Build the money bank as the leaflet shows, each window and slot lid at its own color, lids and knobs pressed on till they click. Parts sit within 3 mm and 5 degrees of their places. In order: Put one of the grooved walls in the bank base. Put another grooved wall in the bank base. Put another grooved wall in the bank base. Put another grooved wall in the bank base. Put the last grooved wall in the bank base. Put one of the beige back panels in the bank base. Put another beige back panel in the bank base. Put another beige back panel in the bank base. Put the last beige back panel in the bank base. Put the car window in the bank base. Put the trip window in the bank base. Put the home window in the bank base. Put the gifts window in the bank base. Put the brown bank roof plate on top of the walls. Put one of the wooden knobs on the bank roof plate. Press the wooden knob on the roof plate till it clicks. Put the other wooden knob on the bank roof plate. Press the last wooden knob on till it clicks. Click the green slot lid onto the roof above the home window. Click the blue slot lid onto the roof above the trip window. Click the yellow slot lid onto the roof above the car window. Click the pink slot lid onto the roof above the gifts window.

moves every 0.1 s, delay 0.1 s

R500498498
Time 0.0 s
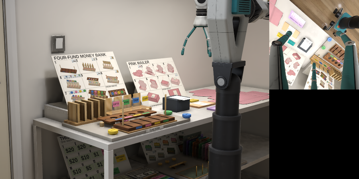C509 R594546826500600500438500421175t500404700i583548700m417548700e681487812

R498499498500499500500t500506500i495497500m505497500
R495499498500497500500t500512500i490494500m510494500
R487499498500492500500t500512500i490494500m510494500
R479498497500487500500t500511500i491495500m509495500
R471498497500482500500t500511500i490495500m510495500
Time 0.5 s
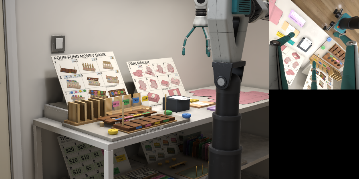C509 R593546826500600500441500419157t500415700i573542700m427542700e679488813

R466499497500479500500t500511500i491495500m509495500
R465499497501479500500t500511500i491495500m509495500
R467499496501479500500t500511500i491494500m509494500
R473498496501483500500t500511500i491494500m509494500
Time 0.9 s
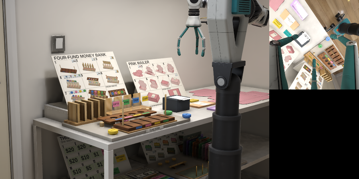C509 R583546826500600500460500408130t500430700i562536700m438536700e668496819

R480498497500487500500t500511500i490494500m510494500
R488498497500493500500t500511500i490495500m510495500
Rt500511500i490495500m510495500
R499499498t500512500i490494500m510494500
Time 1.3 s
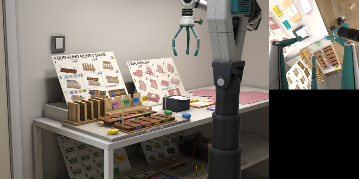C509 R575546825500600500476500403101t500445700i550528700m450529700e659501822

Rt500512500i490494500m510494500
Rt500512500i490494500m510494500
Rt500512500i489494500m511494500
Rt500512500i489494500m511494500
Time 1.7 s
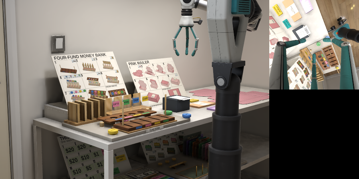C509 R574546825500600500477500403071t500460700i537521700m463521700e658501822

Rt500513500i489494500m511494500
R500498497t500506500i489494500m511494500
R500497497t500505500i495497500m505497500
Ri499499499m501499499
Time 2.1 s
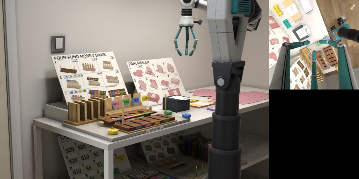C509 R574546825500600500477500403039t500475700i523514700m477514700e658501822

R500498497t500507498i494496498m506496498
Rt500501500i498499500m502499500
Rt500499500
hold
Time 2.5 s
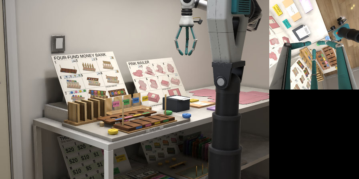C509 R574546825500600500477500403027t500480699i518510699m482510699e658501822

B500501500
B503509500
B508523500
B513538500
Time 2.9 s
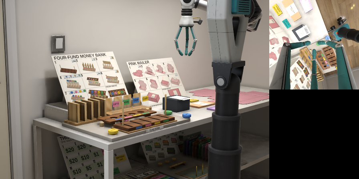C509 R574546825500600500477500403031t500478699i519511700m481511700e657501821

B516549500
B516552500
B515546500
B511533500
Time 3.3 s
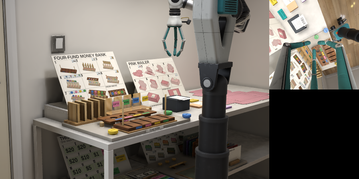C509 R554546811500600500477500403031t500478699i519511700m481511700e639502811

B506516500
R510503509499500501500
R510502509
hold
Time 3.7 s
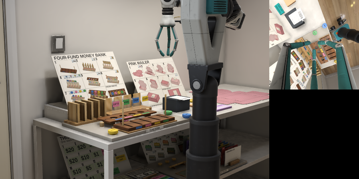C509 R549545807501600501477501403031t500478699i519511700m481511700e634501804

hold
hold
hold
hold
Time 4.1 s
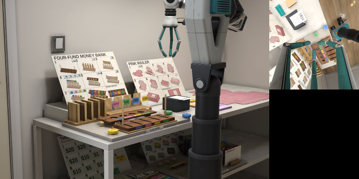C509 R551546810500600500477499403031t500478699i519511700m481511700e635501805

hold
hold
hold
hold
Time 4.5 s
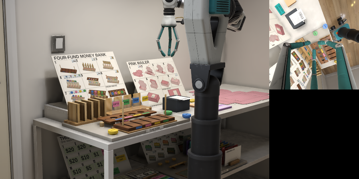C509 R549546808500600500477500403031t500478699i519511700m481511700e633501805

hold
R497500498500498500500
R493502496500495500500
R487506494500489500500
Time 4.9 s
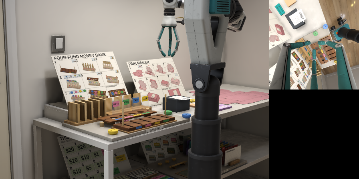C509 R549546809500600500478500402031t500478699i519511700m481511700e634501805

R481509493500484500500e488505503
R476512492500480500500e483504504
R473514492501477500500e480505504
R471515491501476500500e478507504
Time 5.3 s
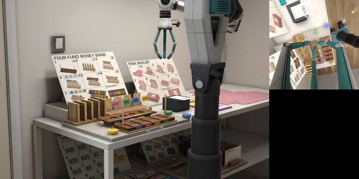C509 R543550807500600500497500400031t500478699i519511700m481511700e628503807

R471516491500475500500
R471515491500476500500
R471515491500476501500
R471515491500476501500
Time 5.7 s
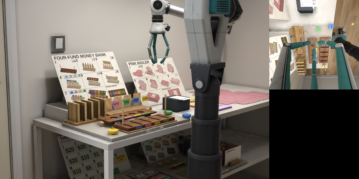C509 R533555805501600500525500403031t500478699i519511700m481511700e619506808

R472515491500476501500
R472515491501476500500
R471515491501476500500
R471515491501476500500
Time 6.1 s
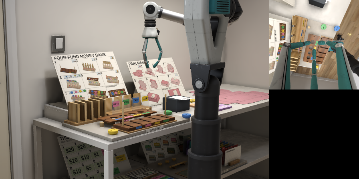C509 R523561802500600500551500414031t500478699i519511700m481511700e610509808

R471515491500476501500
R472515491500475501500
R472516491500475501500
R471515491500476500500
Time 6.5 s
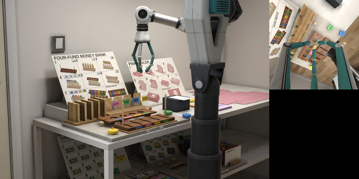C509 R513566800500600500574500432031t500478699i519511700m481511700e601512808

R471515491500476500500
R471515491500476501500
R471515491501476501500
R472515491501476501500
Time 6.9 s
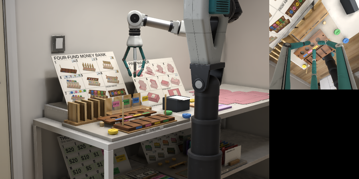C509 R503572798500600499590500456031t500478699i519511700m481511700e592515806

R471515491501476501500
R472516492500476500500
R472515492500476500500
R472515491500476500500
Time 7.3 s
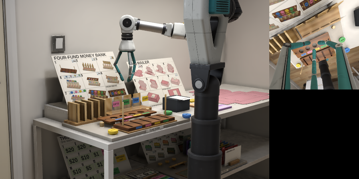C509 R494578795500600500598500483031t500478699i519511700m481511700e583516804

R471515491500475501500
R471515491500475501500
R471515491501476501500
R471515491501476501500
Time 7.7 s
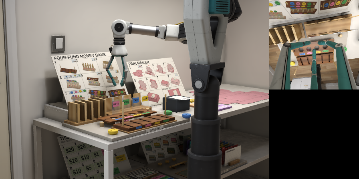C509 R484583793500600499599500512031t500478699i519511700m481511700e573517801

R472515491501476501500
R472515491500476501500
R472515492500476500500
R471515491500476500500
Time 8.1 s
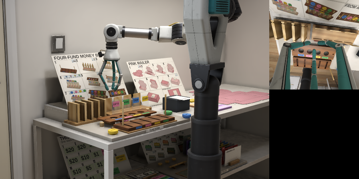C509 R474589791500600499592500539031t500478699i519511700m481511700e564518797

R471516491500476500500
R474519492500478501500
R478523493501481501500
R486523495501487501500
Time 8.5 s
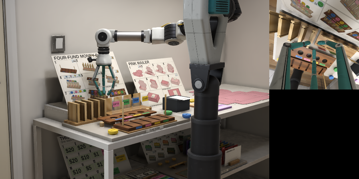C509 R464595788500600499578500562031t500478699i519511700m481511700e554518792

R493521496
R498514498
hold
hold
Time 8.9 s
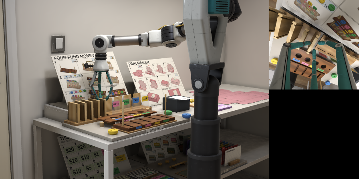C509 R462602788500600500573500569031t500478699i519511700m481511700e551520788

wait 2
Rt500502500i498498500m502498500
Rt500505500i496497500m504497500
Ri496497500m504497500
Rt500505500i495498500m505498500
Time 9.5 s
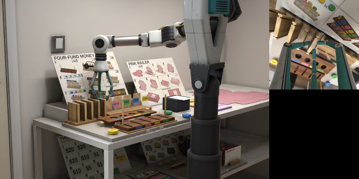C509 R462602788500600500573500569027t500480699i517510700m483510700e551521788

Rt500505500i495498500m505498500
Rt500505500i495498500m505498500
Rt500499500i496497500m504497500
Rt500499500i501499500m505496500
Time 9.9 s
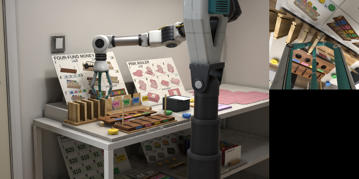C509 R462602788500600500573500569016t500485700i512508700m488508700e551521788

Rm505496500
Rm505496500
Rm506496499
Rt500505498i495497498m505496497
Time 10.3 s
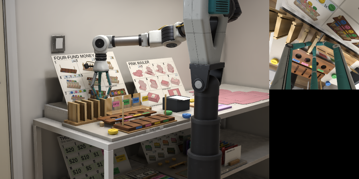C509 R462602788500600500573500569014t500483700i512507700m493505701e551521788

Rt500510496i488493495m510493494
Rt500515495i483490493m515489492
R501497498t500515495m514488492
R501491498i489492495
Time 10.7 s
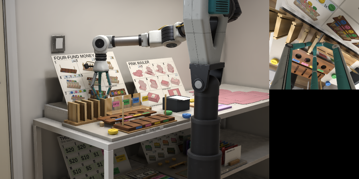C509 R462602788500600500573500569007t500484699i507505698m497505699e551521788

R502483498
R505470494i489492495m513488493
R511462488
R525469474i487492494
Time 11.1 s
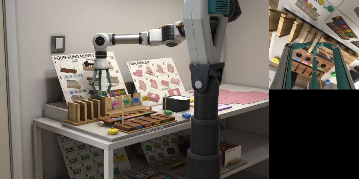C509 R462598787500600500573500569006t500485699i506504698m498504698e552519789

R538483462
R550495456e537514516
R556499459
R562500470
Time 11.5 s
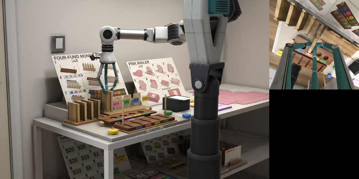C509 R472591777499600500573500569006t500485699i506504698m498504698e560519795

R566501482m512488493
R569501494
R570501501
R570500504
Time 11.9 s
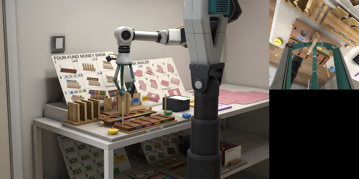C509 R494591769499600500573500569006t500485699i506504698m497504698e578522801

R570500505
R570500505
R570500506
R567501505m511487494
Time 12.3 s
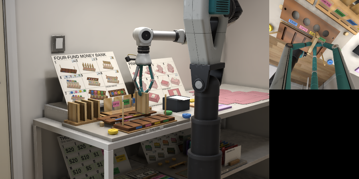C509 R518592771499600500573501569006t500485699i506504698m497504698e600520805

R561502505
R543506502
R525510501
R510509499
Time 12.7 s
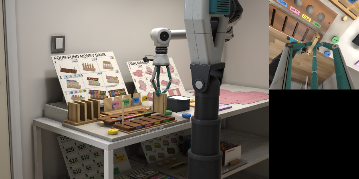C509 R539593773499600500573501568006t500485699i506504697m497504698e621514806

hold
hold
hold
hold
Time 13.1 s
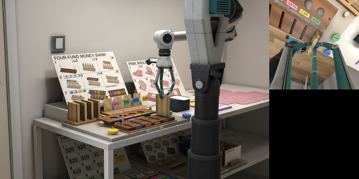C509 R541595773500600500573500569006t500485699i506504697m497504699e623514805

R499500499500501500500
R499501498499501500500
R499502498
R499502497499501500500
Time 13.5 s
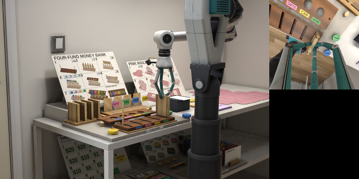C509 R541596773500600499573501568006t500485699i506504697m497504699e623514805

R499503498
R500504498
R500505499
R500505499
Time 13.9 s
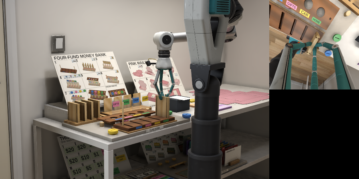C509 R541597773500600498574501567006t500485699i506504697m497504699e623515805

R500505498
R500505498
R500505498
R500505499
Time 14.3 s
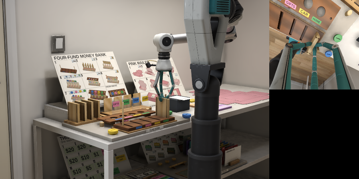C509 R541599773500600498574501567006t500485699i506504697m497504698e623516805

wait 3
Rt500511496i491494496m508490496
R500498498t500504499i497498499m503497499
Rt500499500i501500500m499500500
R500497498t500499500i501501500m499500500
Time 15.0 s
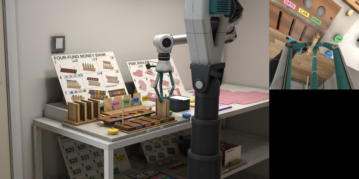C509 R541601773500600498574501567007t500484699i506505698m497505699e623516805

Rt500498500i501501500m498501500
R500495499t500498500i502501500m498501500
R501490499t500495500i506503500m493503500
R500483499t500494500i509505501m487506500
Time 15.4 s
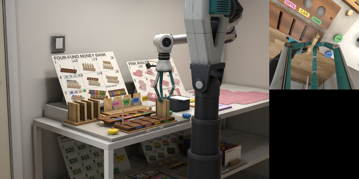C509 R541600773500600498574501567013t500481699i509506698m494506699e623516805

R497469499t500496500i509504501m488505500
R490458500t500500501
R473459501t500502500i503501501
R455469502
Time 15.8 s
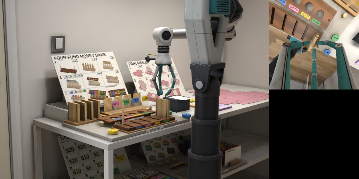C509 R539590773500600499574501567031t500476700i518511699m482512699e622514806

R441485503
R434497503
R433504503
R432507502
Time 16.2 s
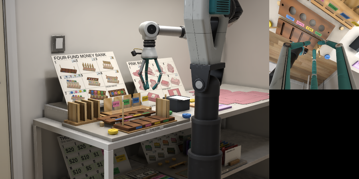C509 R520585775500600498574501567032t500478699i519511700m481512699e605516807

R432507503501499501500
R432508503502499501500
R432507503
R433507503
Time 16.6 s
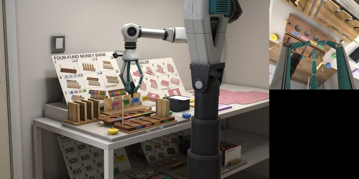C509 R497588777500600499573501568032t500478699i519511700m481512699e584520803

R433507503
R433507503
R432507503
R434509503501499501500
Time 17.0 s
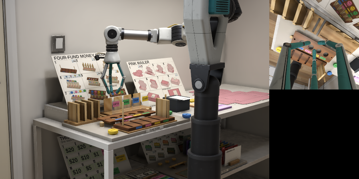C509 R474591779501600499573500568032t500478699i519511700m481512699e563520796

R446518502
R460528502
R478530501
R490525500
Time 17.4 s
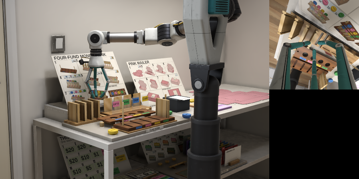C509 R456597780501600499573500569032t500478699i519511700m481512699e546519785

R498515500
hold
hold
hold
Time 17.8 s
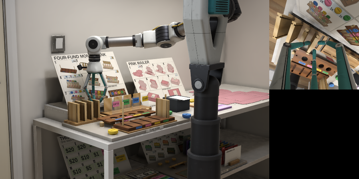C509 R454603780500600500573500569032t500478699i519511700m481512699e543521782

R500497498t500502500i498498500m501498500
R499496498501500500500t500505500i496497500m503497500
Ri496497500
Rt500505500i496498500m503498500
Rt500505500i495498500m503498500
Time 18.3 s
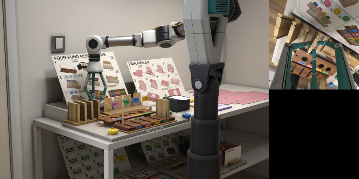C509 R454602780500600500573500569024t500482699i516509700m484509699e543520782

Rt500505500i496498500m503498500
Rt500499500i496497500m503498501
Rt500499500i501499500m504498501
Rm504497500
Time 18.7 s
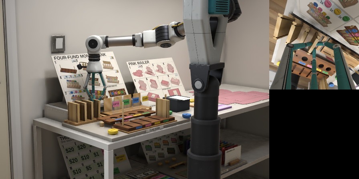C509 R454602780500600500573500569017t500485700i512508700m486508700e543520782

Rm505497500
Rm506496500
R500498498t500503499i496498499m503498499
R500493498t500509497i490494496m508494496
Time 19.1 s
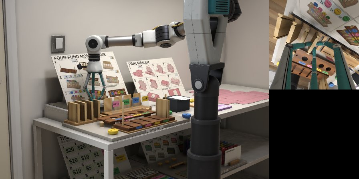C509 R454602780500600500573500569015t500483700i513507700m491506701e543520782

R501485498t500515495i484491494m512491493
R504471495t500516495i486491494m514489493
R510463490t500516495i491491496m511488494
R524468478i492490496
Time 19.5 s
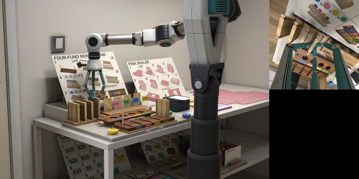C509 R454598780500600500573500569007t500485699i505505698m495505698e544519783

R539482469t500514495i493490496m510487494
R554494468i493489496
R562499476
R566500487t500515495m508486494
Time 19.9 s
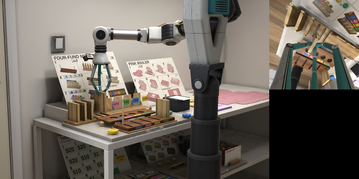C509 R465591772499600501573500569006t500485699i506505698m496505698e553519790

R568500496
R568500502
R568499504i494490497m507486495
R568499504
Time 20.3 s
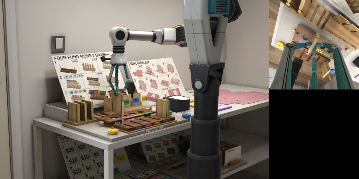C509 R487591769499600501573500569006t500485699i506504698m496504698e571521799

R568499502
R567500498i495490497m507486495
R565501492
R559502482i496489497m506486495
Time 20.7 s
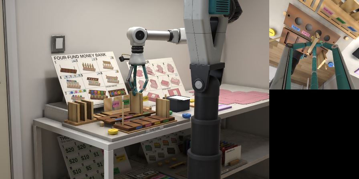C509 R510591770499600501573500569006t500484699i506504698m495504698e592520805

R550503475
R534507477
R518510485
R507509493t500517494i497489497
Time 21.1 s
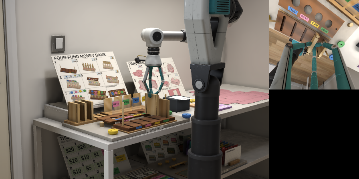C509 R528593764499600501573500569006t500484699i506504698m495504698e606519806

R501505496
hold
hold
hold
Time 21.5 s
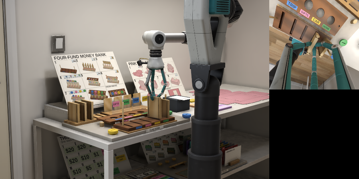C509 R530595762500600500573500569006t500484699i506503698m495504698e607520805

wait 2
R501499499500500501500
R502501499500501503500
R503502499500502504500
R503504499500502504500
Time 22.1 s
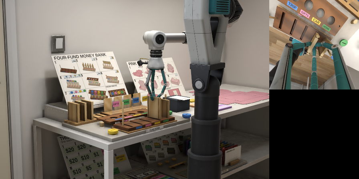C509 R530596762498600500573501568006t500484699i506503698m495504698e607520805

R501505499
R500505498
R500505498
R500505498
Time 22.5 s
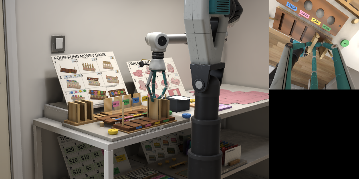C509 R530598762495600500574503567006t500484699i506503698m495504698e610520805

R500505498
R500505498
R500505499
hold
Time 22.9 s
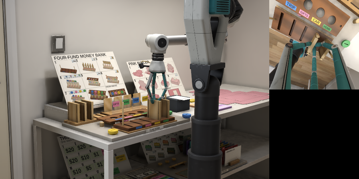C509 R530600762495600500574503567006t500484699i506503698m495504698e610521805

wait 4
Rt500509497i499495499m503493498
R500499498t500501500i500500501m500500501
R500498498t500499500i501500500m499500500
Rt500499500i502501500m498501500
R500497498t500498499
R500495498t500498500i503501500m497501500
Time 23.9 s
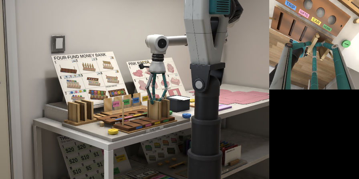C509 R530600762495600500574503567010t500481700i507505698m494505699e610521805

R500490499t500492500i510505500m488506500
R498484499t500494500
R487477500t500498500i508505501m491504501
R472474502t500503500
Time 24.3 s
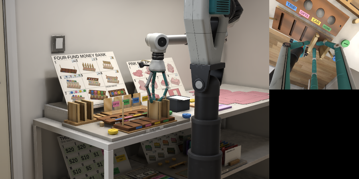C509 R530598762495600500574503567028t500475699i515509698m485510699e610521805

R454480504500500499500
R440490506
R433497506
R431500506501499499500
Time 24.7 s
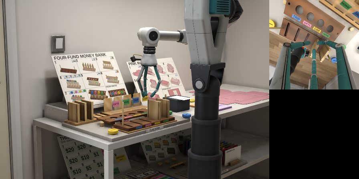C509 R517591764496600500574503567031t500478699i519511699m481511700e598521805

R431500506
R430500506501499499500
R430500507
R430500507
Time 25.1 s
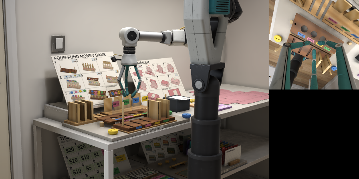C509 R494592767498600500573501568031t500478699i519511699m481511700e577522800

R431501507
R431500507501500500500
R431500507501499500500
R432502506
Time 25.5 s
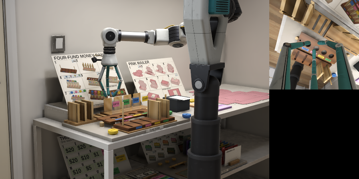C509 R470592770499600500573501568031t500478699i519511699m481511700e557521792

R443513505
R456524504
R475528502
R489525501
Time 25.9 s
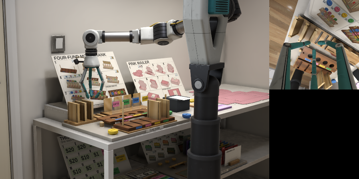C509 R449596773500600500573500569031t500478699i519511699m481511700e539517779

R498515500
R501507499500500500500
hold
R500499498
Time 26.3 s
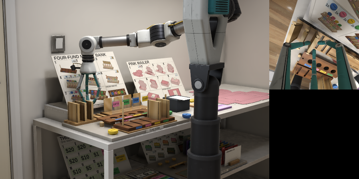C509 R447603773500600500573500569031t500478699i519511699m481511700e536519776

hold
hold
R500497499t500504500i497498500m504498500
R500496499t500505500i496498500
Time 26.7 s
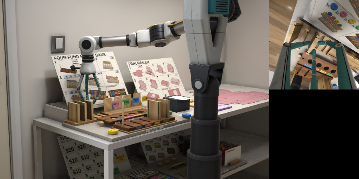C509 R446603773500600500573500569031t500478699i519511699m481511700e536519775

Rt500505500i496498500m505497500
R500497499t500505500i496498500m505497500
Rt500505500i496497500
Rt500505500i496497500m505497500
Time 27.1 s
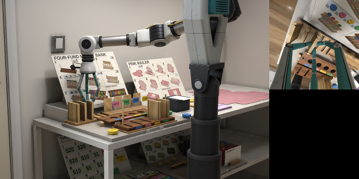C509 R446602773500600500573500569018t500484700i514508699m487508700e536519775

Rt500499500i496497500m500499500
Ri496497500
Rt500500499i495497499
Ri495497500
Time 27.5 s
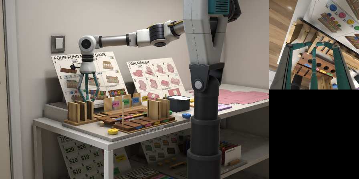C509 R446602773500600500573500569015t500483700i510506700m488507700e535519775

Ri495497500
Rt500501500i500499500
R500493498t500506498i495495497m508496497
R501485498t500512496i489492494m514492494
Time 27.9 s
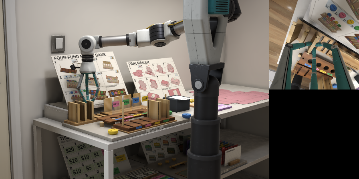C509 R446602773500600500573500569014t500483700i507506700m488507700e535519775

R503472496t500515495i484489492m517490493
R509463491t500515495i487489493m510491496
R522469480i488488493
R536481469e527508522
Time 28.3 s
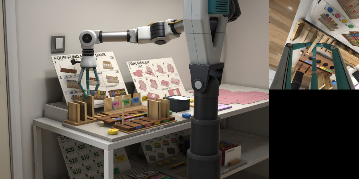C509 R448594772500600500573500569006t500485699i504505698m494505698e537516778

R550493467i489488494m509491496e537516526
R558498472500500500500e542518527
R563500483
R566500491i489487494m508490496
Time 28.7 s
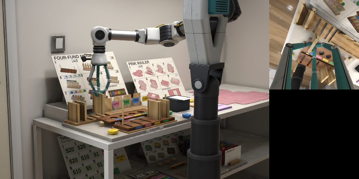C509 R464591762499600501573500569006t500485699i504505698m494505698e548520787

R566500497
R567500499i490486494
R566500499
R566500498
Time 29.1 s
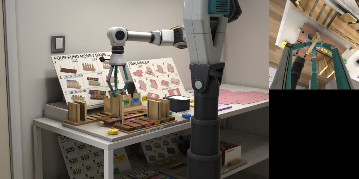C509 R486591761499600501573501569006t500484699i503504698m494504698e566523796

R565500494i491486494m507490496
R563500487
R556501479
R547503473
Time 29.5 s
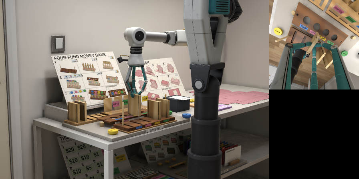C509 R508592759499600501573501569006t500484699i504504698m494504698e584523802

R531508477i492486494m506490497
R517511485
R506509493
R502505497i492485494m505491497
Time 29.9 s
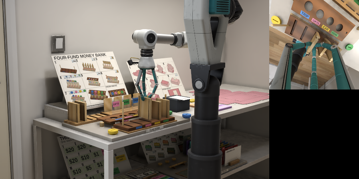C509 R518594752499600501573500569006t500484699i504504698m494504698e591525803

hold
hold
Rm504490497
hold
R500500499499500500500
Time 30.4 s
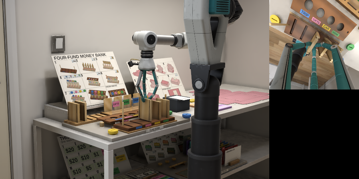C509 R518595752499600500573500569006t500484699i504503698m494503698e591526802

R500501500497499499500
R500503500496498499500
R500504500
R500505499t500516494i493486495m503490497
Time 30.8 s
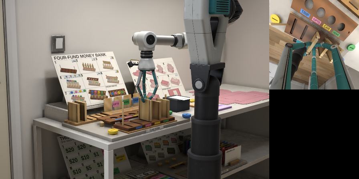C509 R518596752500600498572501569006t500484699i504503698m494503698e592526802

R500505499
R500505499
R500505499
R500505498
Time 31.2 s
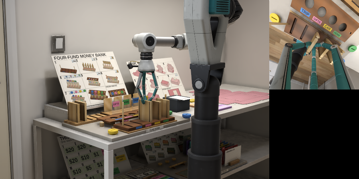C509 R518598752500600496571502570006t500483699i504503698m494503698e593526802

R500505498
R500504498
hold
hold
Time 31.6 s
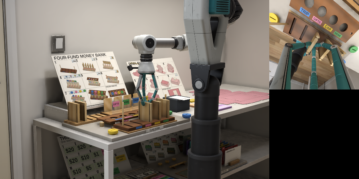C509 R518600752500600496571502570006t500483699i504503698m494503698e593527802

hold
Rt500513496i494491496m502493498
Rt500504499i498497499m501498500
Rt500499500i501500500m499500500
R500498498t500499500i501500500m499500500
R500497498t500499500i502501500m498501500
R500495499t500498500i502501500m498501500
R500490499t500495500i507504500m493504500
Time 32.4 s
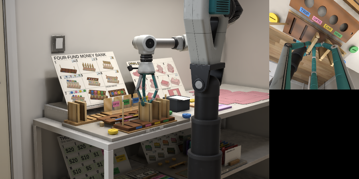C509 R518600752500600496571502570010t500480699i505504699m492504698e593527802

R498484500t500493500i513507501m490506501
R488477501t500496500
R474474503t500500499m495503501
R457480506501500500500t500503500m498502500
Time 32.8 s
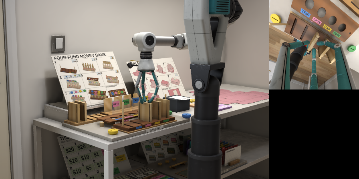C509 R517596752500600496571502570031t500474699i517510699m483509699e592526802

R444489508t500503500i501500500
R436497509
R433499509501501500500
R433500509
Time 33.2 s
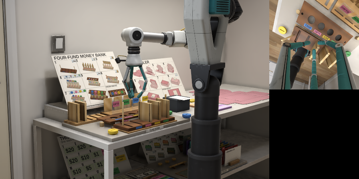C509 R501591755501600497571502570032t500477699i519511700m481511699e578524800

R433500509502501501500
R434501509
R433500509
R434500509502500501500
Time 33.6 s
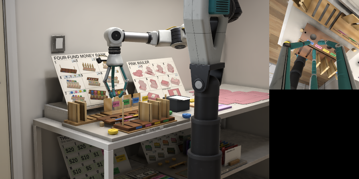C509 R478592759501600498572501569032t500477699i519511700m481511699e560523793

R433500509
R434501509
R435503509
R446513507502501502500
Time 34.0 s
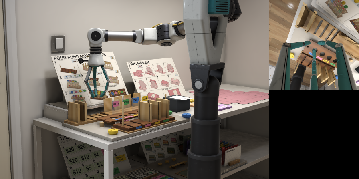C509 R455592763502600499572500569032t500477699i519511700m481511699e542518782

R460524505
R478528502
R491524501501500501500
R498515500
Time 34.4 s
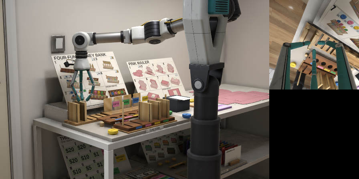C509 R439599766501600500573500569032t500477699i519511700m481511699e528515768

hold
hold
hold
hold
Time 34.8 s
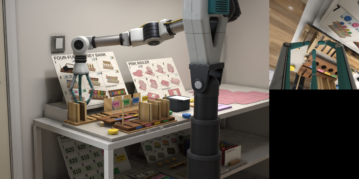C509 R439603766500600500572500569032t500477699i519511700m481511699e527517766

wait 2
Rt500502500i498499500m501499500
Rt500504500i496497500m504498500
Rt500504500i496497500
Rt500504500i496497500m504498500
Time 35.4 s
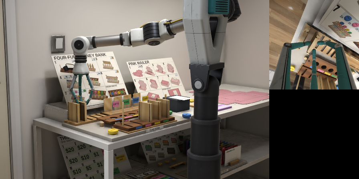C509 R439603766500600500572500569026t500480699i516509700m483510699e528517766

Rt500504500i495498500m504498500
Rt500504500i495498500m504498500
Rt500504500i495498500m504498500
Rt500499500i500499500m504497500
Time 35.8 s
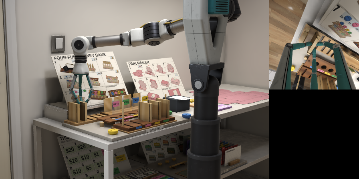C509 R439603766500600500572500569016t500484699i511507700m488508699e528517766

hold
Rm504497500
Rm504497500
Rm504497500
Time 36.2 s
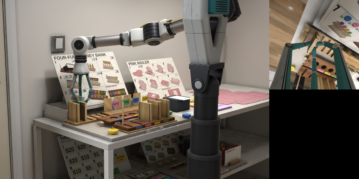C509 R439603766500600500572500569015t500482700i511506700m491506700e528517766

Rt500502499i497499499m502498499
Rt500508497i491495496m507495496
Rt500513496i485491494m513491494
Rt500514496i485491494m515489493
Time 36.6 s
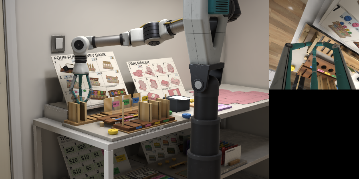C509 R439603766500600500572500569008t500484699i507505698m495505699e528517766

Ri489492495m512489493
R501494499t500514496m512489494
R501487498i491491496
R503474497i488492494m514490493
R506464493
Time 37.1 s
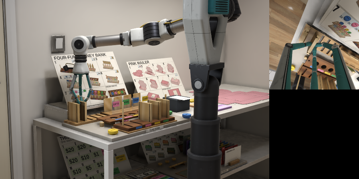C509 R439602766500600500573500569006t500484699i505504698m496504698e528516767

R518467483
R532479471e525508526
R546491466e533518529
R554497468
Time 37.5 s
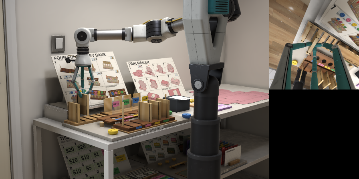C509 R443592762500600501572500569006t500485699i505505698m496505698e532515774

R560499477
R563500485
R564500491
R564500494
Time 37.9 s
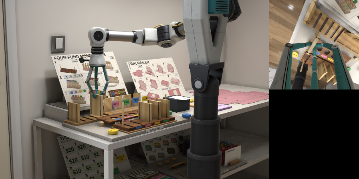C509 R462591753499600501572500569006t500485699i505505698m496505698e546521784

R564500494
R564500494
R564500490
R562501484
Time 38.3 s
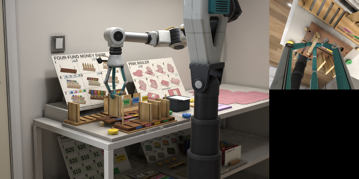C509 R484592751499600500572500569006t500485699i505505698m496505698e562524794

R554502477
R545504472
R530507476
R517511485
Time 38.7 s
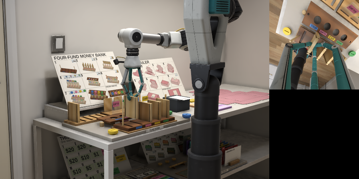C509 R503593745499600500572500569006t500485699i505505698m496505698e574526798

R506509493
hold
hold
hold
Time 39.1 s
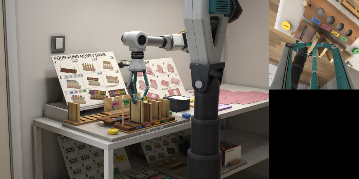C509 R507596741500600500572500569006t500485699i505505698m496505698e575528797

hold
R500500498
R500501498499501501500
R500503498499502501500
R500504498
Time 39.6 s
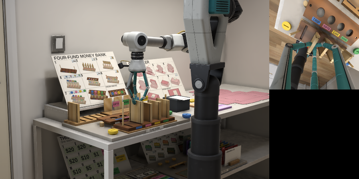C509 R507596741500600499573501569006t500485699i505505698m496505698e575528797

R501505498t500513496m513489493
R500505499
R500505499
R500505499
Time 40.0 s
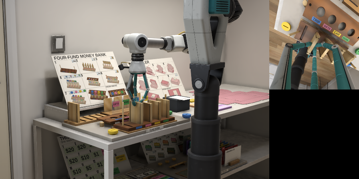C509 R507598741499600499574501568006t500485699i505505697m496504698e576529797

R500506498
R500506498
R501505498
hold
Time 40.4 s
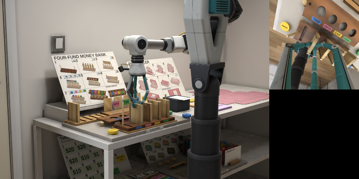C509 R507601741499600499574501568006t500485699i505505697m496504698e577530797

R501500499
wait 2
Rt500507498i493495498m507494497
R500498499t500501500i499500500m501499500
Rt500499500i501500500m499500500
Rt500499500i501501500m499501500
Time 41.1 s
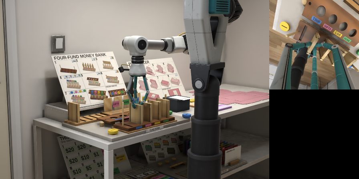C509 R507601741499600499574501568008t500483699i506505698m495505699e577530797

R500497498t500498499i502501499m498501499
R500495498t500498500i502501500
R500491498t500492500i509505500m489505500
R499486499t500494500i510505501m488505501
R490478501t500497500i509504501m490504501
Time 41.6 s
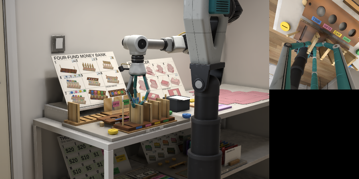C509 R507600741499600499574501568017t500479699i510507698m491507698e577530797

R478473503t500502500i505501501
R461478506m498500500
R448488508
R440496510
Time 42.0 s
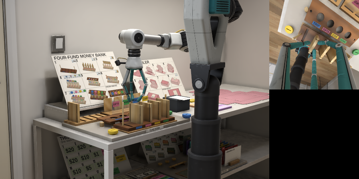C509 R501592742499600499574501568031t500477699i519511699m482511699e572527797

R437500510
R436500511501499501500e460496479
R437501510
R437500511
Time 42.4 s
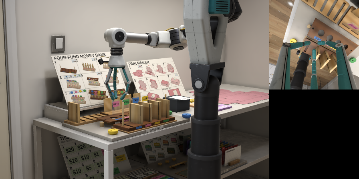C509 R481592746500600499574501568031t500477699i519511699m481511699e557524791

R437500510
R437500511
R437500511
R437501511501499501500
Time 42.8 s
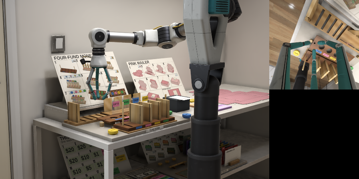C509 R459592751500600499573501568031t500477699i519511699m481511699e543521781

R439503510
R450514508
R465525505
R481528503
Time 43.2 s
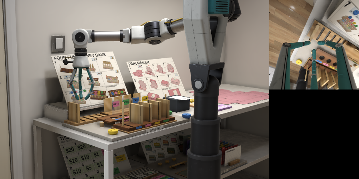C509 R438594755500600499572500569031t500477699i519511699m481511699e527515766

R493524501
R499514500501500501500
hold
hold
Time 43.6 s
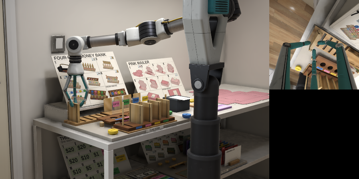C509 R433603756500600499572500569031t500477699i519511699m481511699e522516759

hold
hold
R500498499t500504500i497498500m504498500
R500497499
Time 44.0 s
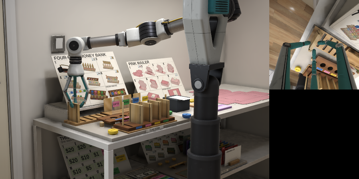C509 R433603756499600500572500569031t500478699i519511699m481511699e523516759

Rt500504500i497498500
Rt500504500i497498500m504498500
Ri497498501
Rt500504500i497498500m503498500
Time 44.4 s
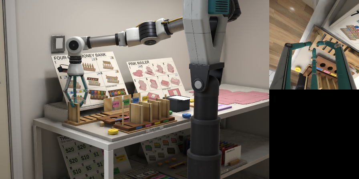C509 R433603756499600500572500569020t500483699i515508699m486508699e522516758

Rt500504500i496498500m503498500
Rt500499500i495497500m504498500
Rm499500500
Ri495497500
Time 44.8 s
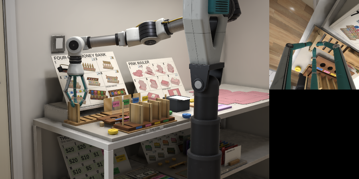C509 R433602756499600500572500569015t500484700i510507700m489507699e522516758

Rt500503499i498498499m502498499
R501498499t500509498i493495497m510494497
R501493499t500514496i487491494m517490494
R501484499t500514495i485489493m515490494
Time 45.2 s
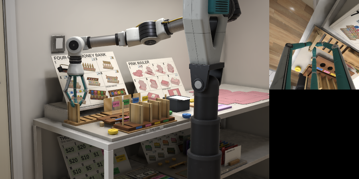C509 R433602756500600500572500569009t500485699i506506699m493506698e522516758

R501469498t500515495i488488493m510490495
R503457496
R514457485t500514495i486490493m512490494
R527465474
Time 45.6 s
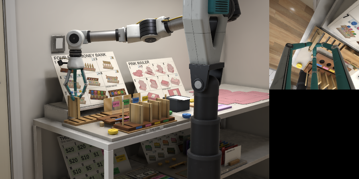C509 R434593756499600500572501569006t500485699i504505698m495505698e523513761

R543481467e526514532
R555492468e533521534
R562498475501501500500e538523535
R566500484
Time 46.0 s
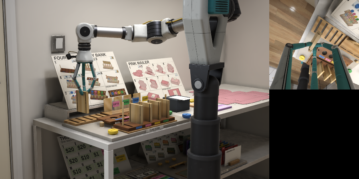C509 R447586746499600500572501569006t500485699i504505698m495505698e532515772

R568500491501500500500
R570501494501500500500
R569501492
R567501486
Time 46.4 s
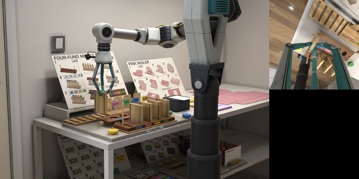C509 R470587743497600502573500569006t500485699i504505698m495505698e547521785

R563501475
R557502467500500499500i488489494m513490494
R546510464
R535519468
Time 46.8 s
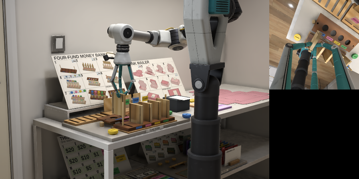C509 R491587735497600502573501569006t500485699i504505698m495505698e558525791

R521523478
R510521488
R503513495
hold
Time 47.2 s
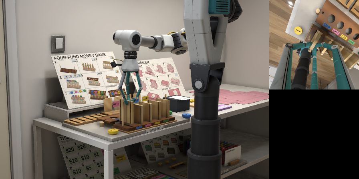C509 R498595728498600503573500569006t500485699i504505698m496505698e561530790

R500501499
hold
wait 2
R500499498501500501500
R500499498502500502500
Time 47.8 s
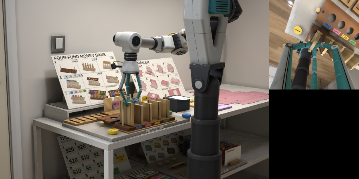C509 R498596728498600502573500569006t500485699i504505698m496505698e561530790

R501500497503500503500
R502500496503500504500
R503501496503500504500
R502502497
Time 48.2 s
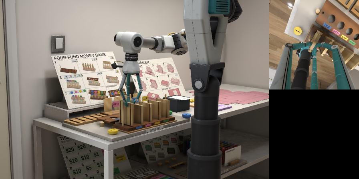C509 R498596728495600505573500569006t500485699i504505698m496505698e561530790

R501502497501501502500
R500503498
R500503498
R501502498
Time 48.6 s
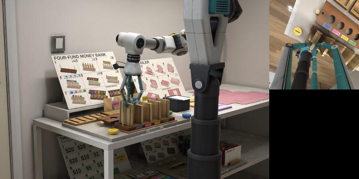C509 R498597727492599507573501568006t500485699i504505698m496505698e562531790

R502501497
R503500496
R503499496
R501499498499500499500
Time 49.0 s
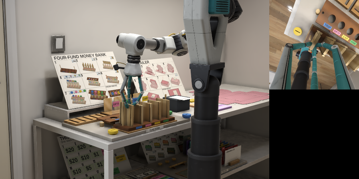C509 R499598727492599507573501568006t500485699i504505698m496505698e562532789

R498500500498500497500
R496501503497500496500
R495502503496500496500
R497503502
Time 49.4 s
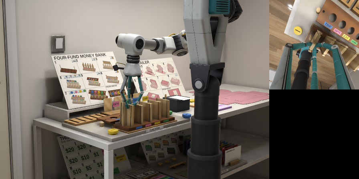C509 R499598727495600505573501568006t500485699i504505698m496505698e562532789

R499504500
R500505499
R500506499
hold
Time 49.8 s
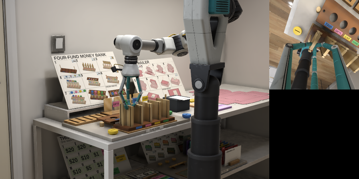C509 R498600728497600502573501568006t500485699i504505698m496505698e562532789

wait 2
Rt500510497i490491495m509492496
R500498499t500503499i497497499m503497499
Rt500499500i501500500m499500500
Rt500499500i501501500m499501500
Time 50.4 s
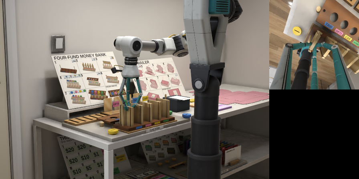C509 R498601728497600502573501568007t500484699i505505699m495505698e563533789

R500497498t500499500i502501500m498501500
R500495498t500499500m498501500
R500490498
R500483499
R500468500500501500500
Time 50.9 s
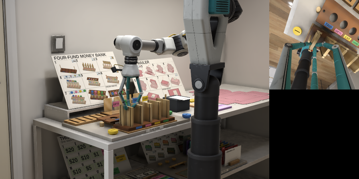C509 R498599728497600502573501568012t500482699i507507699m493507698e562532790

R499457504500504500500t500501500i504502500m496501500e496485506
R495459516500510500500t500502500i506502500m495501501
R490471528500517499500t500501500i506502500m495501501
R486488537499522499500m496501501
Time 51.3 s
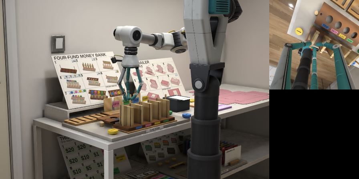C509 R497588730496600502576502565016t500483699i510508699m489508698e561528791

R484499541499524499500i502500501
R484506541499524499500
R484507541500524500500
R485508541500524500500
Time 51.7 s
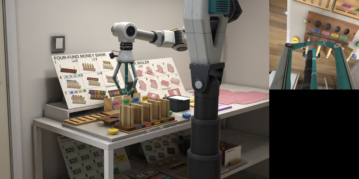C509 R493586743498600501590501543021t500483699i514509700m486509699e565526794

R484508541500524500500
R484508541500524500500
R484508541500524500500
R484508541500524500500
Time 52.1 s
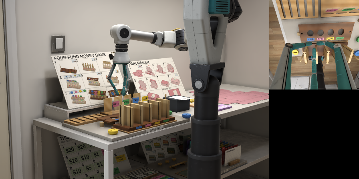C509 R487589757499600501599501516021t500483699i514509700m486509699e567526795

R484508540500524500500
R484508540500524500500
R484508540500524500500
R484508541500525500500
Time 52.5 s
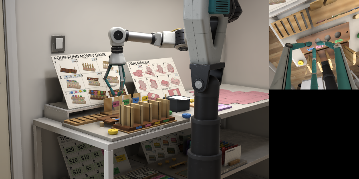C509 R482592772500600500599500487021t500483699i514509700m486509699e568526796

R484508541500525500500
R484508541500524500500
R484507541501524500500
R484508540501524500500
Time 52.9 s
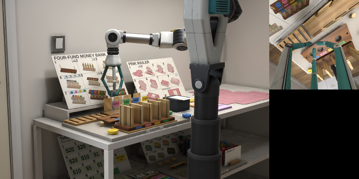C509 R477595786501600499591499459021t500483699i514509700m486509699e565525795

R485508540500524500500
R486513537500522500500
R488517532500519500500
R492519520501512500500
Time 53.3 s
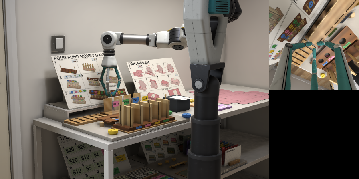C509 R472598800501600499577498436021t500483699i514509700m486509699e560523793

R496518509
R499512502501502500500
hold
hold
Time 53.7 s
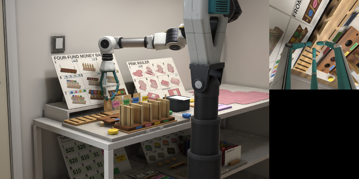C509 R470605806501600499569498428021t500483699i514509700m486509699e557524790

hold
R501499498
hold
R500498498t500504500i495497499m504497500
R500497497500500501500
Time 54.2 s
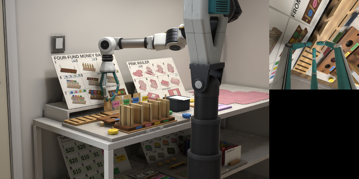C509 R470605806501600499569498428020t500483699i514508700m486509699e557524790

Rt500504500i495497500
Rt500504500i497498500m504498500
Rt500504500i497498500m504498500
Rt500504500i496497500m504498500
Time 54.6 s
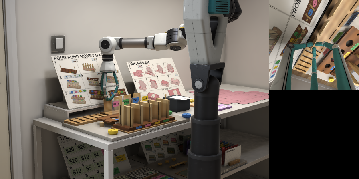C509 R469605805500600499569499428008t500489699i508505699m491505699e557525791

Rt500504500m504498500
Rt500499500i496497500m504497500
Rt500502499i497498499m502498499
Rt500509497i490494496m508494496
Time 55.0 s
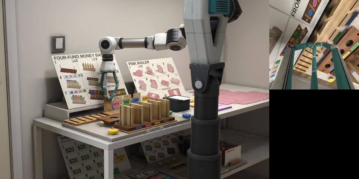C509 R469605805500600499569499428003t500490700i506504700m495504700e557525791

Rt500515494i484491492m515491492
Rt500516494i483489491m518489491
R500495499i483488491
R500490499i482489491
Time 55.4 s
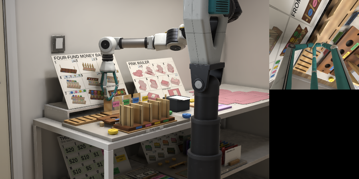C509 R469605805500600499569499428000t500493699i504503699m496503699e557525791

R500478499
R500466498
R502454492e505487508
R507447483e508488510
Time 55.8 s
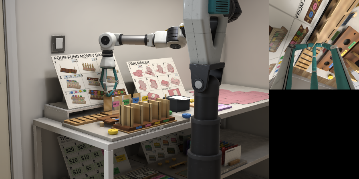C509 R469598805500600499569499428000t500493699i504503699m496503699e558522792

R512449471
R517457458
R521469448
R523479441500500500500
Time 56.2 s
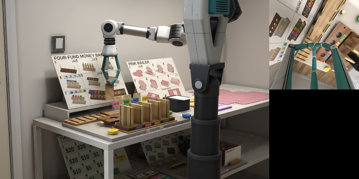C509 R473582796500600500569500428000t500493699i504503699m496503699e561519795

R524485439e513504504
R525488439e509500504
R525490438500499499500e506493505
R525490438e502493504
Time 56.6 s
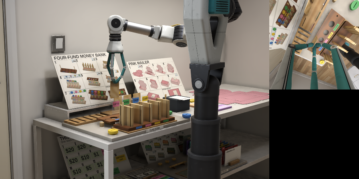C509 R481577776499600500569501428000t500493699i504503699m496503699e566521797

R525490438e499488504
R525490438e495488502
R524491440e492487501
R522492443e489485500
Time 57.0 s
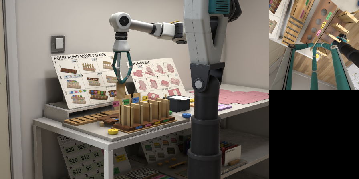C509 R489574755499600501570501428000t500493699i504503699m496503699e566517798

R518497454
R512503470500500500500
R506508485
R502508494
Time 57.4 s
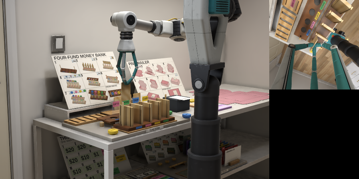C509 R495574741500600501570501428000t500493699i504503699m496503699e562514797

R500505498499499500500
R500503499
hold
hold
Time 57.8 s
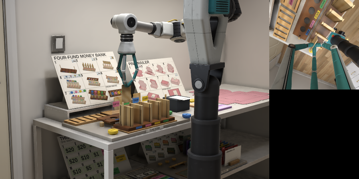C509 R495576740500600500570500429000t500493699i504503699m496503699e562515797

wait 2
R500501499500501500500
R501503499
R501504499
R501505499501501500500
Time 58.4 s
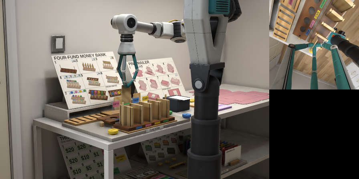C509 R495576741499600500570500428000t500493699i504503699m496503699e562516797

R500505498
R500505498
R500505498
R500505499
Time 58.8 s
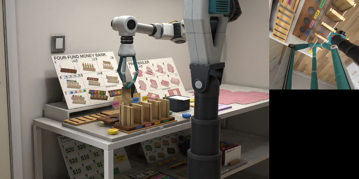C509 R495578741500600500569501428000t500493699i504503699m496503699e562516797

R500505499
R500504499
R500503498
hold
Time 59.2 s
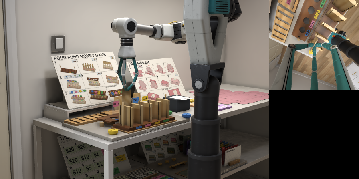C509 R495580741500600500569501428000t500493699i504503699m496503699e563517797

R501500498
hold
hold
R500504499
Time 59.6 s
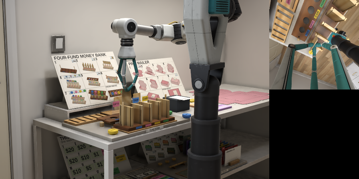C509 R495581741500600500569501428000t500493699i504503699m496503699e563518797

R500510499
R500519498
R500526498
R500531498
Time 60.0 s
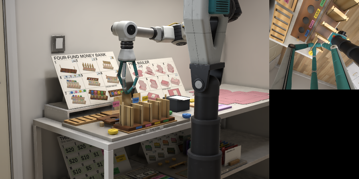C509 R495585741500600500569500428000t500493699i504503699m496503699e563519796

R500532499
R501529499
R501523499
R501517498
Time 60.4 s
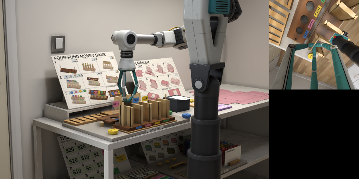C509 R495596741500600500569500428000t500493699i504503699m496503699e565524795

R500511499
R500506498
R500503499
hold
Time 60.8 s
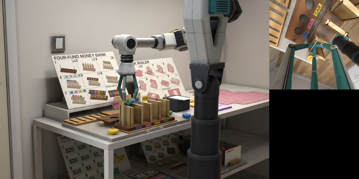C509 R495600741500600500569501428000t500493699i504503699m496503699e566526794

hold
R500499499t500511496i487491494m513492494
R500498499t500504499i495497498m505497498
Rt500499500i501500500m499500500
R500497498t500499500i501501500m499501500
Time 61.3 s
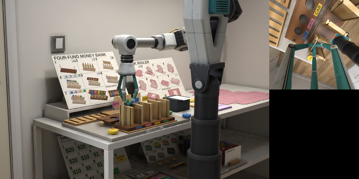C509 R495600741500600500569501428001t500492699i504504699m495504699e566526794

R500497498t500498500i502501500m499501500
R500495498t500498500m498501500
R500491499t500494500i506503500m494503500
R500485501t500493500i508503500m493503500
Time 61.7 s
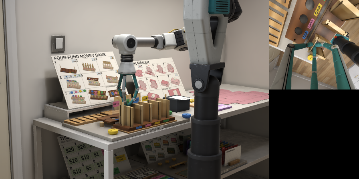C509 R495599741500600500569501428006t500489699i506505699m493505699e565526794

R499478510t500496500m494502500
R496474523m497501500
R493480540
R491491554i501500500
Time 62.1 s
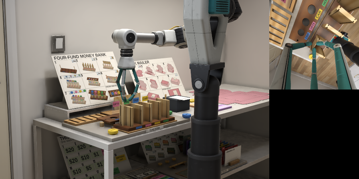C509 R494592745499600501569501428020t500484699i514508699m486508699e566522796

R490500562499500500500
R489503565t500499500
R489503564
R489503564
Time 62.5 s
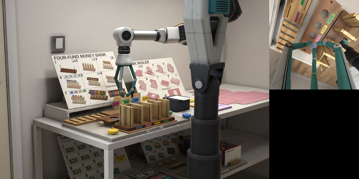C509 R491592766500600499569500428021t500483699i515508700m486508699e572519800

R489503564
R489503564
R489503565
R489503565500501500500
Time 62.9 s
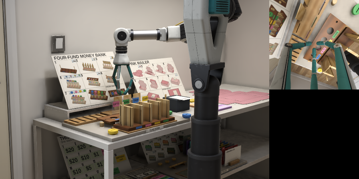C509 R487593788500600499569499428021t500483699i515508700m486508699e575516802

R489503565
R490505562
R492516550501500500500
R494526536
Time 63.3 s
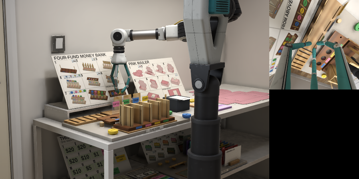C509 R484595810500600498569498427021t500483699i515508700m486508699e573514802

R497529520
R499523508
R500513501
hold
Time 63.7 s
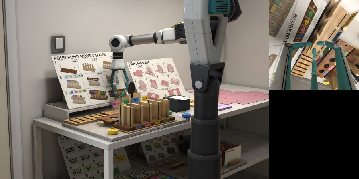C509 R483604818501600498569498427021t500483699i515508700m486508699e569517800

R500501498
hold
hold
hold
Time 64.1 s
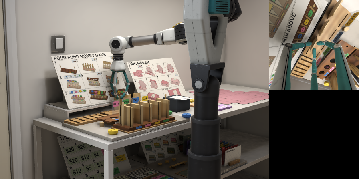C509 R483605818500600499569499427021t500483699i515508700m486508699e569518799

R500497498t500504500i496498500m504498500
R500497498501500499500
Rt500504500i496498500m504498500
Rt500504500i496498500m504498500
R500498498t500504500i496498500m504498500
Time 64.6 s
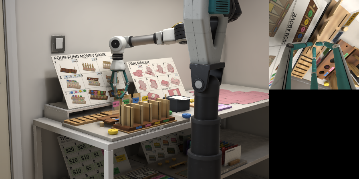C509 R483605818501600500569499427012t500487699i511506700m490506699e568517799

Rt500504500i496497500m504498500
Rt500504500i496497500m504497500
Rt500499500i495497500m504497500
Ri500500499m504497500
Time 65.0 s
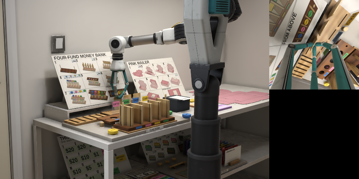C509 R483605818501600500569499427003t500491700i506504700m494504700e568517799

Rt500506498i493496497m506496497
Rt500513496i486492493m513492493
R500498498t500517494i480489491m518490490
R500493498
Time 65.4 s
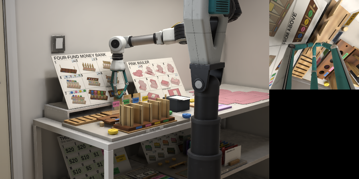C509 R483605818501600500569499427000t500491699i505503699m496503699e568517799

R500485498
R500471499m517489491
R501459496
R505449488
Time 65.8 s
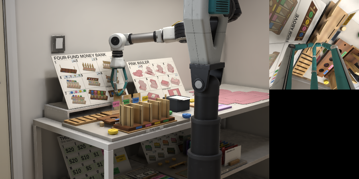C509 R482599818501600500569499427000t500492699i504503699m496503699e569516800

R509446477
R514453462
R518463451
R521476442
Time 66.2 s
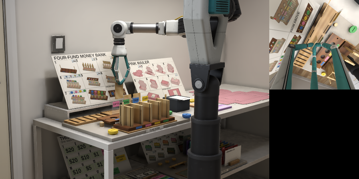C509 R485583810501600500569500427000t500492699i504503699m496503699e573509803

R522483439
R523488437
R523489437
R523490436499500500500
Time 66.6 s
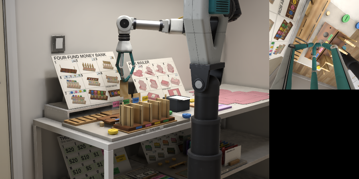C509 R492577790500600500569500427000t500492699i504503699m496503699e579509805

R523490436
R523490436
R522490437500500500500
R522491441
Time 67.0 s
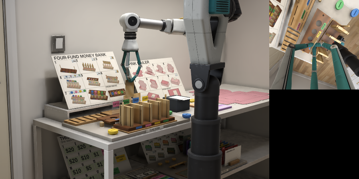C509 R500574769500600500569500427000t500492699i504503699m496503699e580510805

R519493447
R514500462
R508507477
R503509490
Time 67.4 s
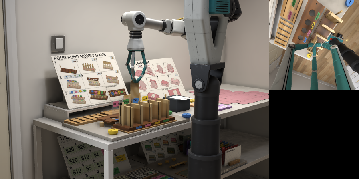C509 R506573752500600501569501427000t500492699i504503699m496503699e577512804

R501507496
hold
R500502498
hold
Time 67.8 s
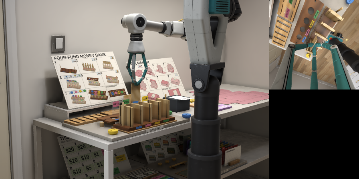C509 R506575751500600500569500427000t500492699i504503699m496503699e576514803

R500500499
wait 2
R501499498501500500500
R502501498502500501500
R502503498503500501500
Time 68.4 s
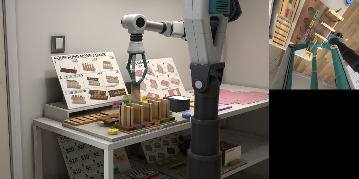C509 R506576751500600500569500427000t500492699i504503699m496503699e576514803

R501504499
R501505499
R500505498
R500505498
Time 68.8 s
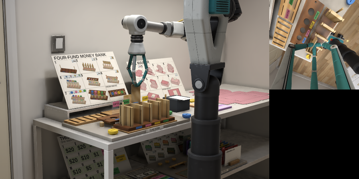C509 R506577751499600503569502427000t500492699i504503699m496503699e576514803

R500505498
R500505499
R500505499
R500504499
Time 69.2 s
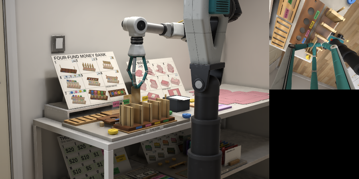C509 R506579751499600503569502427000t500492699i504503699m496503699e577515803

hold
hold
hold
R500503498
R500509498
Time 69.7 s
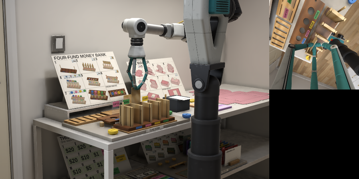C509 R506581751499600503569502427000t500492699i504503699m496503699e577516803

R501519498
R501526498
R501532499e506510498
R500533499
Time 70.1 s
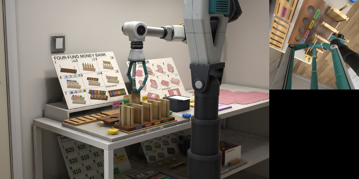C509 R506586751499600503569502427000t500492699i504503699m496503699e578518802

R500529499
R501523498
R500516498
R500511499
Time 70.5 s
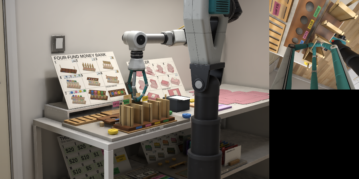C509 R506596751499600503569502427000t500492699i504503699m496503699e579522801

R500507498
hold
hold
hold
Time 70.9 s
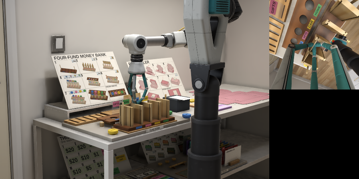C509 R506600751499600503569502427000t500492699i504503699m496503699e579523801

R500499499t500507497i491494496m509495496
R500498499t500501500i500500501m500500501
R500497499t500499500i501500500m499500500
Rt500499500i501501500m499500500
R500497499t500498500i502501499m499500499
R500495498t500498499m498501499
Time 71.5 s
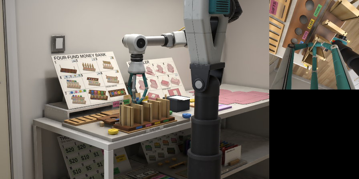C509 R506599751499600503569502427003t500490699i506504700m495504700e579523801

R500491498t500492500i507504500m491505500
R500485500t500494500i507504500m491504500
R499479510t500497501
R497475523
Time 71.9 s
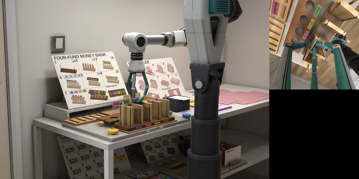C509 R506597751499600503569503427018t500483699i512508699m487508699e579522801

R494482540i501500500
R492493553499500499500
R492503561
R491506564
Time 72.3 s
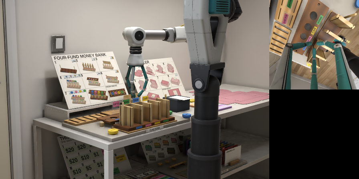C509 R505591762500600502569502427021t500483700i514509699m485509699e583518804

R491506564499500500500
R490506564
R491506564
R491506565
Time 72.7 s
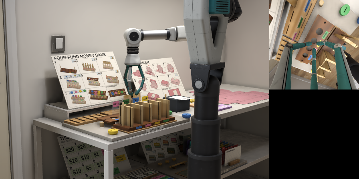C509 R502594784501600500569500427021t500483700i514509699m485509699e588515805

R491506564500500500500
R491506564
R490506563
R491507562
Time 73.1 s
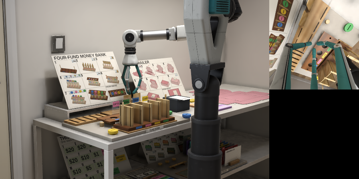C509 R499596807501600499569499427021t500483700i514509699m485509699e587514806

R492511556500500500500
R494516546
R496519529
R499517513
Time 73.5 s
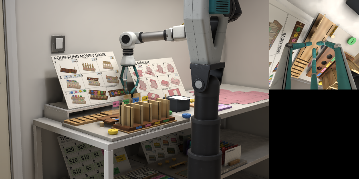C509 R496600827501600498569498427021t500483700i514508699m485509699e581514804

R500511502
hold
hold
hold
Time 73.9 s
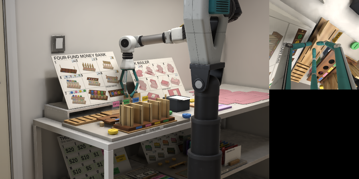C509 R496605830501600499569498427021t500483700i514508699m485509699e579516803

hold
R500498498t500505500i496498500m503498500
R499498498501500501500
Rt500505500i496498500m503498500
Rt500505500i496498500m503498500
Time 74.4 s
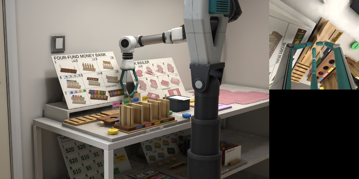C509 R496605830501600499569499427014t500487700i511507699m487507699e579516803

Rt500505500i497498500m503498500
R500499498t500505500i497497500m503498500
Rt500500499i500499500m504498500
Rt500500499
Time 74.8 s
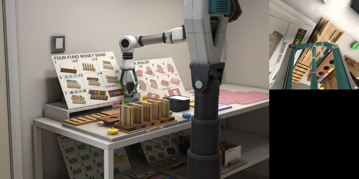C509 R495605830500600500569500427007t500492700i508505699m490506699e579516803

Ri501500500m504497500
Rt500500501m504497500
Rm504497500
R500497498t500503499i497498499m503498499
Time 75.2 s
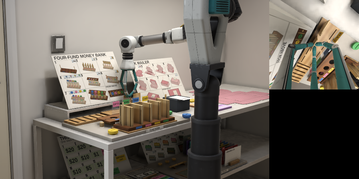C509 R495605830500600500569500427005t500490700i509505700m494504700e579516803

R500492498t500509496i490494496m509494495
R500484499t500514494i483490493m515490492
R500471498t500515494i483490492m517488491
R501459496i483490492m517489491
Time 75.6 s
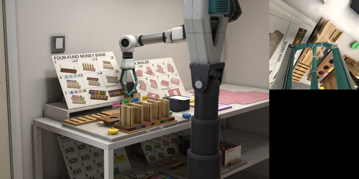C509 R495603830500600500569500427000t500492699i506504698m496503699e580515804

R504449487
R508446476
R513452461
R517463449
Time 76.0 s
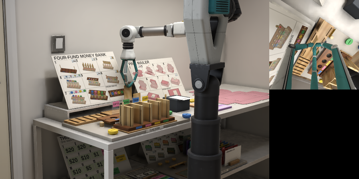C509 R496589827500600500569500427000t500493699i505504698m497503699e583510806

R520476441
R521484437
R522489436
R521489435
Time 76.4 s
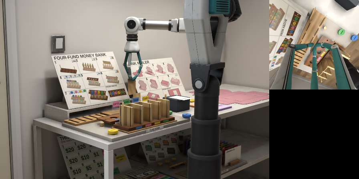C509 R502579809500600500569501427000t500493699i505504698m497503699e591507808

R521489435
R521489435e507499501
R521490435500501500500
R521490436
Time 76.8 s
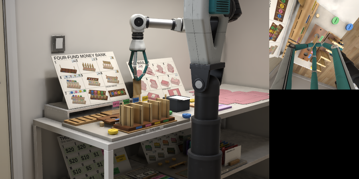C509 R509575788500600500569501427000t500493699i505504698m497503699e595508809

R520491439
R518493445
R513500460
R507507476
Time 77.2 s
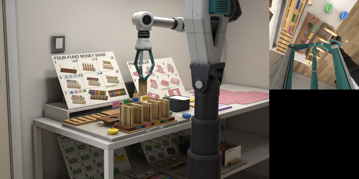C509 R515573768499600501568501427000t500493699i505504698m497503699e594508808

R503509490
R501507496
hold
R500502498
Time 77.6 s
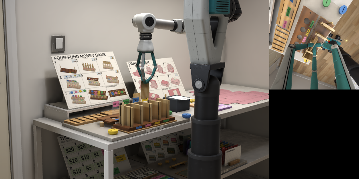C509 R517575762499600501568501427000t500493699i505504698m497503699e592510808

hold
R500500499
hold
hold
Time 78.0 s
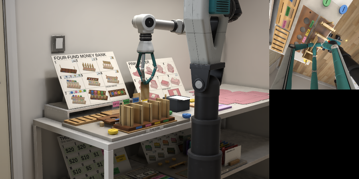C509 R517576762500600500568501427000t500493699i505504698m497503699e592510808

R501500498
R501502498501501502500
R501504498502501503500
R501505498
R501505498
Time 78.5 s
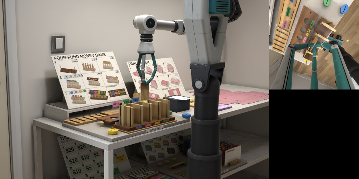C509 R517577762497600502568503426000t500493699i505504698m497503699e593511808

R500505498
R500505498
R500504498
R500504498
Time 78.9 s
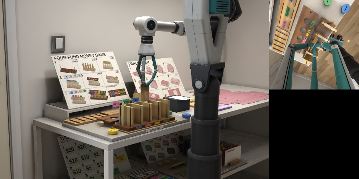C509 R517579762497600502567503426000t500493699i505504698m497503699e594512807

R500504499
R500504499
hold
hold
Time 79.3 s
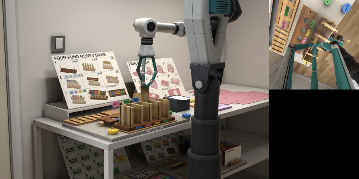C509 R517581762497600502567504426000t500493699i505504698m497503699e594512807

hold
R500504498
R500510498
R501519498
R501526499
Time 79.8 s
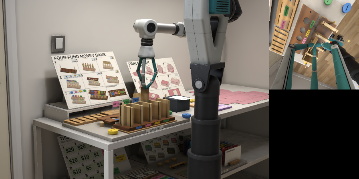C509 R517582762497600502567503426000t500493699i505504698m497503699e594513807

R500531498
R500533498
R500529498
R500523499
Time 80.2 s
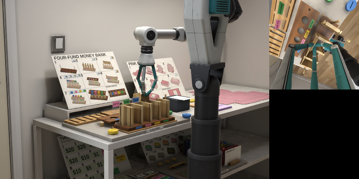C509 R517592762497600502567503426000t500493699i505504698m497503699e595517806

R500517499
R501512499
R501507498
hold
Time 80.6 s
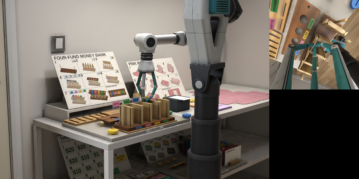C509 R517599762497600502567503426000t500493699i505504698m497503699e596520805

hold
R500499499t500511496i488492495m513491494
R500498499t500504498i496497498m504497498
R500497499t500499500i501500500m499500500
Rt500499500i501501500m499501500
R500497499t500499500i501501500m499501500
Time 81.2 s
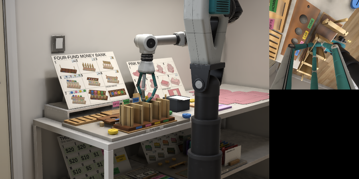C509 R517600762497600502567503426002t500491699i506504698m496504699e596520805

R500495498t500498500i502501500m498501500e503494503
R500490498t500494500i505502500m493503500
R500485500t500493500i506503500m491504500
R499479510t500496500i505503500m493503500
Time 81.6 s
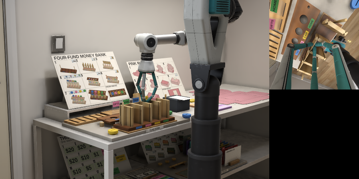C509 R517599762497600502567504426009t500488699i509506699m493506699e595519805

R498476524
R496482541499500499500i502501501
R494493554
R492502562
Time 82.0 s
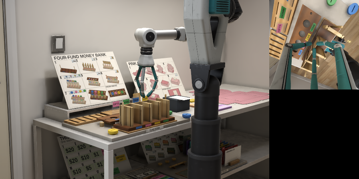C509 R517592768497600502567503426020t500484699i514509699m486509699e598515807

R492505565t500499500
R492506565500499499500
R493506565
R492506565
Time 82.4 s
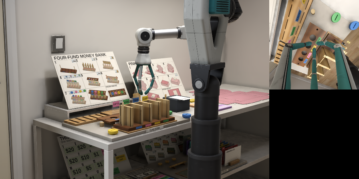C509 R514593790498600500568501426021t500483699i515509700m486509699e602513808

R492506565500500500500
R492506565500500500500
R493506565500500499500
R492506565
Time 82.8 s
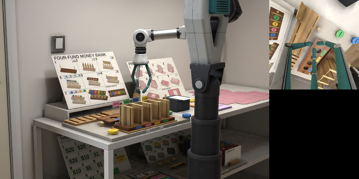C509 R512596813499600499568500427021t500483699i515509700m486509699e601512808

R492506564
R493510557501499500500
R495515547
R497518529
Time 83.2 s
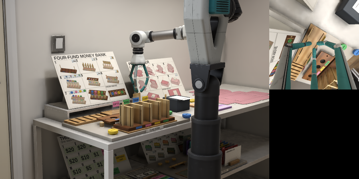C509 R510599835500600498568499427021t500483699i515509700m486509699e593512807

R499517514501500500500
R500511503
R500505499
hold
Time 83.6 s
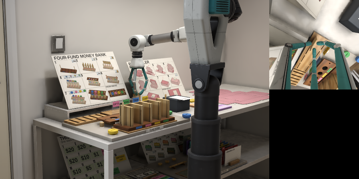C509 R509605843501600499569499427021t500483699i515509700m486509699e588514806

hold
hold
hold
R500498498t500504501i496497500m503498501
R500497497
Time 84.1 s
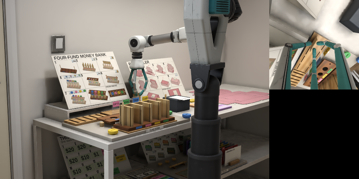C509 R509605843501600499569499427021t500483699i515509700m486509699e588515806

Rt500505500i496497500m504497500
Rt500506500i495497500m505497500
Rt500506500m505497500
Rt500505500i495497500m505497500
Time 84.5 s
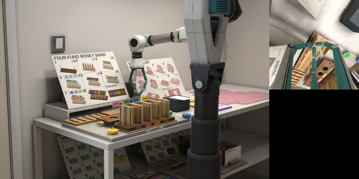C509 R509605842501600499569499427007t500490700i509505700m491505700e588515806

Rt500501500i499499500m505497500
Rt500503499i498498499m502498499
Rt500509496i492494496m508494496
Rt500515494i485490493m513491493
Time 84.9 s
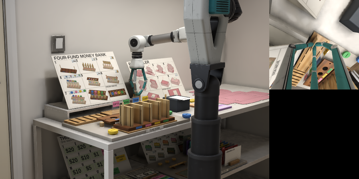C509 R509605842501600499569499427003t500491700i507504700m495504700e588515806

Rt500517493i482488491m517488491
R500497498
R500492498
R500484499i484488492
R500471498
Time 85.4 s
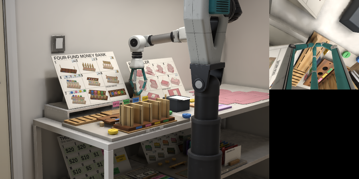C509 R509605842501600499569499427000t500493699i504504699m496504699e588514806

R501458496
R504448486
R508445475
R512453459m515487492
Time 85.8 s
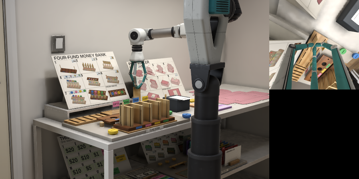C509 R509593841500600499569499427000t500493699i505504699m496504699e591510808

R516464447
R518477439
R519484436
R519488435i485487492e524495501
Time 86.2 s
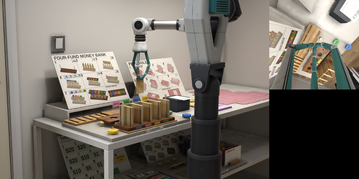C509 R513580826500600500569500427000t500493699i504504699m496504699e601505809

R519489434
R520490434
R520490434
R519490434500499500500
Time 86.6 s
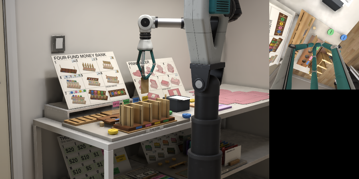C509 R519576805500600500569500427000t500493699i505503699m496504699e608504810

R519490435
R518491437i485486492m514486492
R517493443
R512500459
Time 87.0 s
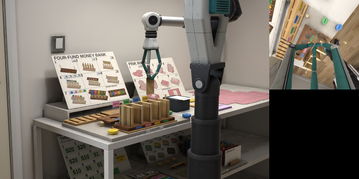C509 R526573783500600501569501428000t500493699i505503699m496503699e610504809

R507507476
R503509490
R501507496
R500503498
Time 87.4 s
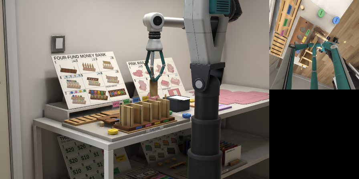C509 R529575772500600500569500428000t500493699i504503699m496503699e609506809

hold
R500500499
hold
hold
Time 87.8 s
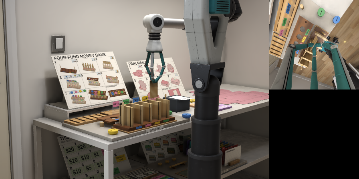C509 R529576772500600500569500428000t500493699i504503699m496503699e609506809

R500499498
Ri487486492m514486492
hold
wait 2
R501500499501501501500
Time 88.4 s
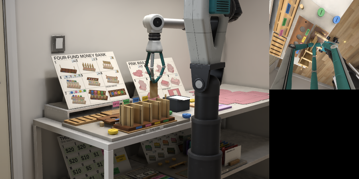C509 R529576772500600500569500428000t500492699i505503699m496503699e609506809

R501502499501502502500
R501504499
R501505498
R500505498m513486493
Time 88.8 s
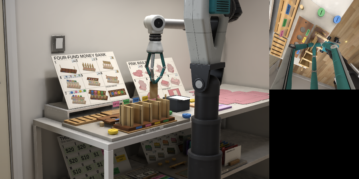C509 R529577773498600501568502427000t500492699i505503699m496503699e610507809

R500505498
R500505498
R501505498
R501505498
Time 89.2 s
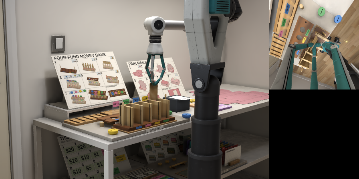C509 R529579772498600501568502427000t500492699i505502699m496503699e610507809

R500504499
R500503499
hold
hold
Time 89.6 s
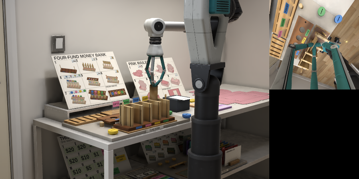C509 R529581772498600501568502427000t500492699i505502699m496503699e610508809

hold
R500503498i488486493m512486493
R500509498
R500519498
R500526499
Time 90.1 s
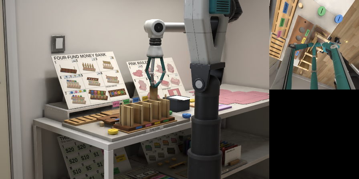C509 R529583772498600501568502427000t500492699i505502699m496502699e610509808

R501531499
R500532498e502508498
R500529498501500500500
R500523498
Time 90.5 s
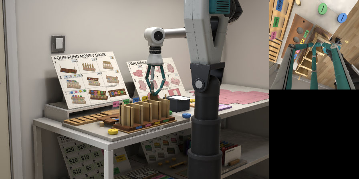C509 R529593772499600501568501427000t500492699i505502699m496502699e610512808

R500516499
R500511498
R500506499
Rm511486493
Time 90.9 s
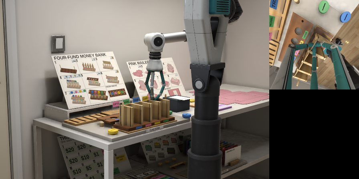C509 R529599772499600501568502427000t500492699i505502699m496502699e610514807

R500500499
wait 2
Rt500509497i494493497m505493497
Rt500501500i500500501m500500501
R500498498t500499500i501500500m499500500
Rt500498500i501500500m499500500
R500497498i502500499m498500499
R500495499t500498499i502501499m497501499
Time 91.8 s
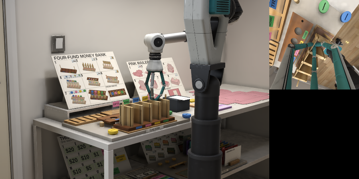C509 R529600772499600501568502427004t500489700i506504699m494504700e610514807

R500490499t500492500i509504500m491505500
R500485501t500493500i508504500
R499479511t500497501i505503501
R496477524t500501500
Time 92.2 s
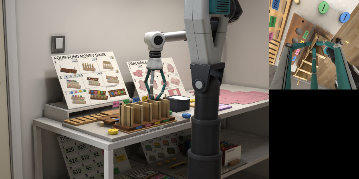C509 R529597773498600501568502427021t500482700i514508699m486508699e610514807

R493484541t500501500
R491496554499500499500
R490505562
R489508565
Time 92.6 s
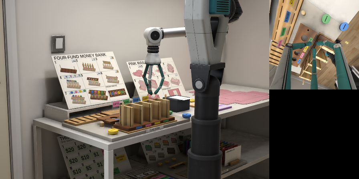C509 R527592787499600501568501427021t500483700i514508700m485509699e612510808

R489508565500500500500
R490508564
R490508564500499500500
R489510563
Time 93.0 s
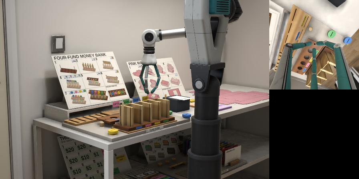C509 R523596809500600499568500427021t500483700i514508700m485509699e612510808

R491513557
R492518547500500500500
R496520530
R498518514501500500500
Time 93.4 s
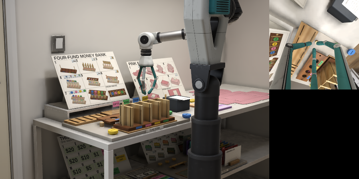C509 R520601828500600498569498427021t500483700i514508700m485509699e606512808

R500512503
hold
hold
hold
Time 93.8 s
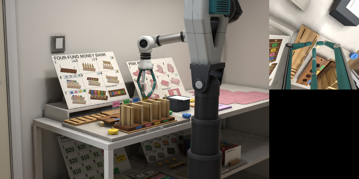C509 R520605831500600499569499427021t500483700i514508700m485509699e604514807

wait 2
R500497498500500499500t500505500i495497500m504497500
R499497498
Rt500505500i495497500m504498500
Rt500505500i495497500m504498500
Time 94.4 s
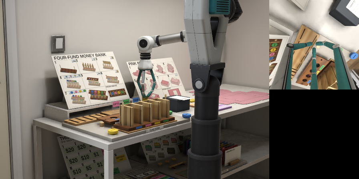C509 R520605831501600499569499427013t500487700i511506700m488507699e603514807

Rt500505500i495498500m504498500
Rt500505500i495497500m504498500
Rt500500499i500499500m504497500
Rm505497500
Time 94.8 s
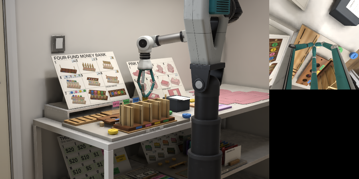C509 R520605831501600499569498427005t500491700i506505700m492505700e603514807

Rt500500499
Rt500506498i493496497m504497497
Rt500512496i485492494m511493494
R500497499t500517494i479488491m517489491
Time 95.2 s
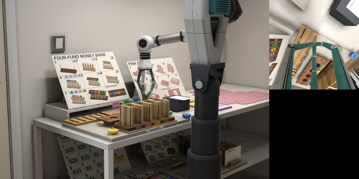C509 R520605831501600499569498427003t500490699i507504700m495503700e603514807

R500492499i481488491m518489491
R500485499
R500472498t500515494i482488491
R501460495
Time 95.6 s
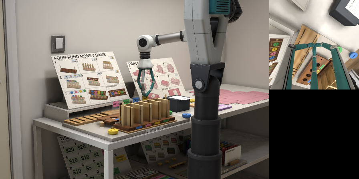C509 R520603831501600499569499427000t500493699i504503699m496503699e603513808

R502450487
R504446475e513479504
R505453460e515482503
R506463448e514486502
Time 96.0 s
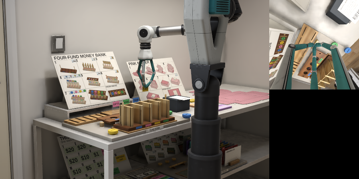C509 R520589828501600499569499427000t500493699i504503699m496503699e606507809

R507477439
R508485436
R509490434
R509491433500500500500
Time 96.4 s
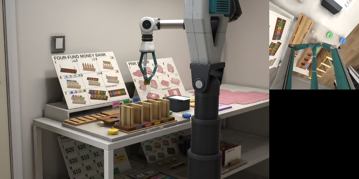C509 R522579809501600500569499427000t500493699i504503699m496503699e610504809

R508491432
R508491432
R508491433
R508490433
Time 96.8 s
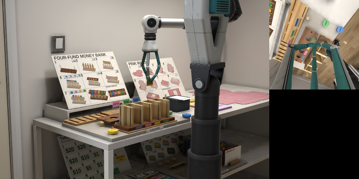C509 R525576787500600500569500427000t500493699i504503699m496503699e610505809

R508490433
R508491433
R508493437500501500500i481488490e475505499
R507495444
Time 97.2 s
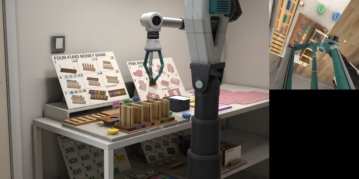C509 R527574765500600500569500427000t500493699i504503699m496503699e603507809

R505501460
R503507476
R502509490t500514495i482488491
R501507496
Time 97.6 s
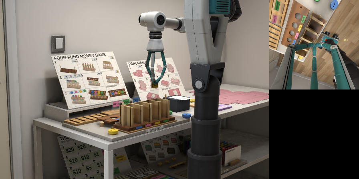C509 R529574750500600501568500427000t500493699i504503699m496503699e594509808

R500503498499500500500
R500501499
R500500499
hold
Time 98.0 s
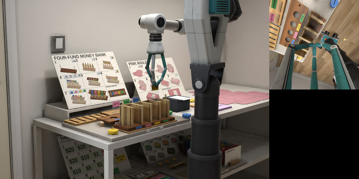C509 R529576749500600500568500427000t500493699i504503699m496503699e594510808

hold
R500500498501499500500
R501503498502498499500
R501504498
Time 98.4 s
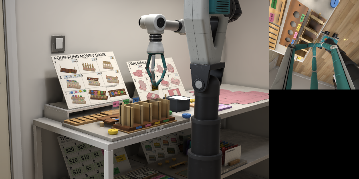C509 R529576749500600500568500427000t500493699i504503699m496503699e594510808

R500505499
R500505499
R500505499
R501505498
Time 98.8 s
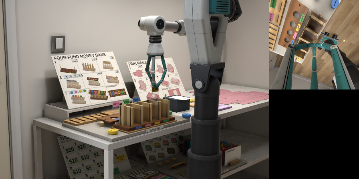C509 R529578750501600501569500428000t500493699i504503699m496503699e593511808

R500505498
R500505498
R500505499
R500504499
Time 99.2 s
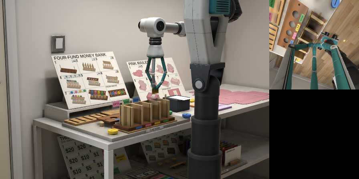C509 R529580749501600501569500428000t500493699i504503699m496503699e594512807

hold
hold
hold
R500504498
R500509498
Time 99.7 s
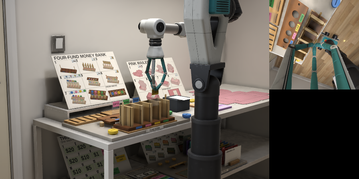C509 R529581750501600501569500428000t500493699i504503699m496503699e594512807

R501519498
R501526498
R500531498
R500532498
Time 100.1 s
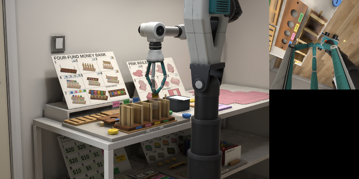C509 R529587750501600501569500428000t500493699i504503699m496503699e595515807

R500528498
R500523499
R500516499
R500512499
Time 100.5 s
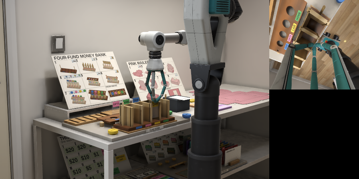C509 R529597749501600501569500428000t500493699i504503699m496503699e596519805

hold
hold
R500500499
hold
hold
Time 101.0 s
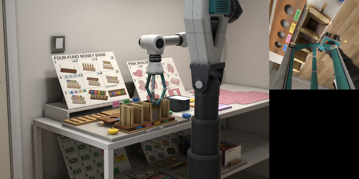C509 R529600750501600501569500428000t500493699i504503699m496503699e596521805

R500499498t500507498i491494496m509494496
R500498498t500499500i500500501m500500501
Ri501500500m499500500
R500498499t500499500i501501500m499501500
R500497499t500499499i501501499m498501499
R500495499t500498499i502501499m498501499
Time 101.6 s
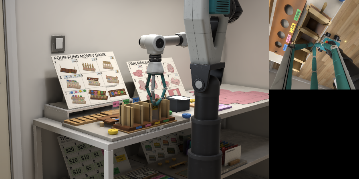C509 R529600749501600501569500428003t500490699i506505700m494504699e596521805

R500490499t500492500i509504500m492504500
R499484501t500493501
R496478512t500496501
R491476526
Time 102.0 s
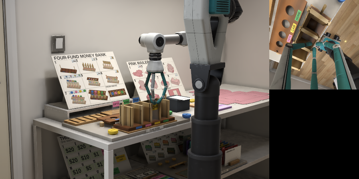C509 R529597750501600501569500428018t500483699i513508700m487508699e596520805

R485482543e516479508
R481492555
R479500563
R479503566500500500500
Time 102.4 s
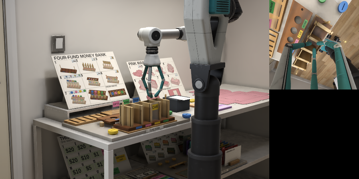C509 R525591762501600501569500428021t500483699i515509700m486509699e599514807

R478504566
R478504566500500501500
R478504566
R479503566500500501500
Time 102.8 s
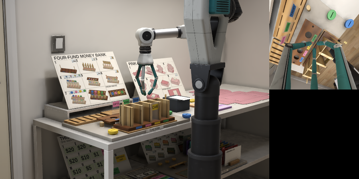C509 R518593785501600500569499428021t500483699i515509700m486509699e602512808

R479503565
R479505563
R482515553
R486526541
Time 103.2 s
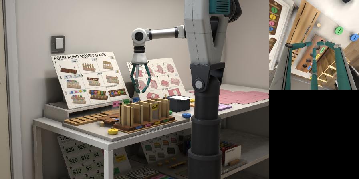C509 R511595807501600499569499428021t500483699i515509700m486509699e598511808

R492529523
R497525510
R500515501
hold
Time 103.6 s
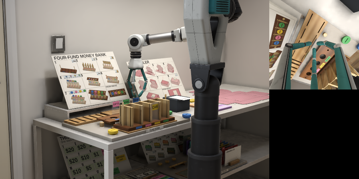C509 R507603819501600499569499428021t500483699i515509700m486509699e593514807

hold
hold
hold
R499497498499501500500t500505500i495497500m504497500
hold
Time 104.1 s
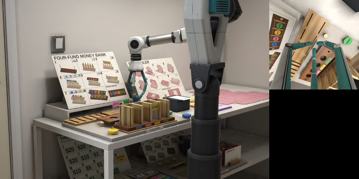C509 R507605819501600500569500428021t500483699i515509700m486509699e593515806

Rt500505500i495497500
Rt500505500i495497500m504498500
Rt500505500i495497500m504498500
Rt500505500i495497500m504498500
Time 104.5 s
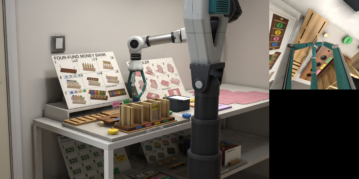C509 R507605818501600499569499427009t500490699i509506700m490506699e593515806

Rt500500499i499499499m504497500
Rt500499500m504497500
Rm505496500
Rt500506498i494496498m504497498
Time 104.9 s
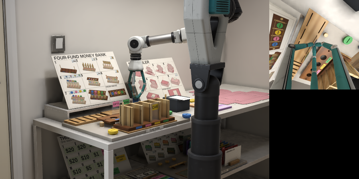C509 R507605818501600499569499427004t500490700i506504700m494504700e593515806

Rt500513496i487492495m510494495
R500497499t500517493i480488491m516490491
R500491499m517489491
R500483499t500515494
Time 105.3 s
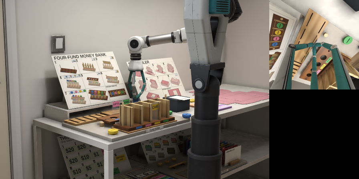C509 R507605818501600499569499427000t500492699i504504699m496504699e593515806

R500468497i481488491
R500455494
R500446482m518489491
R500446468e505480505
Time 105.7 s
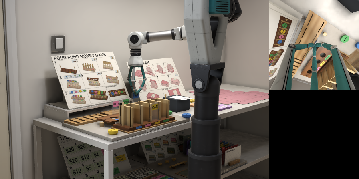C509 R507597818500600499569499427000t500493699i504503699m496503699e594512807

R501456452e503484504
R501468440
R501480432
R501487429
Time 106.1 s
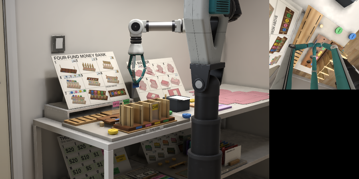C509 R507581805500600499569500427000t500493699i504503699m496503699e595506809

R500490428
R501491428
R501491428
R501491428500501500500
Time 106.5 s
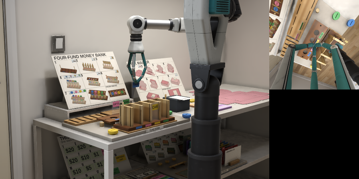C509 R506577782500600500569500427000t500493699i504503699m496503699e590507808

R501491428
R501491428
R501491428
R500491428
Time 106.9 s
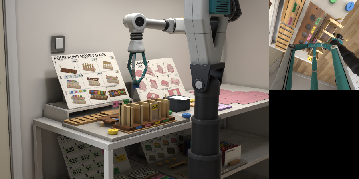C509 R506575758500600500568500427000t500493699i504503699m496503699e580509806

R501492431e459503484
R501494437e461504482
R501501455
R501507473
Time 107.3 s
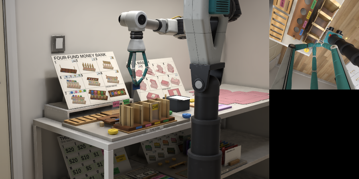C509 R506572735500600500568500427000t500493699i504503699m496503699e565511800

R501509488
R501507495
R500504498500500501500
R500502499
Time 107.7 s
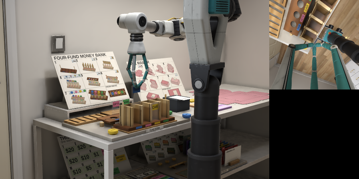C509 R506575728500600500568500427000t500493699i504503699m496503699e561513797

hold
hold
hold
hold
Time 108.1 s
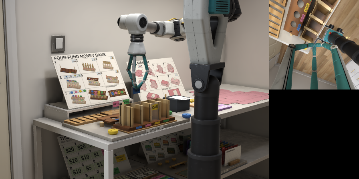C509 R506576728499600500568500427000t500493699i504503699m496503699e561514797

R501502499
R501504499501499500500
R501505498
R500505498
R500505498
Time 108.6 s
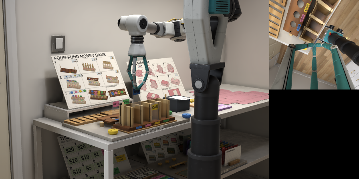C509 R507577728500600500569501427000t500493699i504503699m496503699e561514797

R500505499
R500505499
R500505498
R500505498
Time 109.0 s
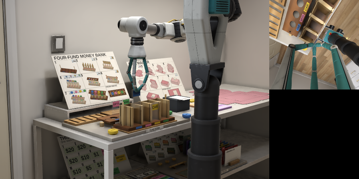C509 R506579728499600500569501427000t500493699i504503699m496503699e561515797

R501505498
hold
hold
hold
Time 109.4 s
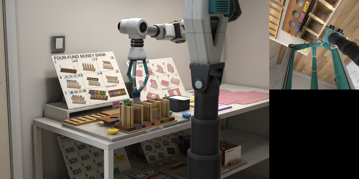C509 R507581728500600500569501427000t500493699i504503699m496503699e562516797

hold
R500504499
R500510499
R500519499
R500526498
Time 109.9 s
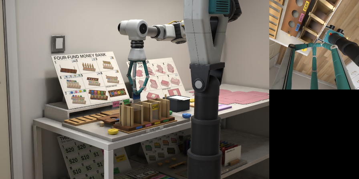C509 R507583728500600500569501427000t500493699i504503699m496503699e562517797

R500531498
R500533498
R500529499
R501524499
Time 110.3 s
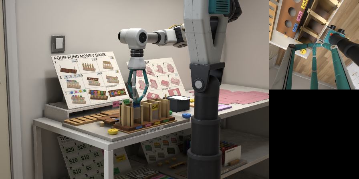C509 R506593728500600500569500427000t500493699i504503699m496503699e564521795

R500516499
R500511498
R500506498
hold
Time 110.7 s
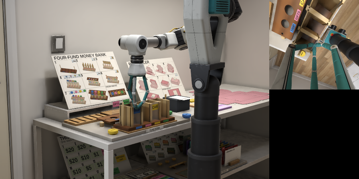C509 R507599728500600500569500427000t500493699i504503699m496503699e565525795

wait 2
Rt500507497i491494496m509494496
R500498499t500501500i500500501m500500501
Rt500499500i501500500m499500500
Rt500499500i501501500m499501500
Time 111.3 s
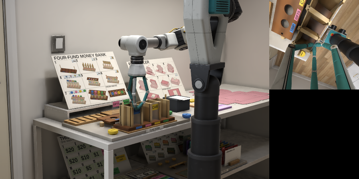C509 R506600728499600500569501427002t500491699i505504700m495504700e565525795

R500497498t500498499i502501499m498501499
R500496498t500498499m498501499
R500491498t500492500i508504500m492504500
R500486500t500494501
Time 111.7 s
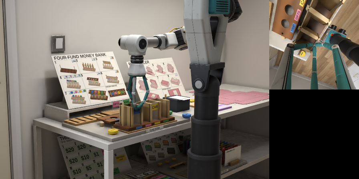C509 R506599728499600500569501427007t500489698i507506699m493506699e565525795

R499478510
R497475522i502500500
R493482539
R491494552
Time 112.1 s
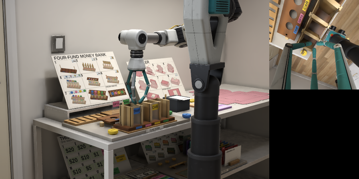C509 R506592733499600500569501427021t500483699i514509699m486509700e566522796

R490503560500500499500
R489505563
R489506564
R489506564
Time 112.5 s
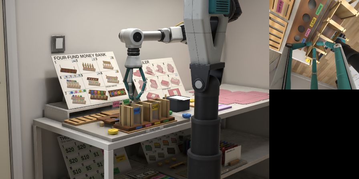C509 R503593753500600500569500427021t500483699i514508699m486509700e575517802

R489506563
R489506563
R489506563500499500500
R489506564
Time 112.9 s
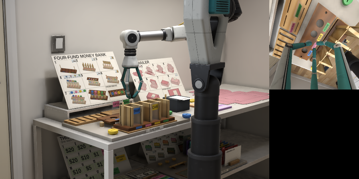C509 R499595775501600500569499427021t500483699i514508699m486509700e581515804

R489506563
R490507561
R491512555
R493516545
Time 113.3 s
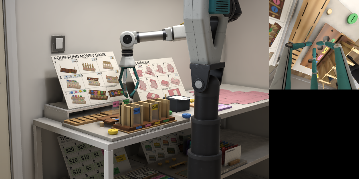C509 R495598796501600499569499428021t500483699i514508699m486509700e583514805

R495519528
R498517512
R499511502
hold
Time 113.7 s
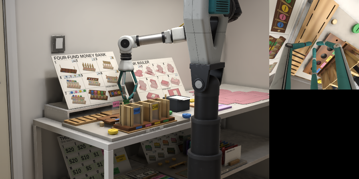C509 R494604806501600499569499428021t500483699i514508699m486509700e581515804

hold
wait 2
R500498498t500505500i496498500m505496500
R500498498499501500500
Rt500505500i496498500m505497500
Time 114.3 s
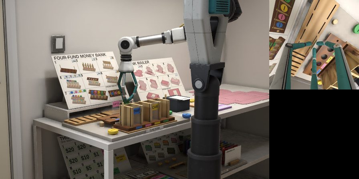C509 R494605806501600500569499428018t500484699i513508699m487508700e581516804

Rt500505500i496498500m505497500
Rt500505500i496498500m505497500
Rt500505500i496498500m505497500
Rt500499500i496497500m500499499
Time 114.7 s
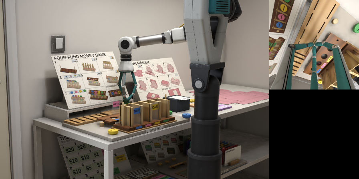C509 R494605806501600499569499427005t500491700i508505699m493505700e581516804

Ri496497500
Ri496497500
Rt500509497i495497497m509495497
Rt500516495i489493494m517491494
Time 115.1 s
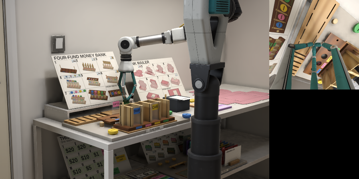C509 R494605806501600499569499427004t500489700i505503700m493504700e581516804

R500497498t500519493i484490491m521488491
R500492498t500516494i483488491m519487491
R499483499
R500468498i483489491m518486491
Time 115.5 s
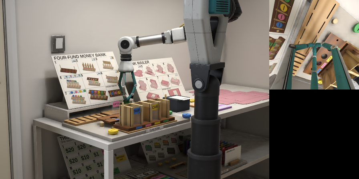C509 R494605806501600499569499427000t500493699i504504699m496504699e581516804

R503455496e507478508
R511446488e514475510
R522445478
R533454467
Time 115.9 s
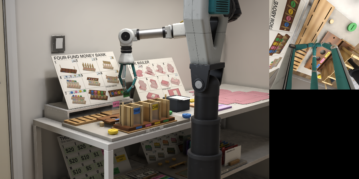C509 R495592805500600499569499427000t500493699i504504699m496503699e583510806

R542466459
R547477453500500500500
R550484451
R550487450t500515494m518485490
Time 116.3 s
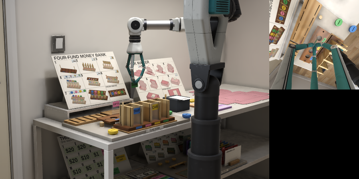C509 R507579793500600499569500427000t500493699i504504699m496503699e594505809

R550488450500500499500
R550488450
R550489450
R548490452
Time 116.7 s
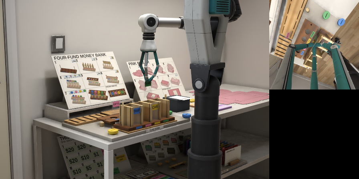C509 R524575777500600500569500427000t500493699i504503699m496503699e606504810

R543492456500500500500e524493500
R531499468e517496499
R519506480
R508509491
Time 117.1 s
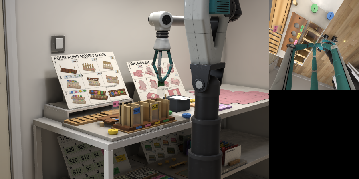C509 R538573762499600501569501427000t500493699i504503699m496503699e613502809

R503507496499500499500m517484490
R501503498
R500501498
hold
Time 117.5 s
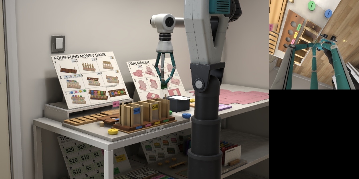C509 R540576760500600500569500427000t500492699i504503699m496503699e614503809

hold
hold
R501500499
R501502499500499502500
R502503499499497504500
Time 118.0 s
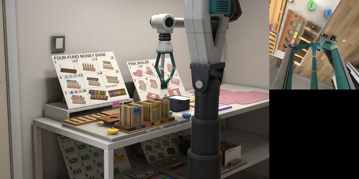C509 R540576760500600500569500427000t500492699i504503699m496503699e613504809

R502504499
R502504499t500515495m517484490
R500505499
R499505498
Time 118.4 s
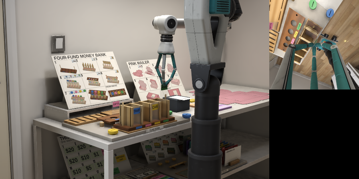C509 R541577760497600499570502429000t500492699i504503699m496503699e617504809

R500505498
R500505498
R500505498
R500505499
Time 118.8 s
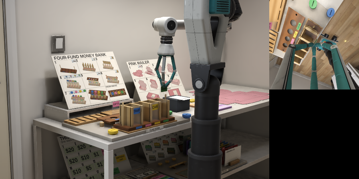C509 R541579760496600499570502429000t500492700i504503699m496502699e617504809

hold
hold
hold
hold
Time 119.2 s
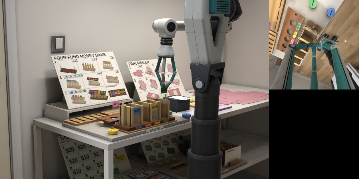C509 R541581760496600499570502429000t500492700i504503699m496502699e617505808

R500504498
R500510498
R500519498t501515494m517483490
R500526498
R501531498
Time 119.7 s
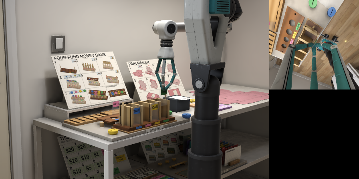C509 R541584760496600499570502429000t500492700i504503699m496502699e617506808

R500532498
R500528498
R500523499
R500516499
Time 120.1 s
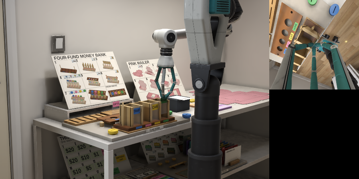C509 R541595760497600499571501429000t500492699i504503699m495502699e617510807

R501512499
hold
hold
hold
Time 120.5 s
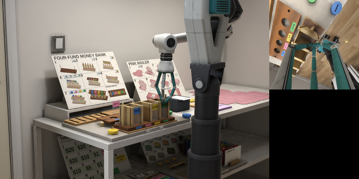C509 R541600760496600499571502429000t500492699i504503698m495502699e617512807

R500499499t501511496i487492494m513487493
R500498499t500504499i496497498m504496498
Rt500499500i501500500m499500500
R500497498t500499500i501501500m499501500
R500496498t500499500i501501500m499500500
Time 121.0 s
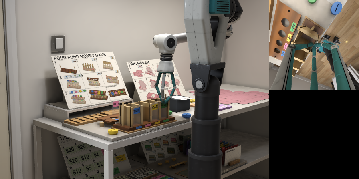C509 R541600760496600499571502429002t500490700i505503699m495503699e617512807

R500495498t500498500i502501500m498501500
R500491499t500495500i505503500m493503500
R499485500t500493499i508504500m491505499
R490479505t500496500m494504500
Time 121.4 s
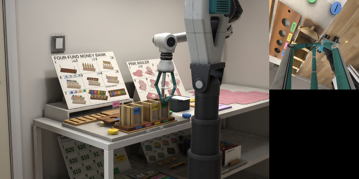C509 R541598760497600499570502429008t500487700i507505699m491504699e617512807

R479476510e490490504
R464484518500500499500e476494504
R451494524
R444503528500501499500
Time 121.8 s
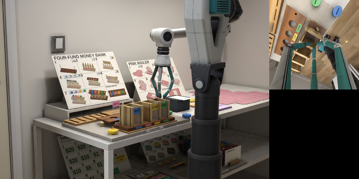C509 R535592764496600499570502429021t500483700i514508699m485508699e614509808

R442507530501501499500
R442507530501501499500
R443507530
R442507530501501499500
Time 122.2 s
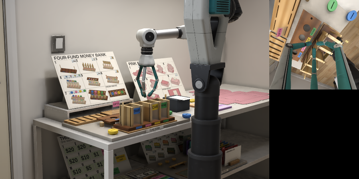C509 R516594774499600499570500428021t500483700i514508699m485508699e599512808

R442507530
R442507530
R444508529501500500500
R450513526
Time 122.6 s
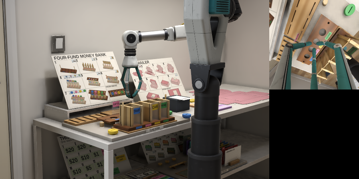C509 R497596785500600499569499428021t500483700i514508699m485508699e583514805

R458517521501501500500
R473519513
R488518506
R498512501
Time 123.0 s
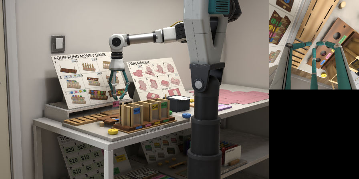C509 R481602793501600499569498427021t500483700i514508699m485508699e569516800

hold
hold
hold
R500499498
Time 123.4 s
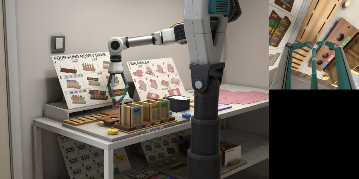C509 R481605794501600499569499427021t500483700i514508699m485508699e568518799

hold
Rt500506500i497498501m504498500
R500497498500499500500
Rt500506500i496498500m504498500
R500497498t500506500i495497500m504497500
Rt500506500i495497500m504497500
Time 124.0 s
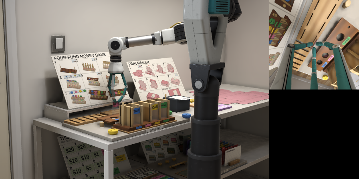C509 R481605794500600499569499428011t500489700i511506700m489506699e568517799

R500499498t500506500i495497500m504497500
Rt500500499i494496499m500500499
Rt500504499i497497499m503498499
Rt500510496i492494496m509494496
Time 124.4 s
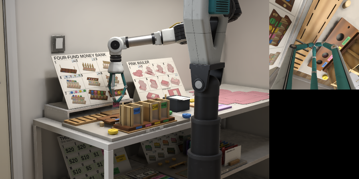C509 R481605794500600499569499428005t500492701i507505700m492505700e568517799

Rt500516494i485490492m516490493
Rt500518493i481487490m518488492
hold
R500495499i483487491
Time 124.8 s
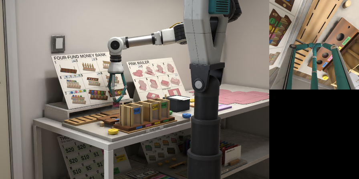C509 R481605794501600499569499428000t500494700i504505699m495505699e568517799

R500488499
R500475499
R501461497
R505449491
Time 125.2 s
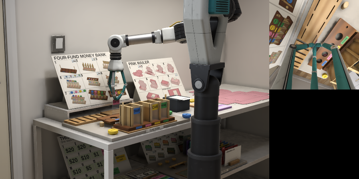C509 R480601794500600499569499428000t500494700i504505699m495505699e568516800

R513444480
R522449467e517478512
R531460455i484486491m515488492
R536472447
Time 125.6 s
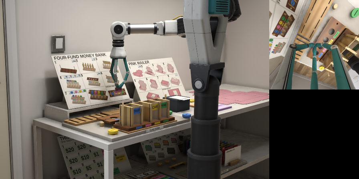C509 R485583787500600500569500428000t500494700i504505699m495505699e572509803

R539481443500500499500
R540486441
R540488441
R540489440
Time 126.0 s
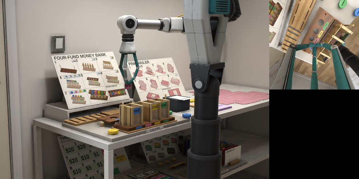C509 R498577768500600500569500428000t500494700i504504699m495504699e577507805

R540488440500500500500
R539489442
R538490445
R531495455i485485491m515487492
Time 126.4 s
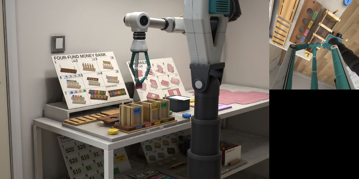C509 R511573749499600501569501428000t500494700i504504699m495504699e578508805

R520503469
R510508484
R504508493
R502505497
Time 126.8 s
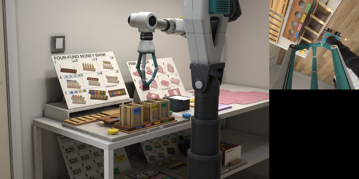C509 R517574739499600501569501428000t500494700i504504699m495504699e576510804

R501503498
hold
Rt501517493i486485492
hold
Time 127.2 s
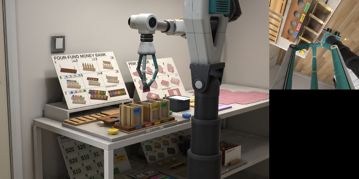C509 R518576738500600500569500428000t500494700i504504699m495504699e576511804

hold
R500500499501500501500
R501502500501500503500i483488491m516489492
R501504500501500504500
R502505500
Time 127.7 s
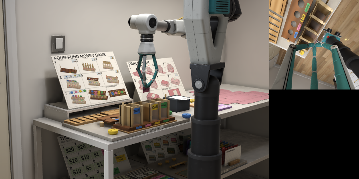C509 R518576739499600501569501428000t500494700i504504699m495504699e577511804

R501505499
R500505499
R499505498
R500505498
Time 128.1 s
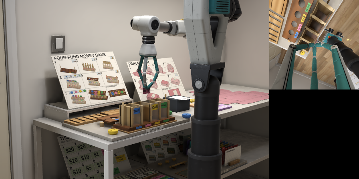C509 R518578739496600501569503428000t500494699i504505699m495505699e579512804

R500505498
R500505498
R500504498
hold
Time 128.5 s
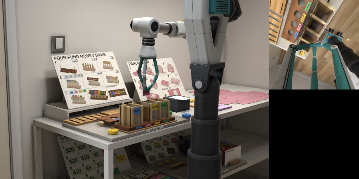C509 R518580739496600501569503428000t500494699i504505699m495505699e579513804

hold
hold
R500504499
R500509499
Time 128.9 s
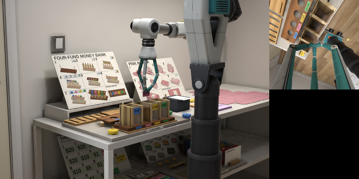C509 R518581739496600501569503428000t500494699i504505699m495505699e579513804

R501519499
R501526498e507509499
R501532498
R500532498
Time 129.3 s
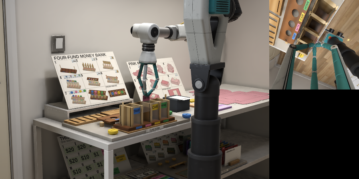C509 R518588739496600501569503428000t500494699i504505699m495505699e580516804

R500528499
R500523498
R500517499
R500512498
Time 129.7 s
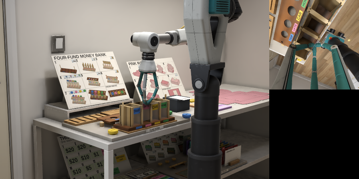C509 R518597739496600501569503428000t500494699i504505699m495505699e581520802

R500506499
hold
R501500499
hold
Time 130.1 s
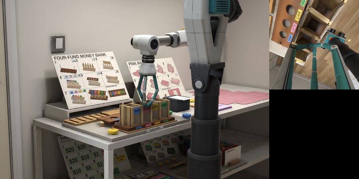C509 R518600739496600501569503428000t500494699i504505699m495505699e581521802

hold
R500499498t500508497i492493496m509494496
R500498498t500501500i500500501m500500501
Rt500499500i501501500m499500500
R500498499t500499500i501501500m499501500
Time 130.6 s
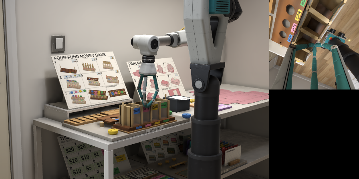C509 R518600739496600501569503428001t500493700i505505699m495505699e581521802

R500497499t500498499i502500499m498501499
R500496499t500498499i502501499m498501499
R500492499t500491500i508503500m492504500
R500489499t500492501m493502501
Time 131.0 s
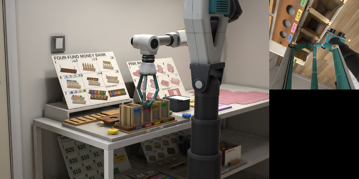C509 R518599739496600501569503428006t500490699i507506699m493506698e581521802

R498480502t500495500
R496475506
R490476515i501499500
R487481521
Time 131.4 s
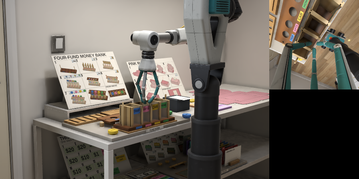C509 R517594740496600501569504428020t500483699i514509699m486508699e581519803

R487489521
R490493516
hold
hold
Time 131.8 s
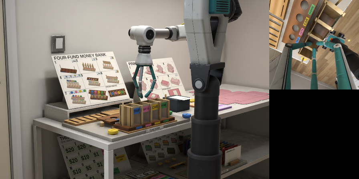C509 R513589747496600501569503428021t500483699i514508699m486508699e582515804

hold
R500499499
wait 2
R497499503t500494500i505503500m494503500
R493499509t500489500i510506500m490506500
R486499521500500499500t500485500i514508500m486508500
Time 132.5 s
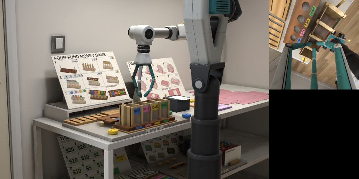C509 R512589748496600501569503428023t500482699i515509699m485509699e583515805

R479499532500500498500t500484500i515509500m485508500e502492503
R473500543499501498500t500483500i515509500m485509500e500492502
R470503547499501498500t500483500i515509500m485509500e496492501
R474513540t500483500i515509500m485509500
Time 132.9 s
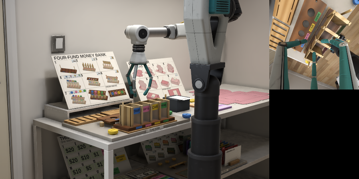C509 R507589758498600500569502428065t500461699i533519700m466519699e582513805

R481523528500500499500t500483500i515509500m485509500
R490531514t500483500i515509500m485509500
R496532505t500483500i515509500m485508500
R499530501t500484500i515509500m485508500
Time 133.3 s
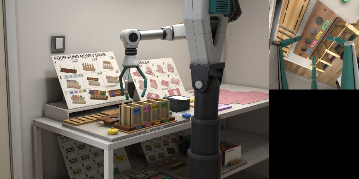C509 R499595769500600499569499427111t500438700i553531700m447531700e581514804

R501529499t500484500i515508500m485508500
R501526499t500488500i511506500m489506500
R500523498
R500521499
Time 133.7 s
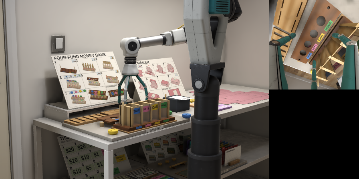C509 R499606770500600500569500427154t500416700i572542700m428541700e580518803

R500519498
R500518498
R500515499
R500509499
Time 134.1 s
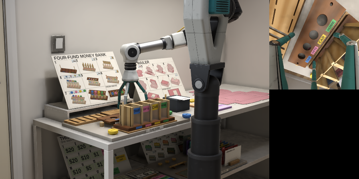C509 R499613770500600500569500427158t500414700i574543700m426542700e580522802

hold
hold
hold
R501505498t500503500i499499500m501499500
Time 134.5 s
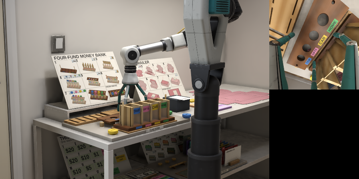C509 R499615770500600500569500427158t500414700i574543700m426542700e580523801

R501510498t500505500i497498500m503498500
R501511498t500505500m503498500
R500508498t500505500i497498500m503499500
Rt500505500i497498500m503499500
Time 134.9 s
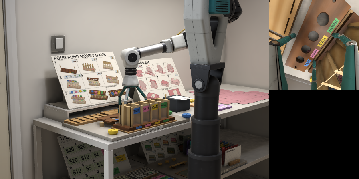C509 R499619770500600500569500427149t500420700i571541700m429540700e580524801

Rt500505500i497498500m503499500
Rt500499500i497498500m503498500
Rt500498500i497498500m503498500
Ri497498500m503498500
R500499499i497498500m503498500
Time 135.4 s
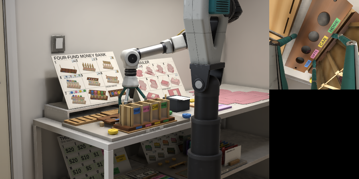C509 R499619770500600500569500427141t500422700i566538700m434538700e580525800

Ri497498500m503498500
Ri496498500m503498500
Ri496498500m504498500
R500498499i496498500m504498500
R500493499i501500500m504497500
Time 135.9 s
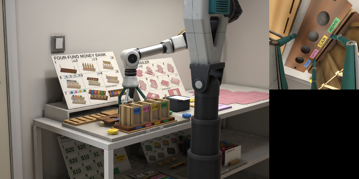C509 R499619770500600500569500427136t500421699i562536700m438536700e580525800

R500486499i501500500m504497500
R500472499m504497500
R500460499t500506501i494496501m506496501
R501451499t500518502i478487501m519488501
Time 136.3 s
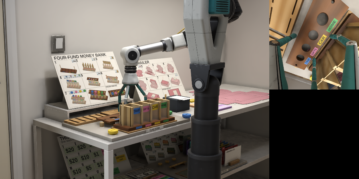C509 R499614770499600500569500428132t500421700i562536700m443533700e580523801

R501447498500500499500t500529501i464479498m533481498
R501445497t500498499i503502499m499501499
R504445494t500493498i512507499m491505499
R515456483t500496499i511506500m491505500
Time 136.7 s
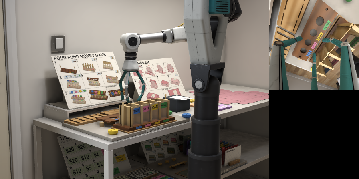C509 R499597770500600500569500427095t500436701i544525700m460524700e581516804

R528470470t500503500i497498500m504497500e511488506
R539484458t500505500i496498500m504497500e515495505
R543493454499500499500t500504500i496498500m504498500e514500503
R543499455i496498500m504498500
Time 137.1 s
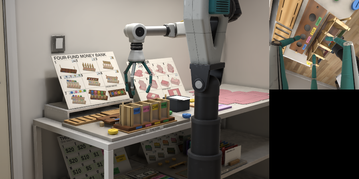C509 R508587760500600500569500427097t500438700i547527700m458524700e583511806

R538502459t500504500i496498500m504498500
R527505470t500504500i496497500m504498500
R516508481t500504500i496497500m504498500
R507507491t500504500i496497500m504498500
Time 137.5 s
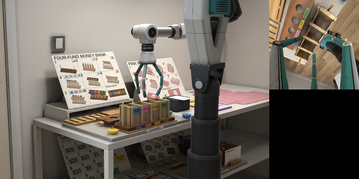C509 R520588748500600499569499427086t500443700i542524700m463522700e586513806

R503504496t500504500i496498500m504497500
R501500498500500499500t500504500i495498500m504497500
Rt500505500i495498500m504497500
R500499499t500505500i495497500m505498500
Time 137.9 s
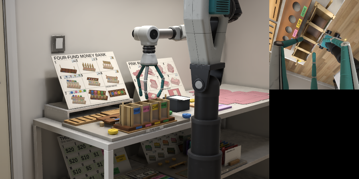C509 R521589746501600499569498427075t500448700i537521700m467518700e587515806

Rt500505500i495497500m505498500
Rt500505500i495497500m505498500
Rt500505500i495497500m504497500
Rt500505500i495497500m504497500
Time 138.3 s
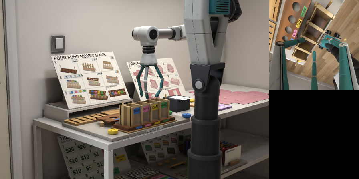C509 R521589746501600499569498427062t500455700i531518700m473516700e586515806

Rt500505500i495497500m505497500
Rt500505500i495497500m505497500
Rt500505500i495497500m505497500
Rt500506500i495497500m505497500
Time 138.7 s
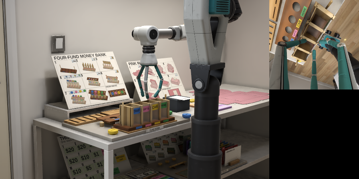C509 R521589746501600499569498427048t500462700i524514700m479512700e586515806

Rt500506500i495497500m505497500
Rt500506500i495497500m505497500
Rt500506500i495497500m505497500
Rt500506500i495497500m505497500
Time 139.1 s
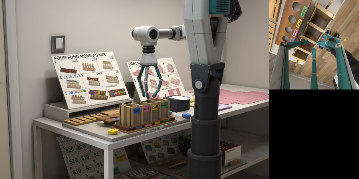C509 R521589746501600499569498427033t500469700i518511700m485508700e586515806

Rt500506500i495497500m505497500
Rt500506500i495497500m505497500
Rt500506500i495497500m505497500
Rt500506500i495497500m505497500
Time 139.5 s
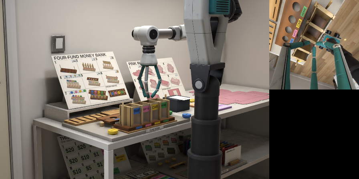C509 R521589746501600499569498427018t500477700i512507700m492505700e586515806

Rt500506500i495497500m505497500
Rt500506500i495497500m504498500
Rt500506500i495497500
Rt500506499i495497499
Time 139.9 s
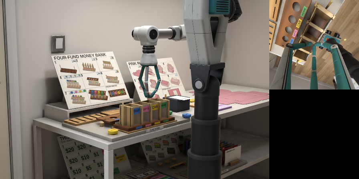C509 R521589746501600499569498427005t500485700i507504700m496502700e586515806

Rt500504500i502501499m496503500
R497499501t500497500i507505499m491506499
R493499506t500490500i512507499m487509499
R485499514t500485500i515509500m485509500
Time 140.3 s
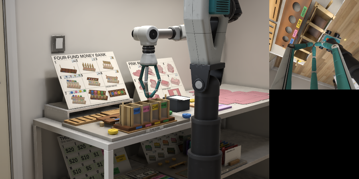C509 R521589747501600499569498427011t500487700i510506700m490505700e586515806

R479499521t500483500i515509500m485509500
R474498526500500501500t500483500i515509500m485509500
R472498527t500483500i515509500m485509500
R471498528t500484500i515509500m485509500
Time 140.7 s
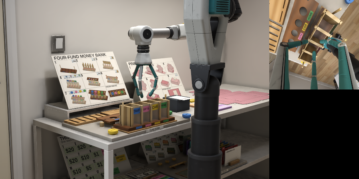C509 R514589754501600499569498427056t500465700i529517700m471517700e586514806

R471498528t500483500i515509500m485509500
R471500528501500501500t500483500i515509500m485509500
R472502528t500483500i515509500m485509500
R478510523t500484500i515508500m485508500
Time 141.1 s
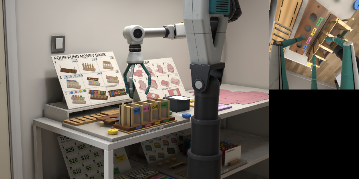C509 R504589764501600499569498427101t500442700i549529700m451528700e583513805

R484520516t500484500i515508500m485508500
R491526508t500484500i515508500m485508500
R496527503t500486500i513508500m487508500
R499525500e502508498
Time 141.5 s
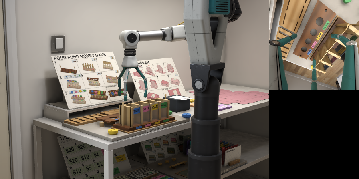C509 R499596770501600499569499427145t500421700i568539700m431539700e580515804

R501525498e502507498
R500523498
R500522498
R500520498
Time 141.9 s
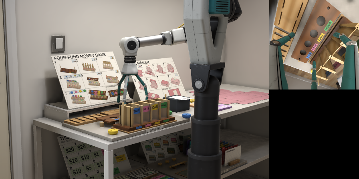C509 R499605770500600499569499427158t500415700i574543700m426543700e580517803

R501517499
R501514499
R500512499
R500512498
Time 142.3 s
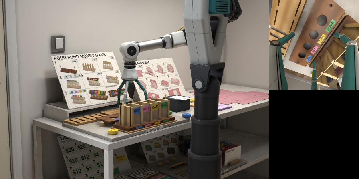C509 R499611770500600499569499427158t500415700i574543700m426543700e580520802

R500513498
R501513499
R501513499
R500512499
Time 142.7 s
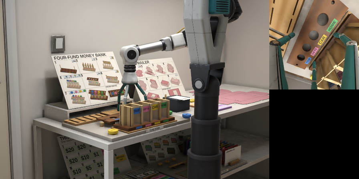C509 R499615770500600499569499427158t500415700i574543700m426543700e580522801

R500511498
R500508498
hold
hold
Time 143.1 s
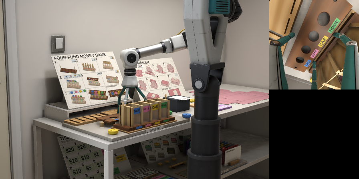C509 R499619770500600499569499427158t500415700i574543700m426543700e579524800

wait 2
Rt500504500i497498500m503498500
hold
Rt500504500
Rt500504499i497498499m503498499
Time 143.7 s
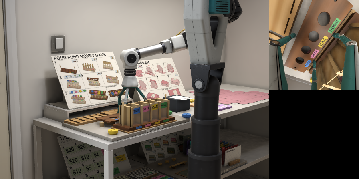C509 R499619770500600499569499427150t500420700i571541700m429541700e579524800

hold
Rt500504500i497498500m503498500
Rt500506500i495497500m505497500
Rt500506500
Rt500501500i496497500m504498500
Ri495496500m499500500
hold
Ri495496500
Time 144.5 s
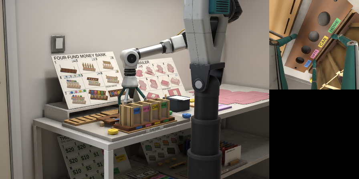C509 R499619770500600499569499427138t500423699i563537699m435538699e579524800

Rt500511502i490493502m512493502
Rt500524501i477485501m527484501
Rt500535501i465477499m538476499
Rt500536500i470476498m528476498
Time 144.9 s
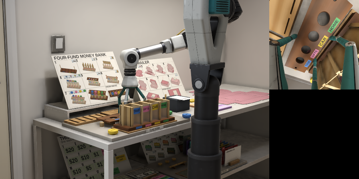C509 R499619770500600499569499427122t500425699i552536700m448537700e579524800

Ri481474498m515475499
Rt500533500i492472498m507473499
Ri494471499m506472499
Rt500534501i495471499m504472499
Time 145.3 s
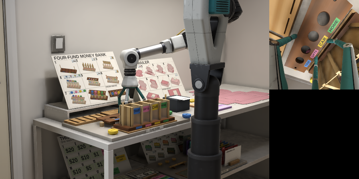C509 R499619770500600499569499427111t500424699i542534700m456534701e579524800

Ri496472498m503474499
Ri498472498m502474498
R500498499i499472498m500474498
R500494499i500471498m499474499
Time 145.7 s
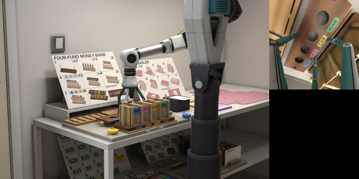C509 R499619770500600499569499427112t500422698i543532701m455532701e579524800

R500487499i501472498m498473499
R500473499
R500461499
R500451498
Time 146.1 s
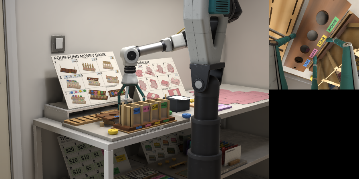C509 R499614770500600499569499427112t500420698i544530701m455531701e580523801

R500446499
R501443497
R504443495
R515454483
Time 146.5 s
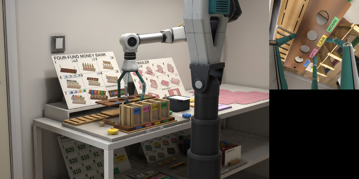C509 R499597770500600499569500427112t500420698i544530701m455531701e580516804

R528468471
R539483459
R543492454e516500504
R543498455499500499500e514502502
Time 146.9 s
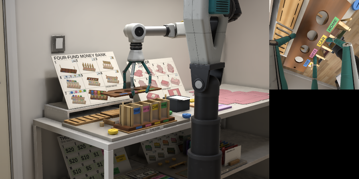C509 R508587761500600500569500427112t500420698i544530701m455531701e584512806

R539501458
R529504469t500540502i500473498m498475498
R518508480
R508507490
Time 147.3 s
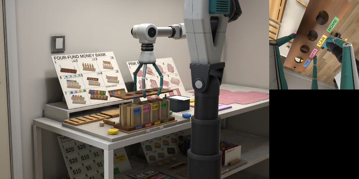C509 R520588748500600499569499427112t500420698i544530701m455531701e587513806

hold
hold
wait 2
R500500499
R501501498
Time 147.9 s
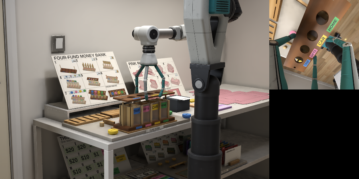C509 R521589747501600498569498427112t500420698i543530701m455531701e587515806

R501502498
R502502497500500499500
R501503498
R501504498
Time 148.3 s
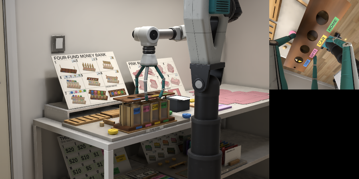C509 R521590747501600498569498427112t500420698i543530701m455531701e587515805

R500505498
R501505498
R500505498
R500505499
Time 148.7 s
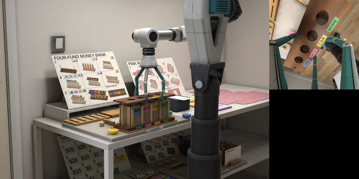C509 R522592746502600498569498427112t500420698i543530701m455531701e587516805

R500505499
R500505499
R500504499
R500504499
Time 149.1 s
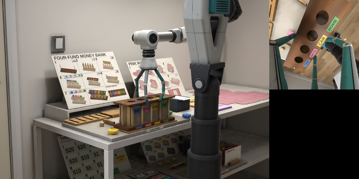C509 R522594746502600498569497427112t500420698i543530701m455531701e587517805

R500504498
R500505498
hold
hold
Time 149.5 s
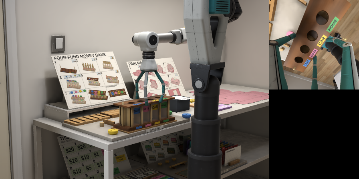C509 R521596746502600498569498427112t500420698i543530701m455531701e588518805

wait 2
Rt501541502i499474498m499476498
Rt500523503i498487500m501489500
R500500498t500502500i500499500m500499500
Rt500499500i501500500m499500500
Rt500499500i502500500m498500500
R500499499t500499500i503500500m497500500
R500498499t500499500i504501500m496501500
R500495499t500495501i513504500m486505500
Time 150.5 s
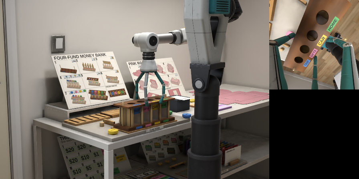C509 R521597746501600498569498427117t500417698i544532701m454533701e587518804

R500493499t500490501i526510498m474510498
R501488499t500489501i525510498m477509498
R501483498t500495501i515506499m487505499
R500480498t500501501
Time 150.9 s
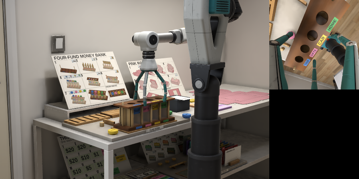C509 R522595746502600498569498427157t500407699i569541700m430542700e588517805

R500482499t500504501
R500487499t500505500
Rt500505500
Rt500504500
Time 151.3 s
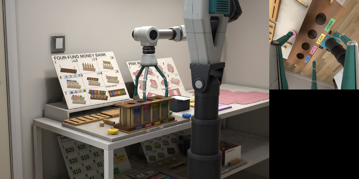C509 R522590746501600498569498427161t500409700i574543700m426543700e587515805

Rt500503500
Rt500502500
hold
Rt500502500i499499500m501499500
R495499498t500507500i494496500m506496500
R489499497t500512500i490494500m509494500
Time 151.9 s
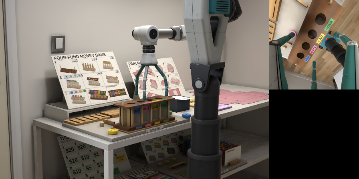C509 R522589746502600498569498427157t500415700i573543700m426543700e587515805

R482498497t500512500i490494500m509495500
R478499497t500511500i490494500m509495500
R476499497t500512500i490494500m510495500
R475499497t500512500i490494500m509495500
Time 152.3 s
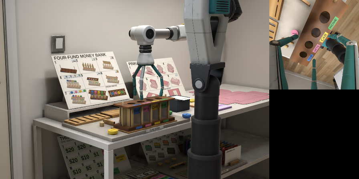C509 R517589746502600498569498427129t500430700i561535700m437536700e583515804

R475499497501500501500t500512500i490494500m510494500
R475499497t500512500i490494500m510494500
R475499497t500512500i490494500m510494500
R475499497t500512500i490494500m510494500e483498495
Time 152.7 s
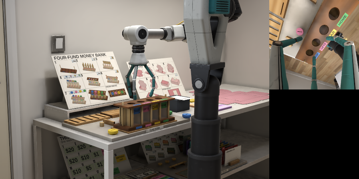C509 R508589746501600499569498427099t500446700i548528700m450529700e576516802

R475499497t500512500i490494500m510494500e483497495
R476499497t500512500i490494500m510494500
R475498497t500512500i490494500m511494500
R476499497t500511500i489494500m511494500
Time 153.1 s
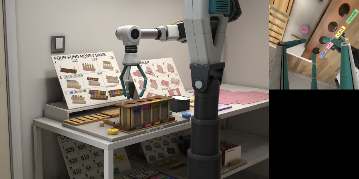C509 R500589745501600499569498427068t500462700i535520700m463521700e569515800

R475499497500500501500t500505500i491495500m511494500
R475499497t500504500i495497500m505497500
R475499497
R475499497t500507498i494497498m506497498
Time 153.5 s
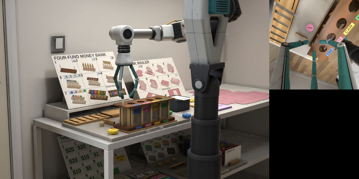C509 R491589745501600499569499427043t500472700i524514700m476514700e562515797

R475499497t500501500i499499500m502499500
R475499497501500501500t500499500
R476500497t500497501i502501501
R476502496
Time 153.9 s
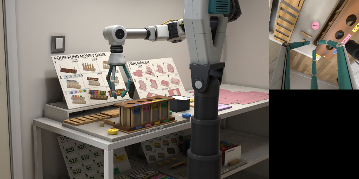C509 R483589745501600499569499427038t500475699i522512699m478513700e556515794

R476504497
R476507497
R478510497
R480513497
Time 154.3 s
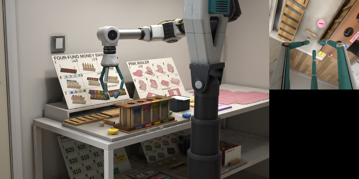C509 R474590744500600499569499427039t500474700i523513700m477513700e550515790

R483516497
R486518498
R489521498
R492522499
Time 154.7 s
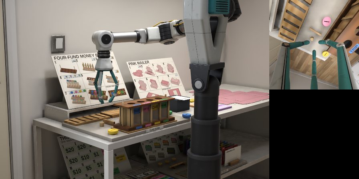C509 R468596744500600499569499427039t500474700i523513700m477513700e546517786

R495524498
R497524498
R499524498
R500524499
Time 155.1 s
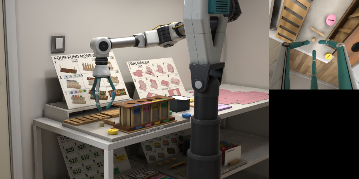C509 R465604744500600499569499427039t500474700i523513700m477513700e545521783

R500524499
R500524499
R500522499
R501519498
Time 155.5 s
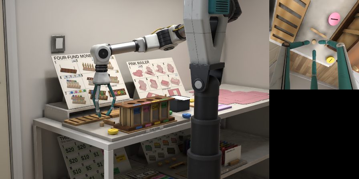C509 R465612744500600499569500427039t500474700i523513700m477513700e545525781

R500512499
hold
hold
hold
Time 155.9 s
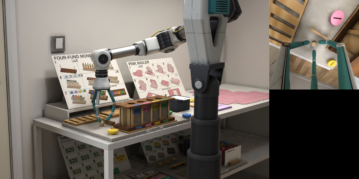C509 R465618744500600499569500427039t500474700i523513700m477513700e545527780

hold
R500506498501500500500t500505500i496498500m505497500
R500512498
R500513497t500505500i496498500m505497500
R500509498t500505500i496498500m505497500
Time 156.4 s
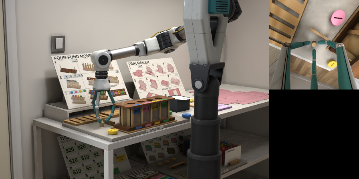C509 R465620744500600500569500427032t500478700i520511700m481511700e545528779

Rt500505500i496498500m505497500
Rt500505500i496498500m505497500
Rt500505500i496497500m505497500
Rt500501500i496497500m501499500
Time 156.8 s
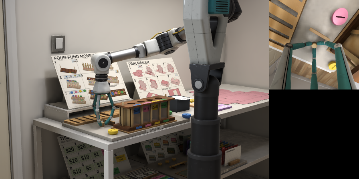C509 R465622743500600500569500427020t500484700i515509700m487508700e545529779

Rt500504498i495497498m505497497
Rt500509496i488494495m512492494
R500500499t500515494i482490492m519489491
Rt500515495i481489492m519489492
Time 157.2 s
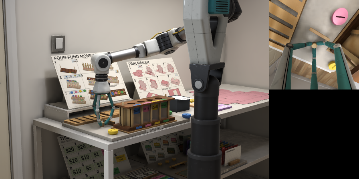C509 R465622743500600500569500427017t500485699i514508699m488507699e545529779

Rm519489492
R500498499
R500492499
R500483499
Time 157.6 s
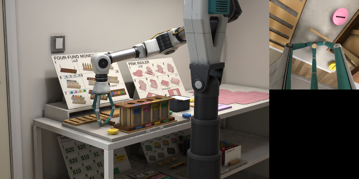C509 R465622743500600500569500427016t500486698i514508699m488507699e545529779

R500467499
R501453498
R505441496
R511436492
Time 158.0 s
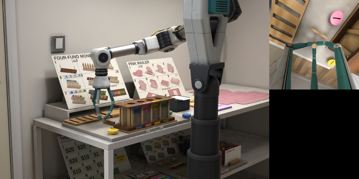C509 R465614743500600500569500427016t500486698i514508699m489507699e545525781

R522438484
R532445477
R542456469
R548466466
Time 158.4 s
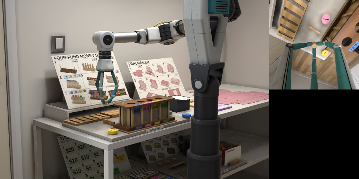C509 R471593739499600500569501427016t500486698i514508699m489507699e547517787

R548478465
R544489469
R530502478
R515510489
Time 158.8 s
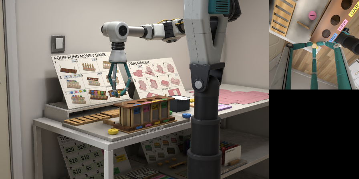C509 R486584728499600500569501427016t500486698i514508699m489507699e550515790

R504511496
Rt500513496i480490492
hold
hold
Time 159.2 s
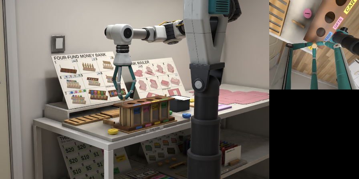C509 R490587726500600500569500427016t500486698i513508699m488507699e551517790

R501499498
hold
R501500498501500499500
R500502498501500497500
R500504498501500496500
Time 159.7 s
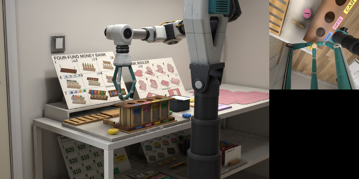C509 R491588726500600501569500427016t500486698i513508699m488507699e551517790

R500505498
R500505498
R500505499
R500505499i481488492m519489493
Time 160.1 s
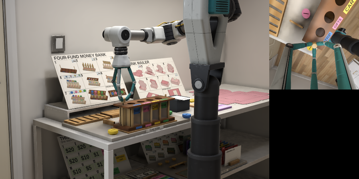C509 R491589726504600501569498427016t500486698i513508699m488507699e550518789

R500506499
R500505499
R501505498
R501504498
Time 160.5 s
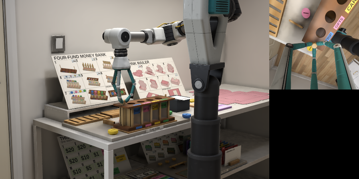C509 R490592726504600501569498427016t500486699i513508699m488507699e550519788

hold
R500501499
hold
hold
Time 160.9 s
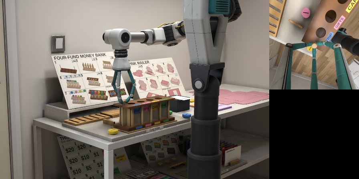C509 R491592726504600501569498427016t500486699i513508699m489507699e550519788

R501499499t500507498i490495496m509494497
R501498499t500499500i499500500m500499500
Ri501500500m499500500
R500498499t500499500i501501500m499501500
R500497499t500499500i502501500m499501500
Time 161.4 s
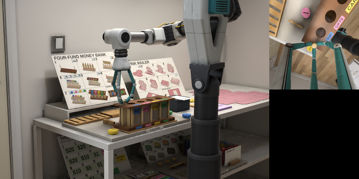C509 R491592726504600501569498427020t500484699i515508699m486508700e550519788

R500496499t500498500i502501500m498501500
R501493498500500501500t500496500i503501500m497502500
R501490499500500502500t500497500m496503500
R501488499500500503500t500498500i502501500m497502500
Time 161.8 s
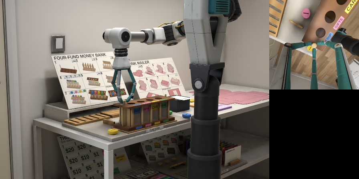C509 R491591726503600501569498427026t500481699i517510699m484509700e550519788

R501488499500500503500t500499501
R501492499
Rt500499500
R501498499500500501500
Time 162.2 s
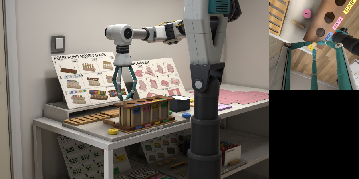C509 R491587726500600501569501427030t500479700i519510699m482511700e551517790

hold
hold
hold
Rt500504500i496498500m505497500
hold
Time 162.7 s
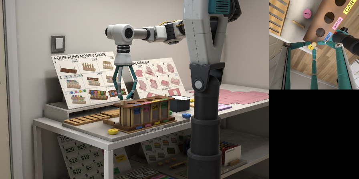C509 R491587726499600501569501427030t500479699i519510699m482511700e552517790

Rt500504500i496498500m505497500
Rt500504500i496498500m505497500
Rt500504500i496498500m505497500
Rt500504500i496498500m505497500
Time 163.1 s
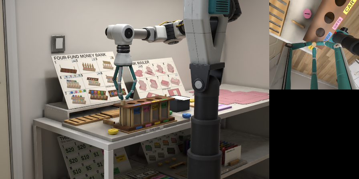C509 R491587726499600501569501427018t500484699i514508699m488507700e552517790

Rt500504500i496498500m505497499
Rt500504500i496498500m505497499
Rt500504500i496497500m505497500
Rt500504500i496497500
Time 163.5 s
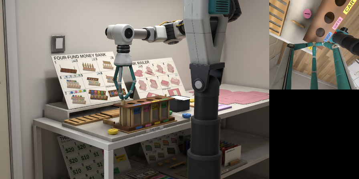C509 R491587726499600501569501427006t500489699i509505699m494504699e552517790

Rt500504500i496497500
Rt500504501i495498500
R500501499t500505500
R500504499t500504499i494497498m506496498
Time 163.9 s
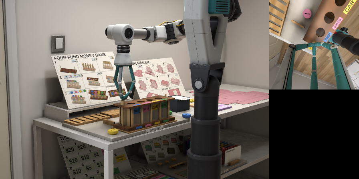C509 R491587726499600501569501427000t500493700i506503700m496503700e552517790

R500508499t500506497i491495496m508495496
R500512498
R500515499
R500518499t500508497i489494496m511494496
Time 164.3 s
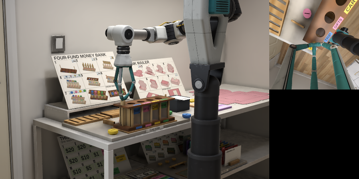C509 R491589726499600501569501427000t500494700i505502700m496502700e552518790

R500520499t500513495i482490493m517490493
R500520499500500499500t500516494i478488491m521488491
R500513500t500516494
R500500500
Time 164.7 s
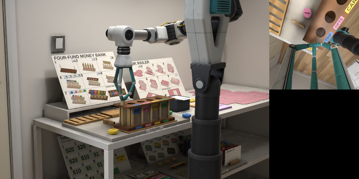C509 R491589726498600501569502428000t500495698i504502698m496502698e552518790

R500493500
hold
R501493499m521488490
hold
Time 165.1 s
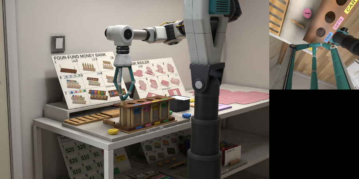C509 R490588726500600500569500428000t500495699i504502700m496502699e551518790

hold
hold
R501493500
R502489503500498500500t500510496i484492493m515491493
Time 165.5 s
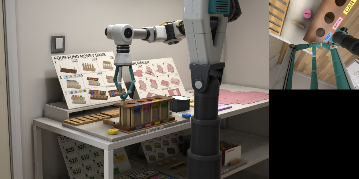C509 R491587726500600500569501428000t500495699i504502700m497502699e552517790

R507490517501494500500t500495499i501501497m499500497
R513497533502489500500t500481501i516509500m483509500
R518504549502484501500t500479501i519511500m480511500
R521509557502481501500
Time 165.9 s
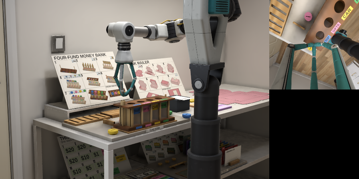C509 R493585731500600501573501432007t500488698i508504698m493504698e555515793

R523511560502480501500t500495500
R523511560503480500500m499501500
R523511560503480500500
R523511560503480500500i499500500
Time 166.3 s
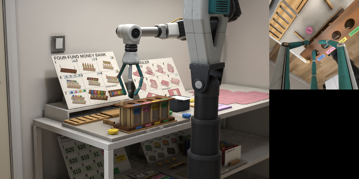C509 R500588751498600503586503450041t500473699i524513699m476513699e572512802

R523511561503480501500
R523511561503480501500
R523511561503480501500
R523511560503480500500
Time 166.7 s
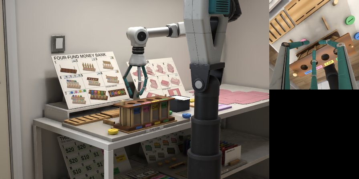C509 R508592772496600505596505471041t500473699i523513699m477513699e589510807

R523511561503480500500
R523511560503479500500e540490503
R523511561503479501500e540489502
R523511560503480501500
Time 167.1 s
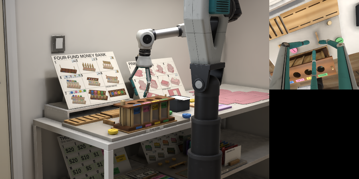C509 R516597793495600507600506494041t500473699i523513699m477513699e604507809

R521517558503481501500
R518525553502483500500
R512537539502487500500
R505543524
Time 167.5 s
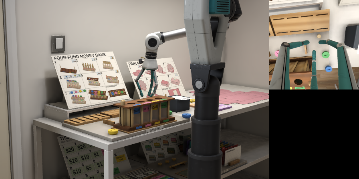C509 R523602813492599508598506517041t500473699i523513699m477513699e614505809

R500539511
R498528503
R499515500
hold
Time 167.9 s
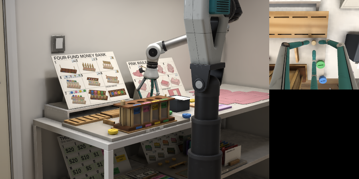C509 R524616820492599508597506523041t500473699i523513699m477513699e612510808

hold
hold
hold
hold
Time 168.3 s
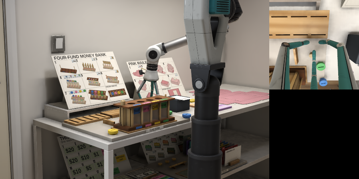C509 R524617820492599509597506523041t500473699i523513699m477513699e612511808

R501494498
R502490495
R507487486498499498500
R513489476495499495500
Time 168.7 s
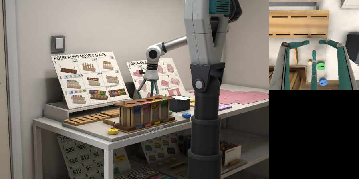C509 R524616820491599509597506523041t500473699i523513699m477513699e612510808

R517494469493500493500
R518501468493500493500
R514507476495500495500
R508510486
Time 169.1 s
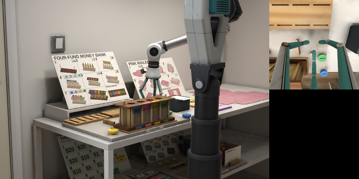C509 R529614811498600503597502524041t500473699i523513699m477513699e614510808

R503508494
hold
hold
hold
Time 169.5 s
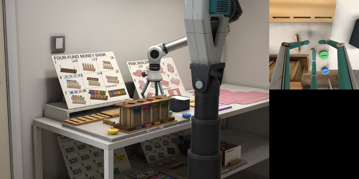C509 R531617808500600500597500524041t500473699i523513699m477513699e614511808

hold
R503497495
R506494489
R513492480
R517491475
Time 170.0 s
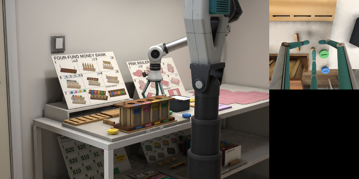C509 R532617806500600500597500524041t500473699i523513699m477513699e614511808

R514498478
R509505487
R503507494e499500500
hold
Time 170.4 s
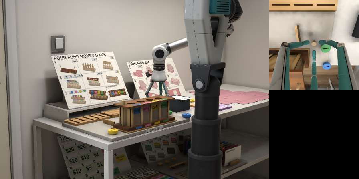C509 R536617800500600500597500524041t500473699i523513699m477513699e618510807

hold
R500499498
hold
hold
R500506498t500505500i496498500m504498500
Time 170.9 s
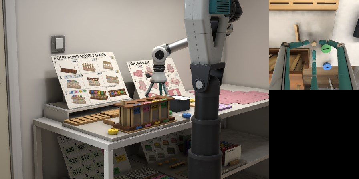C509 R536618800500600500597500524041t500473699i523513699m477513699e618509807

R500512498500501499500
R501514498t500505500
R500509498t500505500i496498500m504498500
R500504498
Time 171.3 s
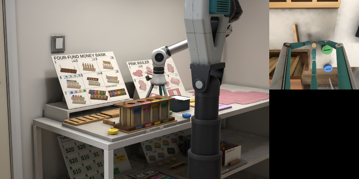C509 R536621800501600500597499523031t500479699i519511699m480511699e616511807

R500501498t500505500i496498500m503498500
Rt500505500i497498500m503498500
Ri497498500m503498500
Rt500505500i497498500m503498500
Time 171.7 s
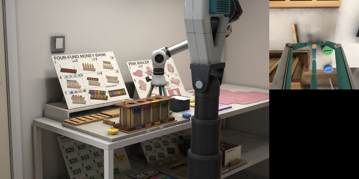C509 R536622799501600500597499523020t500485699i515509699m484509699e616512807

Rt500501500i499499500m501500500
Rt500506498i492495497m508496497
Rt500511495i485491494m515491494
Rt500515494i481489492m519489492
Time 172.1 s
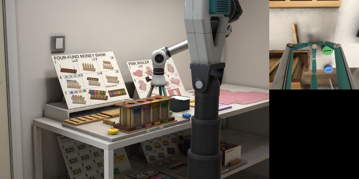C509 R536622799501600500597499523018t500487699i514508699m486509699e616512807

R500498499t500513495
R500493499
R500485499
R500470498
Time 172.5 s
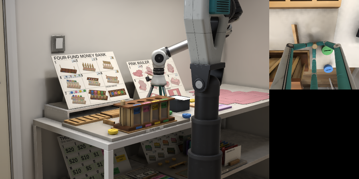C509 R536621800501600500597499523016t500488698i513508699m486508699e616511807

R501457498
R501445495
R503439490
R505439481
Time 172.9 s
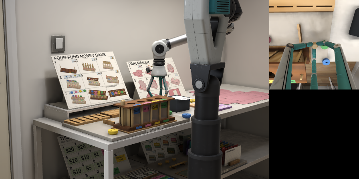C509 R537607799500600500597500523016t500488698i513508699m486508699e619507808

R509443470
R512451459
R514460452
R514474451e505492500
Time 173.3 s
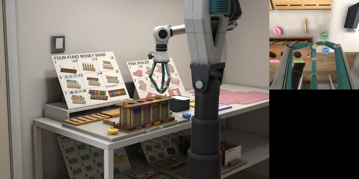C509 R539589789500600500597500523016t500488698i513508699m486508699e624501808

R513488456i481489492m519491493e502496500
R509502469
R504509483
R502509494
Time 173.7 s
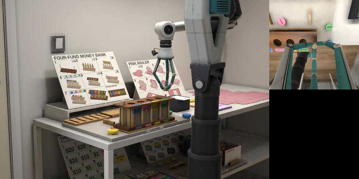C509 R543585776500600501597500523016t500488698i514508699m486508699e624499808

R501505498
hold
Rt500511496i480490492
hold
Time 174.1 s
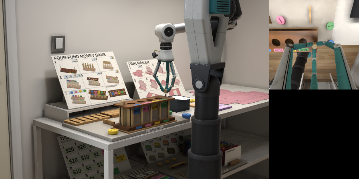C509 R543587775501600500597499523016t500488698i514508699m486508699e624500808

hold
R499499498
R498500498501500499500
R498501499502500497500
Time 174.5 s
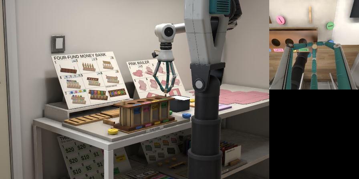C509 R543587775501600500597499523016t500488698i513508699m486508699e624500808

R497502499
R497503499502500497500
R499504499
R500505498
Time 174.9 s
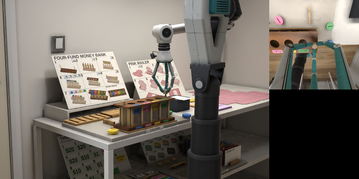C509 R543589776504600502597496523016t500488698i513508699m486508699e620501809

R500505498
R500505498
R500505499
R500505499
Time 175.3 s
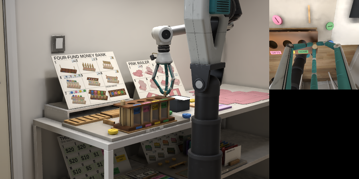C509 R543591776505600502597495523016t500488698i513508699m486508699e619502809

R500505499
R500504499t500510497m519492493
hold
hold
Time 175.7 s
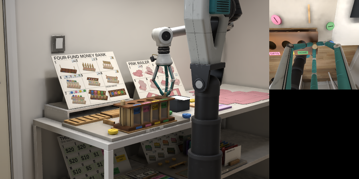C509 R543592776504600502597495523016t500488698i513508699m487509699e619503809

R500499498t500508498i485492494m514493495
R500498498t500503499i495497498m505497498
Rt500499500i501500500m499500500
R500498499t500499500i501501500m499500500
R500497499t500498500i501501500m499501500
R500495499t500498500i501501500m498501500
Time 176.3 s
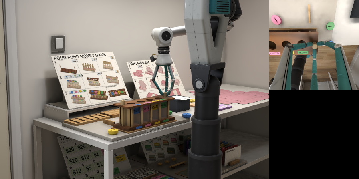C509 R543592776504600502597495523020t500487699i515510699m485510699e619503809

R501493499499500501500t500493500i504502500m495503500
R502490499499500503500t500492500i505502500m494502500
R504488499498500504500t500493500m497501500
R504488498498500504500t500496500
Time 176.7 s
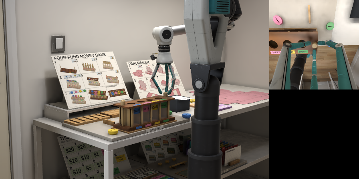C509 R543590776503600501597497523032t500479699i519512699m480512699e621502808

R503491498t500498501
hold
hold
hold
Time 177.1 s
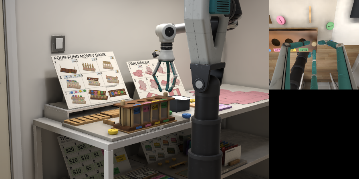C509 R544587776500600500597500523035t500476700i520512699m480512699e625500808

Rt500503500i498499500m501499500
Rt500505500i496498500m503498500
Rt500505500
Rt500505500i496498500m503498500
Rt500505500i496498500m503498500
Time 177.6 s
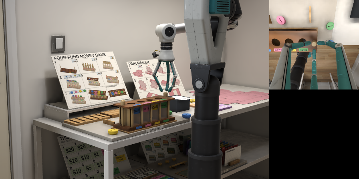C509 R544587776500600500597500523028t500480700i517510699m482511699e625500808

Rt500505500i497498500m503498501
Rt500505500i497498500m503498501
Rt500505500i497498500m504498500
Rt500505500i497498500m505497500
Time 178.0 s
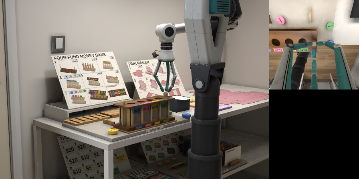C509 R544587776500600500597500523017t500487700i513508699m485509700e625500808

Rt500505500i497498500m505497500
Rt500505500i497498500m504497500
Rt500505500i496498500m505497500
Rt500504500i496498500m505497500
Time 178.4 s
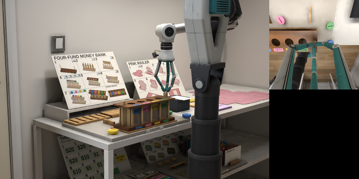C509 R544587776500600500597500523006t500494700i509506699m491505700e625500808

Ri496498500m505497500
Ri496497500m505497499
R500502499i496497500
R500506499t500506498i495497498m507496497
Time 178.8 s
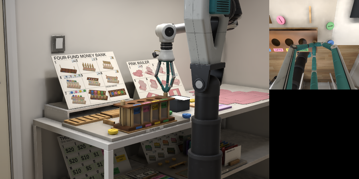C509 R544587776500600500597500523000t500495700i506504700m494504701e625500808

R500510499i494496497m508495497
R500513498
R500517499t500511496i488493495m513492495
R501520499500500500500t500516493i482488491m520487490
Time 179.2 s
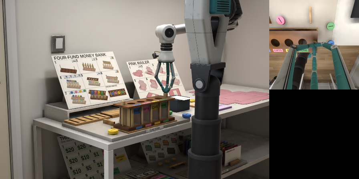C509 R543589776499600500597501523000t500497699i505504699m495504699e625501808

R501521499t500516493i481488491m521486490
R502518500t500515494m520486491
R502506500
R502495500
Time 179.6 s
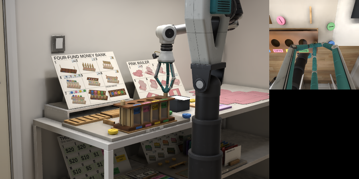C509 R543589775499600500597501523000t500498698i505505698m496505698e625501808

R502493500
R501493499
Rm520487491
hold
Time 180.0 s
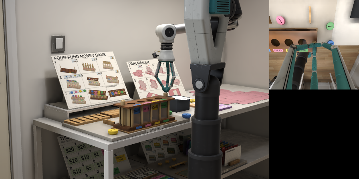C509 R544588776500600500597500523000t500497699i505504699m496504699e625501808

hold
hold
hold
R502500504t500514494i483489492m518488491
R503503513500499500500t500499498i497497497m504496496
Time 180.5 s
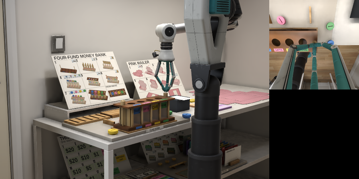C509 R544587776500600500597500523000t500497699i505504699m496504699e625501808

R506507528500497500500t500477501i517509501m483509500
R509512541500496500500t500469501i528516501m471516501
R512517552501495500500t500470501i526516502m473516502
R513523556501495500500t500485500
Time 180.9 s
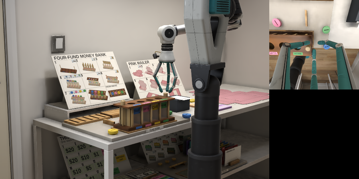C509 R546590786500600499597500526046t500470700i525515700m475515700e629500807

R511534551501495500500t500495500i504502500
R509545541m499500500
R506553525501498500500
R503554512
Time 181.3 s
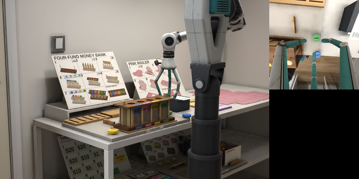C509 R549603803500600500595500531064t500461700i533519700m467519700e634501805

R502544503
R500531500
R500516499
hold
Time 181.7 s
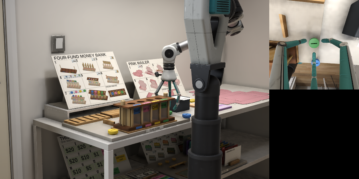C509 R550617805500600500595500531064t500461700i533519700m467519700e631506805

hold
hold
R500504498500499500500t500503500i497498500m503498500e498499501
R500508498t500505500i495497500m505497500
R499509499t500505500
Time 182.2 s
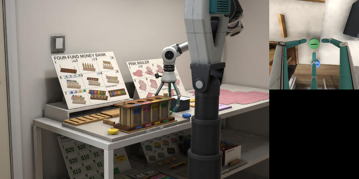C509 R550619805500600500595500531063t500462700i533519700m467519700e630507805

R499506499t500505500i495497500m505497500
R500503499t500505500i495497500m505497500
Rt500505500i495497500m505497500
Rt500505500i495497500m505497500
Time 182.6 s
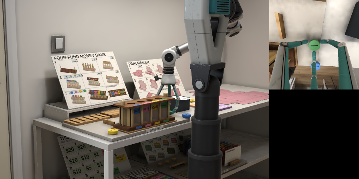C509 R550621805500600500595500532048t500469700i526515700m474515700e629508806

Rt500505500i495497500m505497500
Rt500505499i494497498m507497498
Rt500515495i480489493m520489493
Rt500525492i468482487m532482487
Rt500527490i464480484m536479484
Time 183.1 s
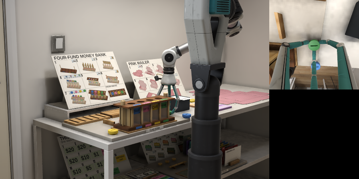C509 R550622805500600500595500532041t500473699i523513700m477513700e629508806

Rt500526491
R500497498
R500493498i465479485
R500485498
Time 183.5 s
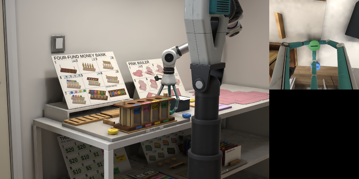C509 R550622805500600500595500532039t500475698i522514699m477514700e629508806

R500471499
R500458499
R499445498
R499439495
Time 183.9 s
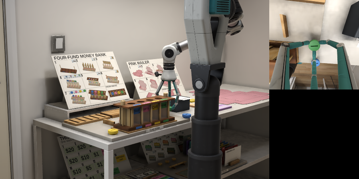C509 R550614805500600500595500532039t500475698i522514699m477514700e631505805

R495437487500501500500
R492441478500502500500
R486451464499503500500
R481462454499504500500e483496505
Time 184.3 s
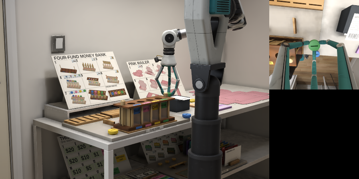C509 R549594802499600500595500531039t500475698i522514699m477514700e635499805

R478474445499505499500e473499508
R476483441500506499500
R476488439500506499500t500524493m536479484
R477492440500505500500
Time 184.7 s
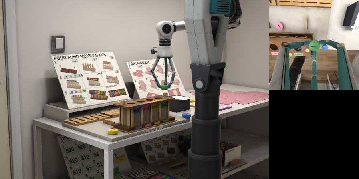C509 R542584786500600500597500526039t500475698i522514699m477514700e626498808

R481505450500504500500
R486519463500503500500
R493525478499502500500
R497521490
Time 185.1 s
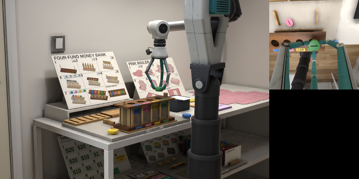C509 R534584768500600500598500521039t500475698i522513699m477514700e612503809

R500512496
hold
hold
hold
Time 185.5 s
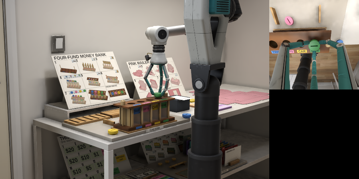C509 R534590766500600499598500520039t500475698i522513699m477514700e610506809

hold
R500501500502500499500t500530489i457476479m543475478
R500504500503500498500t500532489i455475478m545474477
R499506500503500497500
R500508499502500498500
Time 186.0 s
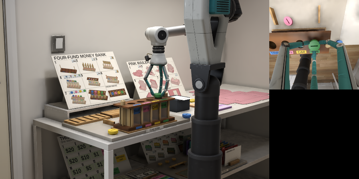C509 R534591767501600501598499520039t500475698i522513699m478514699e609506809

R500510499m545474477
R501513499
R500514499
R500516499
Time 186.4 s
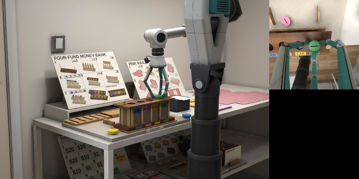C509 R534594767502600502598497520039t500475698i522514699m478514699e607508809

R500515500t500533488i456474479m543474479
R501514500
R501507500
R501501500
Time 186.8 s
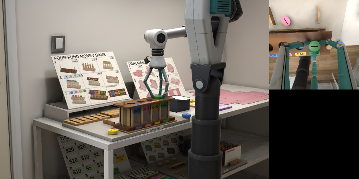C509 R533594767502600503598497520038t500476697i522514699m478515698e607508809

R501500499
R501500499
hold
hold
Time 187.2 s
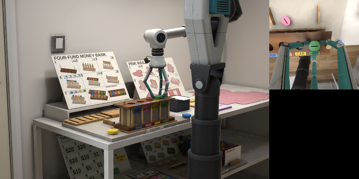C509 R534594767502600502598497520039t500476698i522514699m478514698e607508809

R501499499t500517495i477486492m523486492
R501497499t500501500i500500501m500500501
Rt500499500i501500500m499500500
R500497499t500499500i501501500m499501500
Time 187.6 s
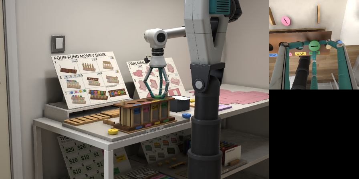C509 R534594767502600502598497520042t500474698i523515700m476515699e608508809

R500496498t500499499i501501499m499501499
R500494498t500498500i502501500m499501500
R500489498t500490501i508504500m493504500
R502484499t500490501i508504500
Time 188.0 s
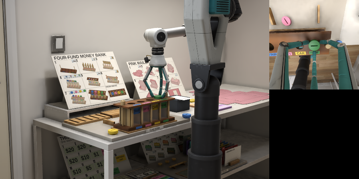C509 R534593767502600502598497520047t500472698i525516700m474516699e608507809

R511476504t500493501m494502500
R523472511500499500500
R539481520499499501500t500499501i501500500
R551494527
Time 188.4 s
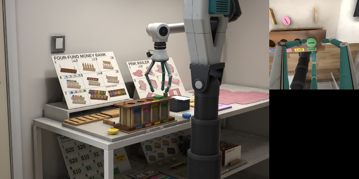C509 R538585769502600502598497520063t500462699i533520699m467519699e612504809

R559506531499499501500
R561511532
R559519531499498501500
R554528528
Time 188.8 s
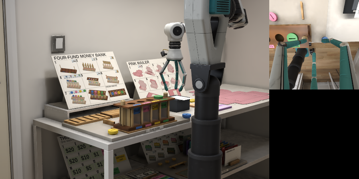C509 R557587780501600501598499522063t500462700i533519700m467519699e637498805

R543542522
R531553515
R517559508
R508559503
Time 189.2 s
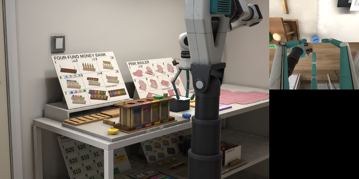C509 R571602787500600500597500523063t500462700i533519700m467519699e652494798

R502547499
R500533498e488509505
R500517498
hold
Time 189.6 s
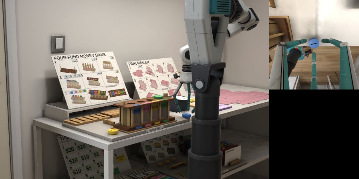C509 R573617788500600500597500523063t500462700i533519700m467519699e648499799

hold
hold
R501503498500499500500t500503500i498498500m502499501
R501508498t500505500i496497500m504498501
R501509497t500505500m504498500
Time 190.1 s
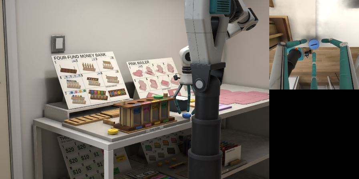C509 R573619788500600500597500523061t500463700i532519700m468518700e647499800

R500506498500500501500t500505500i496498500m505497500
Rt500505500i495498500m505497500
Rt500505500i495498500
R500500499500500500500t500506500i496497500m505497500
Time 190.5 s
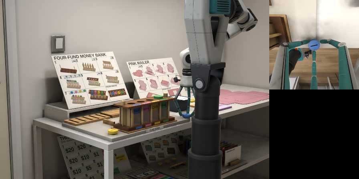C509 R573621787499600500597501523047t500470700i526516700m474515700e646500800

Rt500506500i496497500m505497500
Rt500501500i499499500m502499500
R500499498t500511497i486492496m514492496
Rt500521493i473484490m527484490
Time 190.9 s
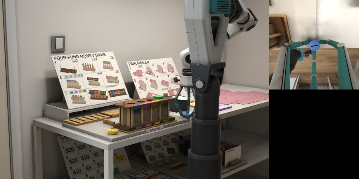C509 R573621788499600500597501523043t500473700i525515700m476514700e646500800

Rt500528489i465479485m535479484
Rt500527490
R500498498
R500493499t500525492i465480485
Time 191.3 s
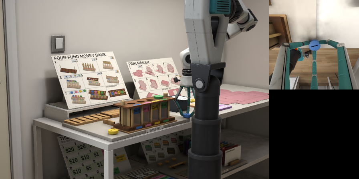C509 R573621787499600500597501523039t500476698i523514699m478514699e646500800

R500484499
R500469499
R500456498
R500443498
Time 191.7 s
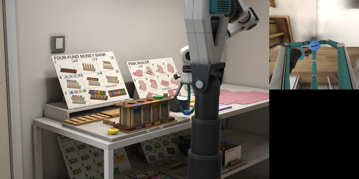C509 R573615788499600500597501523039t500476698i523514699m477514699e648499800

R499437497
R494434494
R487436489500501500500
R475447480500502499500
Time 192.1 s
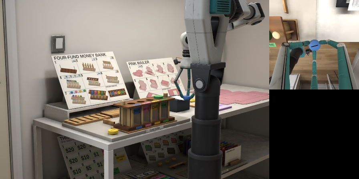C509 R572595787499600500597501523039t500476698i523514699m477514699e654492796

R463460471499504499500
R453477464499504499500
R447489460500505500500e437519525
R446497458500505500500e431519523
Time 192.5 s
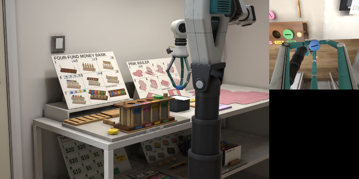C509 R559582778500600500598500519039t500476698i523514699m477514699e646494801

R446500458500505500500e426518518
R446502458500505500500e426518513
R446501458500505500500i464481485m534478485
R446502458500505501500
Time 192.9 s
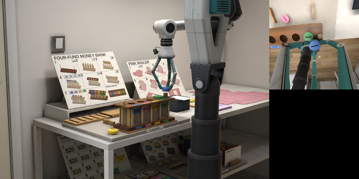C509 R541583765500600500599500514039t500476698i523514699m477514699e619501809

R446501457500505501500
R447501458500505501500
R447501458500505501500
R447501458500505500500
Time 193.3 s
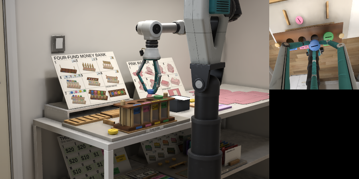C509 R522583751500600500600500508039t500476698i522515699m477514699e593507808

R447502458500505500500e435509479
R452506462500505501500
R460512468500504501500t500524493i465480485m535480485
R475516480
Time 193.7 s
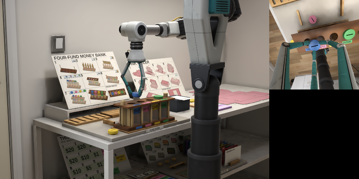C509 R504585738500600500600500502039t500476698i522515699m477514699e569511801

R488516489
R497511496
Rm535479484
hold
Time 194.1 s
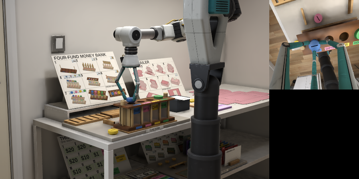C509 R500590734500600500600500500039t500476698i523514699m477514699e562515797

hold
R500501499501502498500t500528491i460478482m540476481
R500503500502504496500t500531489i456476479m543474478
R499505500t500532489i456475478m544474478
R499507499m545474477
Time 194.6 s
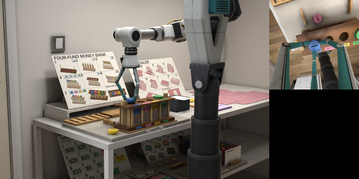C509 R500591735501600500600499499039t500476698i523514699m477514699e562515797

R500511499501501500500i456475478
R501514499
R501514499
R501516499
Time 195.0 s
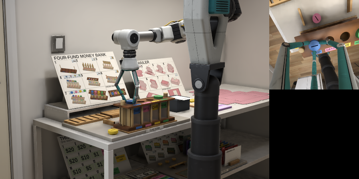C509 R500593735502600501600498497039t500476698i523514699m478514699e561516796

R500516499500500499500t500534487i457474479m543474479
R500514499
R501507500
R502501500
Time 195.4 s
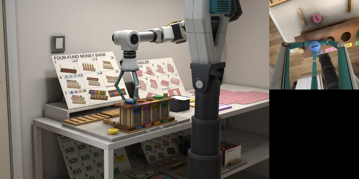C509 R499594735502600501600498496039t500477697i523515698m478515698e561517796

R502500499
R501500499
hold
hold
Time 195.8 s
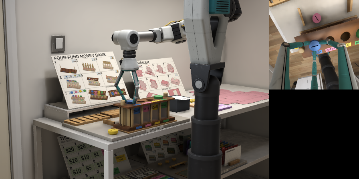C509 R500594735503600501600497496039t500477697i523515698m478515699e561517796

R501499499t500517495i477486492m523486492
R501498499t500499500i500500501m500500501
R501497499i501500500m499500500
Rt500499500i501501500m499501500
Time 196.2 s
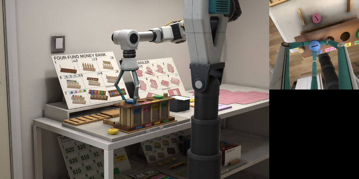C509 R500593735503600501600497497042t500475698i524515699m476516699e561516796

R501497499t500499499i501501499m499501499
R501495498t500498500i502501500m499501500
R500490498t500490501i507503500m493504500
R499483497t500489502i507503501m493503501
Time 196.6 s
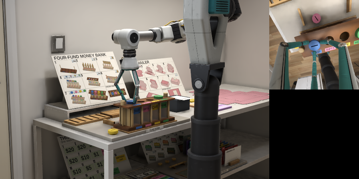C509 R500593735503600501600497497047t500472697i526517699m474517699e561516796

R495475493500496500500m494502500
R490471487500490500500i503501500
R484479479500484500500
R480492473500479501500
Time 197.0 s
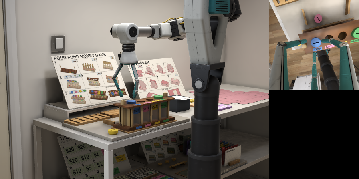C509 R498585733503600501600497503063t500462699i533519699m467520699e558513796

R478503470499477501500
R478508469499476501500t500499500
R478508469499476501500
R478510469499476501500
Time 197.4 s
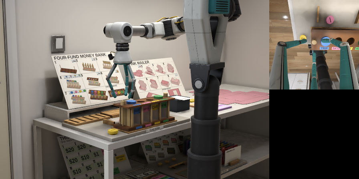C509 R490585724502600501596498529064t500462699i533519699m467520699e549512790

R478516469499476501500
R479526471499477501500
R482541476500481501500
R487554482500486501500
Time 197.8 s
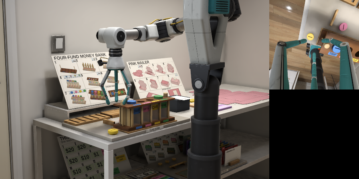C509 R483592714501600500584499554064t500462699i533519699m467520699e540514782

R493561489500492501500
R498560494
R500547498
R500532499
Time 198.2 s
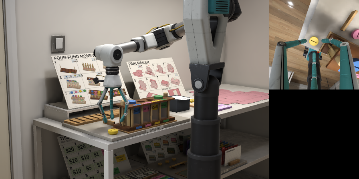C509 R480612710501600500578499562064t500462699i533519699m467520699e538523776

R500517499
R501507498500500501500
R500501499
hold
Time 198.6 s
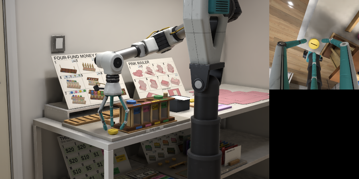C509 R480618710500600500578500562064t500462699i533519699m467520699e539527774

R500499499
hold
R500502499t500504500i496498500m504497500
R500507499
R500509498t500504500i496498500
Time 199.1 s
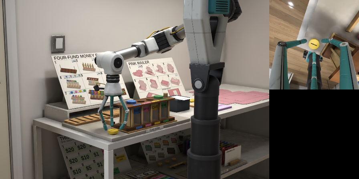C509 R480619711500600500578500562060t500464699i532518699m469518699e539527774

R500508498499499501500t500504500i496497500m504498500
R500505498t500504500i496497500m504498500
Rt500504500i496497500m504498500
R501500499500500500500t500504500i496498500m504498500
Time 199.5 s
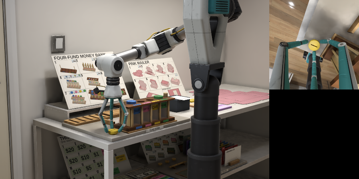C509 R480621710499600499578501563049t500469699i527515699m474515699e540528774

Rt500504500i496498500m504498500
Rt500504500i496498500m504498500
Rt500504499i494497498m505496498
Rt500514496i481489494m519489494
Rt500524492i469482488m531482488
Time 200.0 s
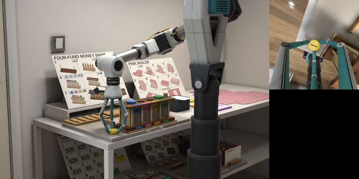C509 R480621710499600499578501563042t500472699i524514699m476514699e540529774

Rt500527491i466480486m534480486
hold
R500496498t500525492
R500491498
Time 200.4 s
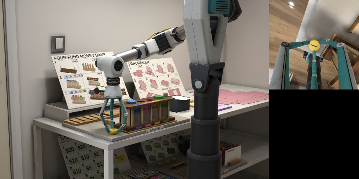C509 R480621710499600499578501563039t500475698i523513699m478514699e540529774

R500479499
R500466499
R500452499
R500442499
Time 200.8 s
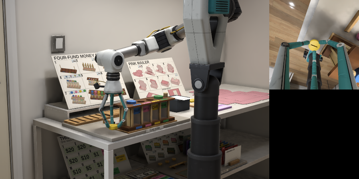C509 R480614710499600499578501563039t500475698i523513699m478514699e539526775

R502438501
R506436505
R514442513
R523451523
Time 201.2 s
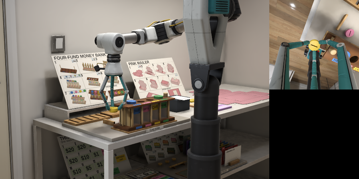C509 R481594711499600499578501563039t500475698i523513699m478514699e538517779

R533466534t500524492i466481485
R539481541
R543492545
R544499546500499499500
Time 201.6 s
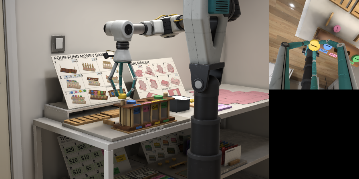C509 R492583723499600499578502563039t500475698i522513699m477514699e547509790

R544501546
R544502546
R544502546i466481486m534480485
R544502546
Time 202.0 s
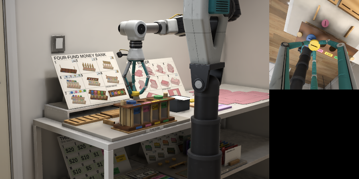C509 R507583739499600499577501563039t500475698i522514699m477514699e567508801

R541505543
R536511537501499499500
R526515526
R514517514
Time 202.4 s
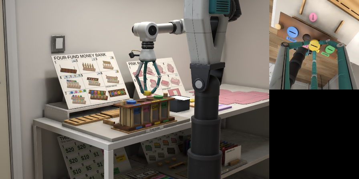C509 R520586753499600499577501564039t500475698i522514699m477514699e588506808

R506514504
hold
hold
hold
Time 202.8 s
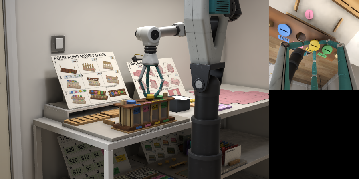C509 R523590756500600500577500564039t500475698i522514699m477514699e594507808

R500499499
hold
R500499499500501500500t500528491i461478483m540477482
R499501499501503500500t500531489i458476480m543475479
R498502499501505499500i457476479m544475478
R498505499501505499500
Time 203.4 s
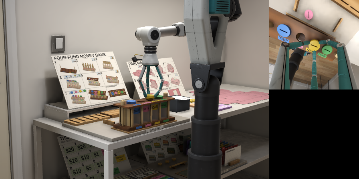C509 R523591756500600500578500562039t500475698i522514699m478514699e593508808

R499507499501503499500m544474478
R500511498
R501513498
R500514499
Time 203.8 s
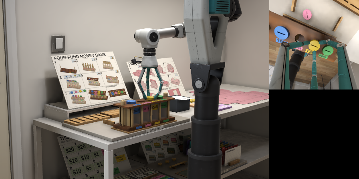C509 R522593756501600501580499560039t500475698i522514699m478514699e592509808

R500516499i457475479m543474479e502503500
R500516499t500532489i458474480m542474480
R500513500
R501507500
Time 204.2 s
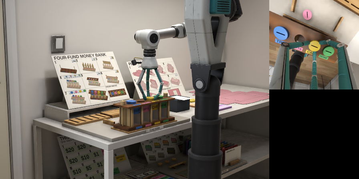C509 R522594756500600501580499560039t500476697i522515698m477515698e591509808

R501500500
R501499500
hold
hold
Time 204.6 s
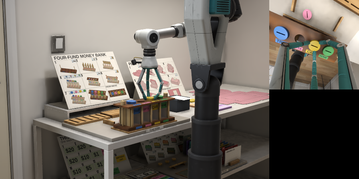C509 R522594756501600501580499560039t500476697i522514698m477514698e591508808

hold
R501499499t500516495i478487492m523486492
R500498499t500501500i500500501m500500501
Rt500499500i501500500m499500500
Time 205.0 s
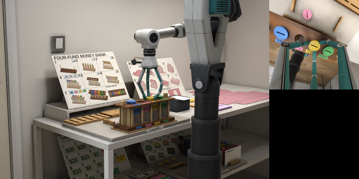C509 R522594756501600501580499560040t500475697i523514698m477514699e592508808

R500498499t500499500i501501500m499501500
R500497499t500499499i501501499m499501499
R500495499t500498500i502501500m499501500
R500491499t500490501i508504500m493504500
R499486499500499500500t500490502
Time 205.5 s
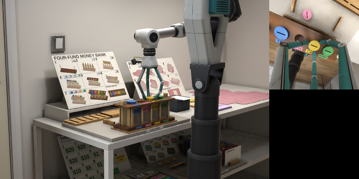C509 R522593756501600501580499560046t500472697i525516699m474516699e592508808

R492482499500495500500m494502500
R483481500500490500500i503501501
R473487502500485500500
R466495504500481500500t500499500
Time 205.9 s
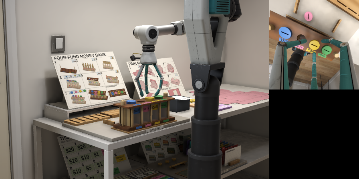C509 R520588757501600501577499563063t500462699i532519699m467519699e590506808

R463501504500478500500
R462503504499477500500
R462504504499477501500
R462506505500478501500
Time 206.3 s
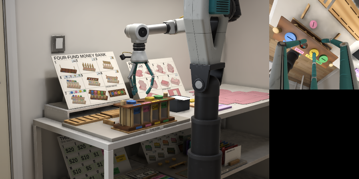C509 R508587759501600501560499580064t500462699i533520700m467519699e581506807

R463516505500478501500
R465528504500480501500
R473543503500484501500
R482553501500489501500
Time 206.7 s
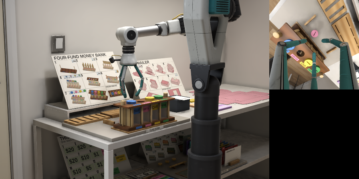C509 R496592761501600500538500593064t500462699i533520700m467519699e572508803

R492557500
R497553499
R500541499
R500528499
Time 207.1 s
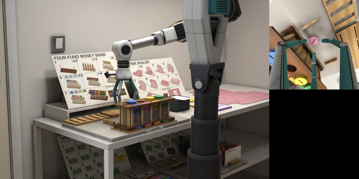C509 R491611761501600500529500596064t500462699i533520700m467519699e568516800

R501514499
R500505499
hold
hold
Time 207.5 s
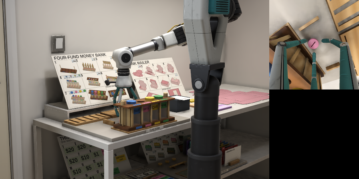C509 R491618762500600500529500596064t500462699i533520700m467519699e568520798

R501504498t500502501i498498500m502499501
R501509498t500505501i496497500m504498501
R501510498t500505500i495497500
R500507499t500506500i495497500m505497500
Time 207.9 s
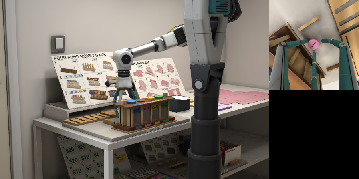C509 R491620761500600500529500596058t500465700i531518700m470518700e568520798

Rt500506500i495497500m505497500
Rt500506500i495497500m505497500
Rt500506500i495497500m505497500
Rt500506500i495497500m505497500
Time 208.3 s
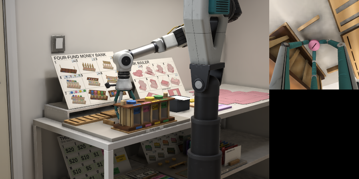C509 R491622761500600500529500596044t500473700i525514700m475515700e568521798

Rt500505498i493496498m507496498
Rt500515495i480489493m520488493
Rt500525491i468482487m532481487
Rt500528490i465480485m536479484
R500499498t500527491
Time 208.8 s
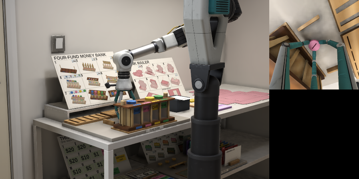C509 R491622761500600500529500596040t500475699i523513699m477514700e568521798

R500498498
R500492498t500525492i465480485m535478484
R500483499
R500467499
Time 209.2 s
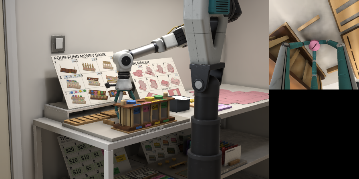C509 R491621761500600500529500596039t500476698i523513699m477515700e568521798

R500452499
R501439498501499500500e502469511
R502434497500497500500
R505436494500491499500
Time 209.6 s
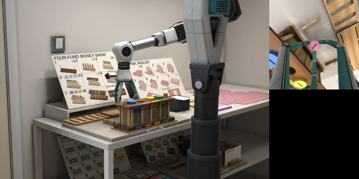C509 R491608761499600500529500596039t500476698i523513699m477514699e569515800

R509444492500486499500
R513462489500480499500i464481485
R515479488500477499500
R516493487500476499500
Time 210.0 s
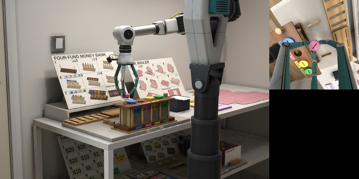C509 R493589760499600500515500599039t500476698i523513699m477514699e570505803

R516498487500476500500
R516500486500476500500
R516500486500475500500
R516500487500475500500
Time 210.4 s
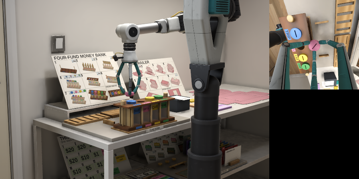C509 R499587756500600500487500599039t500476698i523514699m477514700e572504804

R515500488500475500500
R516500487500476500500
R516500487500476499500
R516501487500476499500
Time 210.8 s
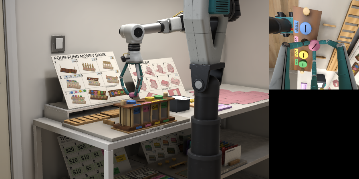C509 R504587752499600500459500591039t500476698i523514699m477514700e574503805

R515501487500476500500
R515500487500477500500
R514500488500479500500
R510504491500485500500
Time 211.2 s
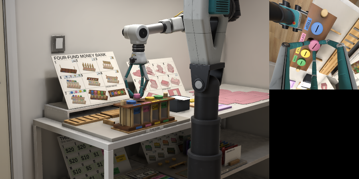C509 R509588748500600500435500576039t500476698i523514699m477514700e575503805

R506508494500491500500
hold
R501503498
hold
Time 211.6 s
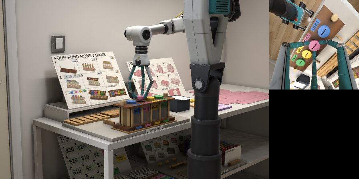C509 R512590746500600500425500566039t500476698i523514699m477514700e576504805

Rt500524492i464482484m536479484
hold
hold
R500501498501499501500t500530490i457477480m544475479
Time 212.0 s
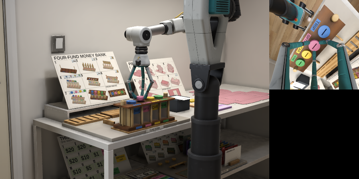C509 R512590745500600500425500566039t500476698i522514699m476514700e576504805

R500503497502498501500t500532489i456476479m546474477
R501506497i456476478
R501507498i455476478
R501511498e502503500
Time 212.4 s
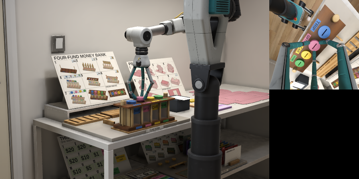C509 R512591745499600501424498565039t500476698i522514699m477514699e575505805

R500513499e502503500
R500514498
R500516499
R500516499t500534487i458475480m544474479
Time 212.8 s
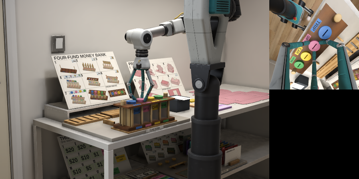C509 R512594745498600502424498565039t500476698i522513699m476514699e575505805

R501513500
R501507500
R501500500
R501499499
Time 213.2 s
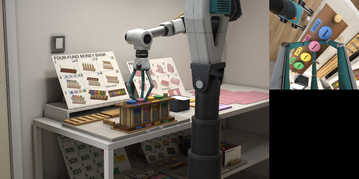C509 R512594745498600502424498565038t500476697i522513698m476514699e575505805

R501500499
hold
hold
R501499499t500517495i477487492m523486492
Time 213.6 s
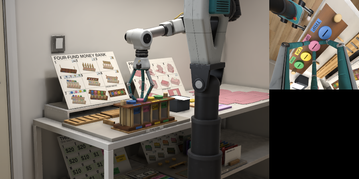C509 R512594745499600502424498565039t500476698i522513699m476514699e575505805

R501498499t500499500i500500501m500500501
R500497499i501500500m499500500
Rt500499500i501500500m499501500
R500497499t500499500i501500500m499501500
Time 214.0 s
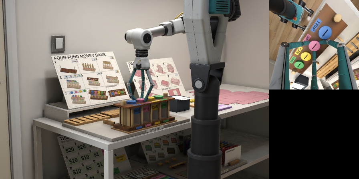C509 R512594745499600501424498565043t500474698i524514699m475515700e575505805

R500495498t500498500i501501500m498501500
R500491498t500490501i508505500m493504500
R501484498t500484501i512507500m488506500
R503473499t500481501i515509500m485508500
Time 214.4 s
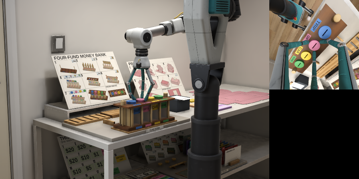C509 R512592745499600501424498565050t500470698i527516699m472517699e575504805

R507461500t500487500i511506500m489506500
R517453501t500493500
R526449502i503501500
R535454503
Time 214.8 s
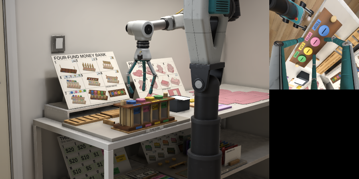C509 R514581746499600501424498565086t500450699i542525699m457525699e577499807

R536460503
R530472503
R521481501
R511490500
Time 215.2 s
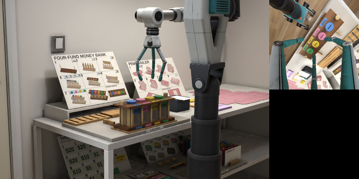C509 R525567747498600501424498565087t500450699i543525700m457525699e587492810

hold
hold
hold
R500499498
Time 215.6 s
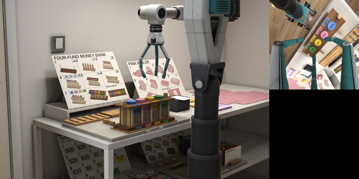C509 R528565747499600501424498565087t500450699i543525700m457525699e590491810

hold
hold
hold
hold
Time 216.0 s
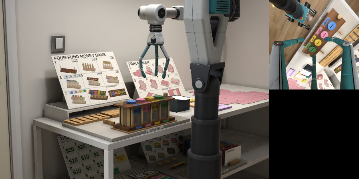C509 R528565747499600501424498565087t500450699i543525700m457525699e589491810

hold
hold
hold
hold
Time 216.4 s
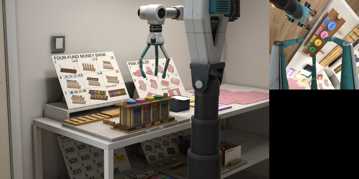C509 R528565747499600501424498565087t500450699i543525700m457525699e589491810

done
